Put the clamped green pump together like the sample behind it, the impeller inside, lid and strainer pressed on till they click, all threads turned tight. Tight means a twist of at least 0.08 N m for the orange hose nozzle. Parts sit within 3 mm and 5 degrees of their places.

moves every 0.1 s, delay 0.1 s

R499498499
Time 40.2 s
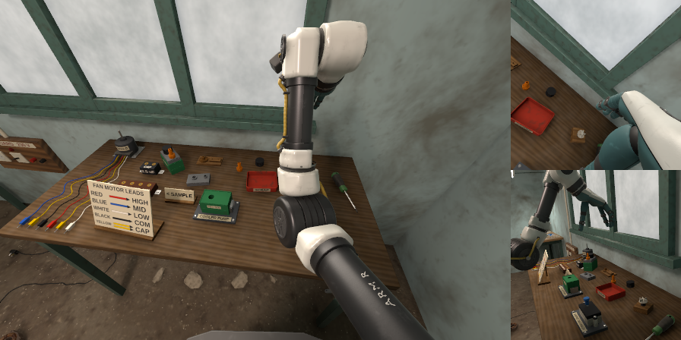C542 R532566374500600500503500600096t515488623i521606624m504606625r487607622l472604602e521580305

Rm500498500
Ri498500500m500481499r500489501l500498501
Ri496500500m500456485r500458494l502476507
Ri495500500m502445462r502437467l506446496
Rm502459456r503449447l507439468
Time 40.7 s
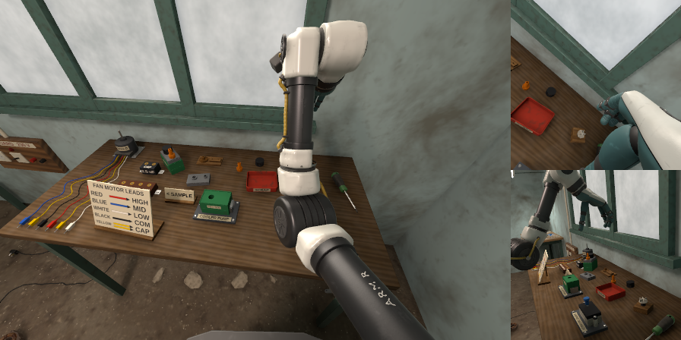C542 R532566374500600500503500600086t515488623i518605624m504572617r487577620l473589608e521580305

Ri498500500m502482469r502477457l505461455
Rl501489465
Rm500499494r500500496l500500486
Rm500500495r500500498l501500497
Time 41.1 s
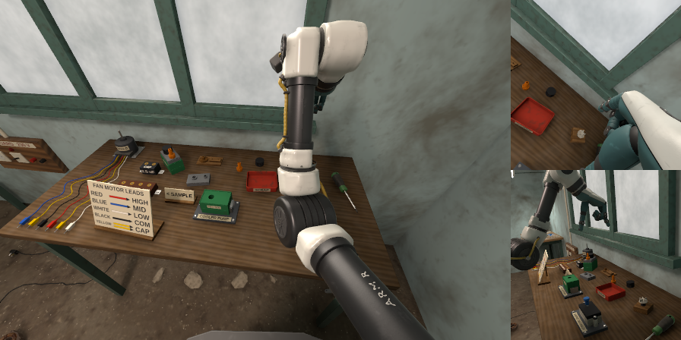C542 R532566374500600500503500600071t515488623i516605624m506543578r490539571l478538563e521580305

Rr500500498l501500498 B501503502
Rr500500498 B503512509
Rr500500498 B506524518
Rr500500498l500500498 B510535526
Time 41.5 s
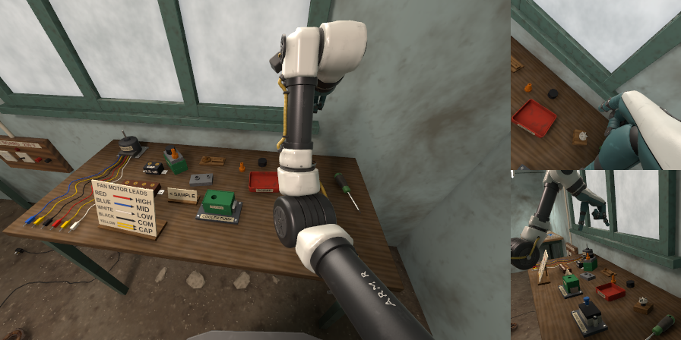C542 R530566374499600500503500600072t515488623i515605624m506543574r490539568l479538562e518580306

B512545532
B514553538
Rr500501499l500501499 B515559543
B515561545
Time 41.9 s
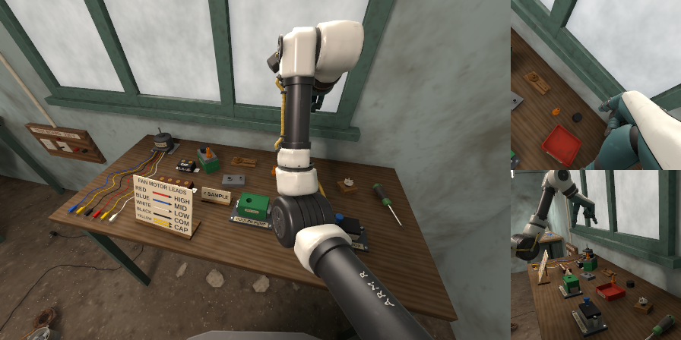C542 R530566374500600500503500600072t515488623i515605624m506543574r490539567l479538560e524580304

B515561545
B515560544
B514556541
B512550536
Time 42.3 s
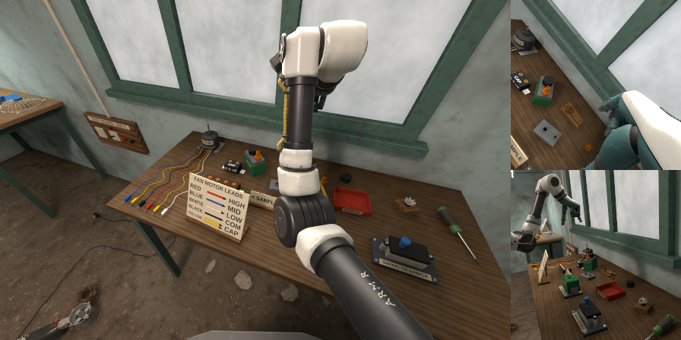C542 R532566374500600500503500600072t515488623i515605624m506543574r490540566l479539559e525580304

B510540530
B508530522
B505519514
hold
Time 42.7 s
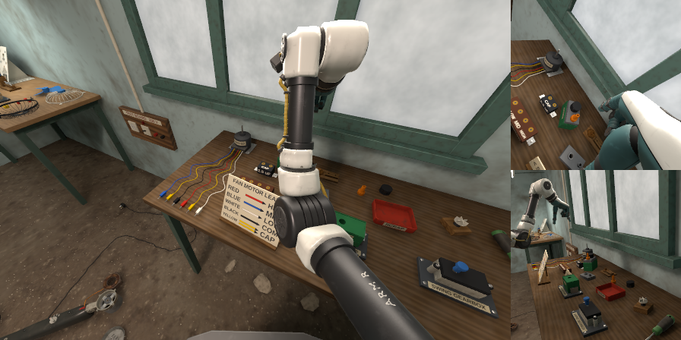C542 R532566373500600500503500600072t515488623i515605624m506543574r490540566l479539559e523580305

hold
hold
hold
hold
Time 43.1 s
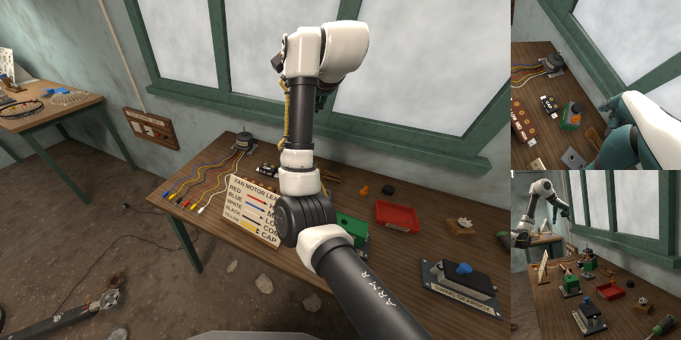C542 R532566374500600500503500600072t515488623i515605624m506543574r490540566l479539559e520581306

hold
hold
hold
hold
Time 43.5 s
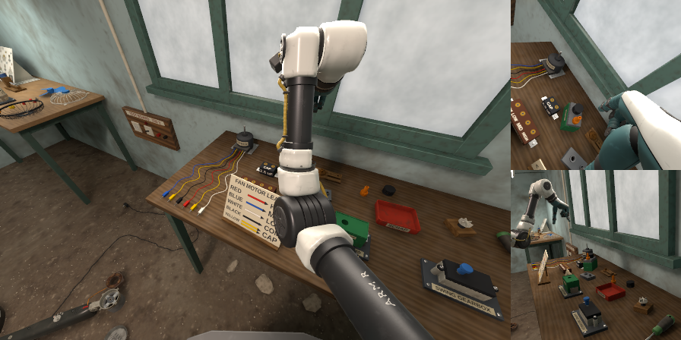C542 R532566374500600500503500600072t515488623i515605624m506543574r490540566l479539559e521580305

hold
hold
R503501498t500505501i500495501
R509505497500501500500t500512501i500489501
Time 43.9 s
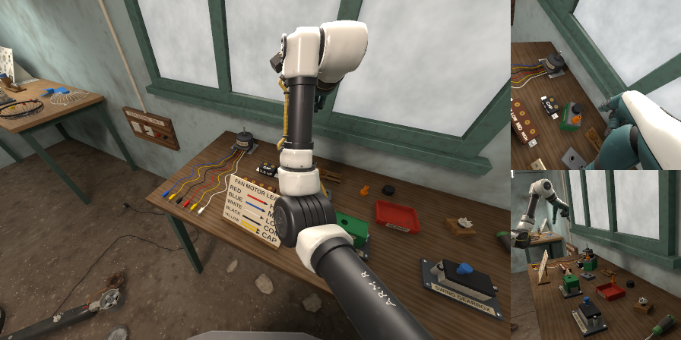C542 R532566374500600500503500600071t515488623i515605624m506543574r490540566l479539559e521580305

R519511495500503500500t500513501i500486501
R526516493500504500500t500513500i500487500
R536521492500506500500t500512500i500487500
R542525490500507500500t500513500i500487500
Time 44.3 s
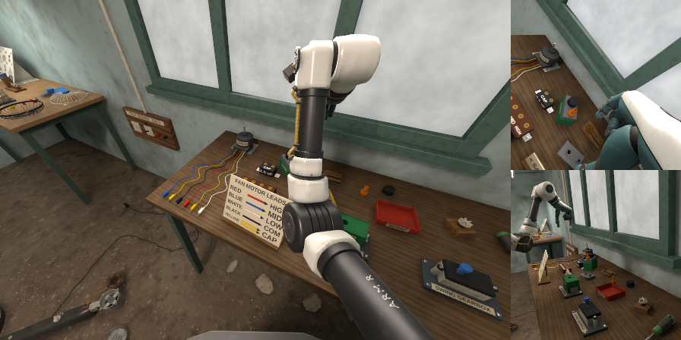C542 R542573372500600500508500600044t515506624i516586625m506543574r490540566l479539559e528587304

R547527489500508500500t500513500i500487500
R549528489500509499500t500511500i500488500
R549527489500510499500t500509500i500495500
R550527488500511500500t500501500i500496500
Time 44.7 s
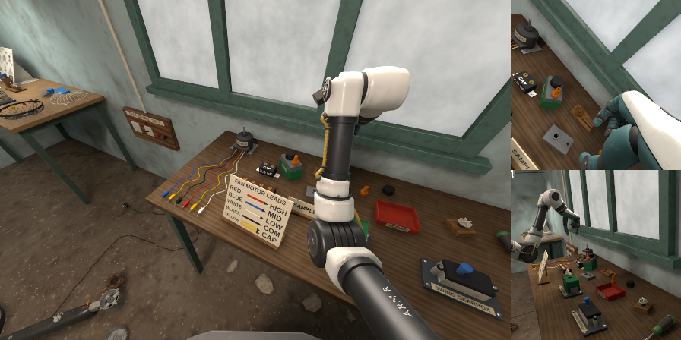C542 R559583368500600500519500598024t515518624i516573625m506543574r490540566l479539559e539596301

R550527488500511500500t500502500i499498500
R551526489500511499500t500503499i500495499
R551526489500512499500t502524494i503477494m500500498r500500498l500500499
R551525489500512500500t500510498i501491498m500501500r500500499l501500500
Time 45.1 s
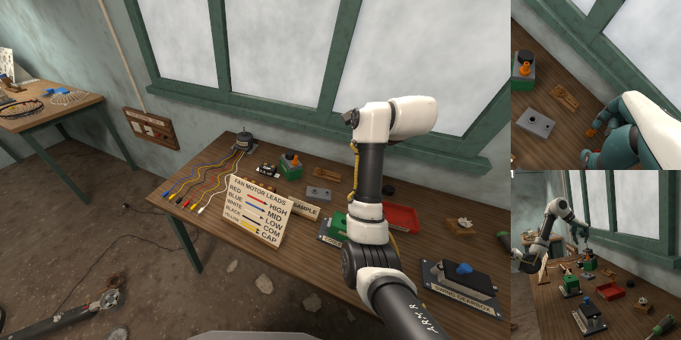C542 R583596363500600499536500593012t516527623i516564624m506543573r490540566l479539559e561607291

R551524488500512500500t502523493i503479493m500500498r500500497l500500498
R553524488501512500500t499488503i498514503m500500502r500500501l500500501
R552523488501512499500
R552522488500512499500i497517504
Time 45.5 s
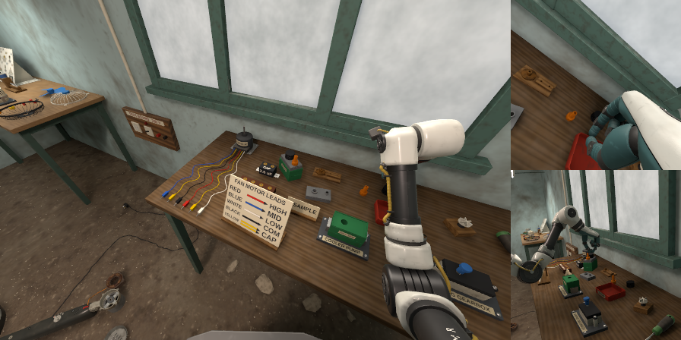C542 R601605359499600500549500587002t516534622i517559623m506543573r490540565l478539559e575610282

R553521489500512500500
R554520489500512500500
R554518488500512499500
R554517488501512499500
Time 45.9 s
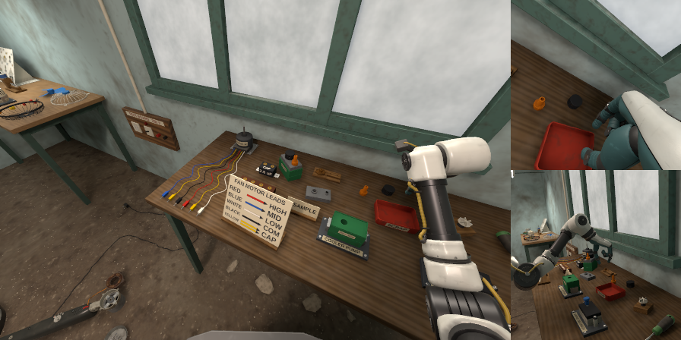C542 R623614355499600499563501578018t515523624i515570625m506543575r490540566l478539560e590608270

R554516488501511499500
R554515487500510500500
R555513488500510499500
R555511488500510499500
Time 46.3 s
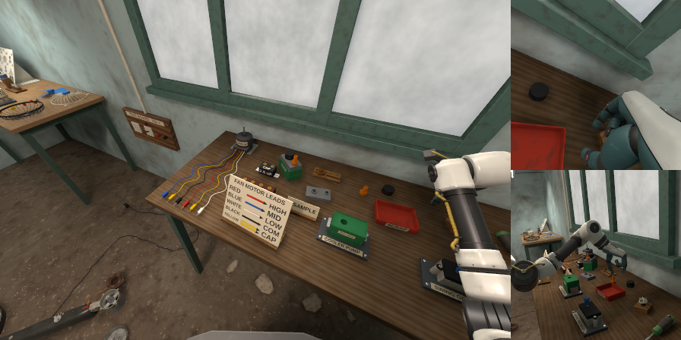C542 R648622350499600500575501566019t515523624i515570625m506543575r490540566l478539560e601602263

R555508488501509499500
R552505488501507499500
R545504489500506499500
R535506492500505499500
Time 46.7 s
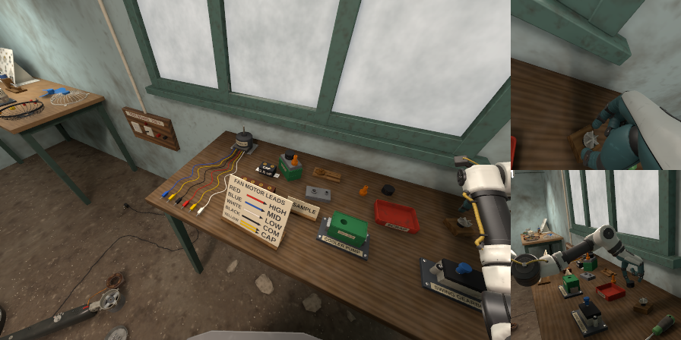C542 R667626346500600500581500559019t515523624i515570625m506543575r490540566l478539560e604597264

R519509496
R506510498500501499500
R499506499
hold
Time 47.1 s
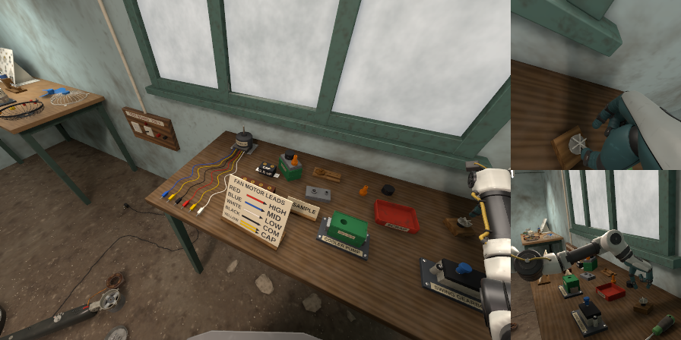C542 R675630344500600500583500556019t515523624i515570625m506543575r490540566l478539560e604594268

hold
R498498499
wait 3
R498496498
R497496498
hold
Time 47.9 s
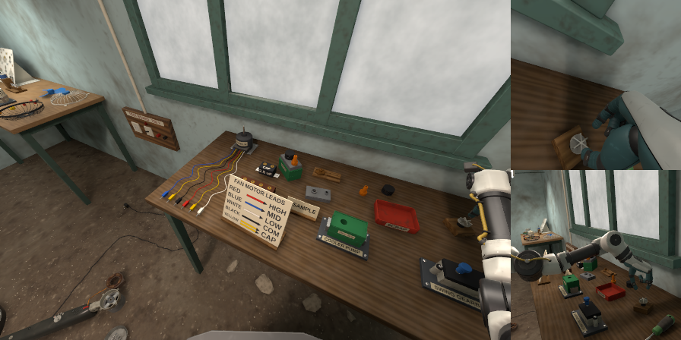C542 R674630344500600500583500556019t515523624i515570625m506543575r490540566l478539560e603594268

R498497498
hold
hold
R500503498500501500500t500505500i500495500
R501508498500502500500
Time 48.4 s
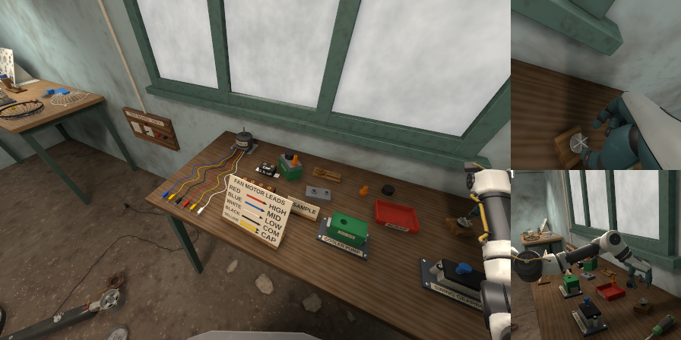C542 R674630344500600500583500556019t515523624i515570625m506543575r490540566l478539560e604594267

R502515498500503500500t500501500i500499500
R503518498501503500500t500505499i500495499m500500499r500500499l501500499
R502520498t500499500i500499500r500501500l501500500
R501518497500501500500t500505499i500494499r500500499l500500499
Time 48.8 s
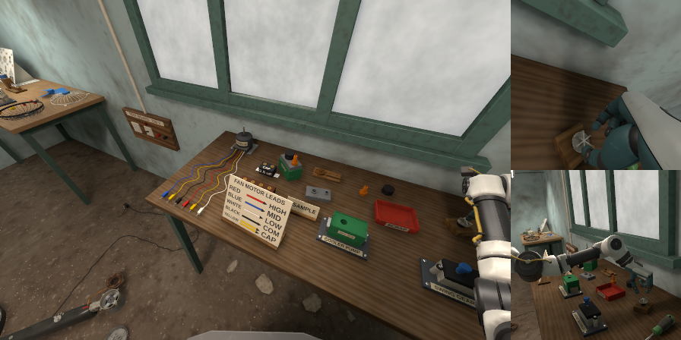C542 R675636344500600500585500553013t515527624i515567625m506543574r490540566l479539560e602595269

R499515498t500509498i501491498m500500497r500500497l500500498
R499511498t501513497i502487496m500500497r500500497
R498505499t500497501i500504501m500500501r500500501l500500501
Rt500494502i499507502
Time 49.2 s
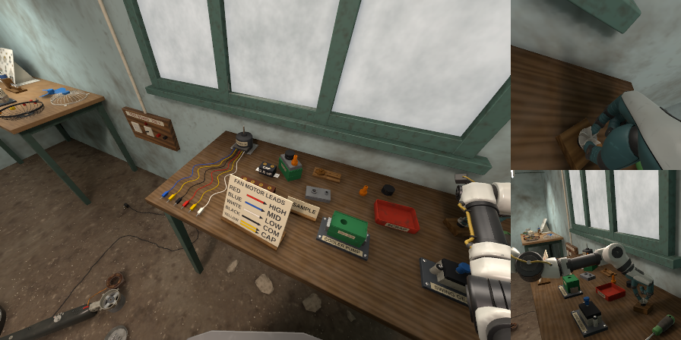C542 R676642344500600500585500552004t515533623i516560624m506543571r490540563l479539558e601596270

Ri499508502
Rt500500501i499503501
Rt501508498i501493498m500500499r500500499l501500499
Rt501510498i501491498m500500497r500500497l501500498
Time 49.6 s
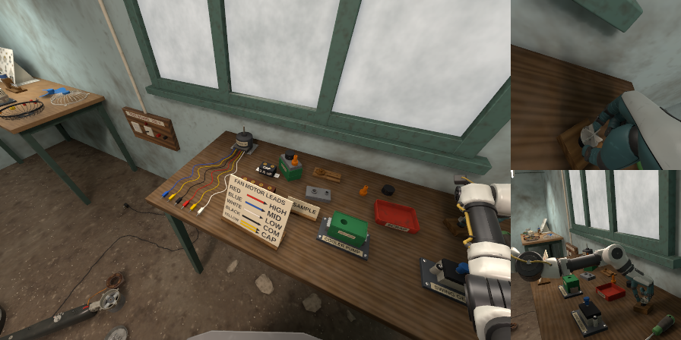C542 R676643344500600500585500552012t515527625i515566626m506543574r490540566l478539559e601596271

Rt500511497i501488497l501500497
Rt500511497i501487497m500500497r500500497
Rt501512496i502486496m500500497r500500497l500500498
Rt501513497i503485496m500500497r500500497l500500498
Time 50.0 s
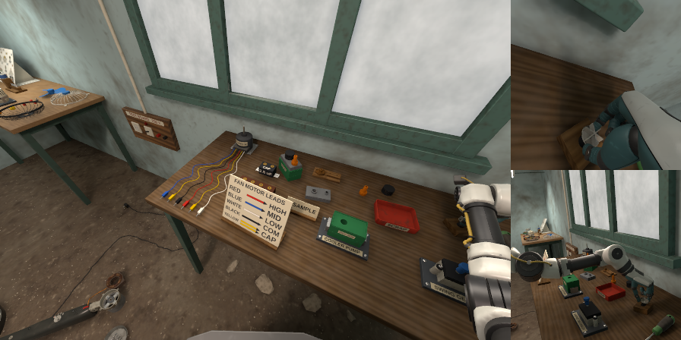C542 R676643344500600500585500552010t515529624i515566626m506544570r490540562l479539556e600596271

Rt501514496i503484495m500500497r500500497l500500498
R498496498t501515496i503483495m500500497r500501497l501501498
R498490498
R498480498i502483495m500500497r500501498l500501498
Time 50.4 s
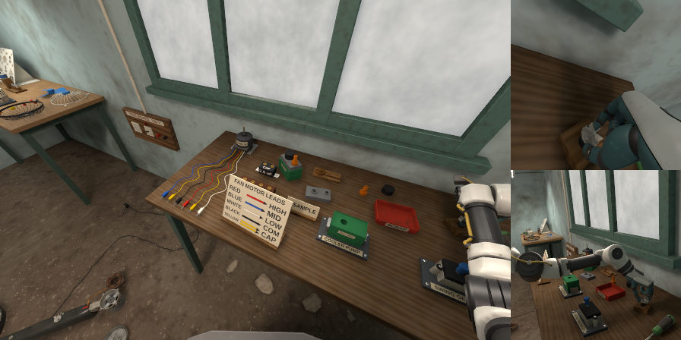C542 R676643344500600500585500552010t515530624i516566626m506544567r490540559l479540554e600596270

R498469498500498500500
R491462498500494500500m500501498r499501498l500501498
R480456497500489500500t501510497m500501498
R466458497500483500500i501491497r500501499l500501499
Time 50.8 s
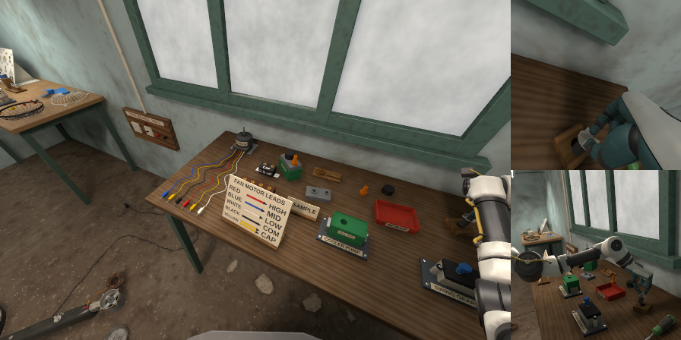C542 R675633343500600500584500555000t515537623i516558624m506544564r490541557l479541552e603595267

R454466496500480500500t501509497i501490497r500502499
R445476496500477500500t501509497
R440484497500475501500t501508498i502491497
R439491497500473501500t500505499i501493498
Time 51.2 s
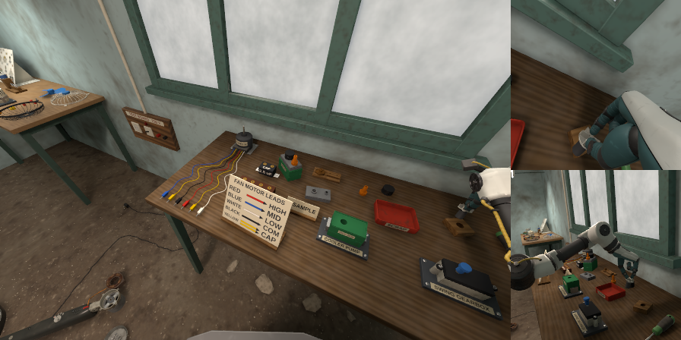C542 R659620343501600500567499574000t515538623i516558625m507545563r490543556l478542551e611594253

R438495497500472501500t500502500i500495499
R437498496500471501500t500501500i500497499m500500501r500500501l500499501
R438498496500471502500t500499500i500498499m500500503r500499502l501499502
R437498497500471502500t500499500i500499499m500500504r500499503
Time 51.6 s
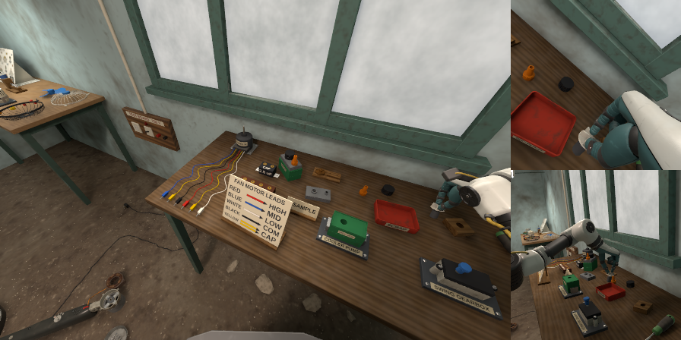C542 R635618342501600500535500594000t515537623i516558625m507545563r490543556l478542551e617587240

R438498498500471501500t500499500i500499500m500499504r500499503l501499503
R438499498500471501500t500499500i500501500m500499504r500499503
R439498498500472501500m500500503r500499503l500499503
R439498497500473501500t500499500i500501500m500500503r500499503
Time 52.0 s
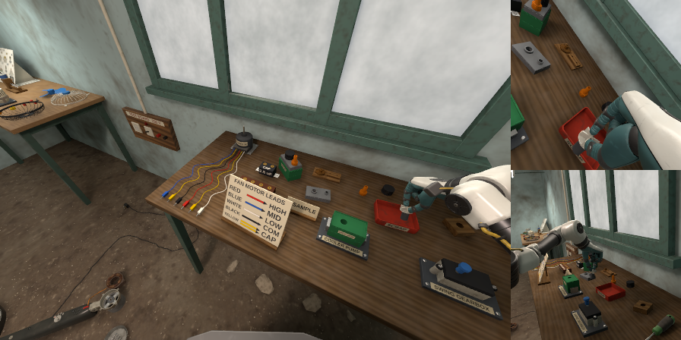C542 R611618341501600500496500600001t515535624i516558625m507543567r490542560l479540554e618586238

R439498497500475501500t500497501i499502501m500500505r500499505l500499504
R440499497500477500500m499500505
R442499498500480500500m500500503r500500502
R450501498500484500500m500500502r500500501
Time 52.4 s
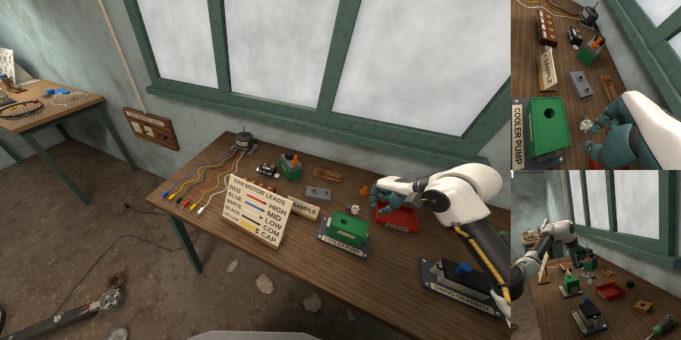C542 R586618340500600500461500592004t515533624i515561625m506543573r490540565l478539558e607602246

R459504498500487500500m500500501
R472508498500491500500
R485511499
R496509499
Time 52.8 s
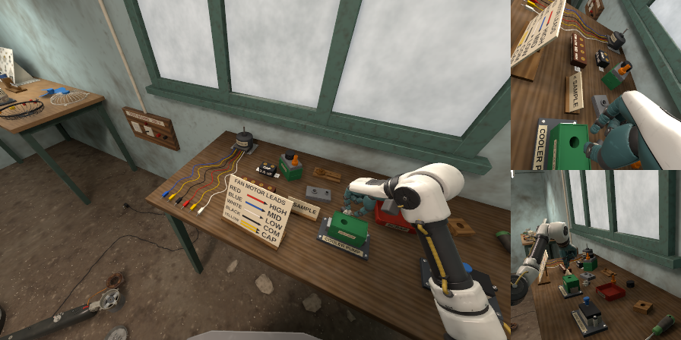C542 R570620339500600500445500583005t515532624i515561626m506543574r490540566l478539559e592615254

R499505499
hold
hold
hold
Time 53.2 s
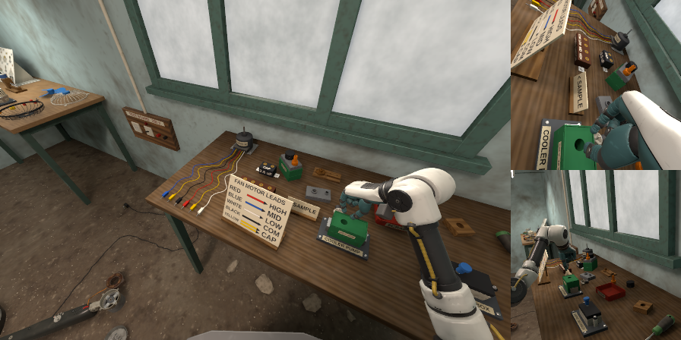C542 R569623340500600500444500583005t515532624i515561626m506543574r490540566l478539559e590617254

hold
hold
R499498500
hold
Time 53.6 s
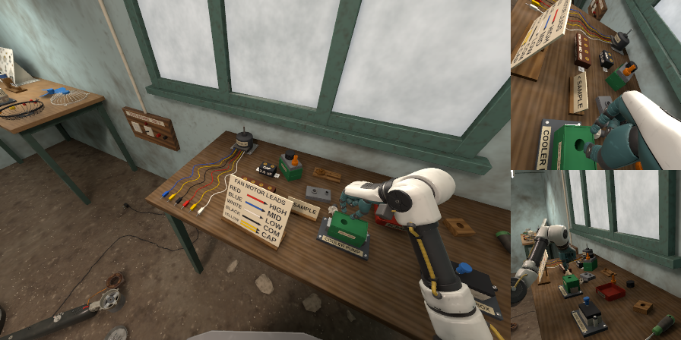C542 R569623340500600500444500583005t515532624i515561626m506543574r490540566l478539559e590617254

hold
hold
hold
hold
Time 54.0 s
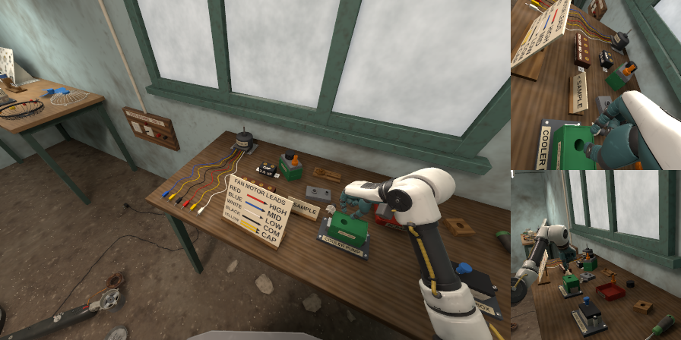C542 R569623340500600500444500583005t515532624i515561626m506543574r490540566l478539559e590617254

R499502504501499500500t500491500i499509500
R499506509502497499500t500486500i499514500
R498511517503495497500i500513500
R497513524505493495500
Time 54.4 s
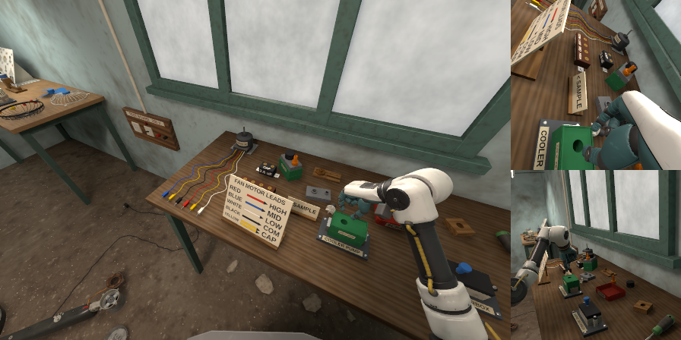C542 R569625342500600501443499582016t515525625i515568626m506544575r490540566l478539559e588618255

R495512533507490492500
R495510539508488491500
R496512535507489491500
R497515526505491493500
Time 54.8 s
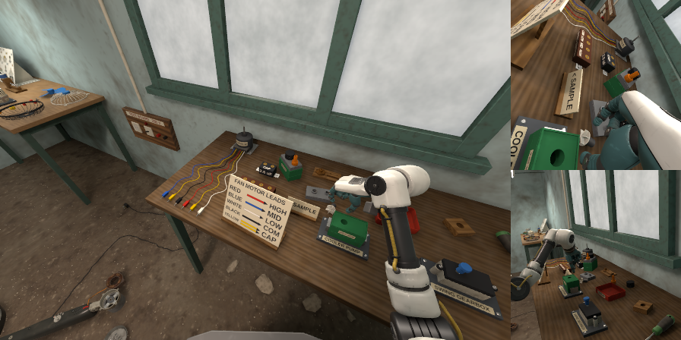C542 R569630354509599510433499574026t515518624i515575626m506544575r490540566l478539559e574621266

R499515513503495496500
R499512504
R499507499501500499500
R499502499
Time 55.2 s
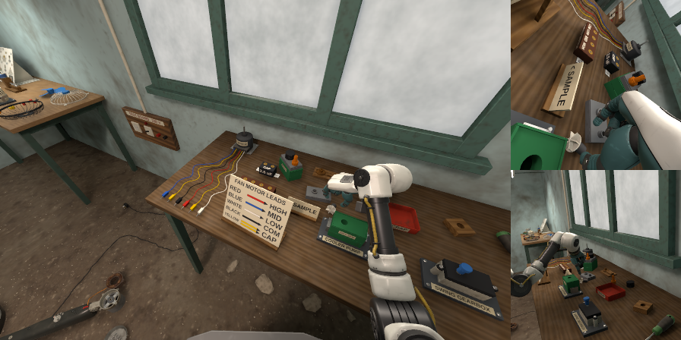C542 R569636361514598515427500568026t515518624i515575626m506544575r490540566l478539559e569622269

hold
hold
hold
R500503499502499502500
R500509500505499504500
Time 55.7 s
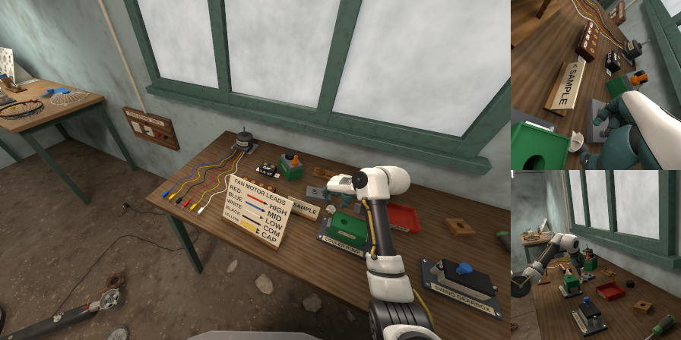C542 R569637362514598515427500568026t515518624i515575626m506544575r490540566l478539559e568622269

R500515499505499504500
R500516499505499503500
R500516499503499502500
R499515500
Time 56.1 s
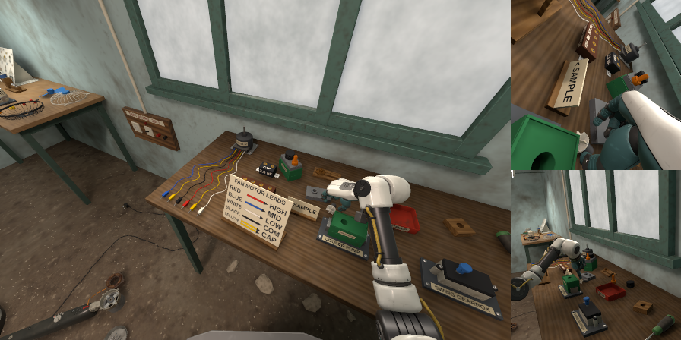C542 R569643362509597521426493567026t515518624i515575626m506544575r490540566l478539559e571624264

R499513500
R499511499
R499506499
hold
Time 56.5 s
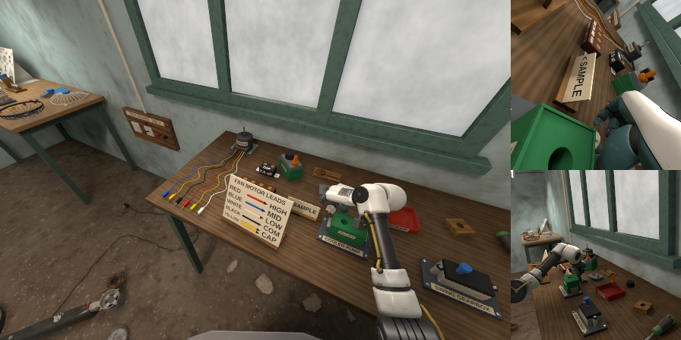C542 R569649362508597522426491566026t515518624i515575626m506544575r490540566l478539559e570625262

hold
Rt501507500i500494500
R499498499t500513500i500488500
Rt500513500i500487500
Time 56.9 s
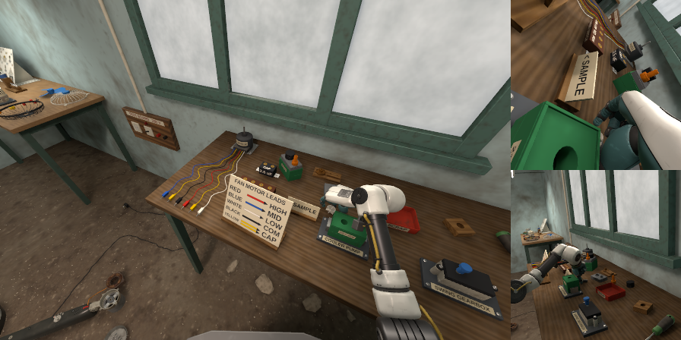C542 R569650362508597522426491566024t515519625i515574626m506543575r490540566l478539559e570625262

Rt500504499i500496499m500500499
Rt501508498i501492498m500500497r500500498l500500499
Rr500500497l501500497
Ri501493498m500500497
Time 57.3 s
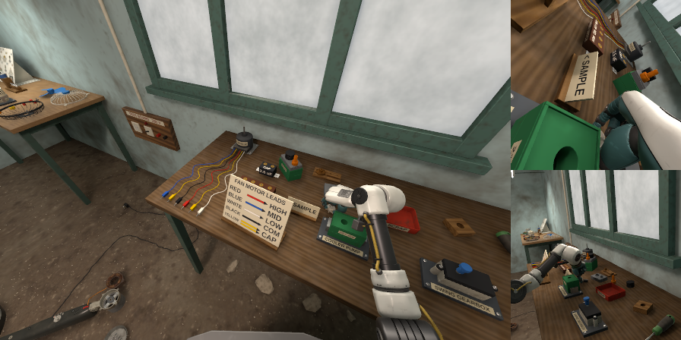C542 R569650362508597522426491566009t515530624i515564625m506544573r490540565l478539559e570625262

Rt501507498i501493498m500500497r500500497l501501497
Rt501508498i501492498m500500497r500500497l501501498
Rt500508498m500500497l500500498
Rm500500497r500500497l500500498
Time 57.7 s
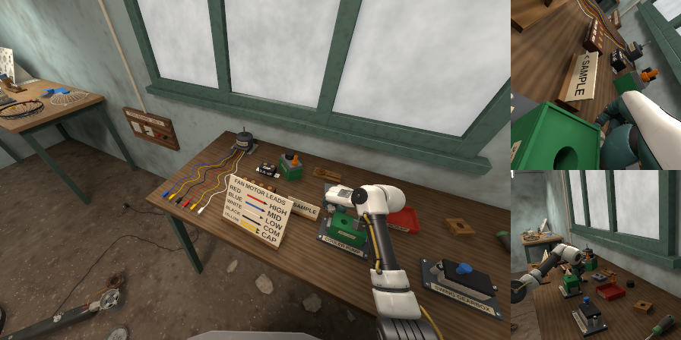C542 R569650362508597522426491566008t516531624i516564625m506544570r490540561l479540555e570625262

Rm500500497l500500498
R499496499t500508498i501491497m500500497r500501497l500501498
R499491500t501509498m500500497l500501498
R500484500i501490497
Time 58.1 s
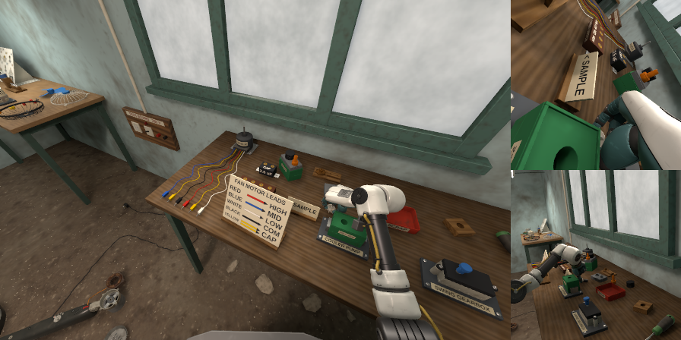C542 R569650362508597522426491566008t515531624i516564625m507544566r490540558l479540553e570625262

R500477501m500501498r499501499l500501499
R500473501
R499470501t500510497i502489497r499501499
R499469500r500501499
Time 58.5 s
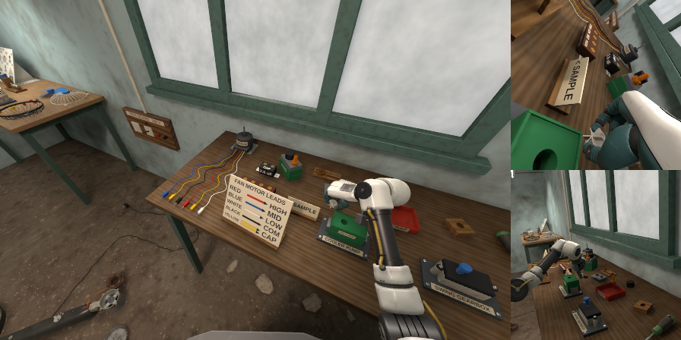C542 R569641363508597523426491566008t515531624i515564625m507545563r490542557l478541551e572622265

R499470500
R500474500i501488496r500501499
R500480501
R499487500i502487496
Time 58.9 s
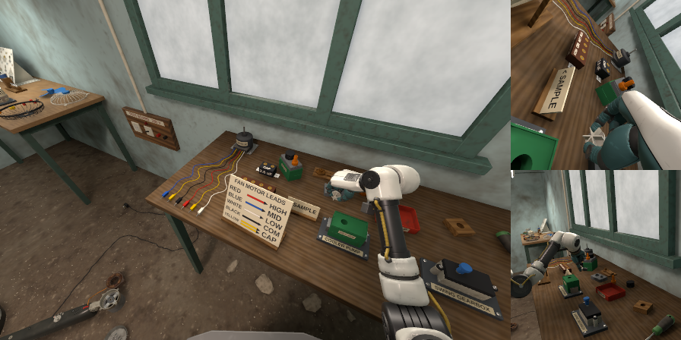C542 R569631363508597523426491566008t515532624i515564625m507545563r490542556l478541551e574620268

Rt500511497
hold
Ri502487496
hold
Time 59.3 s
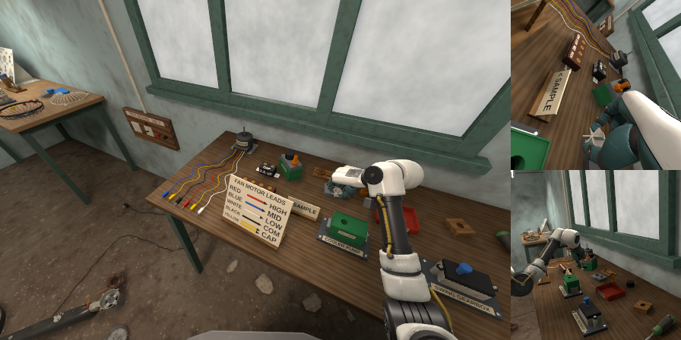C542 R569628363508597522426491566008t515532624i516564625m507545563r490543556l478542551e574619269

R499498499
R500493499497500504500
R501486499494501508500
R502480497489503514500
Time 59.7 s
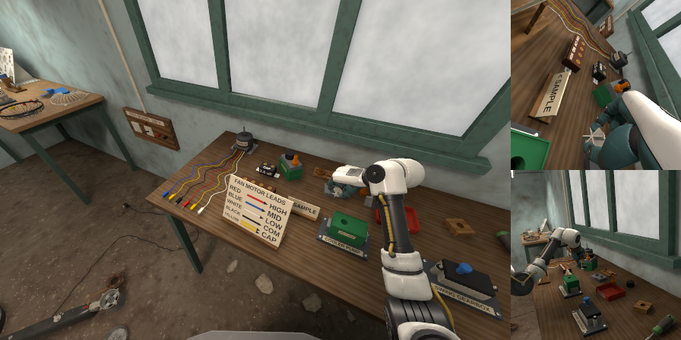C542 R569627363505598520426490567008t515532624i516564625m507545563r490543556l478542551e575619270

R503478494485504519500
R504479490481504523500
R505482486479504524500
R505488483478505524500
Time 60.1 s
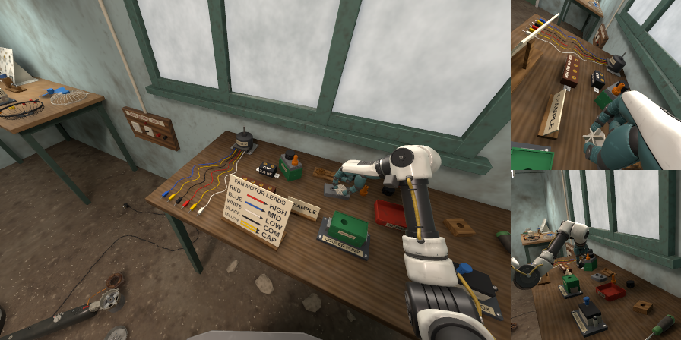C542 R570620360479598499433486573008t515532624i516564625m507545563r490543556l478542551e584611273

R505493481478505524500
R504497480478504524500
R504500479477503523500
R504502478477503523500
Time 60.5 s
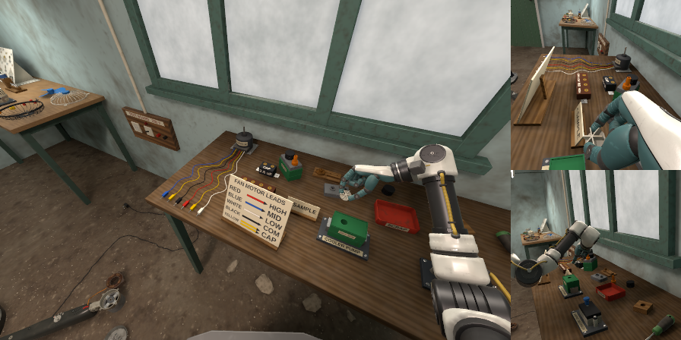C542 R571617352448581473442489581008t515532624i516564625m507545563r490543556l478542551e592605272

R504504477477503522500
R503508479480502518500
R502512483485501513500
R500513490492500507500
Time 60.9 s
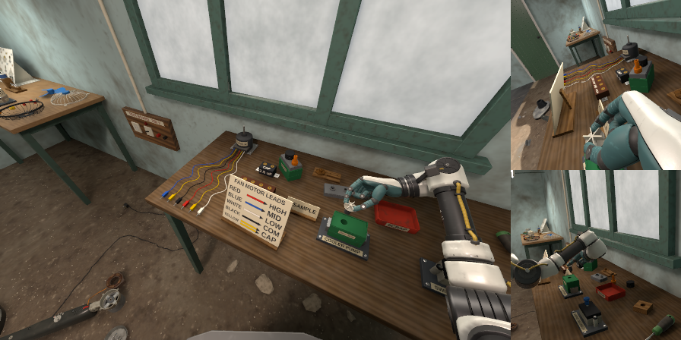C542 R572620342426550455447498585008t515532624i516564625m507545563r490543556l478542551e596604268

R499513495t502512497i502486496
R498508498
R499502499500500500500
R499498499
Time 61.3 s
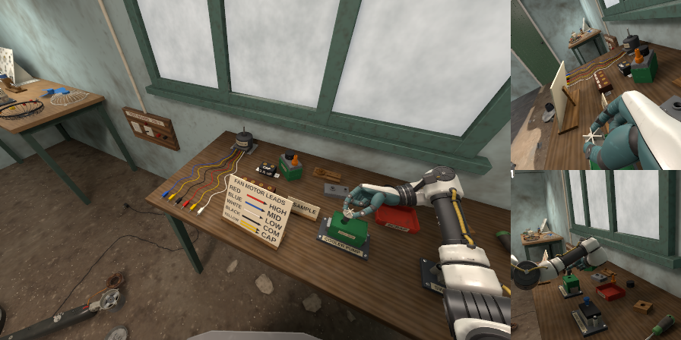C542 R572624341425547453447499585007t516532624i516564625m507545563r490543556l478542551e595605268

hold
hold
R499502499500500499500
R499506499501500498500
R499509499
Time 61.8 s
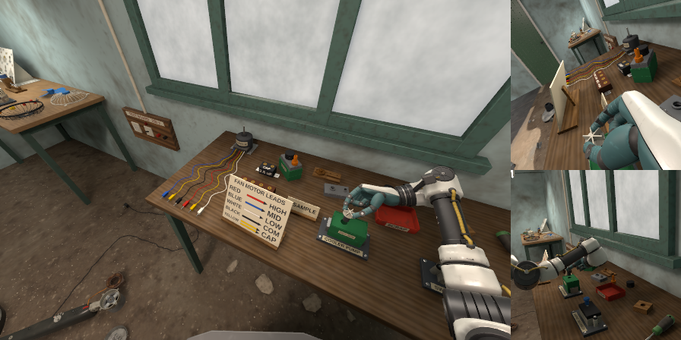C542 R572625341425547453447500585007t516532624i516564625m507545563r490543556l478542551e595605268

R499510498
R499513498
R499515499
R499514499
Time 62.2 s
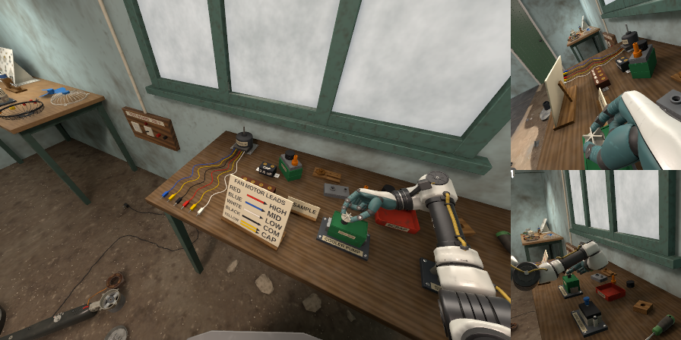C542 R572630341426548454447499585007t516532624i516564625m507545563r490543556l478542551e594606268

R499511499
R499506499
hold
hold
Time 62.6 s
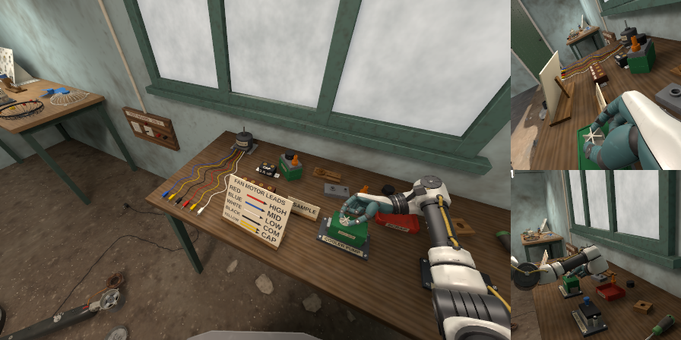C542 R572635341426548454447499585007t516532624i516564625m507545563r490543556l478542551e592607269

hold
Rt500505499i501493498
Rt501500500i500499500
Rt500498500i500502500
Rt500496500i500505500
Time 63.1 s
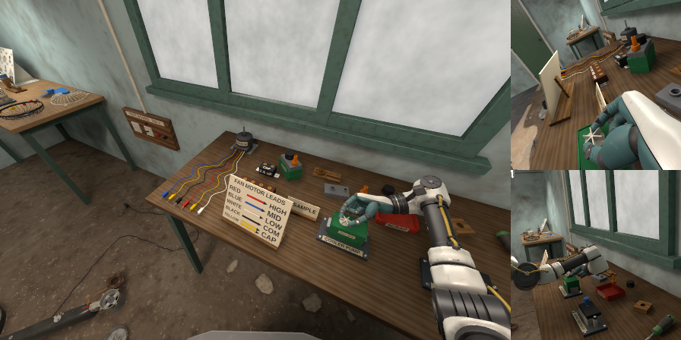C542 R572635341426549454447499585009t516531624i516564626m507545563r490543556l478542551e592607269

Rt500489500i500511500m500499503r500499502l500499501
Rt500488500i500511500m500499506r500497503l501497503
Rt499492500i499506500r500498506l501498505
Rm500500506r500499504l500499503
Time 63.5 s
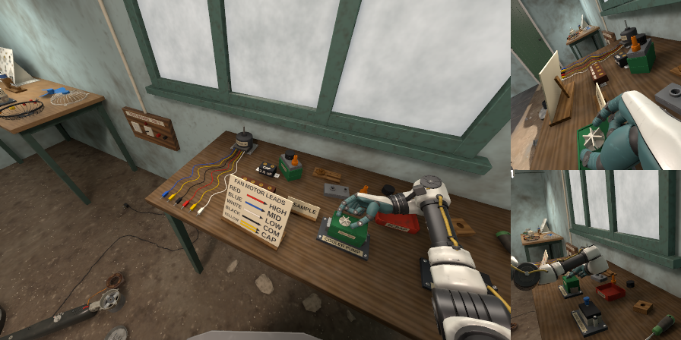C542 R572635341426549454447499585024t516520624i516575626m507544567r490541558l479539553e592607269

Rm500500506l500500502
Rr500500502l500501503
R499496499
R499491499r500500502
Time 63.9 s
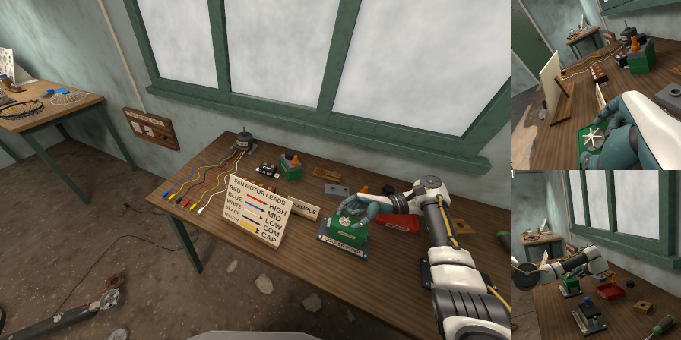C542 R572635341426549454447500585026t515518624i515576625m507544574r490540562l478539557e592607269

R499484499r500500502l500500501
R499478498r500500502
R499474498r500500502
R499473499l501500501
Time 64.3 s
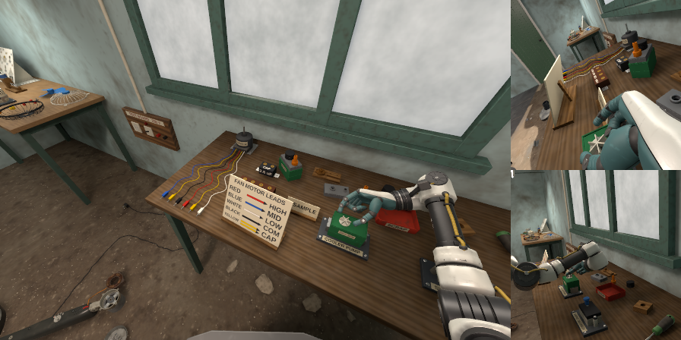C542 R572628341426549454447499585026t515518624i515576625m507544574r490540565l478540558e593606268

R499475499r500500501
R499481499l501499501
R499487499
hold
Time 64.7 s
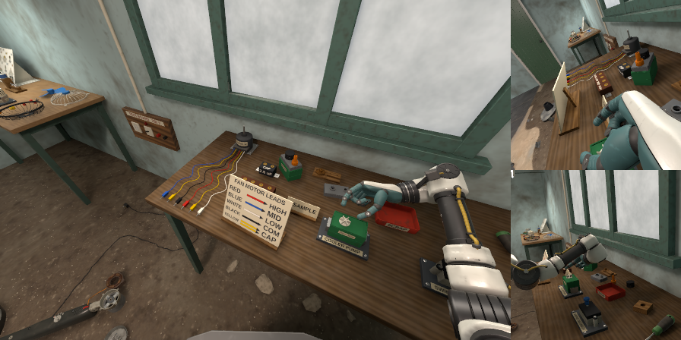C542 R572620341426549454447500585026t515518624i515576625m507544574r490540566l479539560e596604267

hold
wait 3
Rt500499500i500501500m500500501
Rt500493502i502509502m499501512
Rt500482501i504519501m498511532
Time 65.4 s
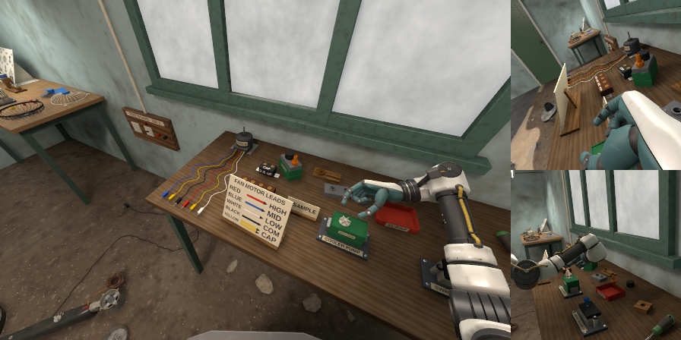C542 R572619341426549454447499585027t515518624i515576626m507544575r490540566l479539560e597604267

Rt500475500i507523500m499539547
Rt501477497i506521497m501559537
Ri505512497m502547518
Rm501528502
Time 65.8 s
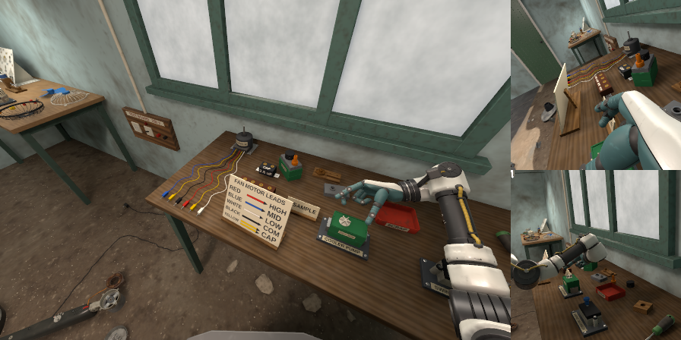C542 R572620341426549454447500585090t515491624i522603625m506589626r490540566l479539560e597604267

hold
Ri500501500
R498499501500501499500t499511502i500485502m500489500
R497501506500501496500
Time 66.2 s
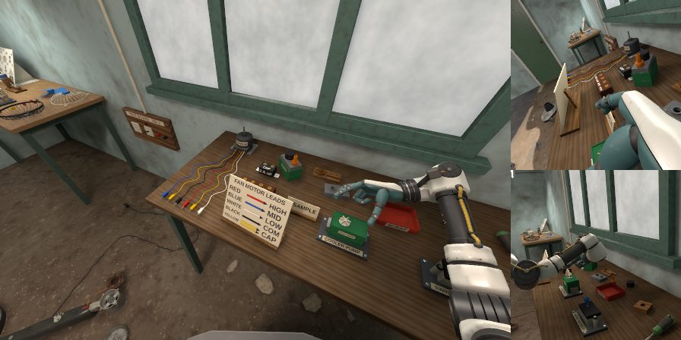C542 R572620341426549454447500585096t515488623i524606624m506606625r490540566l479539560e597604267

R495504513500503491500i500488500m500488500
R493507520500505485500t500505500i500498499m500495500
R492509525500508480500i500500499m500496500
R491508528500510476500t500503500
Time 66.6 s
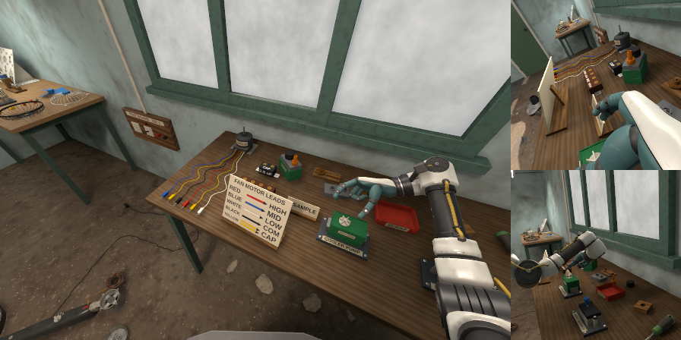C542 R570623347431559457452508587076t515500625i524591625m506592625r490540566l479539560e593605271

R490507529501512474500i500498500
R490505529503514473500t500507501i500496501m500496500r500500499l500500499
R490503529504515474500t500502500i500499501m500499500r500501500l500501500
R490500528505516475500i500501500m500501500r500500501l500501500
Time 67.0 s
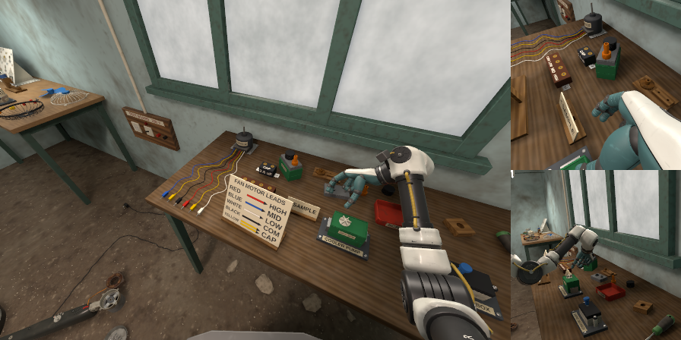C542 R568627359449580468473520594069t515505625i524588626m506589626r490540566l479539559e582608278

R490499528506516475500r500500501l500500501
R489500529506517475500
R489502530507518476500t500499500
R489507531509518477500
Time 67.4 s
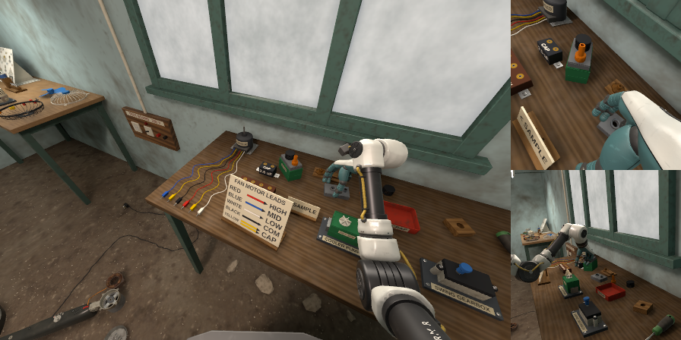C542 R566628372473595483501518598071t515504625i524590625m506590625r490540566l479539560e564612285

R490514527510517479500
R492520519509514482500
R494522511506510488500
R497519504503505494500
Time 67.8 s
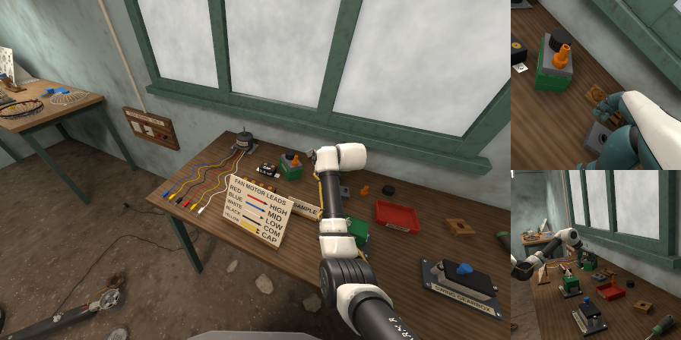C542 R564635382497600498526503597072t515503625i524590625m506590625r490540566l479539560e546613287

R498512501
R499505499501500499500
hold
hold
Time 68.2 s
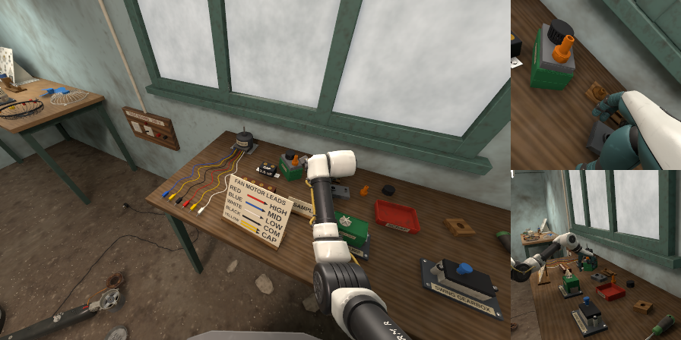C542 R563639383500600500528500596072t515503625i524590625m506590625r490540566l479539560e542615286

hold
R505499500
R512500501
R522500503500499500500
R529500505
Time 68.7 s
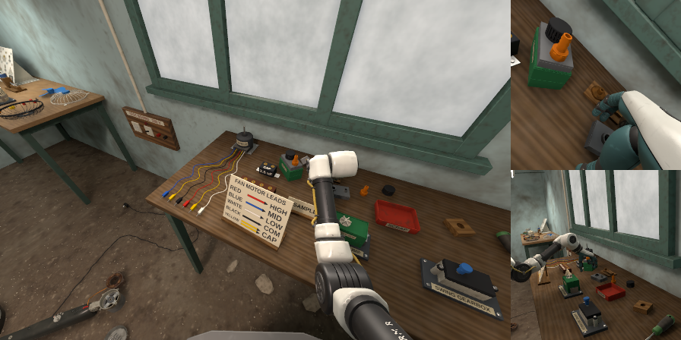C542 R566640384500600500528500596072t515503625i524590625m506590625r490540566l479539560e544615286

R533500505500498500500
R532500505
R526500503
R517499502501499500500
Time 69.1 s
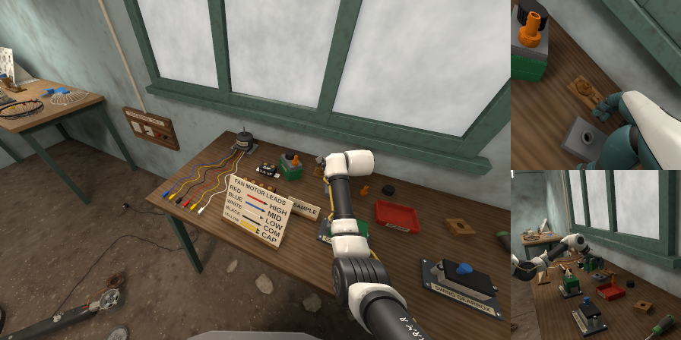C542 R578641386500600499526501597072t515503625i524590625m506590625r490540566l479539560e553612288

R508499501
hold
hold
hold
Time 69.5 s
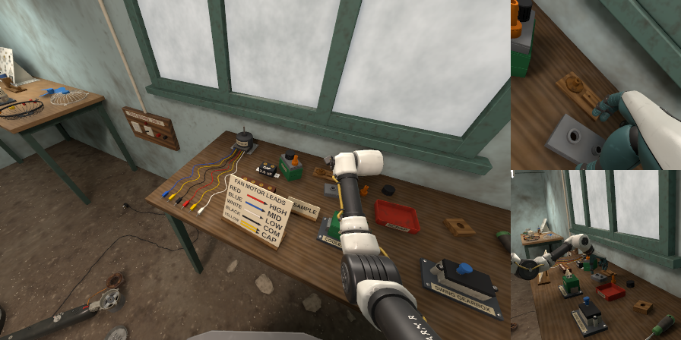C542 R583641387500600500525500597072t515503625i524590625m506590625r490540566l479539560e557611288

R498504499
R498510499
R498517498
R498519499t500503500i500495500m500495500
R499517499
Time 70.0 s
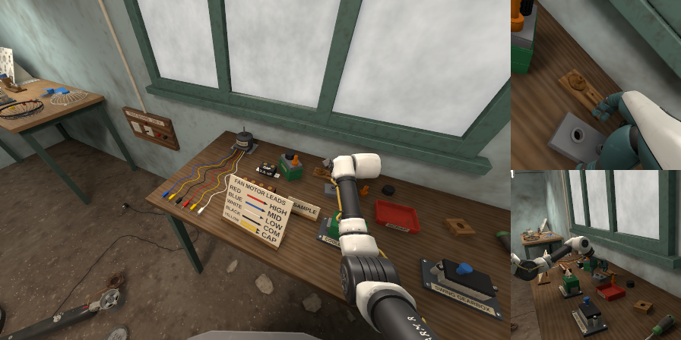C542 R583645387500600500525500597072t515503625i524590625m506590625r490540566l479539560e556612287

R499513499500500499500t500503500
R499507499t500503500i500499500
R499502499t500508500i500496500m500496499r500500499l500500499
Rt500502500i500500501m501500500
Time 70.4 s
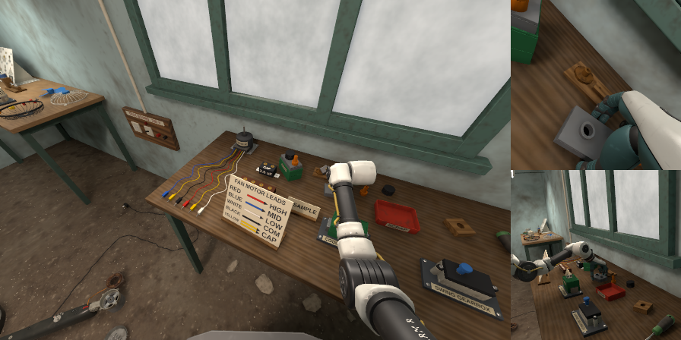C542 R582651387500600500525500597064t515506625i524585625m506586626r490540567l479539560e556613287

Rt501508500i500494500m500495500r500500498l500500499
Rt500503500r500500501
Ri500497500m500495500r500500501
Rt500500499m500499500l501500501
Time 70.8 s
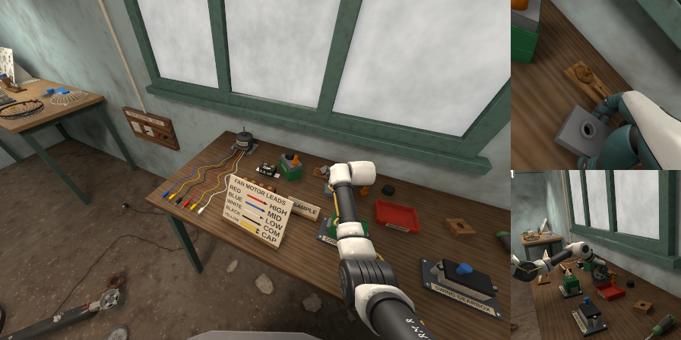C542 R583652387500600500525500597054t515512625i524581626m506581625r490540565l478539559e556613287

Rt501514498i499493499m500494499r500500498l501500499
Rt502528495i499486498m500488497r500500497l501500497
Rt503536491i499482497m500483495
Rr500500497l500500497
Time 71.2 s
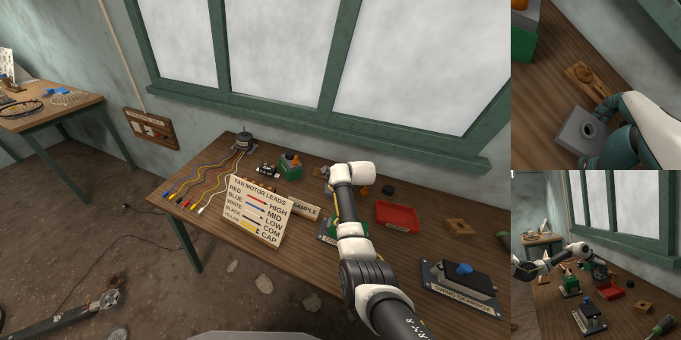C542 R583652387500600500525500597051t515514624i523580625m506580625r490540565l479539558e556613287

Rt503536490i498480496m499481495r500500497
Rr500500497l500501498
Rr500500497l501501498
hold
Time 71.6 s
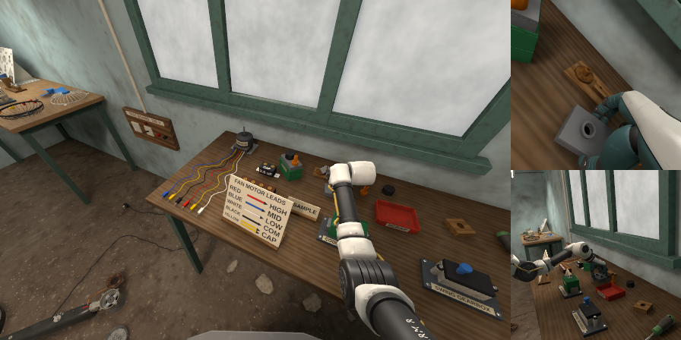C542 R583652387500600500525500597050t515515624i523579625m506579625r490540561l479540555e556613287

R499495499r500501497l500501498
R499490499
R499481499500501500500
R499473498r499501499l500501499
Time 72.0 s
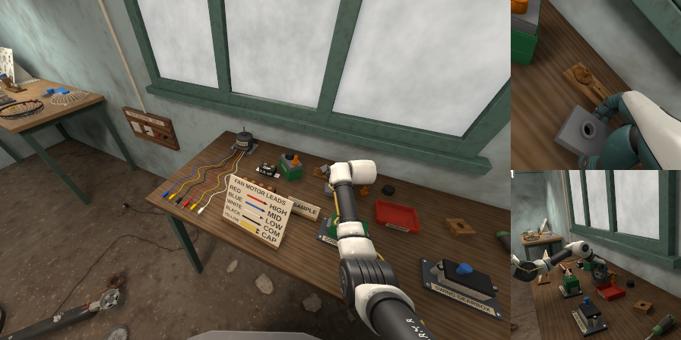C542 R583650387500600500525500597050t516515624i523579625m506579625r491541558l479541552e556613287

R498464495499502500500
R497456490499503500500
R496453481499505501500t502536490r500501499l500500499
R494457469498505501500
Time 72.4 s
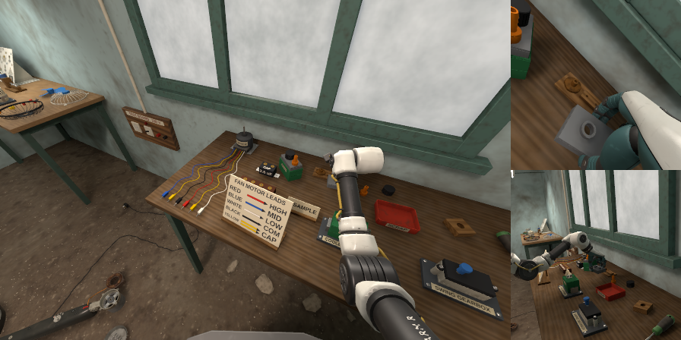C542 R582635384500600499529501596050t516515624i523579625m506579625r490541557l478542552e556611288

R493465458498506501500
R491476451497506500500
R490487446497507500500
R490494444497507500500
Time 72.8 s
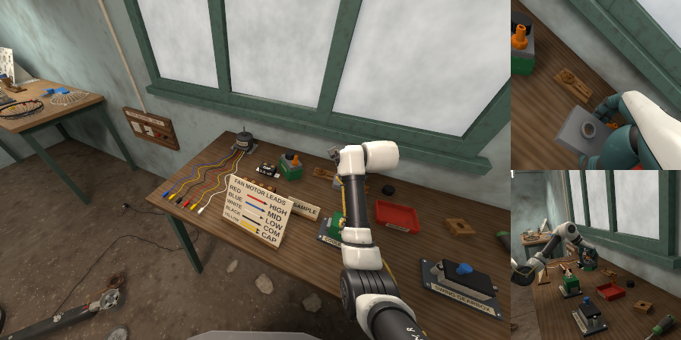C542 R579623368499600497537503593050t515515624i523579625m506579625r490542556l478542551e556616283

R490498445497506501500
R490500449498505501500
R491503455498504501500
R493506463498503500500
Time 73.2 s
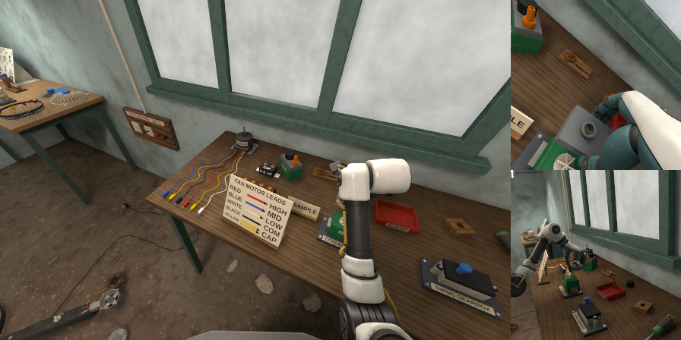C542 R576623347498600495544505590050t515515624i523579625m506579625r490542556l478542551e554625271

R495509475498502500500
R497511488
R498509496
hold
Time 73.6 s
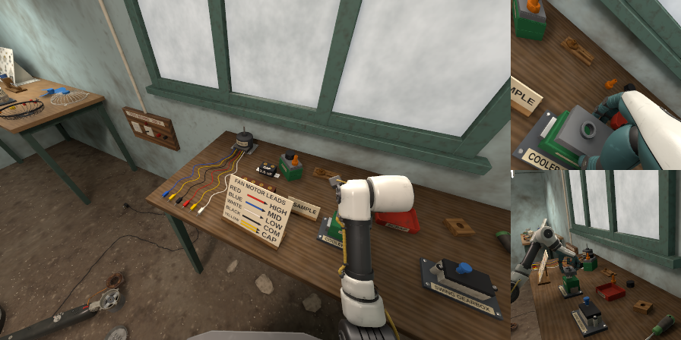C542 R574627339498600493546507588050t515515624i523579625m506579625r490542556l478542551e552630262

R499500500
hold
hold
R499503499
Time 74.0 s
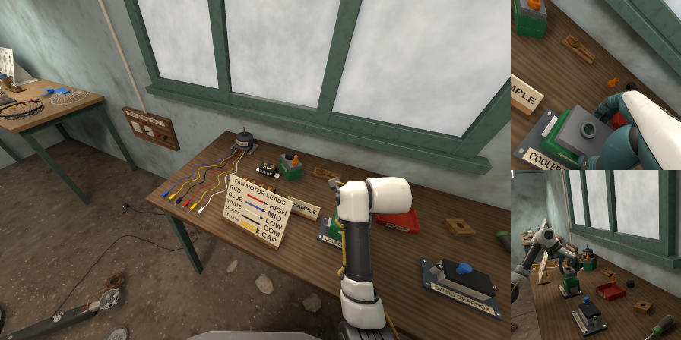C542 R574628339498600493546507588050t515515624i523579625m506579625r490542556l478542551e552630262

R500508499
R499510498
R499508498501500500500
R499506499
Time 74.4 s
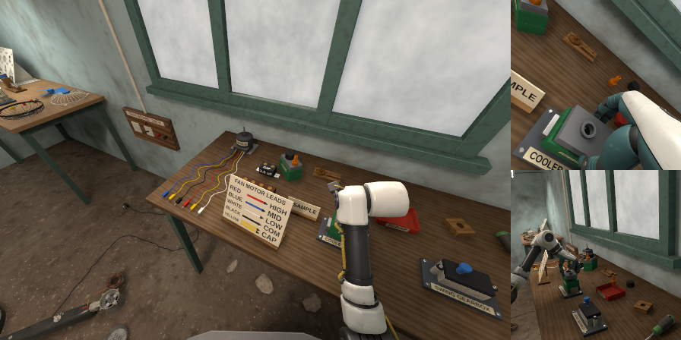C542 R574631339498600493546507588050t515515624i523579625m506579625r490542556l478542551e553630260

R499505500
R500502501501500499500
R500500502502500499500
R499500500504500498500
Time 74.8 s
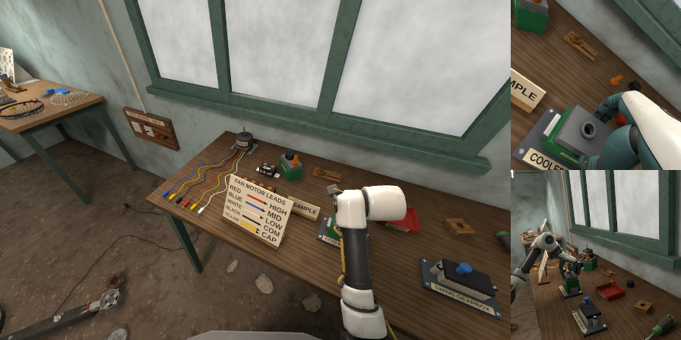C542 R574633339498600495546505588050t515515624i523579625m506579625r490542556l478542551e552631258

R498500498505500497500
R498500497
R498499498502500499500
hold
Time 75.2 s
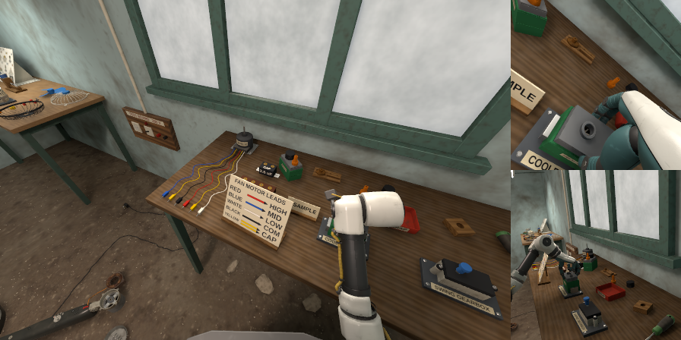C542 R574634339501600500546500589050t515514624i523579625m506579625r490542556l478542551e551632255

R499499499
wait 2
R499503499t504543486i499478495m499479493r500501499
R499508499t504544485i499477495
R499512499
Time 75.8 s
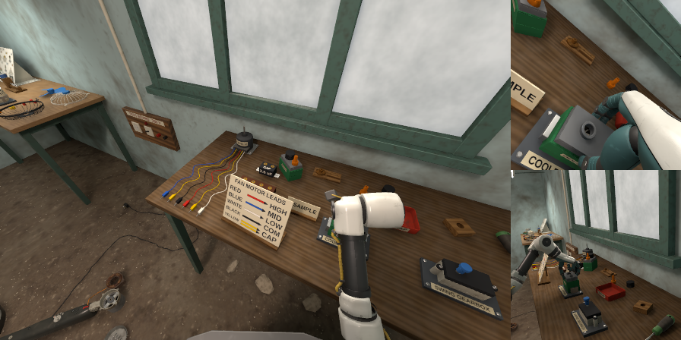C542 R574634339501600500546499589050t515514624i523579625m506579625r490542556l478542551e551633254

R499516499
R499518499i498477495m500478494
R499520499
hold
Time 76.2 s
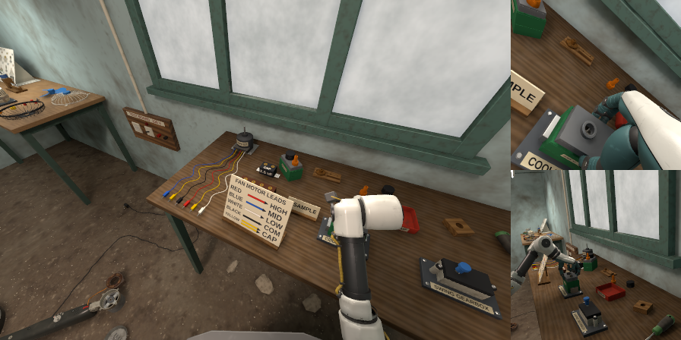C542 R575635340502600502547497588049t515514624i524579625m506579624r490543556l478542551e551633254

hold
R498514499
R498508499
R498502499
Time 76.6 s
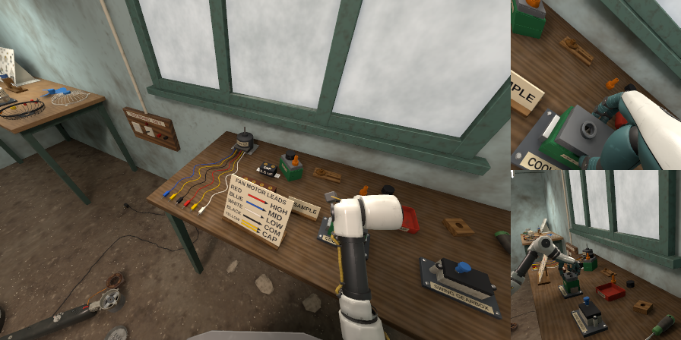C542 R575635340502600502547498588049t515514624i524579625m506579624r490543556l478542551e551633255

R498496499
R498495499
hold
hold
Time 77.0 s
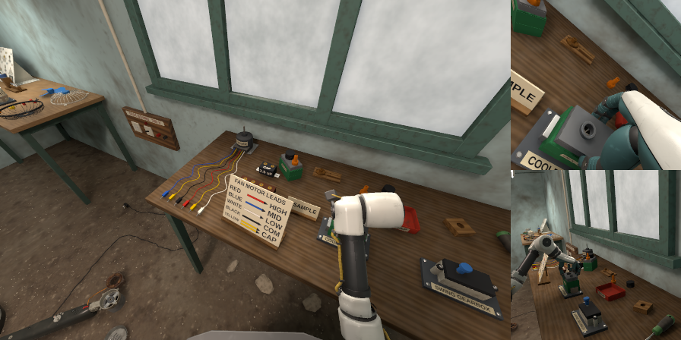C542 R574634339501600500547500588049t515514624i524578625m506579625r490543556l478542551e550632254

R498498498t503535491i498483497m499484496
Rt501512499i499494500m500494499
Rt500499500i500501500m500501500
R499496499t500496500i500503500m500503500
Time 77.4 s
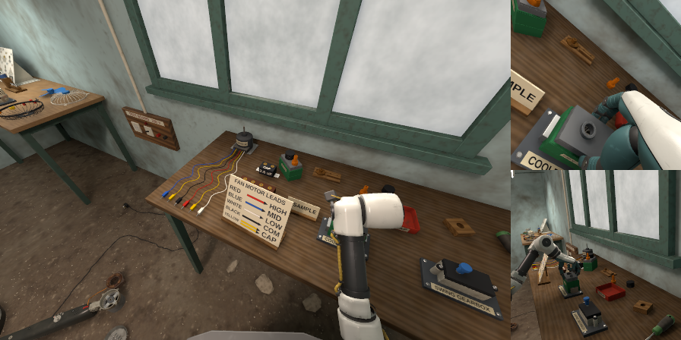C542 R574634339501600501546499589051t515514624i524580626m506580625r490543556l478542551e550633254

R499491499t500495500i500504500m500504500
R499485500t501510500i500497500m500497500r500497510l501497509
R502479503t502528496i499487499m500487498r500498508l501498507
R506477508t504543488i498479497m499480495r500499504l501499503
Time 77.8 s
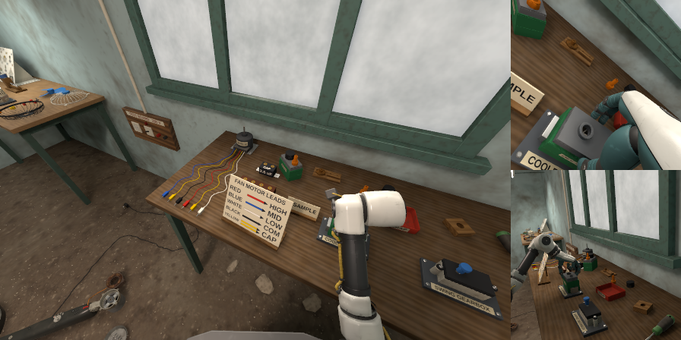C542 R574631339501600500546499589056t515512624i524583626m506583625r490542558l478541552e551632256

R515482520t503537487i498480496m499481495r500500497l501501498
R524490532t498483504i501504501m500504502r500500502l500500502
R531495540t497470509r500500504l500499503
R533497544500500500500
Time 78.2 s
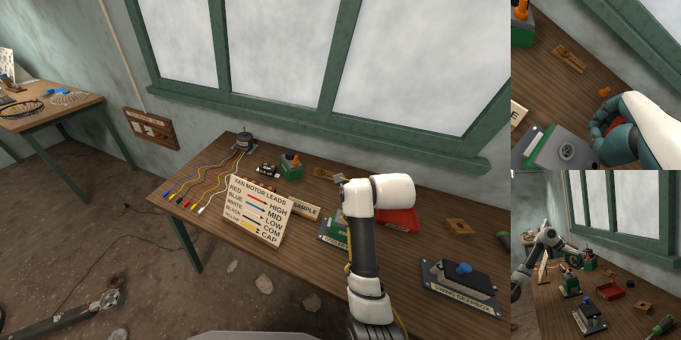C542 R582625348501600500546500589014t516539621i523567624m506568623r490540563l479539557e561625267

R533498544r500500502l500500502
R533498544l500500501
R534499545501500500500
R533501544
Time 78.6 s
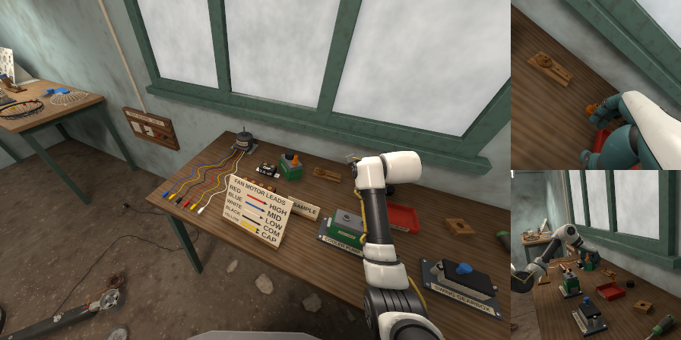C542 R596625366500600499546501589040t515520624i524574625m506574625r490540566l479539560e569615279

R531507541
R528513537
R520520527
R512523517
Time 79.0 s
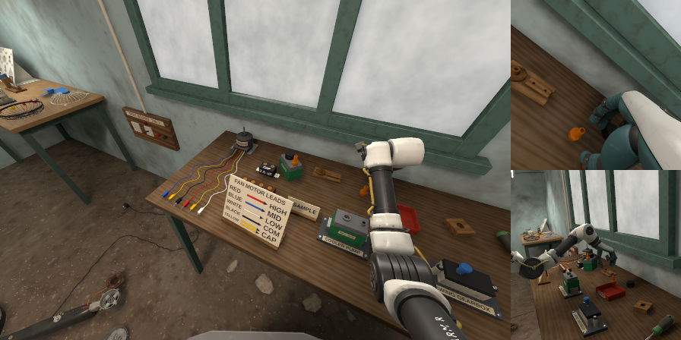C542 R607628380500600499546501589040t515519624i524574625m506574625r490540566l479539560e570606288

R504521507
R500515501
R499508499
R499502499
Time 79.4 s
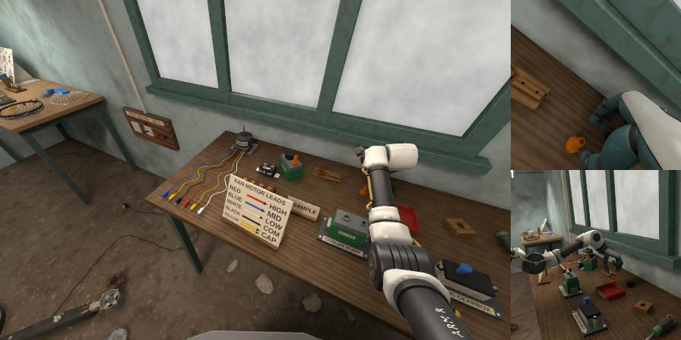C542 R610636385500600500546500589040t515519624i524574625m506574625r490540566l479539560e570603290

hold
hold
R498504498500503500500
R498510498500506500500
R498517498500507501500
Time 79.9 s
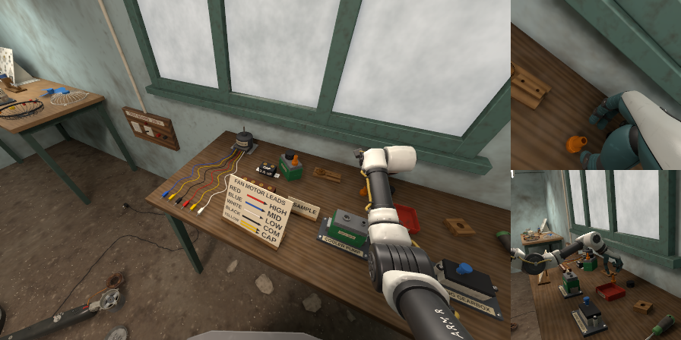C542 R610638385500600500547500588040t515519624i524574625m506574625r490540566l479539560e569604290

R499518499501505500500
R499520499500503500500
R499519499t500505500i500495500m500495500
R499517499
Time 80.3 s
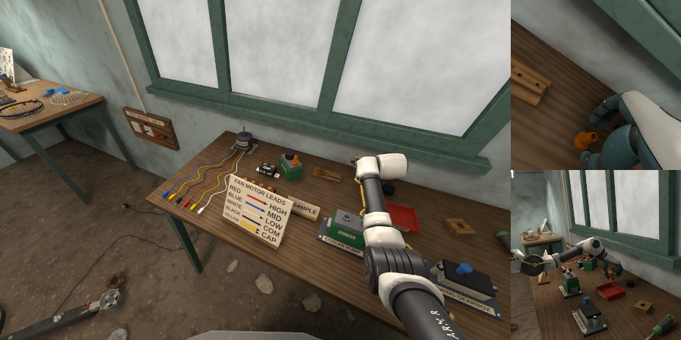C542 R610646385500600500554500584040t515519624i524574625m506574625r490540566l479539560e568605290

R499513499t500501500i500499500m501500500
R499507498t501508498i500496499m500497499r500500499l500500499
R499501499t500501500i500499500m501500500r500499500l501500500
Rt501510498i499494499m500494499r500500499l500500499
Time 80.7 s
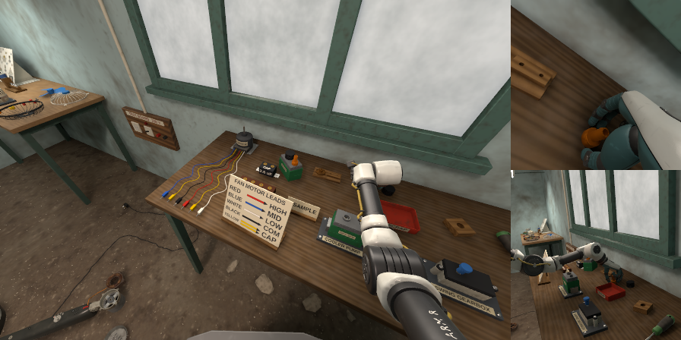C542 R610652385500600500554500584032t515524624i524570625m506571625r490540566l479539560e567605290

Rt500501501i500497501m500497501r500500501l500500501
Rt500502501i500496501m500496501
Rt500501500i500499500m500499500
Rt501514496i499495498m499495498r500500498l501501498
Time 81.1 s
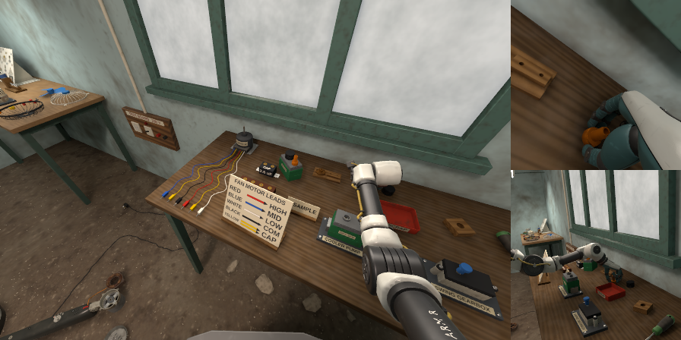C542 R610652385500600500554500584024t515527624i524566626m507567625r490540566l478539560e567605290

Rt502524491i499491496m499491495r500500497
Rt502525490i498488496m499489495l501500497
Rt503525491i498486496m500487495r500500497l500500497
Rr500500497
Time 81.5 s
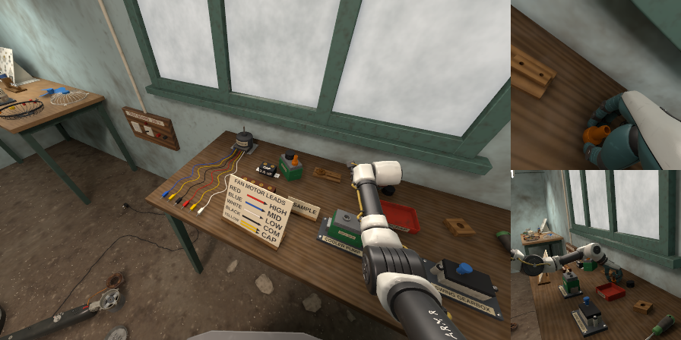C542 R610652385500600500554500584019t515532623i523566625m506566624r490540564l479539557e567605290

Rr500500497l500500498
Rr500500497l501501498
hold
Rr500501497l500501498
R499495499
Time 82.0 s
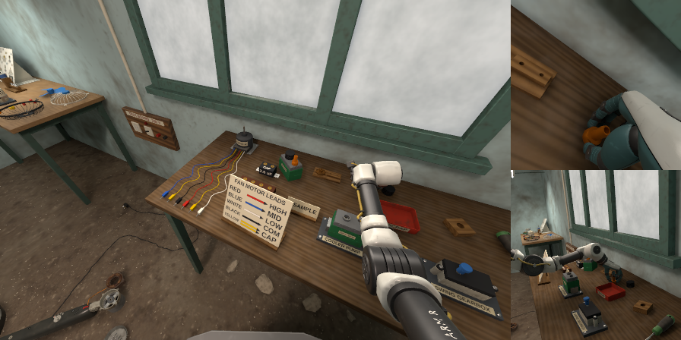C542 R610652385500600500554500584019t515531623i524565625m506566625r490540560l479540554e567605290

R499489499l500500498
R499478498501497500500r499501498l500501498
R498468497501492500500
R496460494500484500500
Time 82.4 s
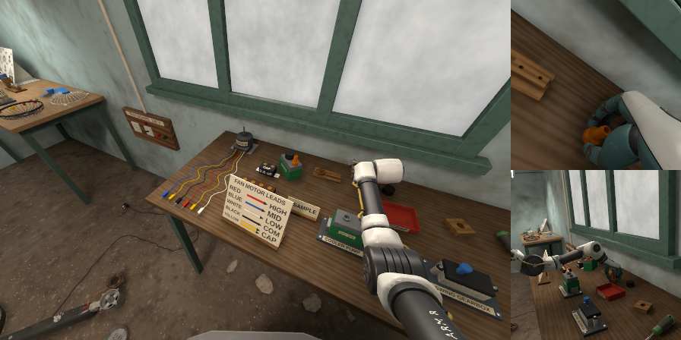C542 R610649385500600500553500585019t515531623i524565625m506566625r490541557l479541552e567606289

R494453490500476500500i498486495r500502499
R491453484500470500500
R488459479500467500500
R485466473500466500500
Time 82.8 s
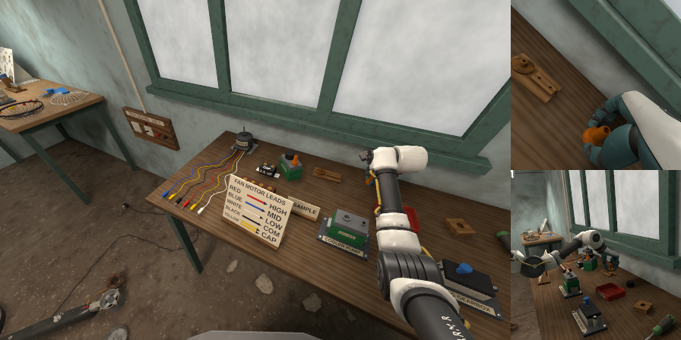C542 R608632381500600500526500597019t515531623i524565625m506565625r490543556l478542551e574605286

R483473470500466501500
R482481467499467501500
R481487466499467501500
R480491465499467501500
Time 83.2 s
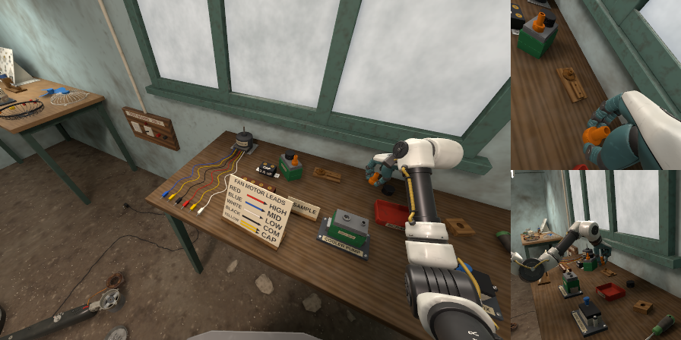C542 R602622371500600500480500598019t515531624i524565625m506565625r490543556l478542551e585606278

R480494464500466501500
R479497463500467501500
R478499462500466501500
R477499461499467501500
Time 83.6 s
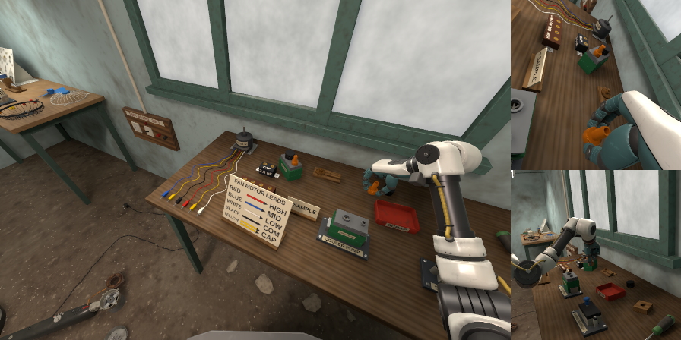C542 R594620357500600501439500579019t515531624i524565625m506565625r490543556l478542551e595605269

R476499458499467501500
R477501459499471501500
R480504463500476501500
R486508474499484501500
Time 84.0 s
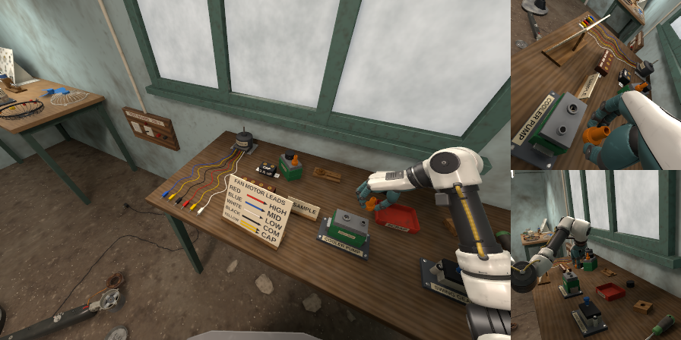C542 R585620341500600500411500545019t515531624i524565625m506565625r490543556l478542551e601603261

R492511486499492501500
R496511495499497501500
hold
hold
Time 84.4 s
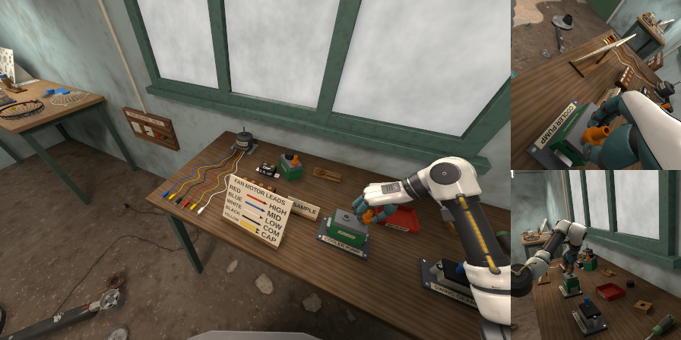C542 R581625334499600500405499531019t515531624i524565625m506565625r490543556l478542551e602604256

hold
hold
R500502500
R500506501
R500508501
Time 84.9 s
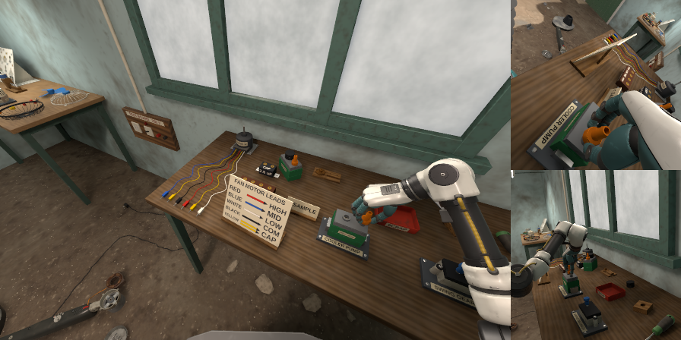C542 R581625335499600500405499531019t515531624i524565625m506565625r490543556l478542551e602604256

R499507500
R499504499
hold
hold
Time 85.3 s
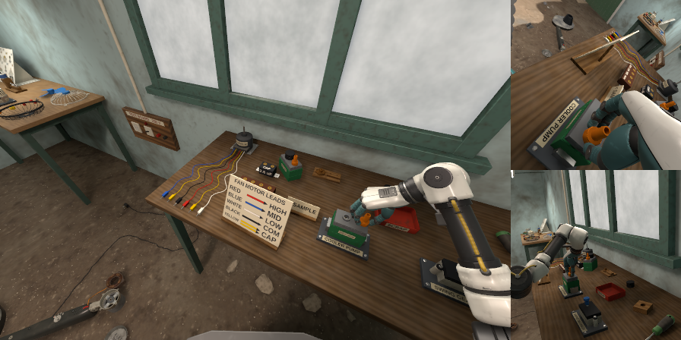C542 R582628335499600500405499531019t515531624i524565625m506565625r490543556l478542551e601606256

R499500499500509500500
R499500499500521500500
R499500498500535500500
R499500498500546499500
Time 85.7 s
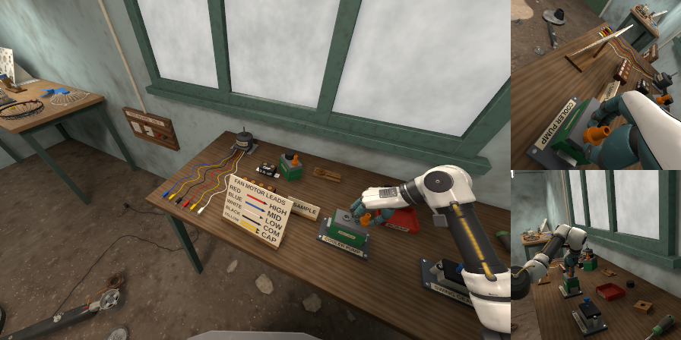C542 R582628335499600500409499542019t515531624i524565625m506565625r490543556l478542551e603605252

R498500499500552499500
R497500499500552500500
R497500499500551501500
R497500500500550500500
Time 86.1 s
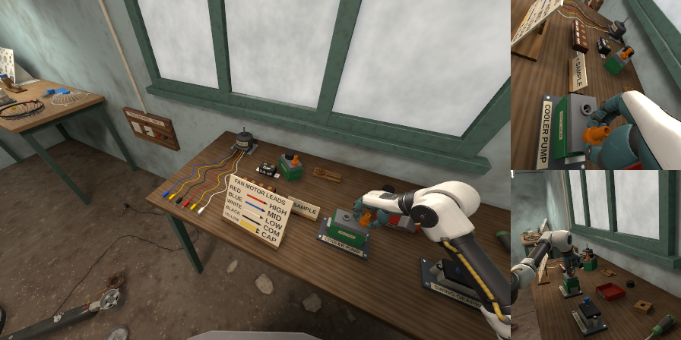C542 R581628335499600500455500589019t515531623i524565625m506565625r490543556l478542551e606605240

R498499501500549500500
R498499501500548500500
R498500501499547500500
R498500501499548499500
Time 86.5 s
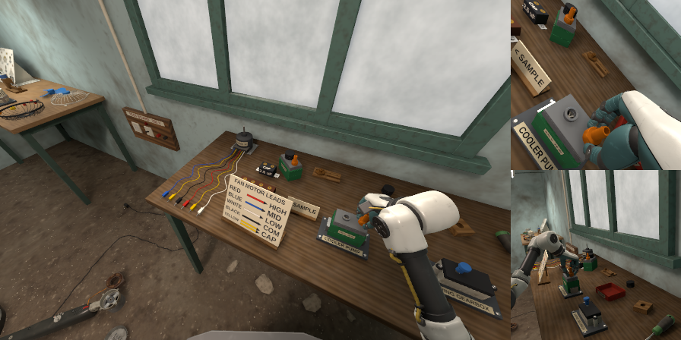C542 R581628335498600501519499598019t515530624i524564625m506565624r490543556l478542551e582625245

R498500501498549499500
R498499501498551500500
R498499501499549500500t502516495i499492498m500493498
R498499501499540499500t501503500i500499500m500499500
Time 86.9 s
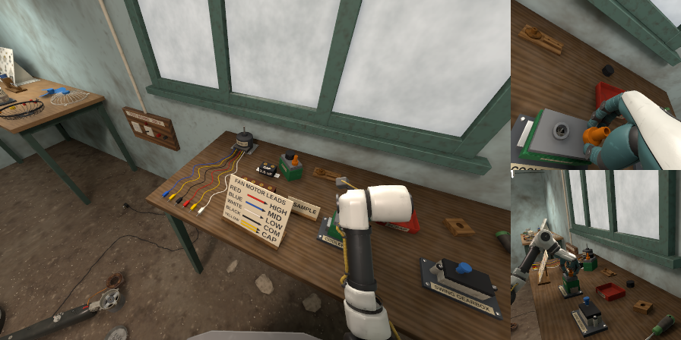C542 R581628335498600500576501565019t515530624i524564625m506565624r490543556l478542551e552631259

R499499500500525499500t501498500i500502500m500502500
R500498499500506499500t501496500i500504500m500503500
R501497499500491499500t501496500i500505500m500504500
R501497499500480499500i500503500m500503500
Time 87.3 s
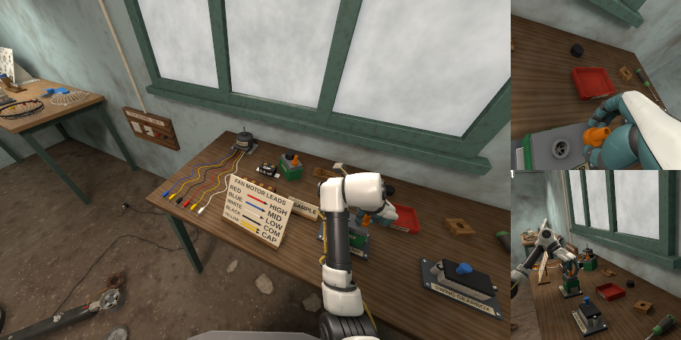C542 R581628335499600500594501534024t514527624i524566625m506567625r490543556l478542551e544629265

R500497499500471499500i500501500m500501500
R499498499500460499500
R499498499501453500500
R500498499501451500500
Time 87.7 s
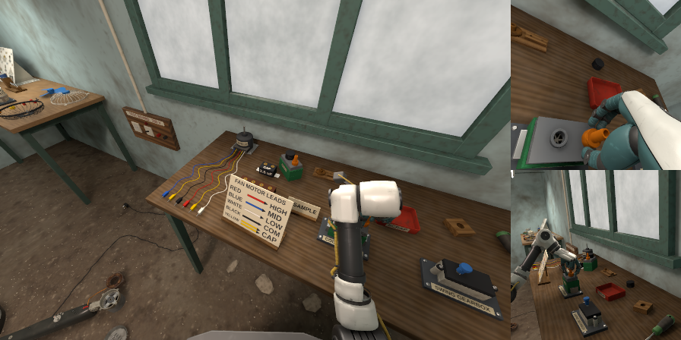C542 R582628335500600500569500573030t515525624i524569625m506570625r490543556l478542551e557631256

R499498499500452500500
R498498499500453500500
R497498499500453501500
R497498499500452501500t500499500r500498502l500499502
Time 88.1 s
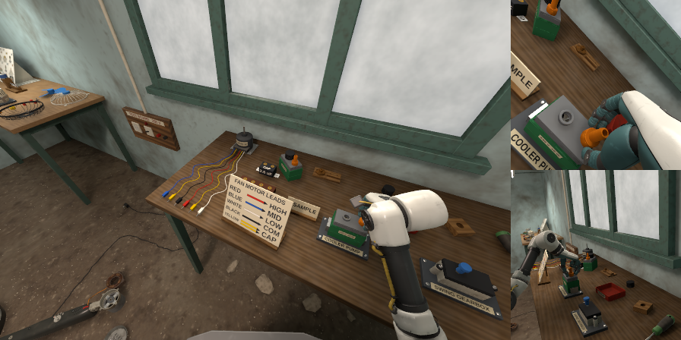C542 R582628336501600500509500600030t515524624i524569625m506570625r490543556l478542551e589621243

R498498499500451501500i500501500r500499504l500499503
R499498500500449501500m500501500r500498507l501497504
R499498501500449501500t500499500l501499505
R499497501500448501500t500502500i500499500m500498500r500499506l501499506
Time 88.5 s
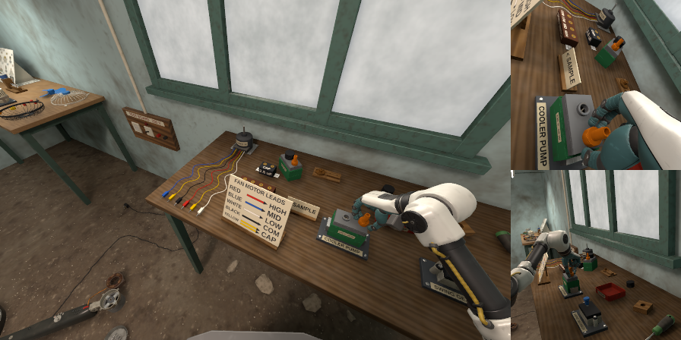C542 R581628335501600500451501587031t515524624i524570625m506570625r490542560l478540554e605606241

R499497501500454501500t500505500i500491500m500491500l500500504
R499497500500463501500m500494500
R499498500500484501500t500504500i500496500m500496500
R499499499500506500500i499500500m500499500
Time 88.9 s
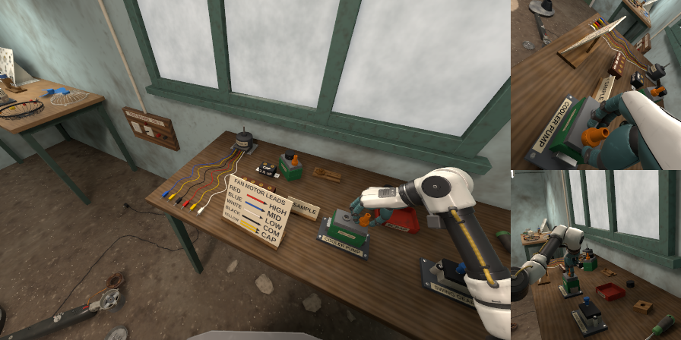C542 R581628335500600500409500542023t515526624i524564625m506565625r490541566l479539559e603605253

R500499498500528500500t501514496i499495498m500495498r500500498l500500499
R500499499500542500500t502524492i498490497m499490496r500500497l501500497
R499499499500550500500t503527490i498487495m499487494
R498498500501552500500t503525491i498486495r500500497l501501497
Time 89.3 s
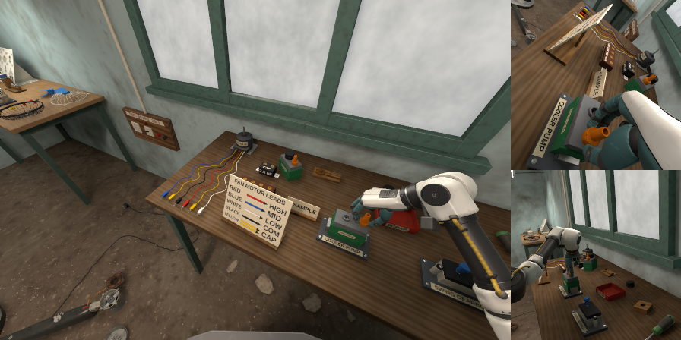C542 R581628335500600500425500566020t515529624i524565625m506564625r490541564l479539558e606604246

R498498500501551500500t503525491i498485495m500486494r500500497
R498498501501550500500t504525491l500500498
R499498501500550500500r500500497l500500498
R499498501500549500500
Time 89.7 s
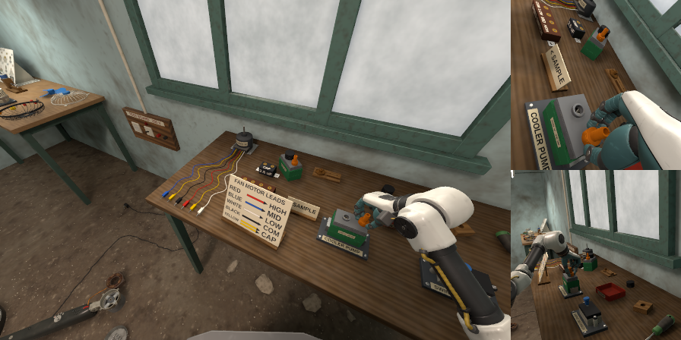C542 R581628335500600501485499599019t514529624i524563625m506563625r490541561l479540555e597614240

R499498500500548499500t504527490r500501497l500501498
R499498500499548499500
R499498500499548500500
R499498500499549500500m499488495r499501499l500501498
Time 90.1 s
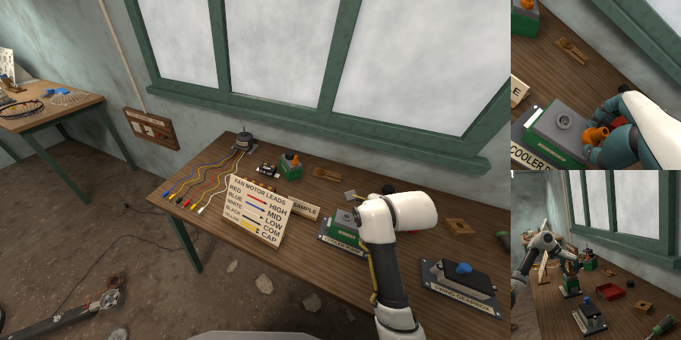C542 R582628335500600501550499587019t515529624i524563625m506563625r490541558l479540553e564631252

R499498500499548500500t502518494i498491497m500492497r500501499l500501499
R499498500499539499500t500504499i500498499m500498499r501500500l500500501
R499498500499525499500t500499500i500502500m500502500r500499501l500499501
R498498500500503499500t500497500i500504500m500504500
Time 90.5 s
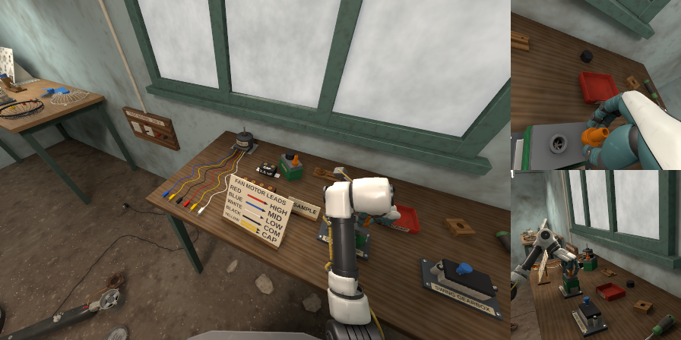C542 R582628335500600501591500541020t514528624i524563625m506563625r491542557l478541552e546629264

R499498500500482500500t501495500i500507500m500506500r500500501l500499501
R499499499500464500500m500506500r500500502l500500502
R499498499500454500500i500504500r500501504l501498503
R499498499500451500500t501500500r499500504l501499505
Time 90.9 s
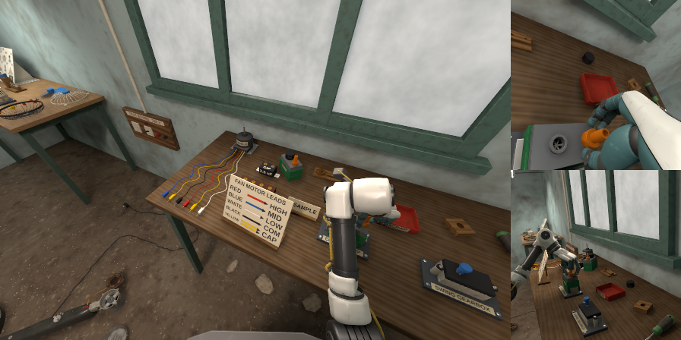C542 R582628335500600500584500555031t515523624i525569625m506569625r491541558l478540553e548630261

R499498500500451500500
R498498500500452500500t500501500r500500502
R497498499500452500500r500500502l500500502
R497498498500452500500r500500502
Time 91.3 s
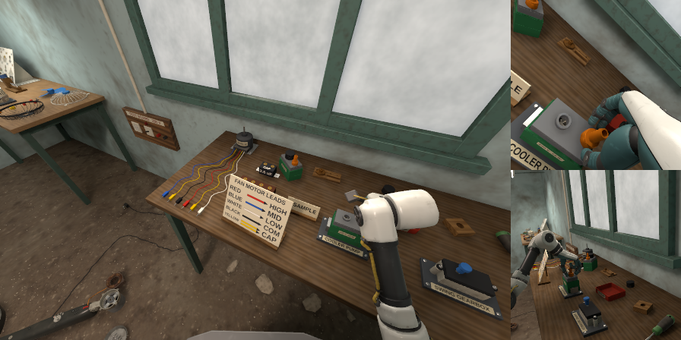C542 R582628336501600500531500595033t515523624i524571625m506571625r490541563l479539558e574628249

R497499498500451501500r500500502
R498499499500450501500
R498498500500449501500r500499501
R499497501500449501500r500499501
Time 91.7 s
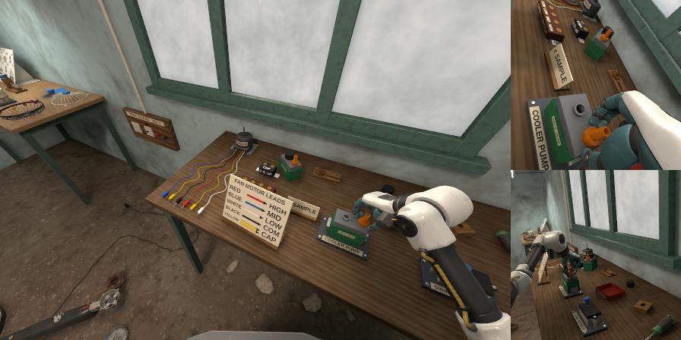C542 R581629335501600500465501594033t515523624i524571625m506571625r490541565l478539559e603609240

R499498501500449501500t500502500i499499500m500498500
R499498501500455501500t500508500i499492500m500493500
R498498501500465501500t501508499i499497500m500497500r500500499l501500499
R499497500500479501500t500504500i500496500m500496500r500500501l501500500
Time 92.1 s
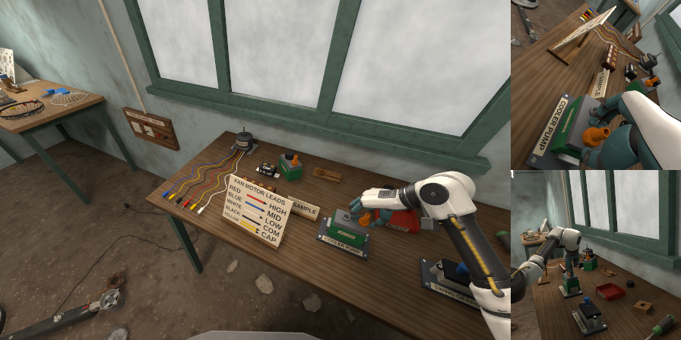C542 R581629335501600500414500551028t515525624i524569625m506568625r490540566l478539559e604605250

Rt499498500i500496500m500496500
R499498499500498500500i500497500r500500501
Rt500503499i500501500m500499500
Rt501515497i499496499m500496498r500500498l500501499
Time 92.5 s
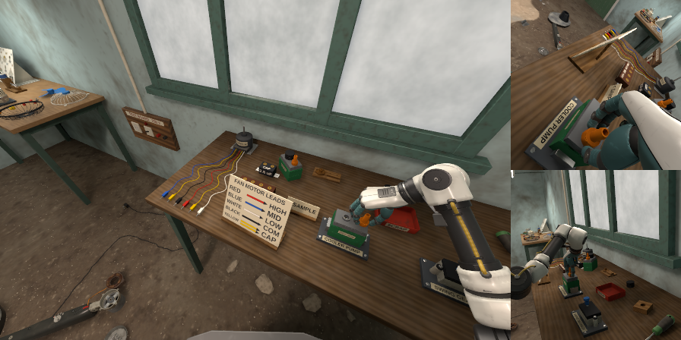C542 R581628335499600500406499534024t515525625i524565625m506564625r490540566l479539559e601606255

Rt502525493i499490497m500491496r500500497l500500497
Rt502523493m500490496r500500497
Rt501518494i499491497m500491496r500500497l501500497
R499499499r500500497
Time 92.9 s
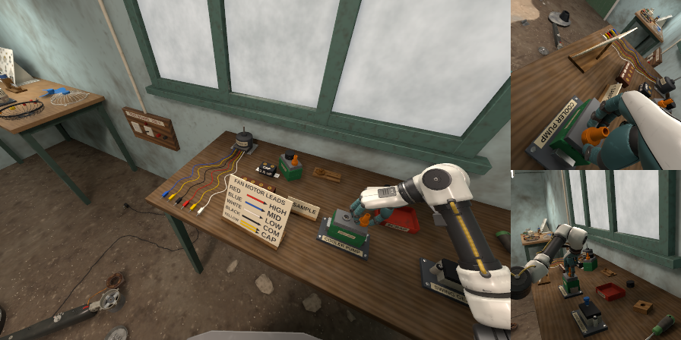C542 R581628335500600500406500534020t515529624i524565625m506564625r490540564l479539557e601606255

Rt502519494r500500497l501501498
Rm499491496r500500497l500500498
Rt502520493i498491497m499490496l500500498
Rt502521493r500501497l500500498
R499498499500503500500i498490497l500501498
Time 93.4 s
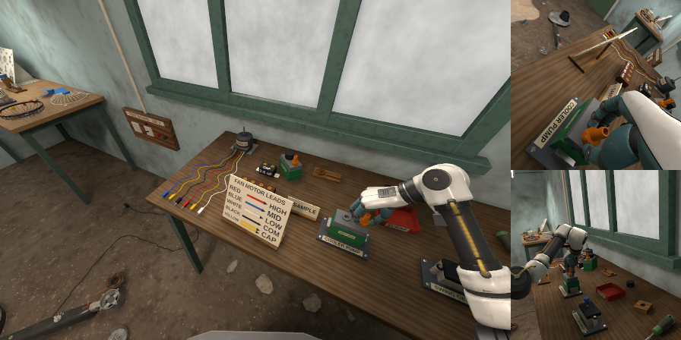C542 R581628335500600500406500534020t515530624i524565625m506564625r490540559l479540553e601606255

R499498499500512500500t502522493r500501498
R499498499500523499500i498489497m500489496l500501499
R499499499500536499500t502523492r499501499l500501499
R499499499500546500500m500489495
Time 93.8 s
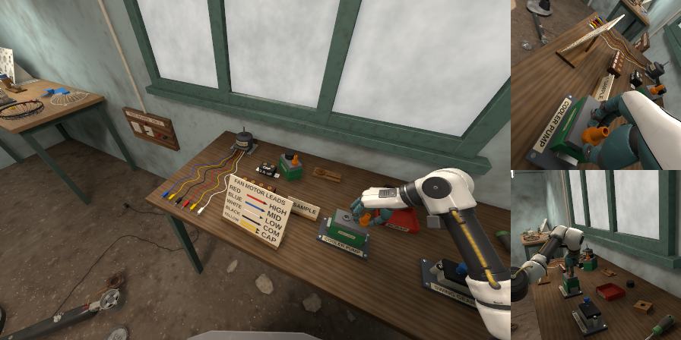C542 R581628335500600500415500553020t515530624i524565625m506564625r490541557l479541552e604605251

R499499499501551500500t502524491i498487496m500488495
R499499499501551500500t502525491r500501499l500501500
R498499500501551500500
R499498500500550500500r500501499
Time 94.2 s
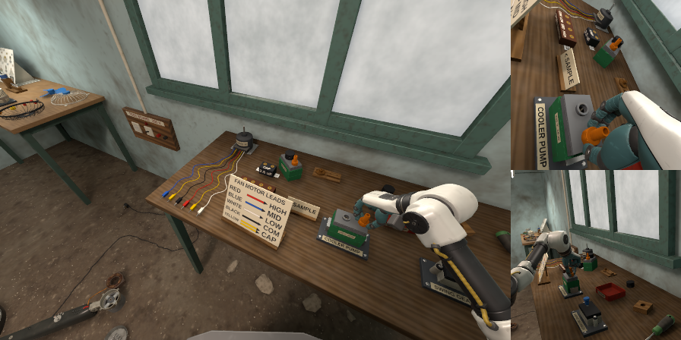C542 R581628335500600500468500595019t516530624i523565625m507564625r490542556l478542551e605607240

R499498501500550500500
R499498501500548500500
R499499500500548500500
R499499500499548499500
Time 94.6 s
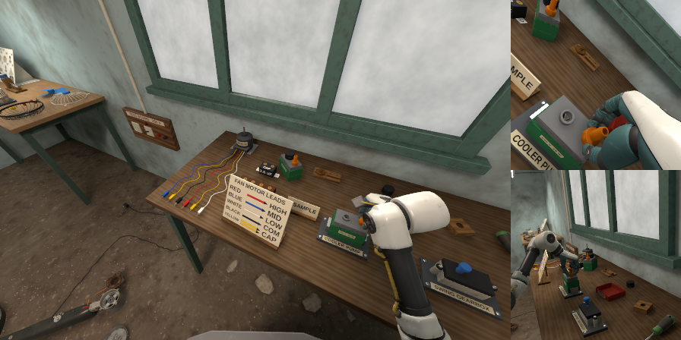C542 R582628335499600501534499594019t516529624i523564625m507563625r490543556l478542551e578627247

R499499500499549499500
R499499500499550500500t501524491i499489496m499490495
R499498500499544500500t500511497i499495499m499495498
R500498501499533499500t500499500i500501500m500501500
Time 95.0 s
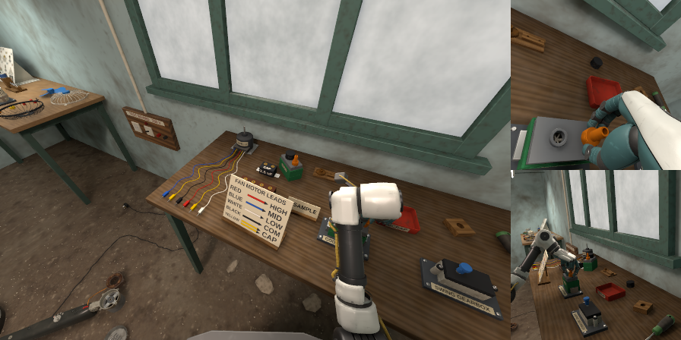C542 R582629335499600501585500552019t516529624i524564625m506563625r490543556l478542551e550631260

R500498500499514499500t500498500i499503500m501503500
R499499500499493499500t501497500i500505500m501505500
R499499499499472500500t501496499i500506500m500506500r500499502l500499501
R500499499500458500500t500496500i500503501r500498506l501498505
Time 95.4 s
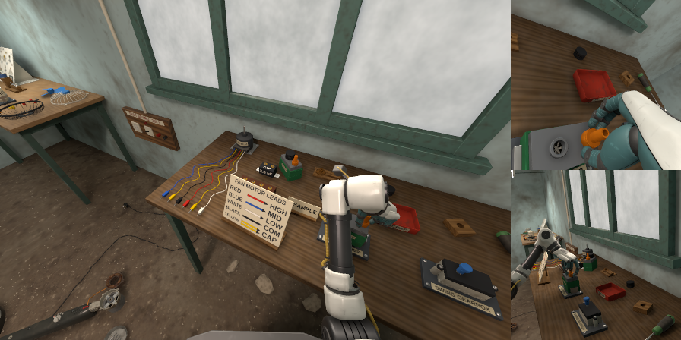C542 R582629335500600500590500543027t515525624i523568625m507567625r490543556l478542551e545629264

R499498499500452500500t500498500i500501500r500499505l500499503
R498498500500451500500r500499503l501498505
R498498500500451500500t500501500m500501501r500500502l500500503
R498498499500452500500i500501500r500500502
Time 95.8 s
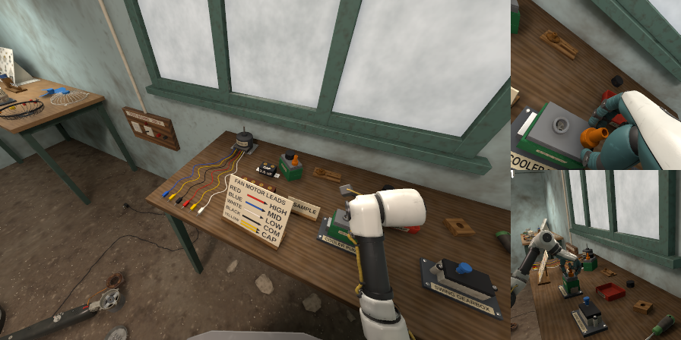C542 R582629336500600500547500588033t515522624i523570625m507570625r490541561l478540556e562631254

R497498499500452501500r500500502l500500502
R497498499500451501500r500500502
R497498499500450501500r500500502
R498498499500450501500r500500502l501500501
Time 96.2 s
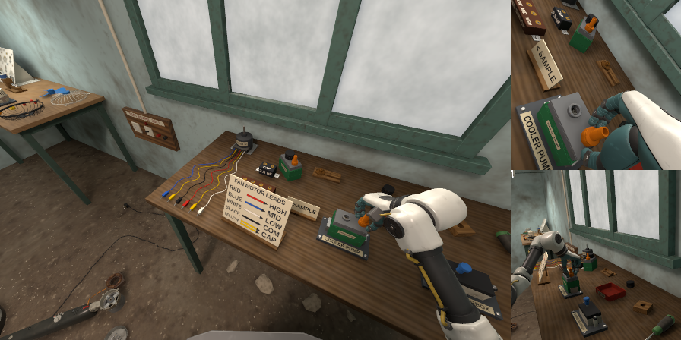C542 R581629335501600500482500598033t516523624i523571625m507571626r490541564l478540559e594617241

R499498500500449501500
R500498501500448501500r500499501l501499501
R499498501500451501500t499508500i500493500m500494499
R498497501500461501500t499510500i500490500
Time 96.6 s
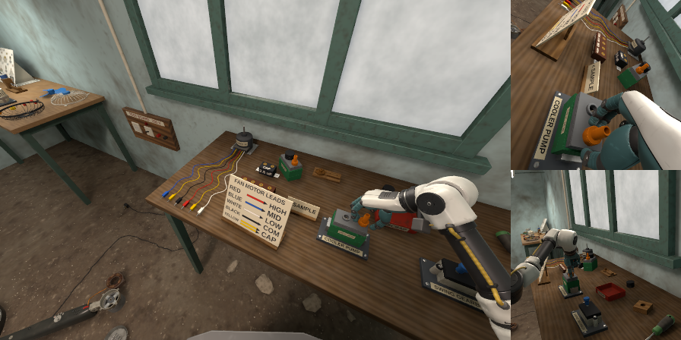C542 R581629335501600500423501563033t515523624i523571625m507571626r490540566l479539560e606604245

R498497500500475501500t500504500i500496500m500494500
R499498499500496500500t500499500i500501500m500495500
R500498499500517500500t500502499i500498499m499500500
R500499499500536500500t501514496i499492498m499496498r500500499l500501498
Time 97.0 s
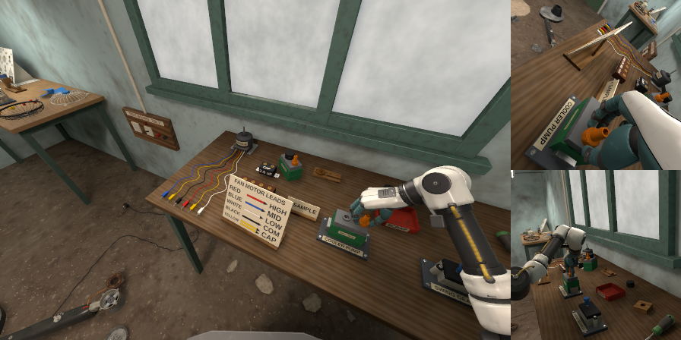C542 R581629335500600500410500543024t515527625i524566625m507565626r490540566l479539560e602606253

R500499499500547500500t502523493i499488497m499492496r500500497l500500497
R499498499501551500500t503528489i498484495m500487494
R498498500501551500500t503526490r500500497l501500497
R498498500501551500500i497484495r500500497
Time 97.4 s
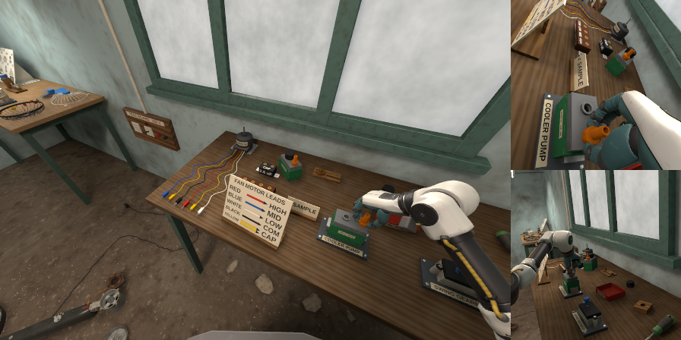C542 R582629335500600500452500588019t515531624i525565625m506565625r490540563l479539557e607604241

R498498501500550500500l501501498
R499498501500550500500r500500497l500500498
R499498501500549500500
R499498501500548499500t504527489m499489495r500501497l500500498
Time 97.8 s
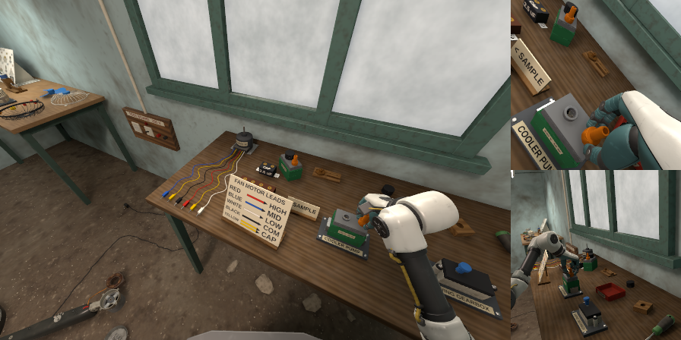C542 R581629335499600501519499598019t514530624i525564625m507564624r490540560l479539554e586623243

R499498500499548499500
R499498500499548499500
R500498501499550500500t504525491i497487496m500491496r500501499l500501499
R500498501499544500500t501512497i499494498m500496498
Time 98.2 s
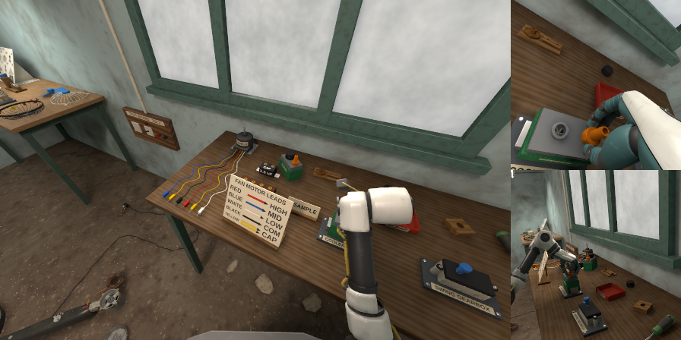C542 R582629335499600501575500566019t515530624i525564625m506563624r490541558l479540553e555631256

R499498500499534499500t499500500i500501500m500501500r500500501l500500501
R500498500499514499500t500498500i500503500m500503500r500499501l500499501
R499498500499493499500t500497499i500505500m500505500
R499498500499472500500t501496499i500506500m500506500r500500502l500500502
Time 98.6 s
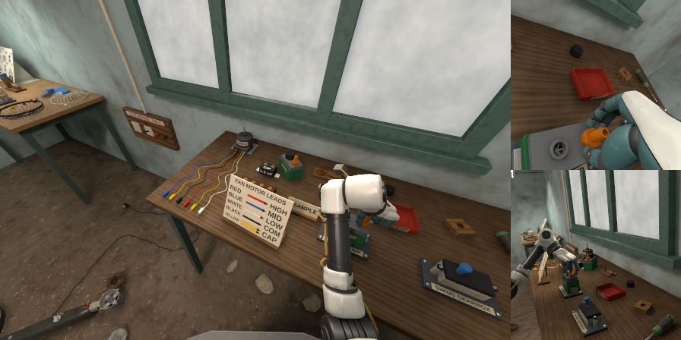C542 R582629335500600500594500535024t514526624i525565625m506565624r490540558l478540553e544629265

R499499499500458500500t501496500m500504501r500500504l501499502
R499498499500451500500i499503500r500499504l501500505
R498498499500451500500t500499501i499501500m500501501
R498498500500452500500t500501500r500500502
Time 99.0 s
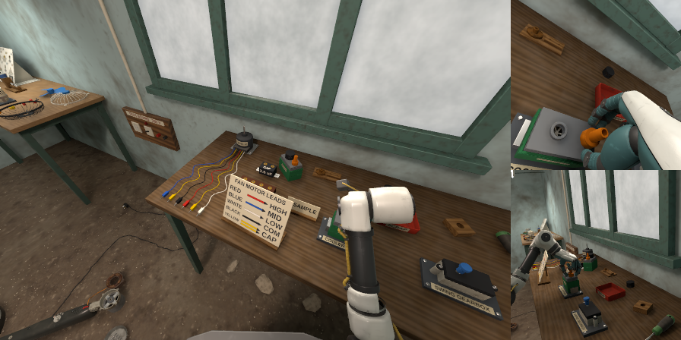C542 R582629335500600500561500579034t515521624i524571625m506570625r491540562l479539557e555631256

R498498500500452500500r500500502l500500502
R497498499500451501500
R497499499500451501500r500500502
R497499499500450501500
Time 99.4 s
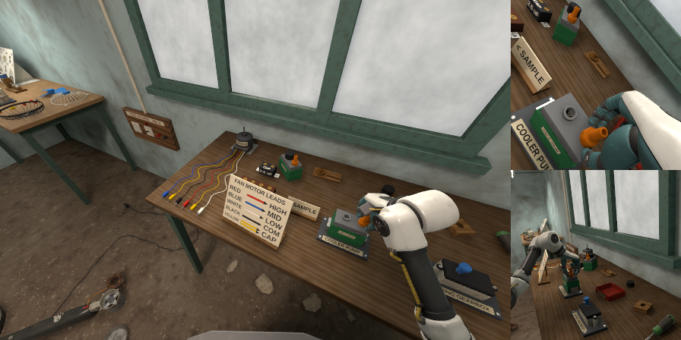C542 R582629335501600500490500600033t515523624i524571625m506571626r491539565l479539559e594617241

R498499499500450501500
R499498500499449501500
R499497501500449501500
R499497501500451501500t500508500i500492500m500494500
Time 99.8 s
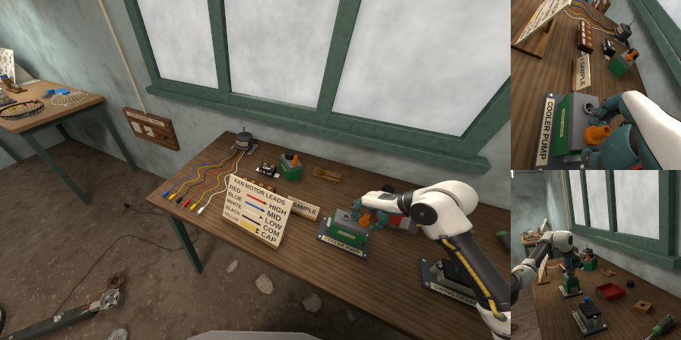C542 R581629335501600500435501576033t515523624i524571625m506571626r491540566l479539559e606605242

R499498501500461501500t500510500i500490500
R499498500500472501500t500504500i500495500m500494500
R499498499500486500500
R499498499500495500500t501511497i499494498m500495498r499501499l500500499
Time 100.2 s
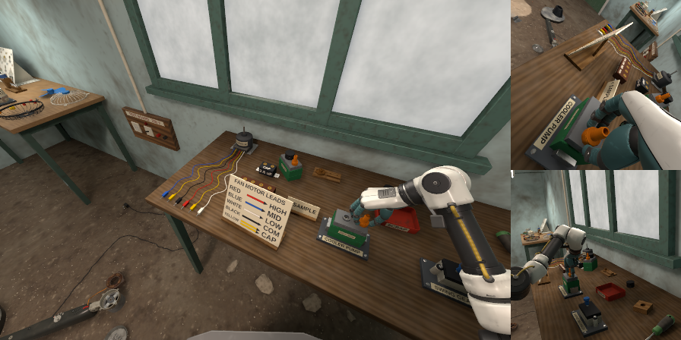C542 R581629335500600500407500537023t515528625i524565626m506565626r491540566l479539559e602606253

Rt502522493i498488497m499490496r500500497l500500497
Rt502520494i498490497m499491496l501500497
Rt501520494i498489497m500491496r500500497
R499498499500507500500t501519494m500491496r500500497l501501498
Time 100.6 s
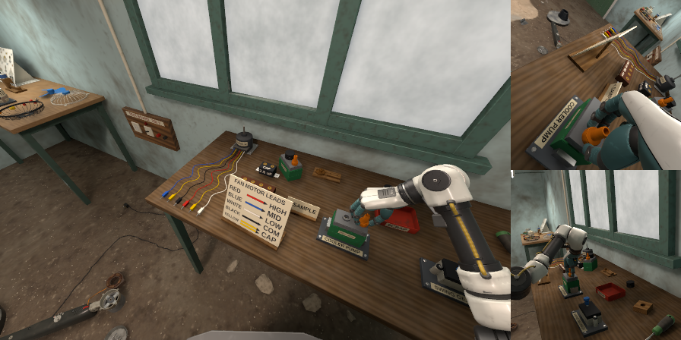C542 R581629335500600500406500535020t515530624i524564626m506564625r491540563l479539557e601606255

R499498499500516500500l500500498
R499498499500530500500r500500497l500500498
R499499499500542499500r500500497l500500498
R499498499501549499500
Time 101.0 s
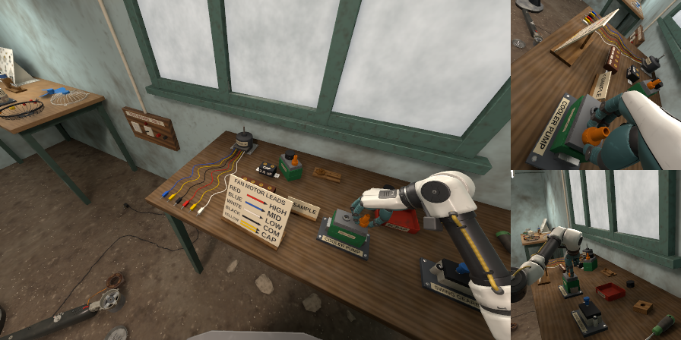C542 R581629335500600500420500560020t514530624i524564626m506564625r491540560l479540554e604605249

R499498500501551500500t502520493r500501498l500501498
R499498500501551500500t503523492i498487496m500489496l500501498
R499498500500551500500t503525491i498486495m500488495r499501499
R499498501500550500500t503527490i498485495m500487495r499501499l500501499
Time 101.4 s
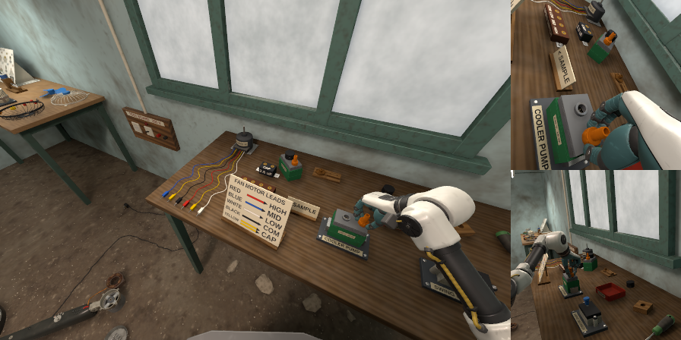C542 R581629335500600500477500597019t515530624i524564626m506564625r491540557l479541552e603609239

R500498501500549500500
R500498500500548499500r500502499
R500498500499547499500t504528489
R500498500499547499500
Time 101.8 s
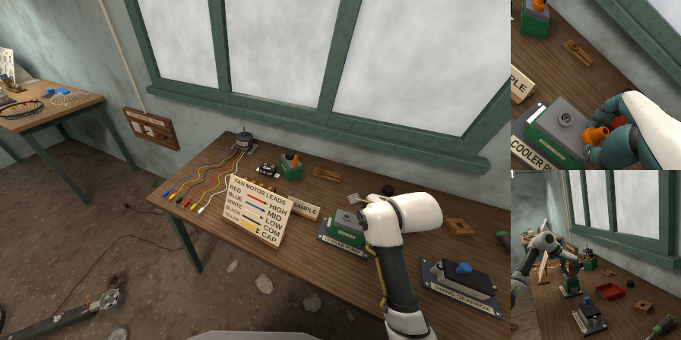C542 R582629335499600501542499591019t514529624i525563625m507563625r490542556l478541551e573629248

R500498500499550500500
R500498500499548499500t502519494i498491497m499492497
R499498500499539499500t500505499i499498499m500498499
R499498500499524499500t500499500i500502500m500502500
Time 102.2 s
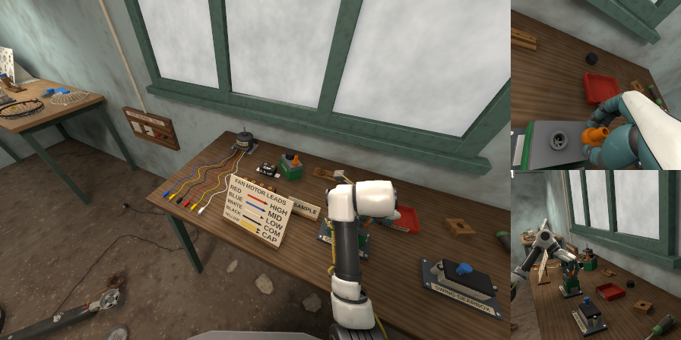C542 R582629335500600501589500546020t515528624i525563625m507563625r490543556l478541551e548630261

R500498500500503500500t500497500i500504500m500504500
R500498499500483500500t501495500i500507500m500507500r500499501l500500501
R499499499500465500500t501495500r500499502
R499499499499454499500r500498506l501498505
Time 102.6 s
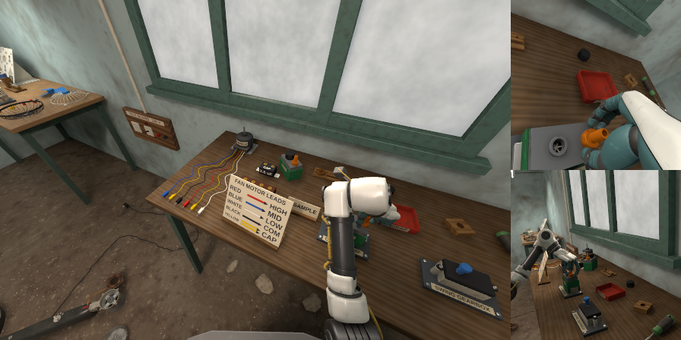C542 R582629335500600501588500548030t515523625i525569625m507569625r490542557l478541552e546630263

R499498499500451499500t500499500i499501500r500499505l500499503
R498498500500452500500t500501500l501497504
R498498500500452500500r500500502l501498503
R497498499500452501500r500500502l501499503
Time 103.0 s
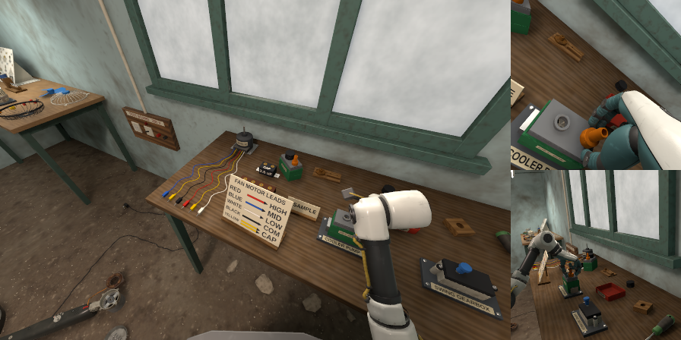C542 R582629336501600500540500592034t515522625i524571625m507571626r490541562l479539556e565630252

R497498499500452501500m499500500r500500502
R497499499500451501500r500500502
R498499499500450501500r500500502l500500501
R498498499500449501500
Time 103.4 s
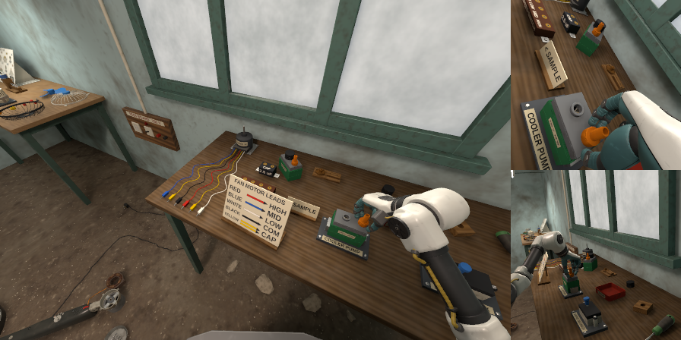C542 R581629335501600500466501594033t515522625i524571625m506571626r490540565l479539559e602610240

R499497501500449501500
R499498502500449501500t500503500i500498500m500497500l500501501
R499498501500455501500t500506500i500490500m500495500
R498498500500466501500m500495500
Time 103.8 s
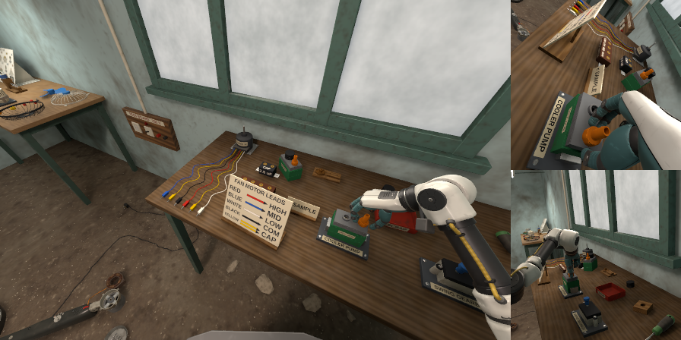C542 R581629335501600500418500558031t515524625i524569625m506570626r490540566l479539560e605605246

R499498499500486500500t500505500i500495500m500494500
R500498499500507500500t500500499i500501500m500494500
R500498498500528500500t500508498i499495499m500497499l500500499
R500499498500542500500t502519494i498489496m500493496r500500497l500500497
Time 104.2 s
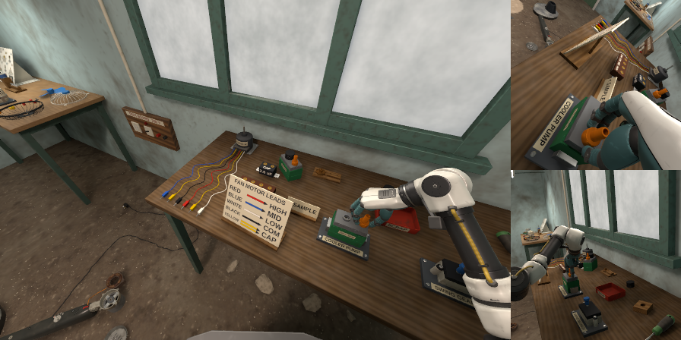C542 R581629335500600500412500548023t515527624i524565626m506564626r490540566l479539560e603605252

R499499499500549500500t503527491i498483495m500488494
R499498500501552500500t504526490i498483494m500487493r500500497l501500497
R499498500501552500500t504525491m499487494r500500497l501501498
R499498500501551500500l501501498
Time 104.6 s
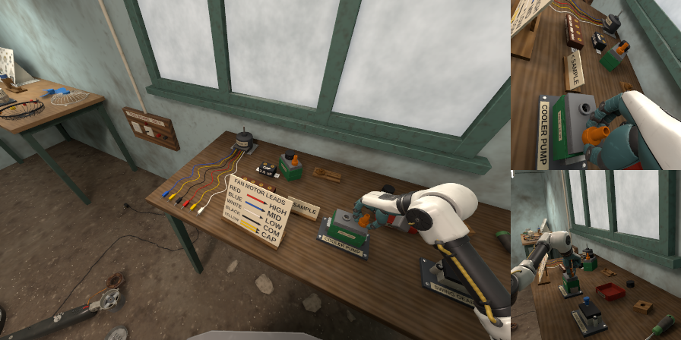C542 R581629335500600500461500592019t514530624i525564626m507564625r490540562l479539557e606606240

R499498500500549500500r500500497l500500498
R499498501500548499500m500489495r500500497l500500498
R499498501500548499500
R499498500500548499500t504526490r500501497l500501498
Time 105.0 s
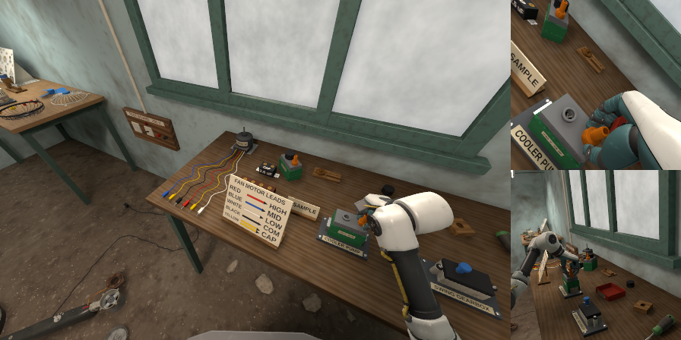C542 R581629335499600501527500596018t515529624i525563625m506563624r490540559l479540554e582625245

R500498500499548499500
R500498500499549499500
R500498500499547499500t502518495i497490497m500493498l500500499
R499498500500539499500t500504499i499498499m500499499r500500501l500500501
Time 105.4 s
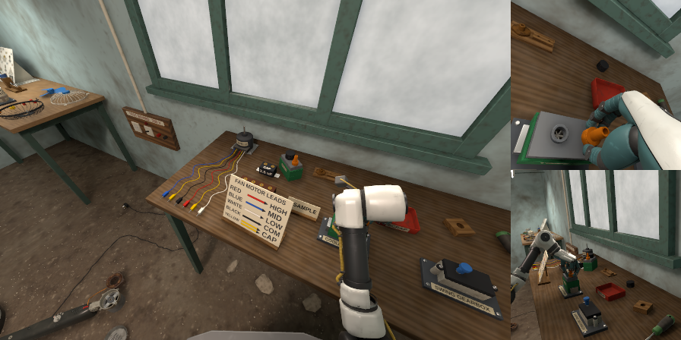C542 R582629335499600500581500559018t515529624i525563625m506563624r491541557l479541552e552631258

R500498500500525499500t500499500i500502500m500502500
R500498500500503499500t500497500i501504500m500504500
R500498500500482499500t501495500i500508500m500506500r500500501
R499498500500464500500t501495500r500498503l500500502
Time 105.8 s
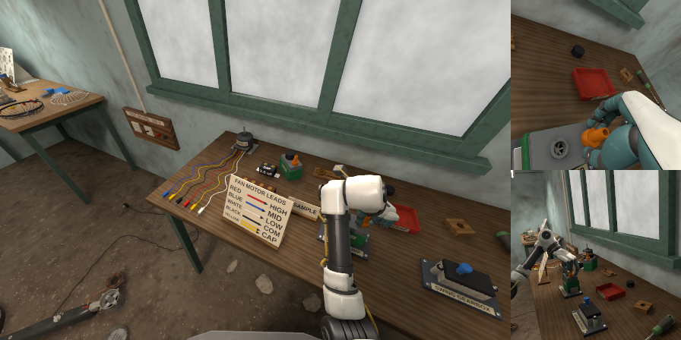C542 R582629335500600501592500538025t514525624i526566625m506566625r491541558l478541553e544629264

R499498499499454500500t501496500i499504500r500498503
R499498499500451500500t500499500m500502501r500500505l501498503
R499498499500451500500t500501500i499499500l501498503
R498498499500451500500r499501503l500499504
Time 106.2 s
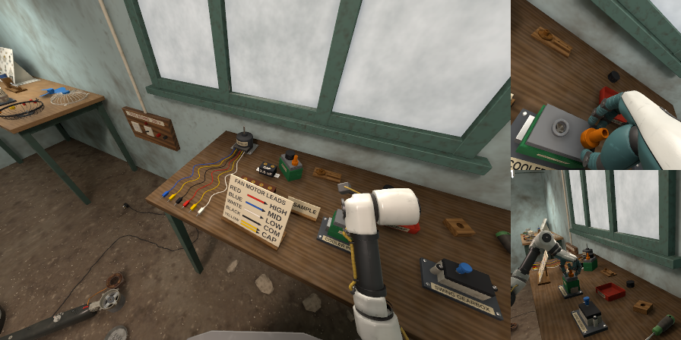C542 R582629335500600500554500584034t515522624i525571625m506570625r491540562l479540556e558631255

R498498499500451500500r499500502l500500502
R497498499500452501500r500500502l500500502
R497498499500451501500
R497498499500451501500r500500501
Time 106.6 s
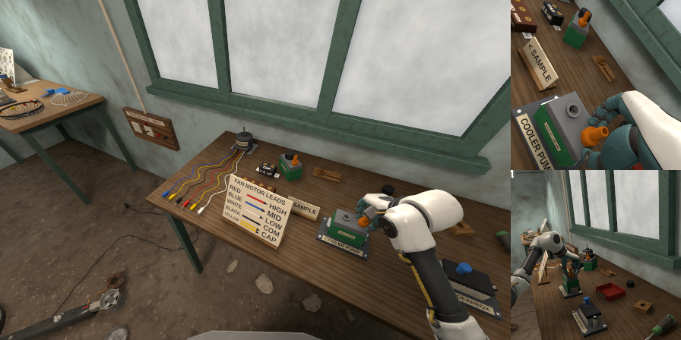C542 R582629335501600500490501599033t515523624i524570625m506571626r490540565l479539559e591620242

R498499500500450501500
R499498501500449501500
R499498501500449501500t500503500i500496500m500496500
R499497501501456502500t500510500i500495500m500495500
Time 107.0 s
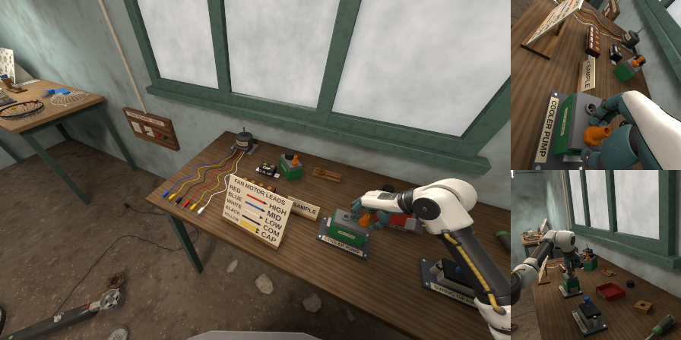C542 R581629335501600500429501570033t515523624i524570625m506571626r490540566l479539559e606605243

R499497500500467501500t500505500i500495500m500495500
R499498499500481500500t500504500i500495500m500494500
R498498499500492500500t500501500i500499500m500499500
R499498499t500510497i499496498m500496498r500500499l500500499
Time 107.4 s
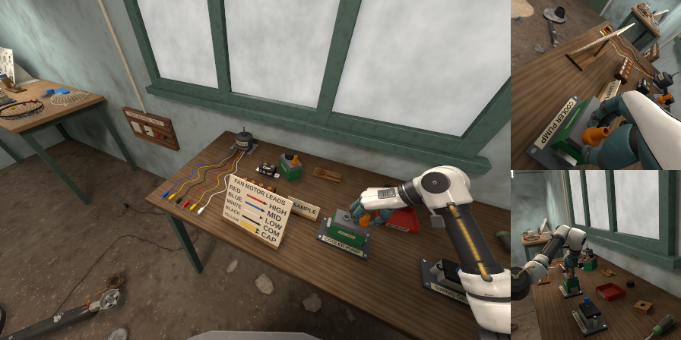C542 R581629335500600500407500537023t515527625i524565626m506565626r490540566l479539559e602606254

Rt502521493i498491497m500492496r500500497l500500497
Rt503530489i498486496m500487494l501500497
R499498499500504500500t502527490i498486496r500500497
R498498499500512500500t502527490r500500497l501501498
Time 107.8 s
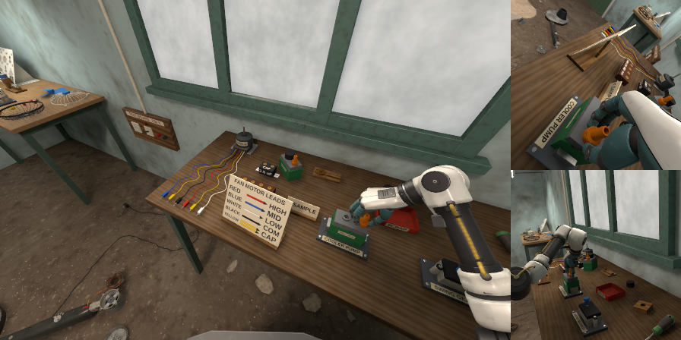C542 R581629335500600500407500537019t516530624i524565625m506565625r490540563l479539557e601606254

R499498499500524500500l501501498
R499498500500537499500m499487495r500500497l500500498
R499498500500546499500l500500498
R499498500501551500500r500501497l500500498
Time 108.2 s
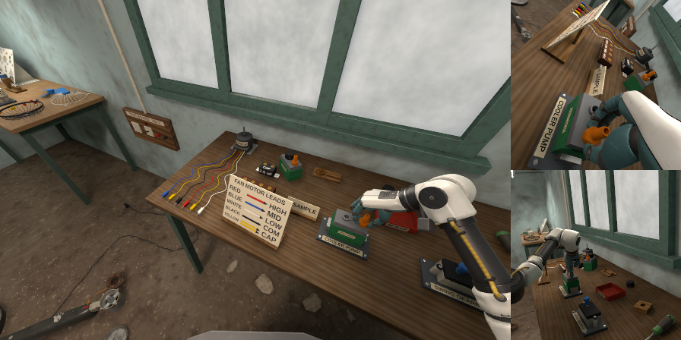C542 R581629335500600499427501569019t514530624i524564625m506564625r490540560l479540554e605605247

R499499500501551500500
R499498501501550500500t504527490r500501498l500501498
R499498501500550500500
R500498501500549500500
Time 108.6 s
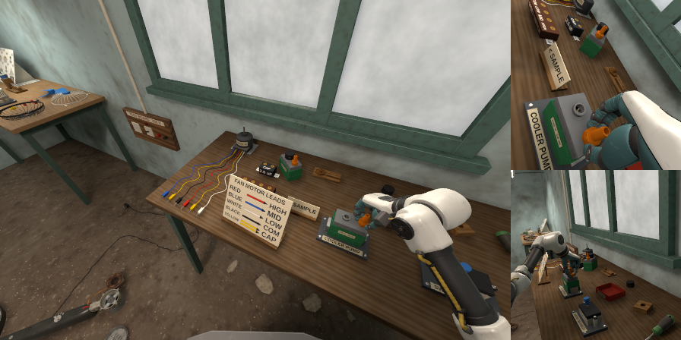C542 R581629335500600500487500599019t515530624i524564625m506564625r490541557l479540552e599613240

R500498501500548499500t504528489r499501499l500501499
R500498501499548499500
R500498501499549499500
R500498501499551499500m500490496r500501499
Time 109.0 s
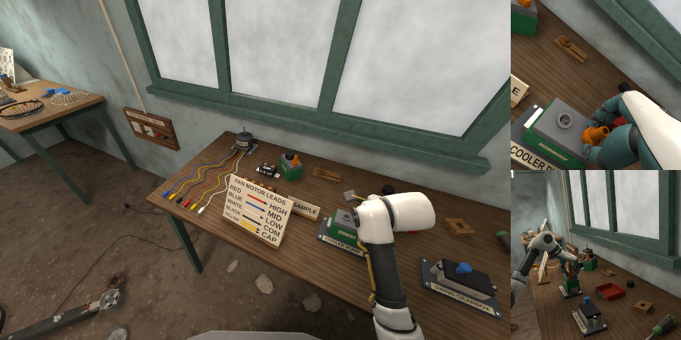C542 R582629335499600501552500586019t516529624i524564625m505563625r490542556l478541551e568630250

R500498500499550499500t502523492i498490497m500492497
R500498500499542499500t501509498i499496499m500497499
R500498500499530499500t500499500i500501500m500501500r500499500
R500498500499510500500t500497500i500503500m500503500
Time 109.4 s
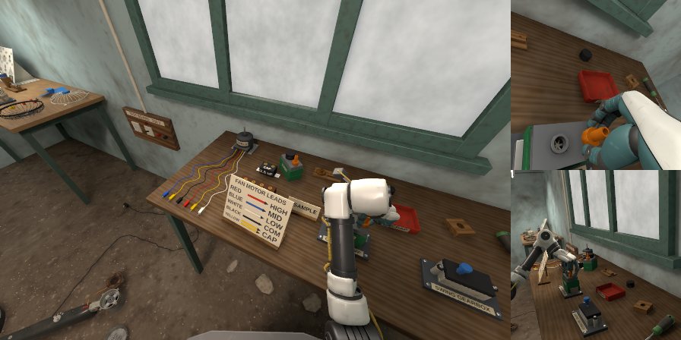C542 R582629335500600501592500540021t516528625i524564625m505563625r490543556l478542551e546630262

R500499500500489500500t500496500i500506500m500505500
R499499500500469500500t500496499i500506500m500506500r500500503l500500503
R499499499500457500500t500497499r500499504l500499503
R499498499500451499500m501503500r500499507l501498506
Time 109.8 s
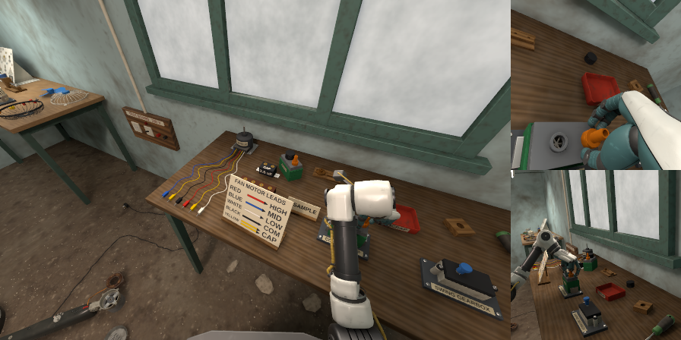C542 R582629335500600501582500558031t515523624i524570625m506569625r490541558l478541552e547630261

R499498499500451499500t500500501l500499503
R498498500500451500500t500501500r500500503l500500503
R497498499500452500500t500501500r500500502l500500502
R497499499499452501500r500500502
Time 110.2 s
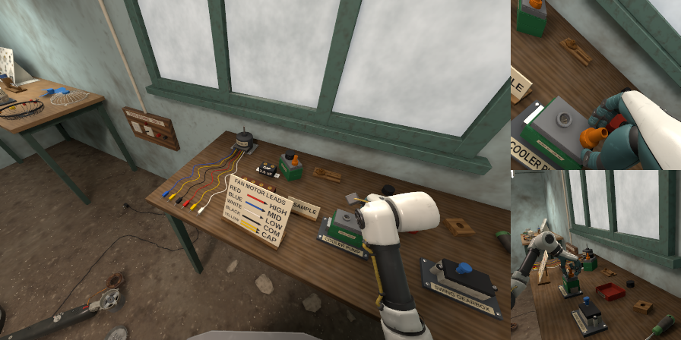C542 R582629336501600501528499596033t515522624i524571625m506571625r490540563l478540557e571629249

R497499499499452501500r500500502
R498498499499451501500l501500501
R498498499500450501500r500500501
R499498501500449501500
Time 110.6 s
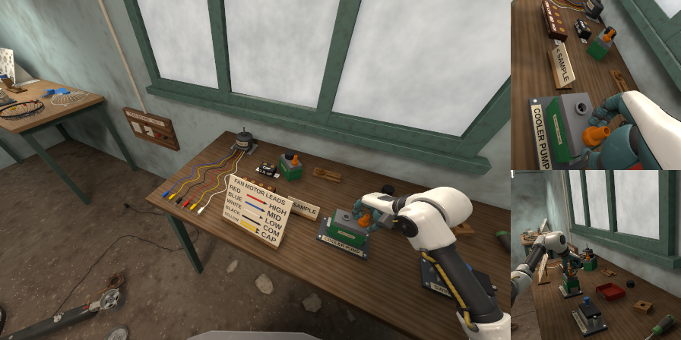C542 R581630335501600499463501593033t515523624i524571625m506571625r490540565l479540558e601611240

R500498501500449501500l500499501
R500498501500454501500t500510500i500490500m500490500
R499498500500464501500t500506499i499497499m500497499r500500499
Rt500503500i499497500m500497500r500500501
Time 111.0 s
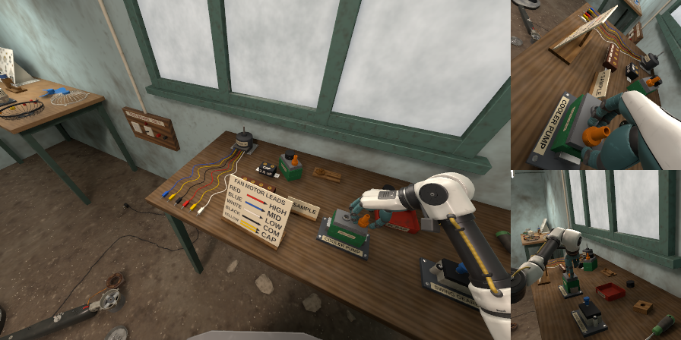C542 R581629335500600500414500551024t515527624i524567626m507566625r490540566l479539559e604605248

R499498499500503500500t500504499i499497499m500498499r500500499
R500498499500524500500t501515496i499491498m499492498r500500498l501501498
R500498499500540500500t502525491i499486496m499488495r500500497
R499498499501548500500t503527490i498485496m499487495r500500497l501500497
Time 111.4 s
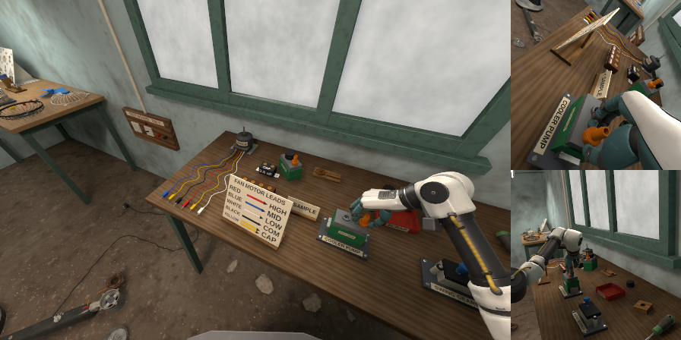C542 R581630335500600500420500560021t515529624i524566625m506565625r490540565l479539558e604605249

R498498499501550500500t503525491r500500497l500500498
R498498500501550500500r500500497l500500498
R499498500500550500500i498485495r500500497l500500498
R499498501500549500500r500500497l501501498
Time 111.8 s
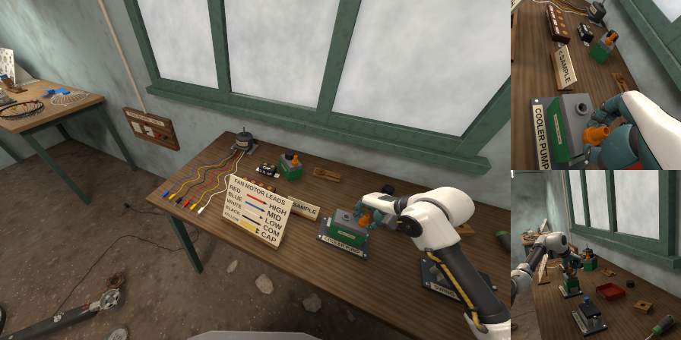C542 R581630335500600500476500597020t515530624i524565625m505564625r490540561l479540556e603609239

R499498501500548500500
R499498500500547499500t503526490m500490496r500501497l500501498
R499498500499548499500
R499498501499549499500
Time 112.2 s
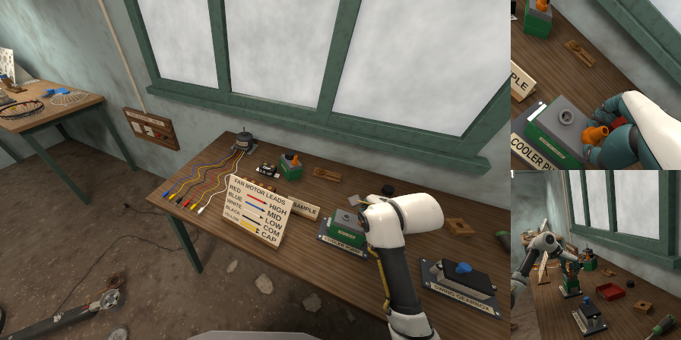C542 R582630335499600501541499591019t515529624i525564625m505562624r490541558l479541553e574628247

R499498501499550500500r500501499l500501498
R499498501499548500500t502519494i498490497m500494497l500501499
R499498501500540499500t501506498i499497499m500498499l500500501
R499498501500528499500t500499500i500502500m500502500r500499501l500499501
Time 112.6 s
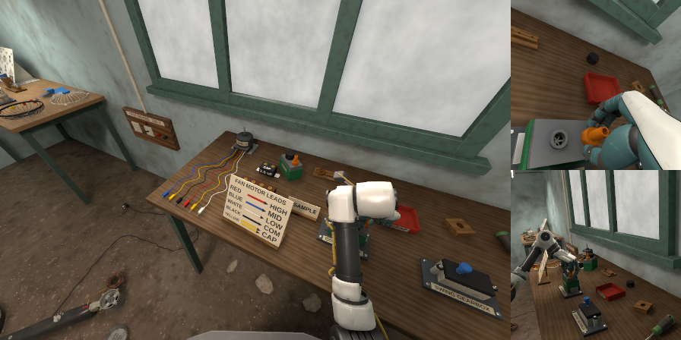C542 R582630335499600500588501547019t515529624i525564625m505562624r490542557l478542551e548631261

R499498500500515500500t501498500i500504500m500504500
Rt501496500i500506500m500506500l500500501
Rt501497500i500505500m500506501r500500504l501499503
Rt501497500m501504501r500499504l501499504
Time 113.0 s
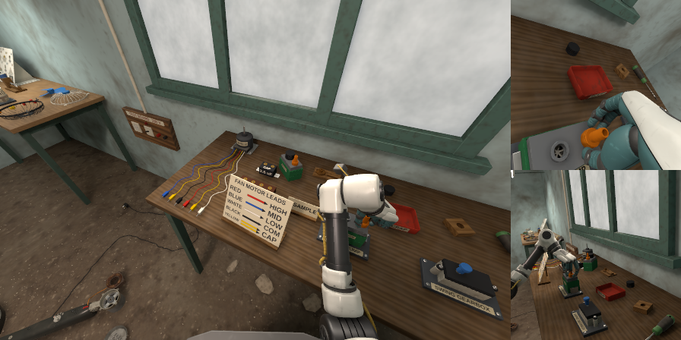C542 R582630335500600501596500529029t515524624i524569625m505567624r490541558l478541553e544629265

Rt500499500i499501500l500500503
Rm501501500r500499503l500500503
Rm500501500
Rr500500502
R498498499r500500502l500500501
hold
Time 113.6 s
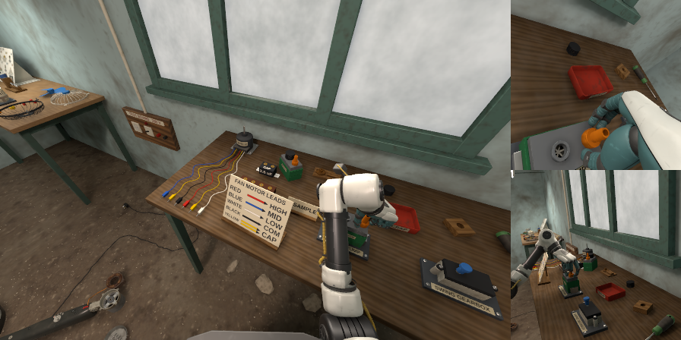C542 R582630335500600501596500529033t515522624i524570625m506571625r491539564l478540558e543629265

hold
Rr499501501l501499501
hold
R499498500500494499500
R499498500500484499500
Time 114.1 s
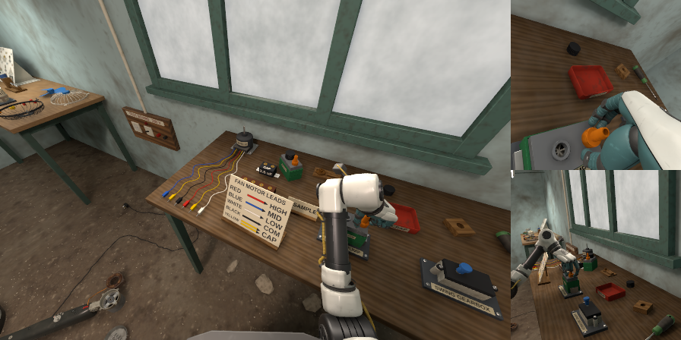C542 R581630335500600501596500529033t515522624i524570625m506571625r490540566l479539559e543629265

R500499499500469500500
R500499498500456500500
R500498498500449500500
R499498499500449500500
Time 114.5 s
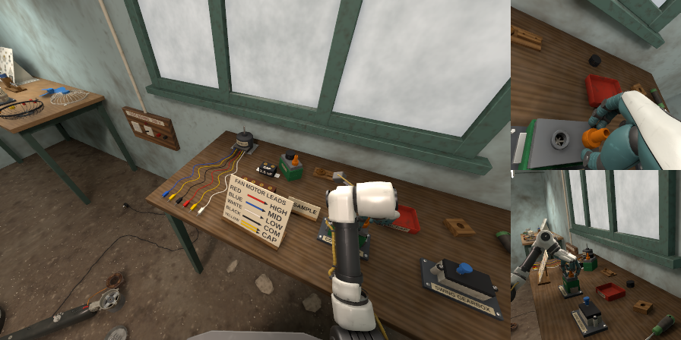C542 R582630335500600500578500563033t515522624i524570625m506571625r490540566l479539560e550631259

R499498500500451500500
R498498500500453500500
R497498499500453500500
R497499498500451501500
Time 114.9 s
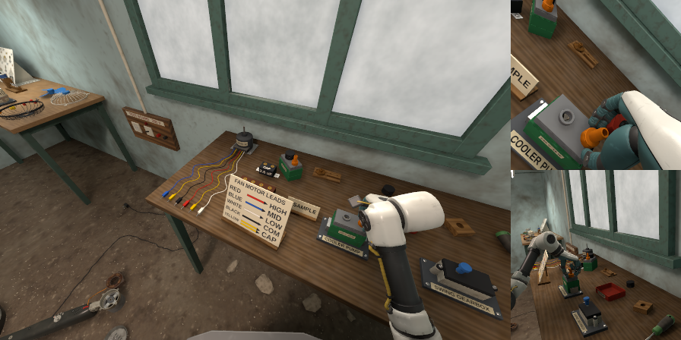C542 R582630336501600500521500598033t515522624i524570625m506571625r490540566l479539560e578626246

R497498498500449501500
R499498499500449501500
R499498501500448501500
R500499501500447501500
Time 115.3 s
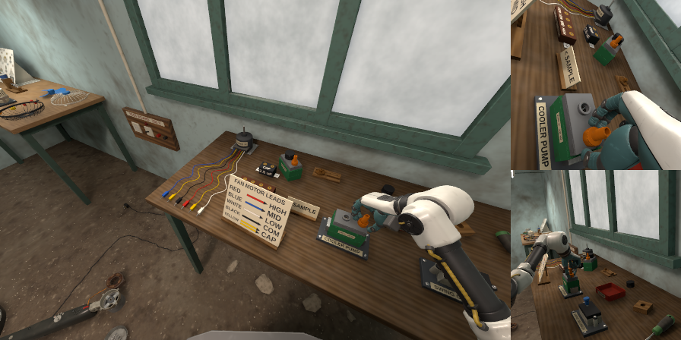C542 R581630335501600500454501589033t515522624i523571625m506571625r490540566l479539560e604607240

R499499501500445501500
R499498500500450501500t500510500i500490500m500490500
R498498500500460501500t501509499i500496500m500496499r500500499l500500499
Rt502523493i499489497m500489496r500500497l500500498
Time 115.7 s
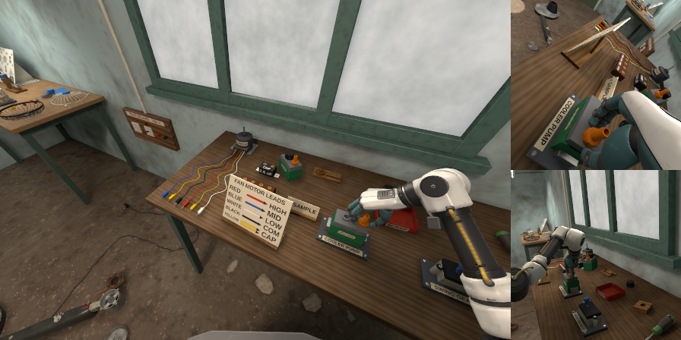C542 R581630335500600500407500536029t515524624i523569625m506569625r490540566l479539560e601607254

R499498499500503500500t504535485i498484494m499484493l501500497
R499498499500527499500t504538482i498482493m499483492r500500497
R499498499500545499500i497482493m499483492r500500497l501501497
R498498499501552500500t504537482i497481493m500482492
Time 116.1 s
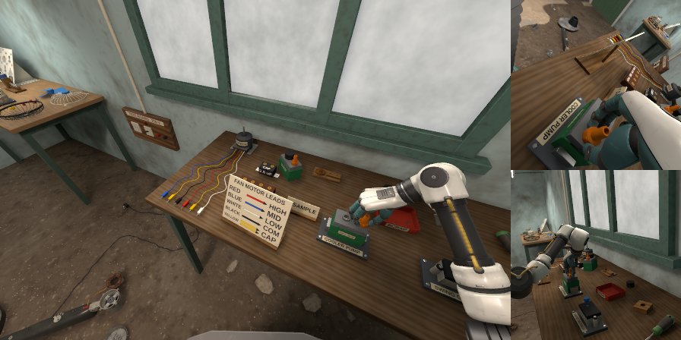C542 R581630335500600500406500533019t516530623i524564624m506564624r490540563l479539557e600607255

R498498499501553500500r500500497l500500498
R498498500501552500500r500501497l500500498
R498498500500552500500
R498498500500552500500r500501498l500501498
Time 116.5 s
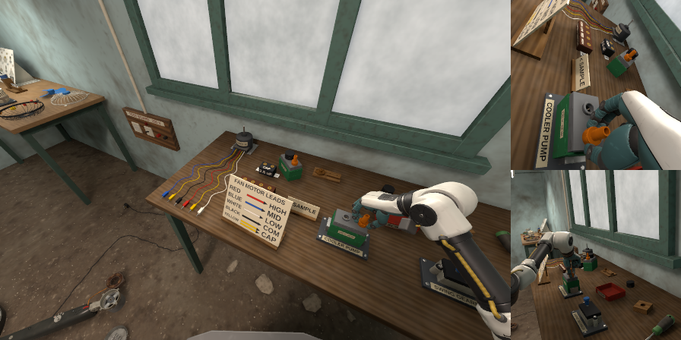C542 R581630335500600500451500587018t513531623i525563624m507564625r490540559l479540554e605606240

R499498501500550500500
R500497501500549499500t510537482i496484494m498480491r500501498l500501498
R501497501500549499500
R501497500499549499500t514537482r500501499l500501499
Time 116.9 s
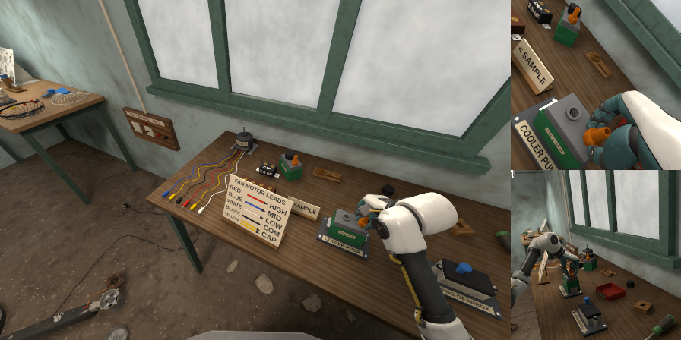C542 R581630335499600501517499599017t509531623i525562624m508565625r490541557l478541552e582625244

R501497499499546499500t518537482m496479490r500502499
R500497499499538500500
R498497499499528499500t522535483m496483491
R496497500499515499500t522533485m497486493
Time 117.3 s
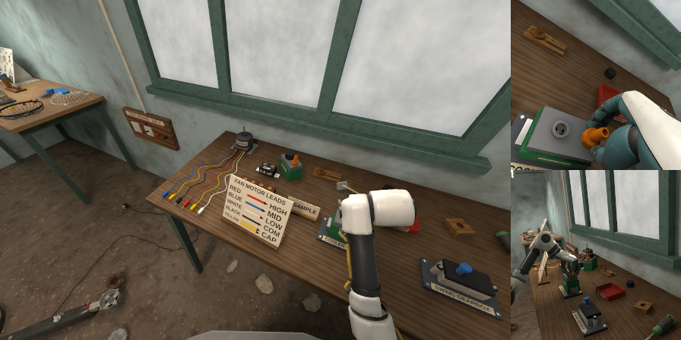C542 R582630335500600501570499571013t505533622i524562624m508561624r490543556l478542551e554632256

Rt522530486m499491496
Rm501494498
R495497503t521526488i497482493m501498500
Rt516522491i497485495m500499500
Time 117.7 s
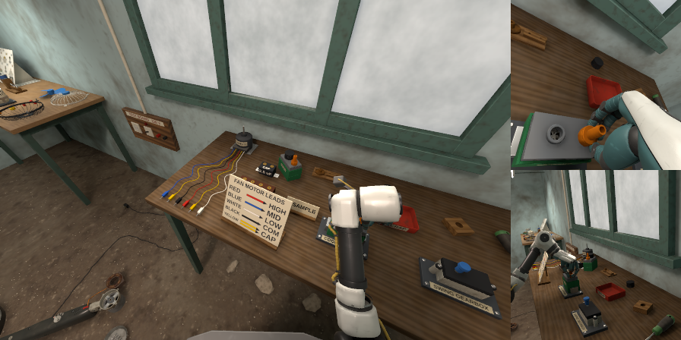C542 R582630335501600501579499561009t508535622i524564625m506555621r490543556l478542551e549631259

Rt507509497i499493498m500499499
R495497504t499499500i500501500m500500499
Rt500497500i501502500m500502500
Rt501496500i500504500m500504500
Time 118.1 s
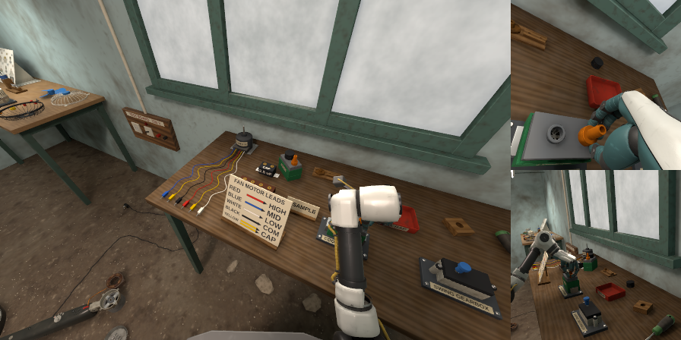C542 R582630335501600500579499561012t506534622i524566625m506556622r490543556l478542551e549631259

Rt505490501i500508500m500511501r500498504l500499503
Rt508489502m501514502
Rt509490502i500502500m501513503r500498507l501498506
R498499500499499501500t504497501i500498500m501506502l500500503
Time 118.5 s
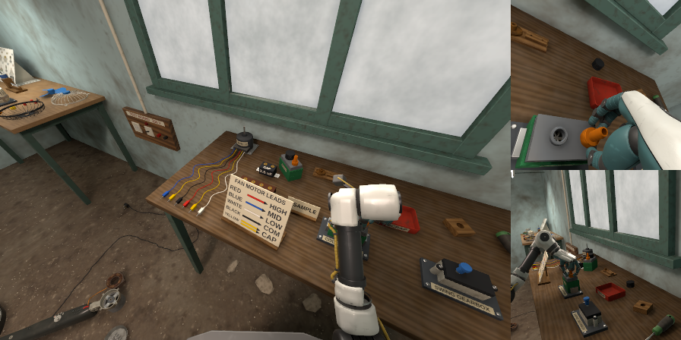C542 R582629335501600501579499561030t511525623i524573625m506567623r490541559l478541553e549631259

R499499499500493501500m500500501r500499504l500500503
R499498498500486500500t500502500l500500502
R499498498500481500500r500500503l501499503
R499498499500480500500t500503500i500497500m500497500
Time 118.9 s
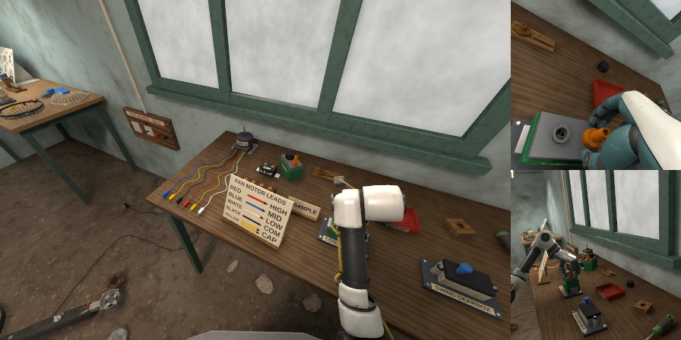C542 R582630335500600500573500568034t515522624i524571625m506572625r490540564l478540557e552631257

R499498499500483500500t500506500i500494500m500495500
R499498499500487500500t501512498i499495499m500494498r500500499l500500499
R499498500500493500500t500504500i500496500m500495500r499500500l500499500
Rt500497500i500501500m500496500
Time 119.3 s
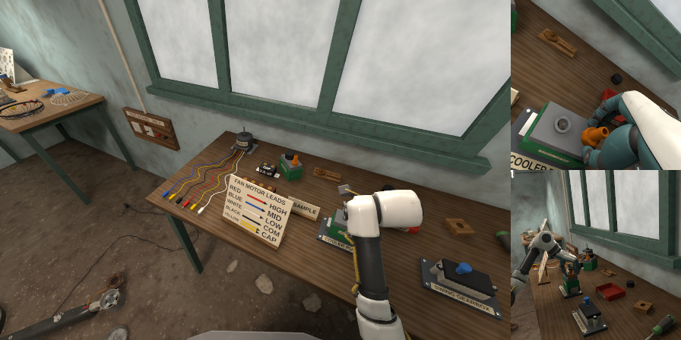C542 R581629335500600500555500583024t515527624i524566625m506567625r490540566l479539559e560631253

Rm500500501l500500501
R498499499t501514496i499495498m500496498r500500499l500501499
Rt502528491i498487496m500490495r500500497l501500497
Rt503533487i498484495m499486493l501501497
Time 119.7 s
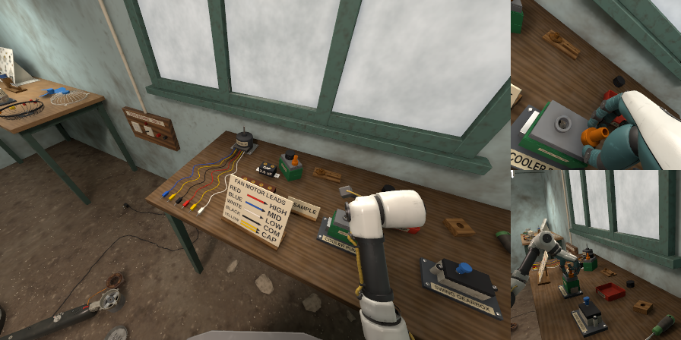C542 R581629335500600500553500585021t515529623i523566625m506564625r490540566l478539559e561631253

Rt503528490i498486496m499487494r500500497
R499498500500503500500t504529489i498485496m499486494r500500497l501501498
R500498500500510500500t505531487i498484494m500485493l500500498
R499498500500516500500t505534484i498482493m500483492r500500497l500500498
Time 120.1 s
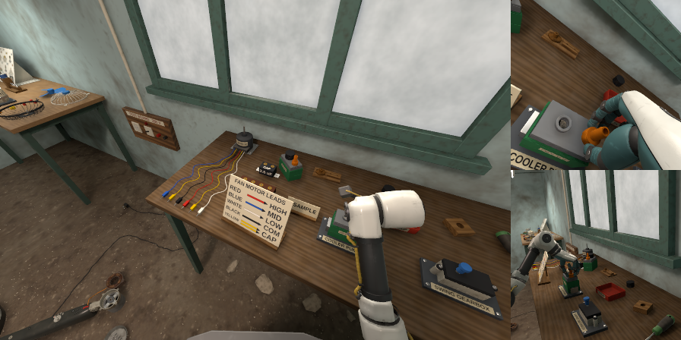C542 R581629335500600500555500583019t514530624i524565625m505564624r490540562l479540556e561631253

R499498500500519500500r500501497l500500498
R499498500500517499500t507534484i497483494l500501498
R499498499500511499500r500501497l500501498
R499498499
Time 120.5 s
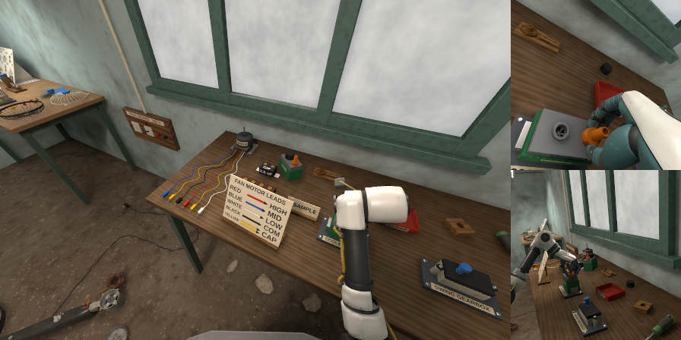C542 R581629335500600500573500568018t511531623i525563624m506564624r490541559l478541553e553631257

Rt511534484i496484494r500501498l500501498
hold
Rt511530487i497486495m499485493
Rt505513496i499494498m500494497l500500501
R500497499t500499500i501500500m500501500r500499501
Rt500497500i500503500m500503500
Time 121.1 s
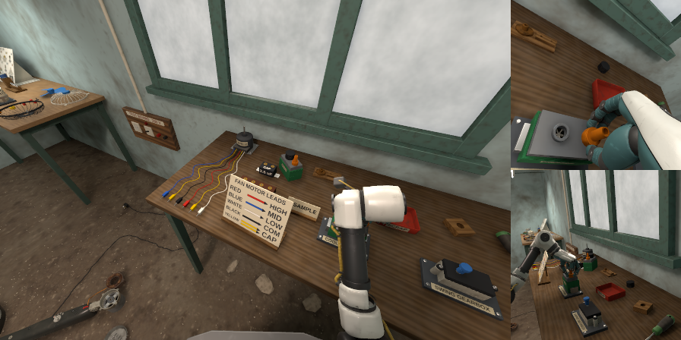C542 R581629335500600500574500567019t511530623i525564624m506564624r490542556l478542551e551631258

R499496500t500496500i500505500m500505500
R499493500t502490500i500511500m500510500r500500502l500500501
R498490499t504489501i499508501m500507501r500501504l501498503
R498483499t504494501i499504501r500500505l501499503
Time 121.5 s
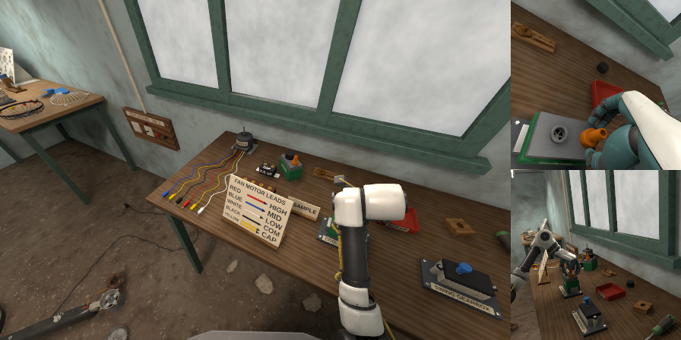C542 R582628335500600500574500567035t511522623i525572625m506572624r490541558l478542553e551631259

R498475499l501497504
R499470501502500499500l501498503
R498470502503500498500r500500502l501499503
R498475503504499497500t500501500r500500502
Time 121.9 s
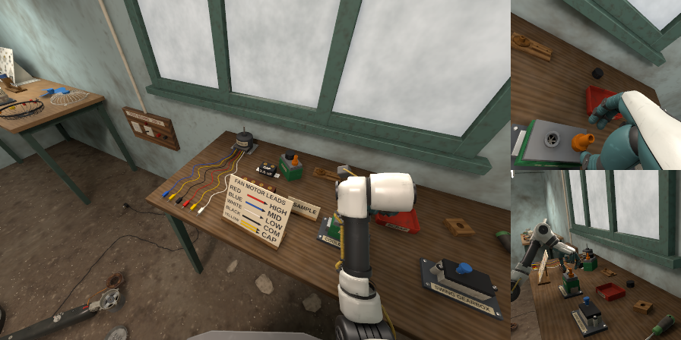C542 R581619335501600501574498567040t515518624i524574626m506574625r490541563l479538557e551629264

R498480504503499497500r500500502
R499487502502499498500r500500502l500500501
R499493500501500499500l500500501
hold
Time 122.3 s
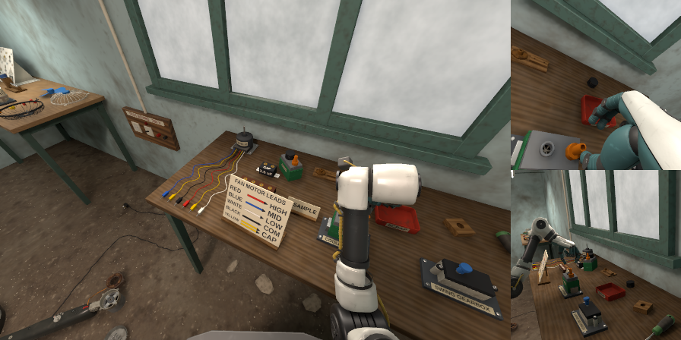C542 R581612337504600505573494568040t515519624i524574626m506574625r490541565l479539559e550626269

hold
hold
B498497507
B493490521
B487481538
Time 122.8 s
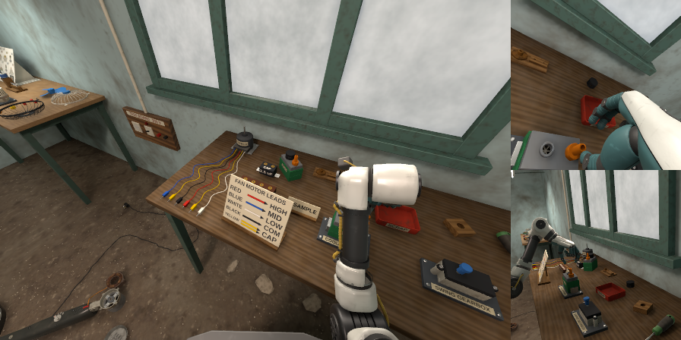C542 R581612337504600505574493567040t515519624i524574626m506574625r490541566l479539559e550626269

B482473552
B479468562
B478467566
B479469562
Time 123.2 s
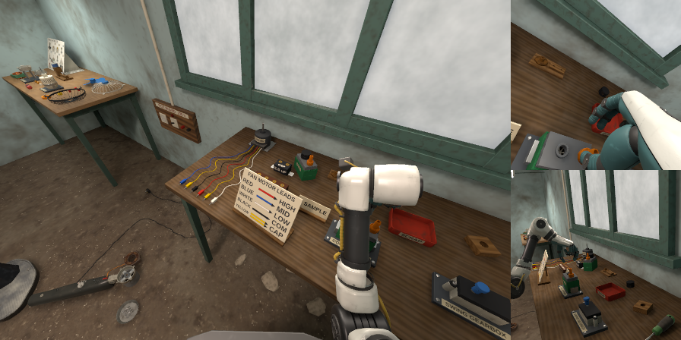C542 R582612336504600505574493567040t515519624i524574626m506574625r490541566l479539559e551627269

R497499502 B482472555
B486478544
B491486529
B496494512
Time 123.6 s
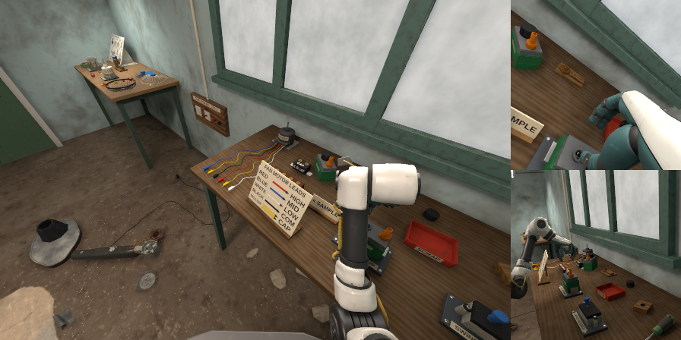C542 R581612337504600505574493567040t515519624i524574626m506574625r490541566l479539559e548627270

hold
hold
hold
hold
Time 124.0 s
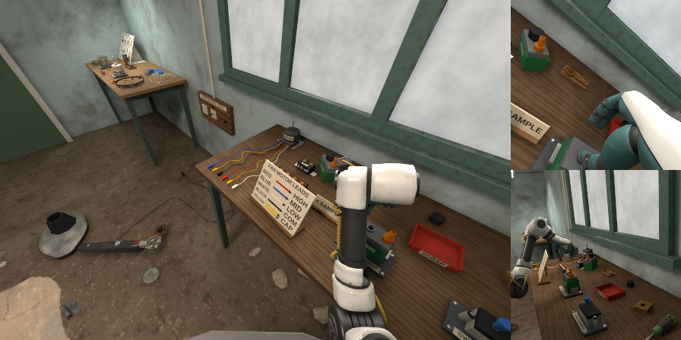C542 R581612337504600505574493567040t515519624i524574626m506574625r490541566l479539559e549626269

hold
hold
hold
hold
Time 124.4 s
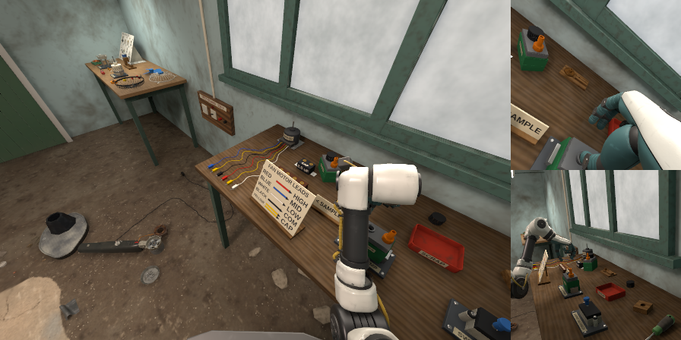C542 R581612337504600505574493567040t515519624i524574626m506574625r490541566l479539559e549626269

R504500500t500495500i499506500m500506500
R512503501t500492500i499508500m500508500
R522506503
R530509505
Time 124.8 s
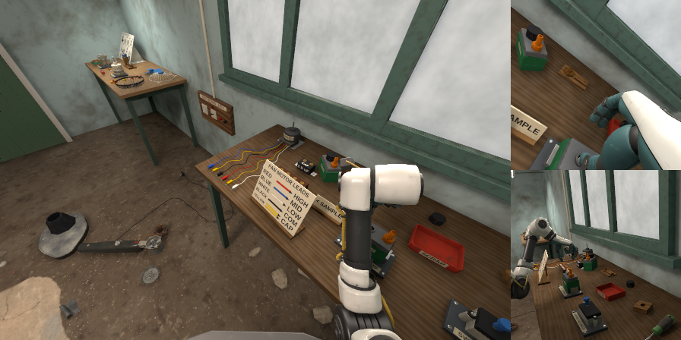C542 R584613337504600505574493567048t515515624i524579626m506579625r490541566l479539559e553627268

R540512507499500501500
R548514509
R554514510
R555514510500500500500
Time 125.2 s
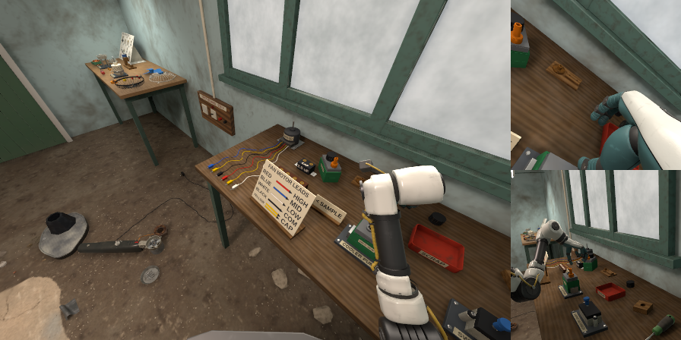C542 R599618340503600504574495568055t515511624i523582626m506582625r490541566l479539559e575623261

R556513510499500501500
R557511511
R557509511500501501500
R558508511500501500500
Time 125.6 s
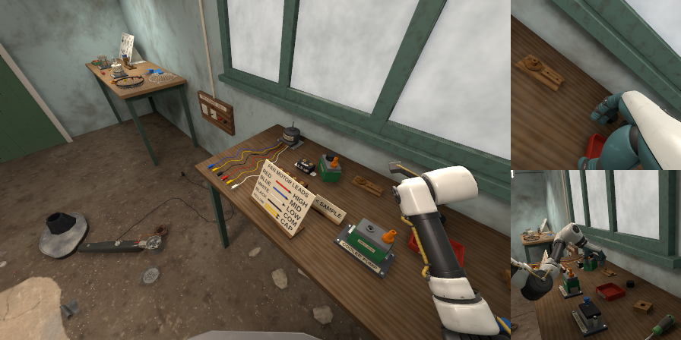C542 R621624344502600502574497568055t515511624i523582626m506582625r490541566l479539559e594613255

R559505511500500500500
R558504511499500500500
R557506511
R552512510
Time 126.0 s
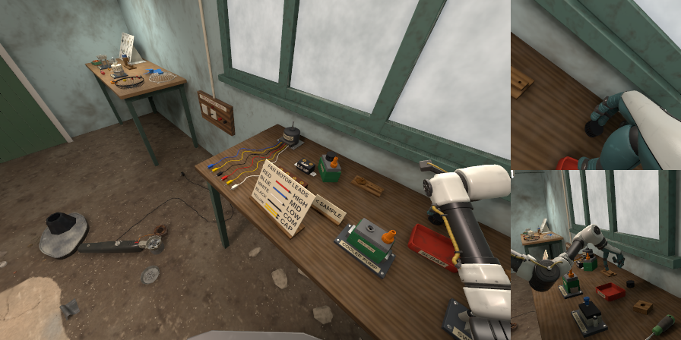C542 R645628349500600501574499567055t515511624i523582626m506582625r490541566l479539559e601604259

R539519507500500499500
R524524505
R510523502
R502517501
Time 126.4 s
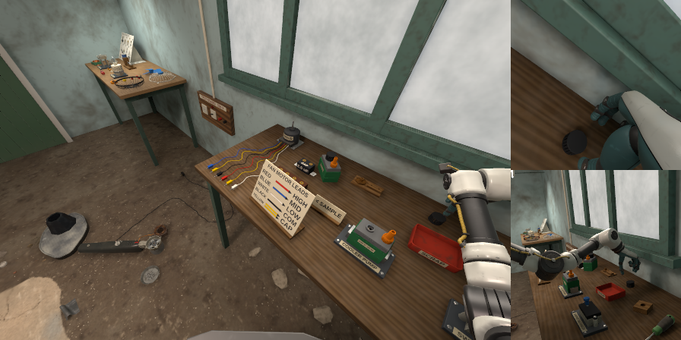C542 R662635351499600500575500567055t515511624i523582626m506582625r490541566l479539559e599599268

R498509500
hold
R498498499500500500500
hold
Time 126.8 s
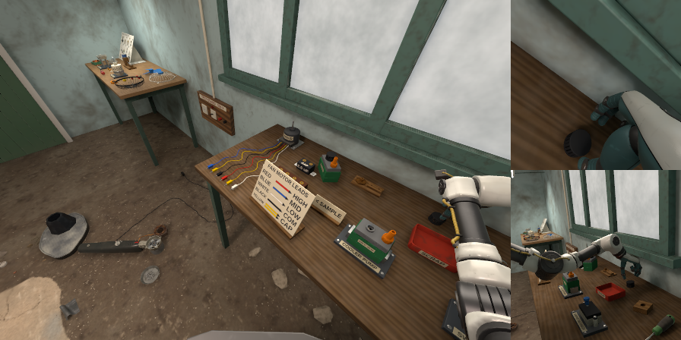C542 R663640352500600500574500567055t515511624i523582626m506582625r490541566l479539559e598600269

hold
R498504499
R498510499
R498516499
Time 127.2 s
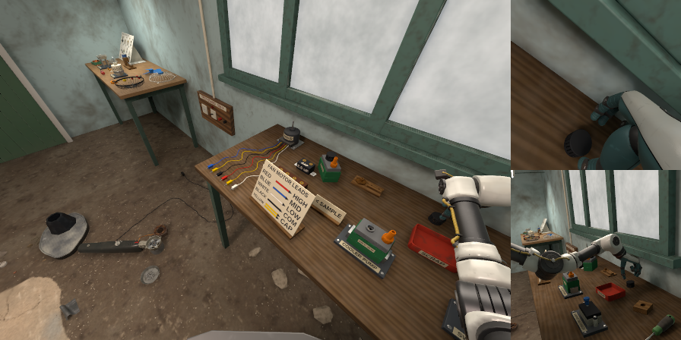C542 R663641352500600500574500567055t515511624i523582626m506582625r490541566l479539559e598600270

R498517499t500505500i500496500m500495500
R498516499t501512499i500495499m500495499r500500499
R499513498t500504500i500496500m500496500r500499500
R499507498t501514498i500493499m500493498r500500499l500500499
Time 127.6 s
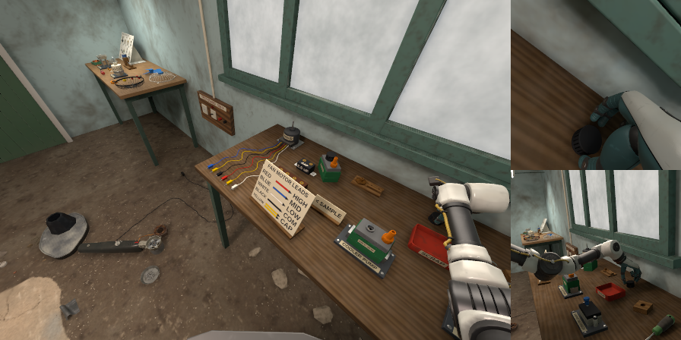C542 R663648352500600500574500567047t515516624i523578625m506578625r490541566l479539559e596601270

Rt500497500i501500500m500500501r500500501l500500501
hold
Rt500503500i500498500m500498500l500501500
Rt502523495i499489498m500489497r500500498l500501498
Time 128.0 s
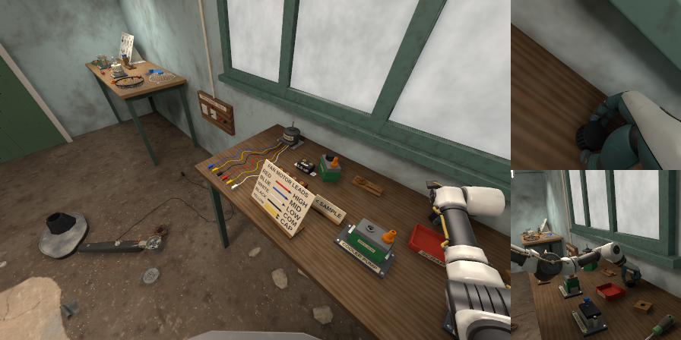C542 R663651352500600500574500567042t515519624i524576625m506576625r490540566l479539560e596602271

Rt503537488i498481496m499482494r500500497l501500497
Rt500503500i500498500m500498500r500499500l501500500
Rt501517496i499490499m500490498r500500499l500500499
Rt503532488i498483496m500483494r500500497l500501498
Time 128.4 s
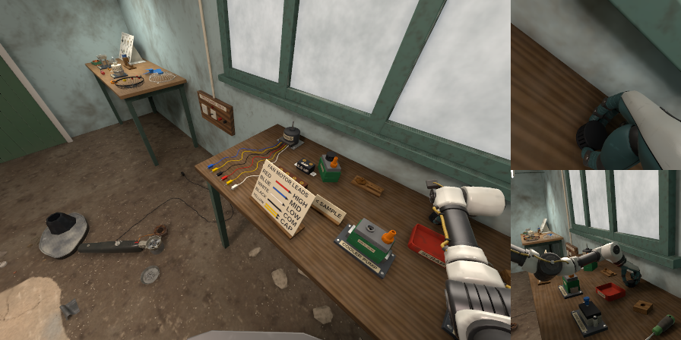C542 R663651352500600500574500567034t515524624i524574625m506574625r490540564l479539558e596602271

Rt504538485i498480495m499480493r500500497
Rt504540483i497479494m499478492r500500497l501500498
Rr500500497l500500498
Ri497479494m500479492l500500498
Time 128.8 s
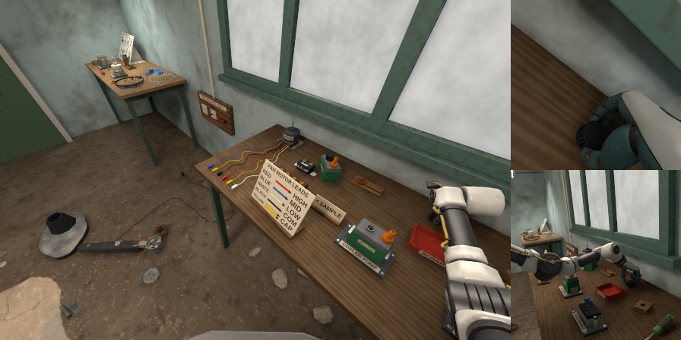C542 R663651352500600500574500567033t515524624i524572625m506573625r490540562l479540556e596602271

Rr500500497l500500498
Rl500501498
hold
Rr499501498l500501498
hold
R499497499
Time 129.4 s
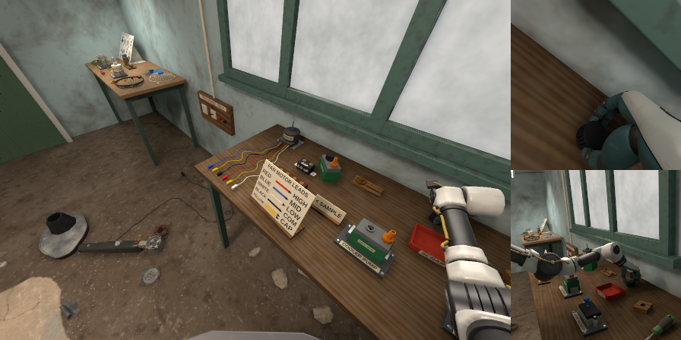C542 R663651352500600500574500567033t515524624i524572625m506573625r490541557l478541552e596602271

Rr500502499l500501499
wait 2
R498491498
R498484498
R496475497500499500500
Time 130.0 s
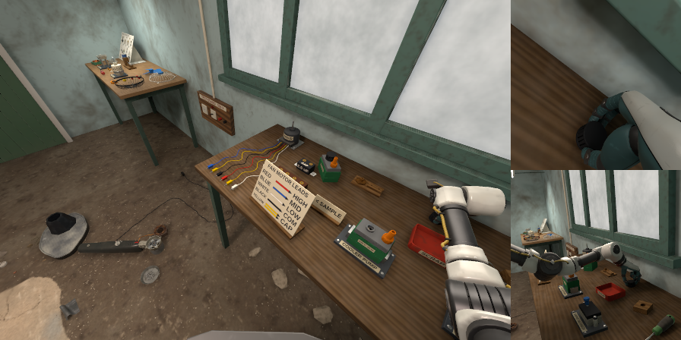C542 R663650352500600500574500567033t515524624i524572625m506573625r490542556l478542550e596602270

R493468496499499500500
R487461494499498500500
R481457493498498500500
R473453493498496500500
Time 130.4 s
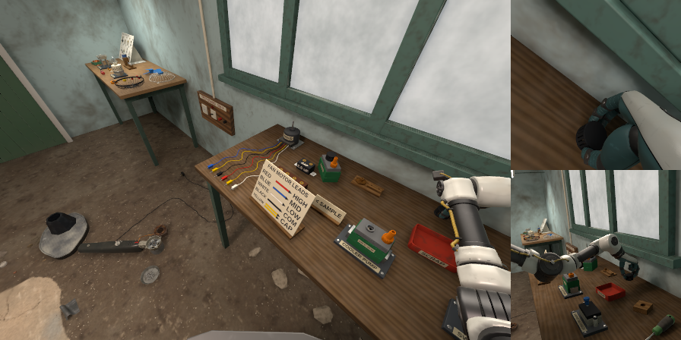C542 R660639351500600499573500568033t515524624i524572625m506573625r490543556l478542550e599601267

R465452493498495500500
R456457491498494500500
R448465489498493500500
R441475487497492500500
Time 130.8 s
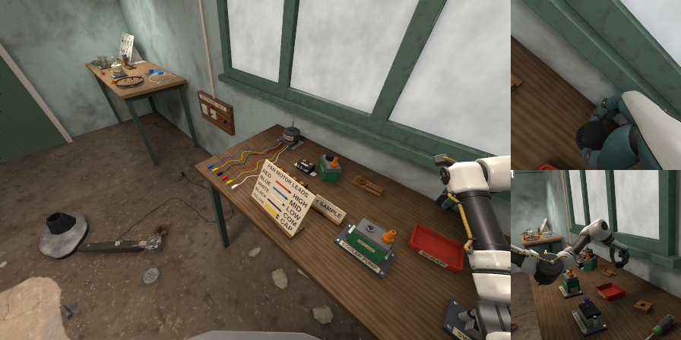C542 R648621348501600497569501572033t515524624i524572625m506573625r490543556l478542550e603601261

R437483485497491501500
R434491484497491502500
R433495483498491502500
R435498482499491503500
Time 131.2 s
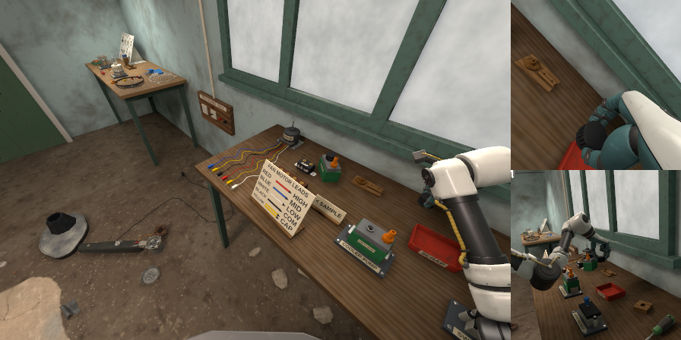C542 R624614343502600494560504580033t515524624i524572625m506573625r490543556l478542550e602605257

R438499482500491503500
R443500482500492504500
R448501483500493504500
R457503484499496504500
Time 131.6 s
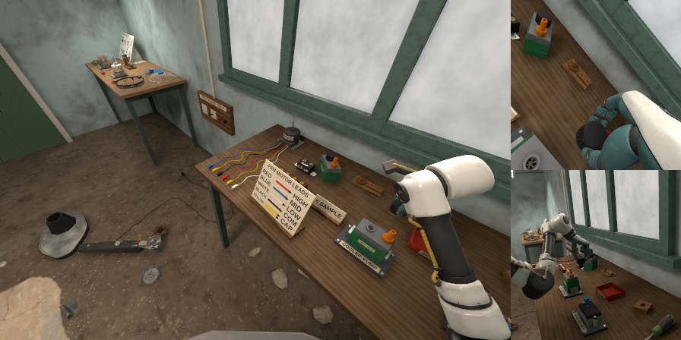C542 R597614335499600494550506587033t515524624i524572625m506573625r490543556l478542550e590616256

R465506485497497504500
R478511490
R489515496
R496516499
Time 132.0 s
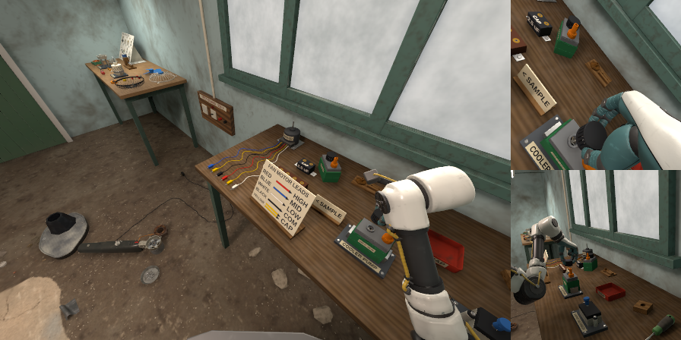C542 R586618331495600491546510588033t515524624i524572625m506573625r490543556l478542550e580623255

R498514499
R499508500
hold
hold
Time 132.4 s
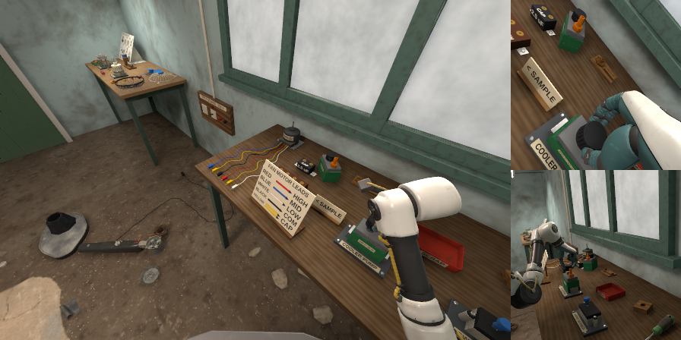C542 R585623331495599491546510588033t515524624i524572625m506573625r490543556l478542550e579624253

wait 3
R498499500
hold
hold
R499498500
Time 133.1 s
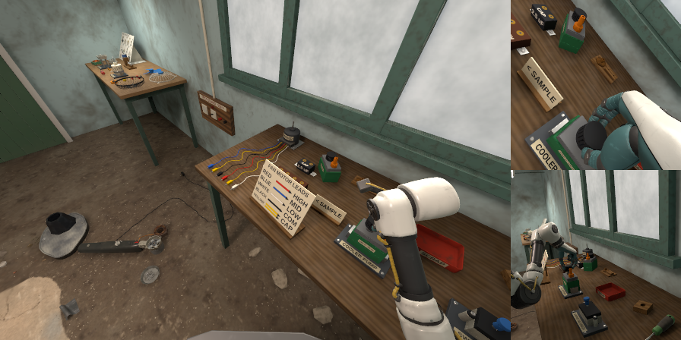C542 R585623331495599491546510588033t515524624i524572625m506573625r490543556l478542550e578625253

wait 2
R499502501
R500505501
R500507501499500500500
R499505500
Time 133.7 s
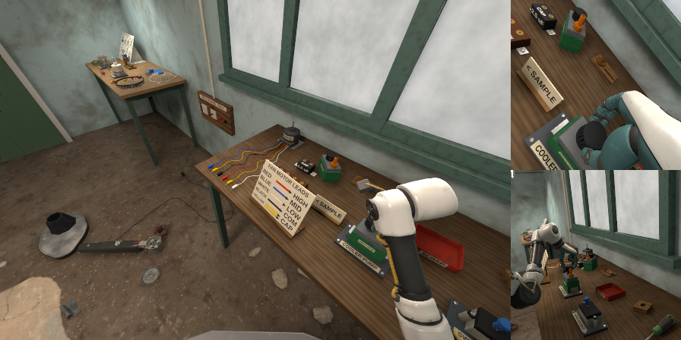C542 R585624331495599491546510588033t515524624i524572625m506573625r490543556l478542550e578625253

R497503497500500499500
R496501494503500498500
R496501494507500497500
R497501495509500496500
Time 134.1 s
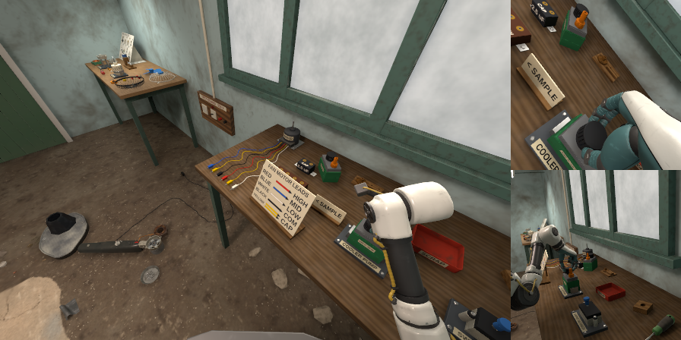C542 R585626331496600492546509588033t515525624i524572625m506573625r490543556l478542550e577626251

R498502497506500497500
R498502499503500498500
R499502500
hold
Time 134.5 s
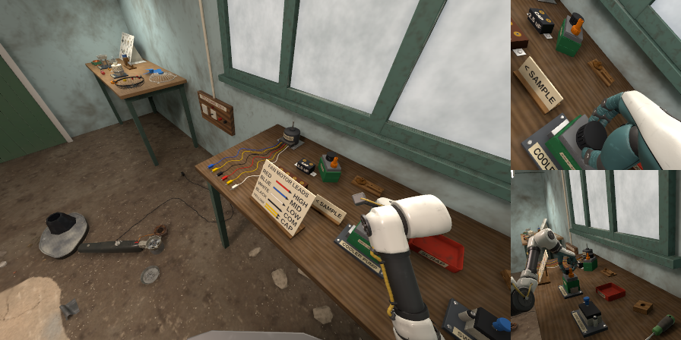C542 R585627330500600501546499589033t515525624i524572625m506573625r490543556l478542550e575628245

R499499500
hold
hold
R499503500
R499508500t505540482i497478493
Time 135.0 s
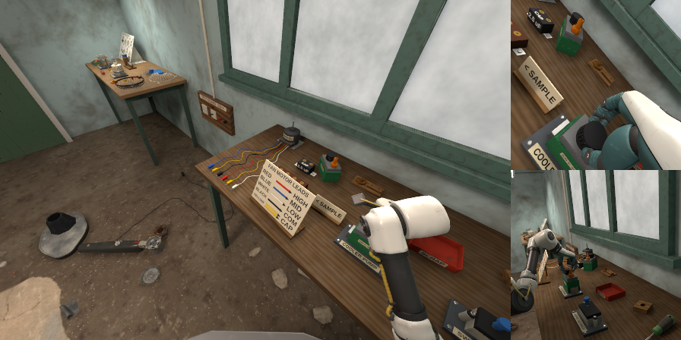C542 R585628331500600501546499589033t515525624i524572625m506573625r490543556l478542550e575628245

R499512499
R499516499
R499518500
R499519500
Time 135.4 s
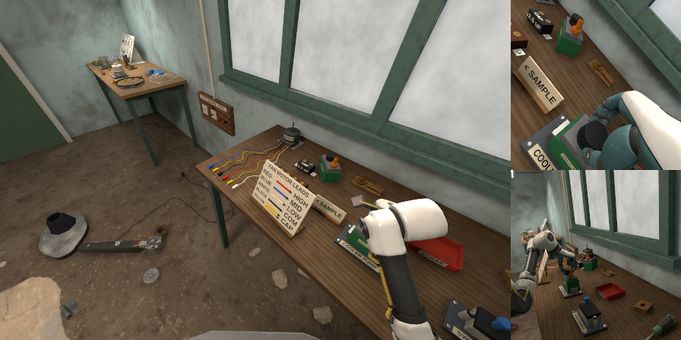C542 R586629332501600503546497589033t515524624i524571625m506572624r490543556l478542550e575629244

R499518499497500501500
R499517499i498480494
R499511499
R499505499
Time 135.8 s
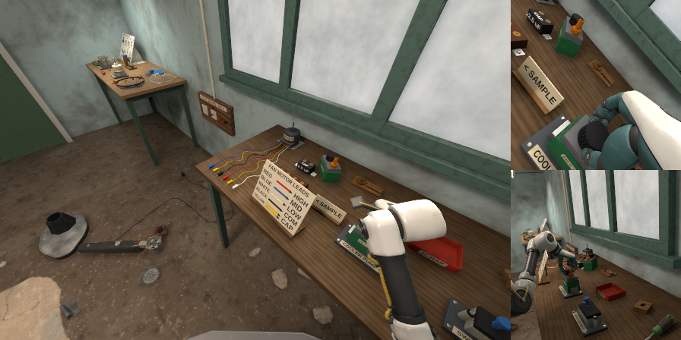C542 R586629332501600503546497588032t515524624i524571624m506572624r490543556l478542550e575629244

R499500499
R498496499
R498495499
hold
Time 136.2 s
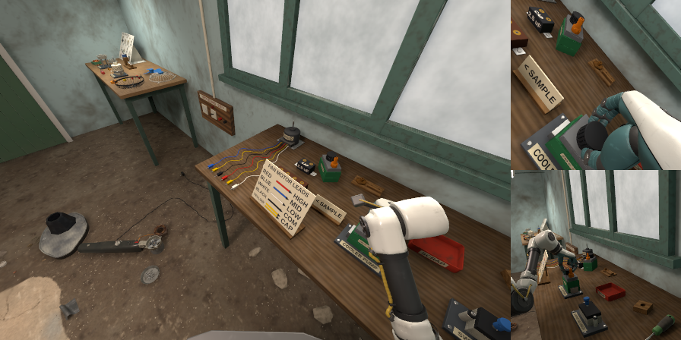C542 R585628330500600501546499589033t516523624i524571624m506572624r490543556l478542550e575628245

hold
R498497498t503533488i498485496m500485495
R498499499t501512498i499495499m500494499
R498498499t500499500i500501500m500501500
R498496499t500497500i500503500m500503500
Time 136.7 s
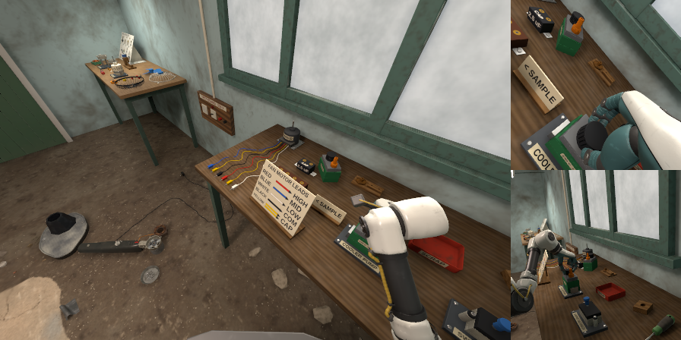C542 R585629331500600501546499589034t516523624i525571625m506572624r490543556l478542550e574629245

R498492499t500495499i500504500m500504500
R499486499t500488499i499510500m500510500r500500503l500498503
R499478499t500491500m500509500r500499504
R499471499t500496501i499504501m500504501r500498507l501498506
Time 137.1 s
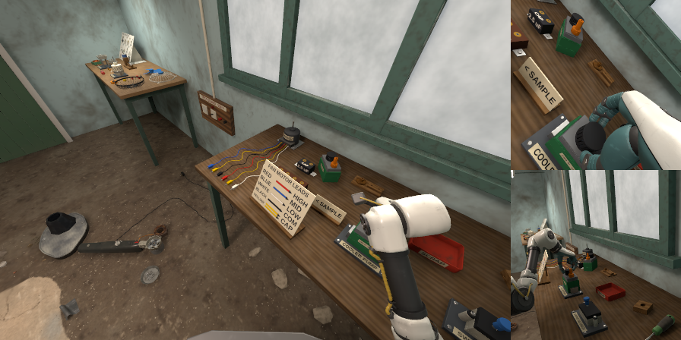C542 R585626331500600500546500589046t515517624i524577625m506578624r490542556l478542551e575628246

R499464499503499499500i500499501m500498501r500499504l501499503
R498460498505497498500t500495500i500504500m500503500r500500504
R497461496506496497500t500494500i500505500m500504500r500500502l500500502
R497466495506496497500r500500502l500500503
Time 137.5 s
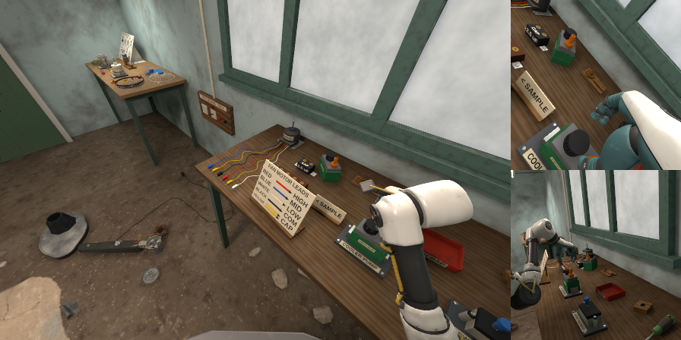C542 R585613330502600504545496589055t515512624i524582626m506582625r490541563l478540556e580624252

R498473496505497497500r500500502l500500502
R499480496503497498500l500500502
R499487498502498499500r500499501
R500492499501499499500r500499501l501500501
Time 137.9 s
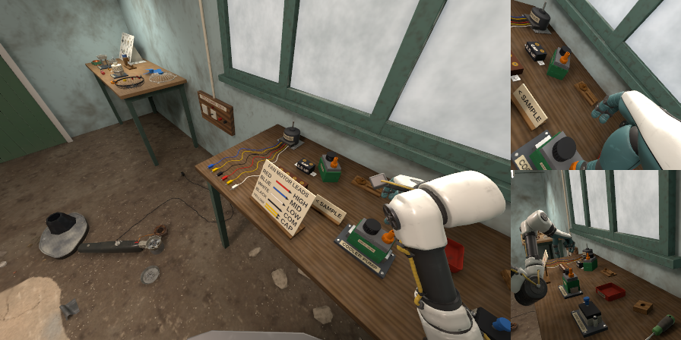C542 R585602329505599511540488591065t515507624i524587626m506586625r490541565l478539559e588619253

R500496500
R499497500
hold
hold
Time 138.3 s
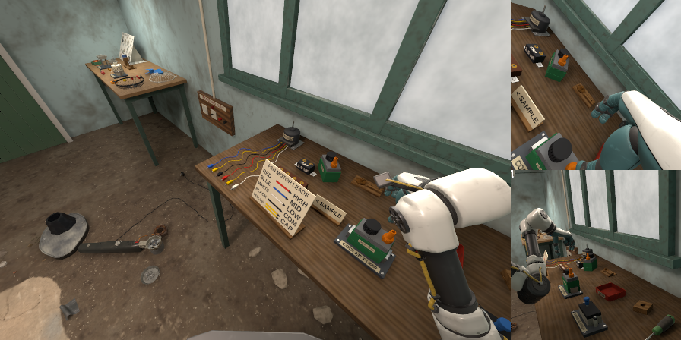C542 R586601329506599512539487591065t515506624i524587626m506586625r490540566l479539560e591617252

hold
hold
R497499501
hold
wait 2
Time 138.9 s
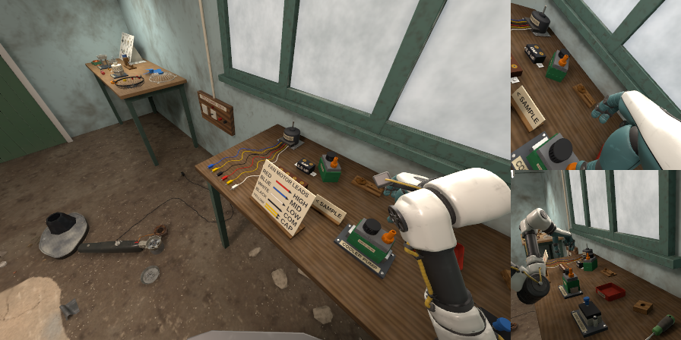C542 R585601329506599512539487591065t515506624i524587626m506586625r490540566l479539560e590617253

hold
hold
hold
hold
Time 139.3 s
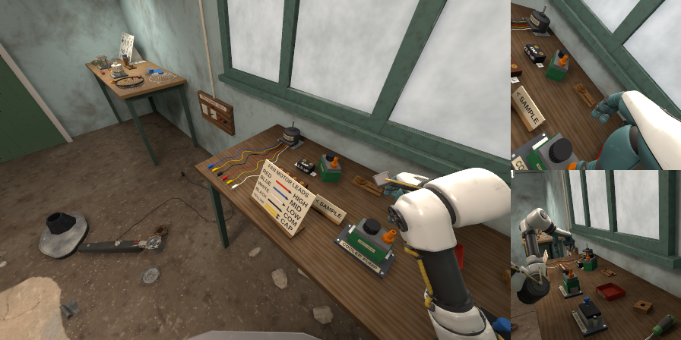C542 R586601329506599512539487591065t515506624i524587626m506586625r490540566l479539560e590617253

hold
hold
hold
hold
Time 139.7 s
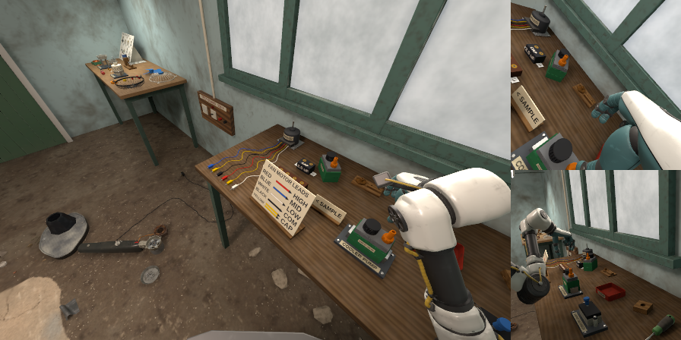C542 R586601329506599512539487591065t515506624i524587626m506586625r490540566l479539560e590617253

done
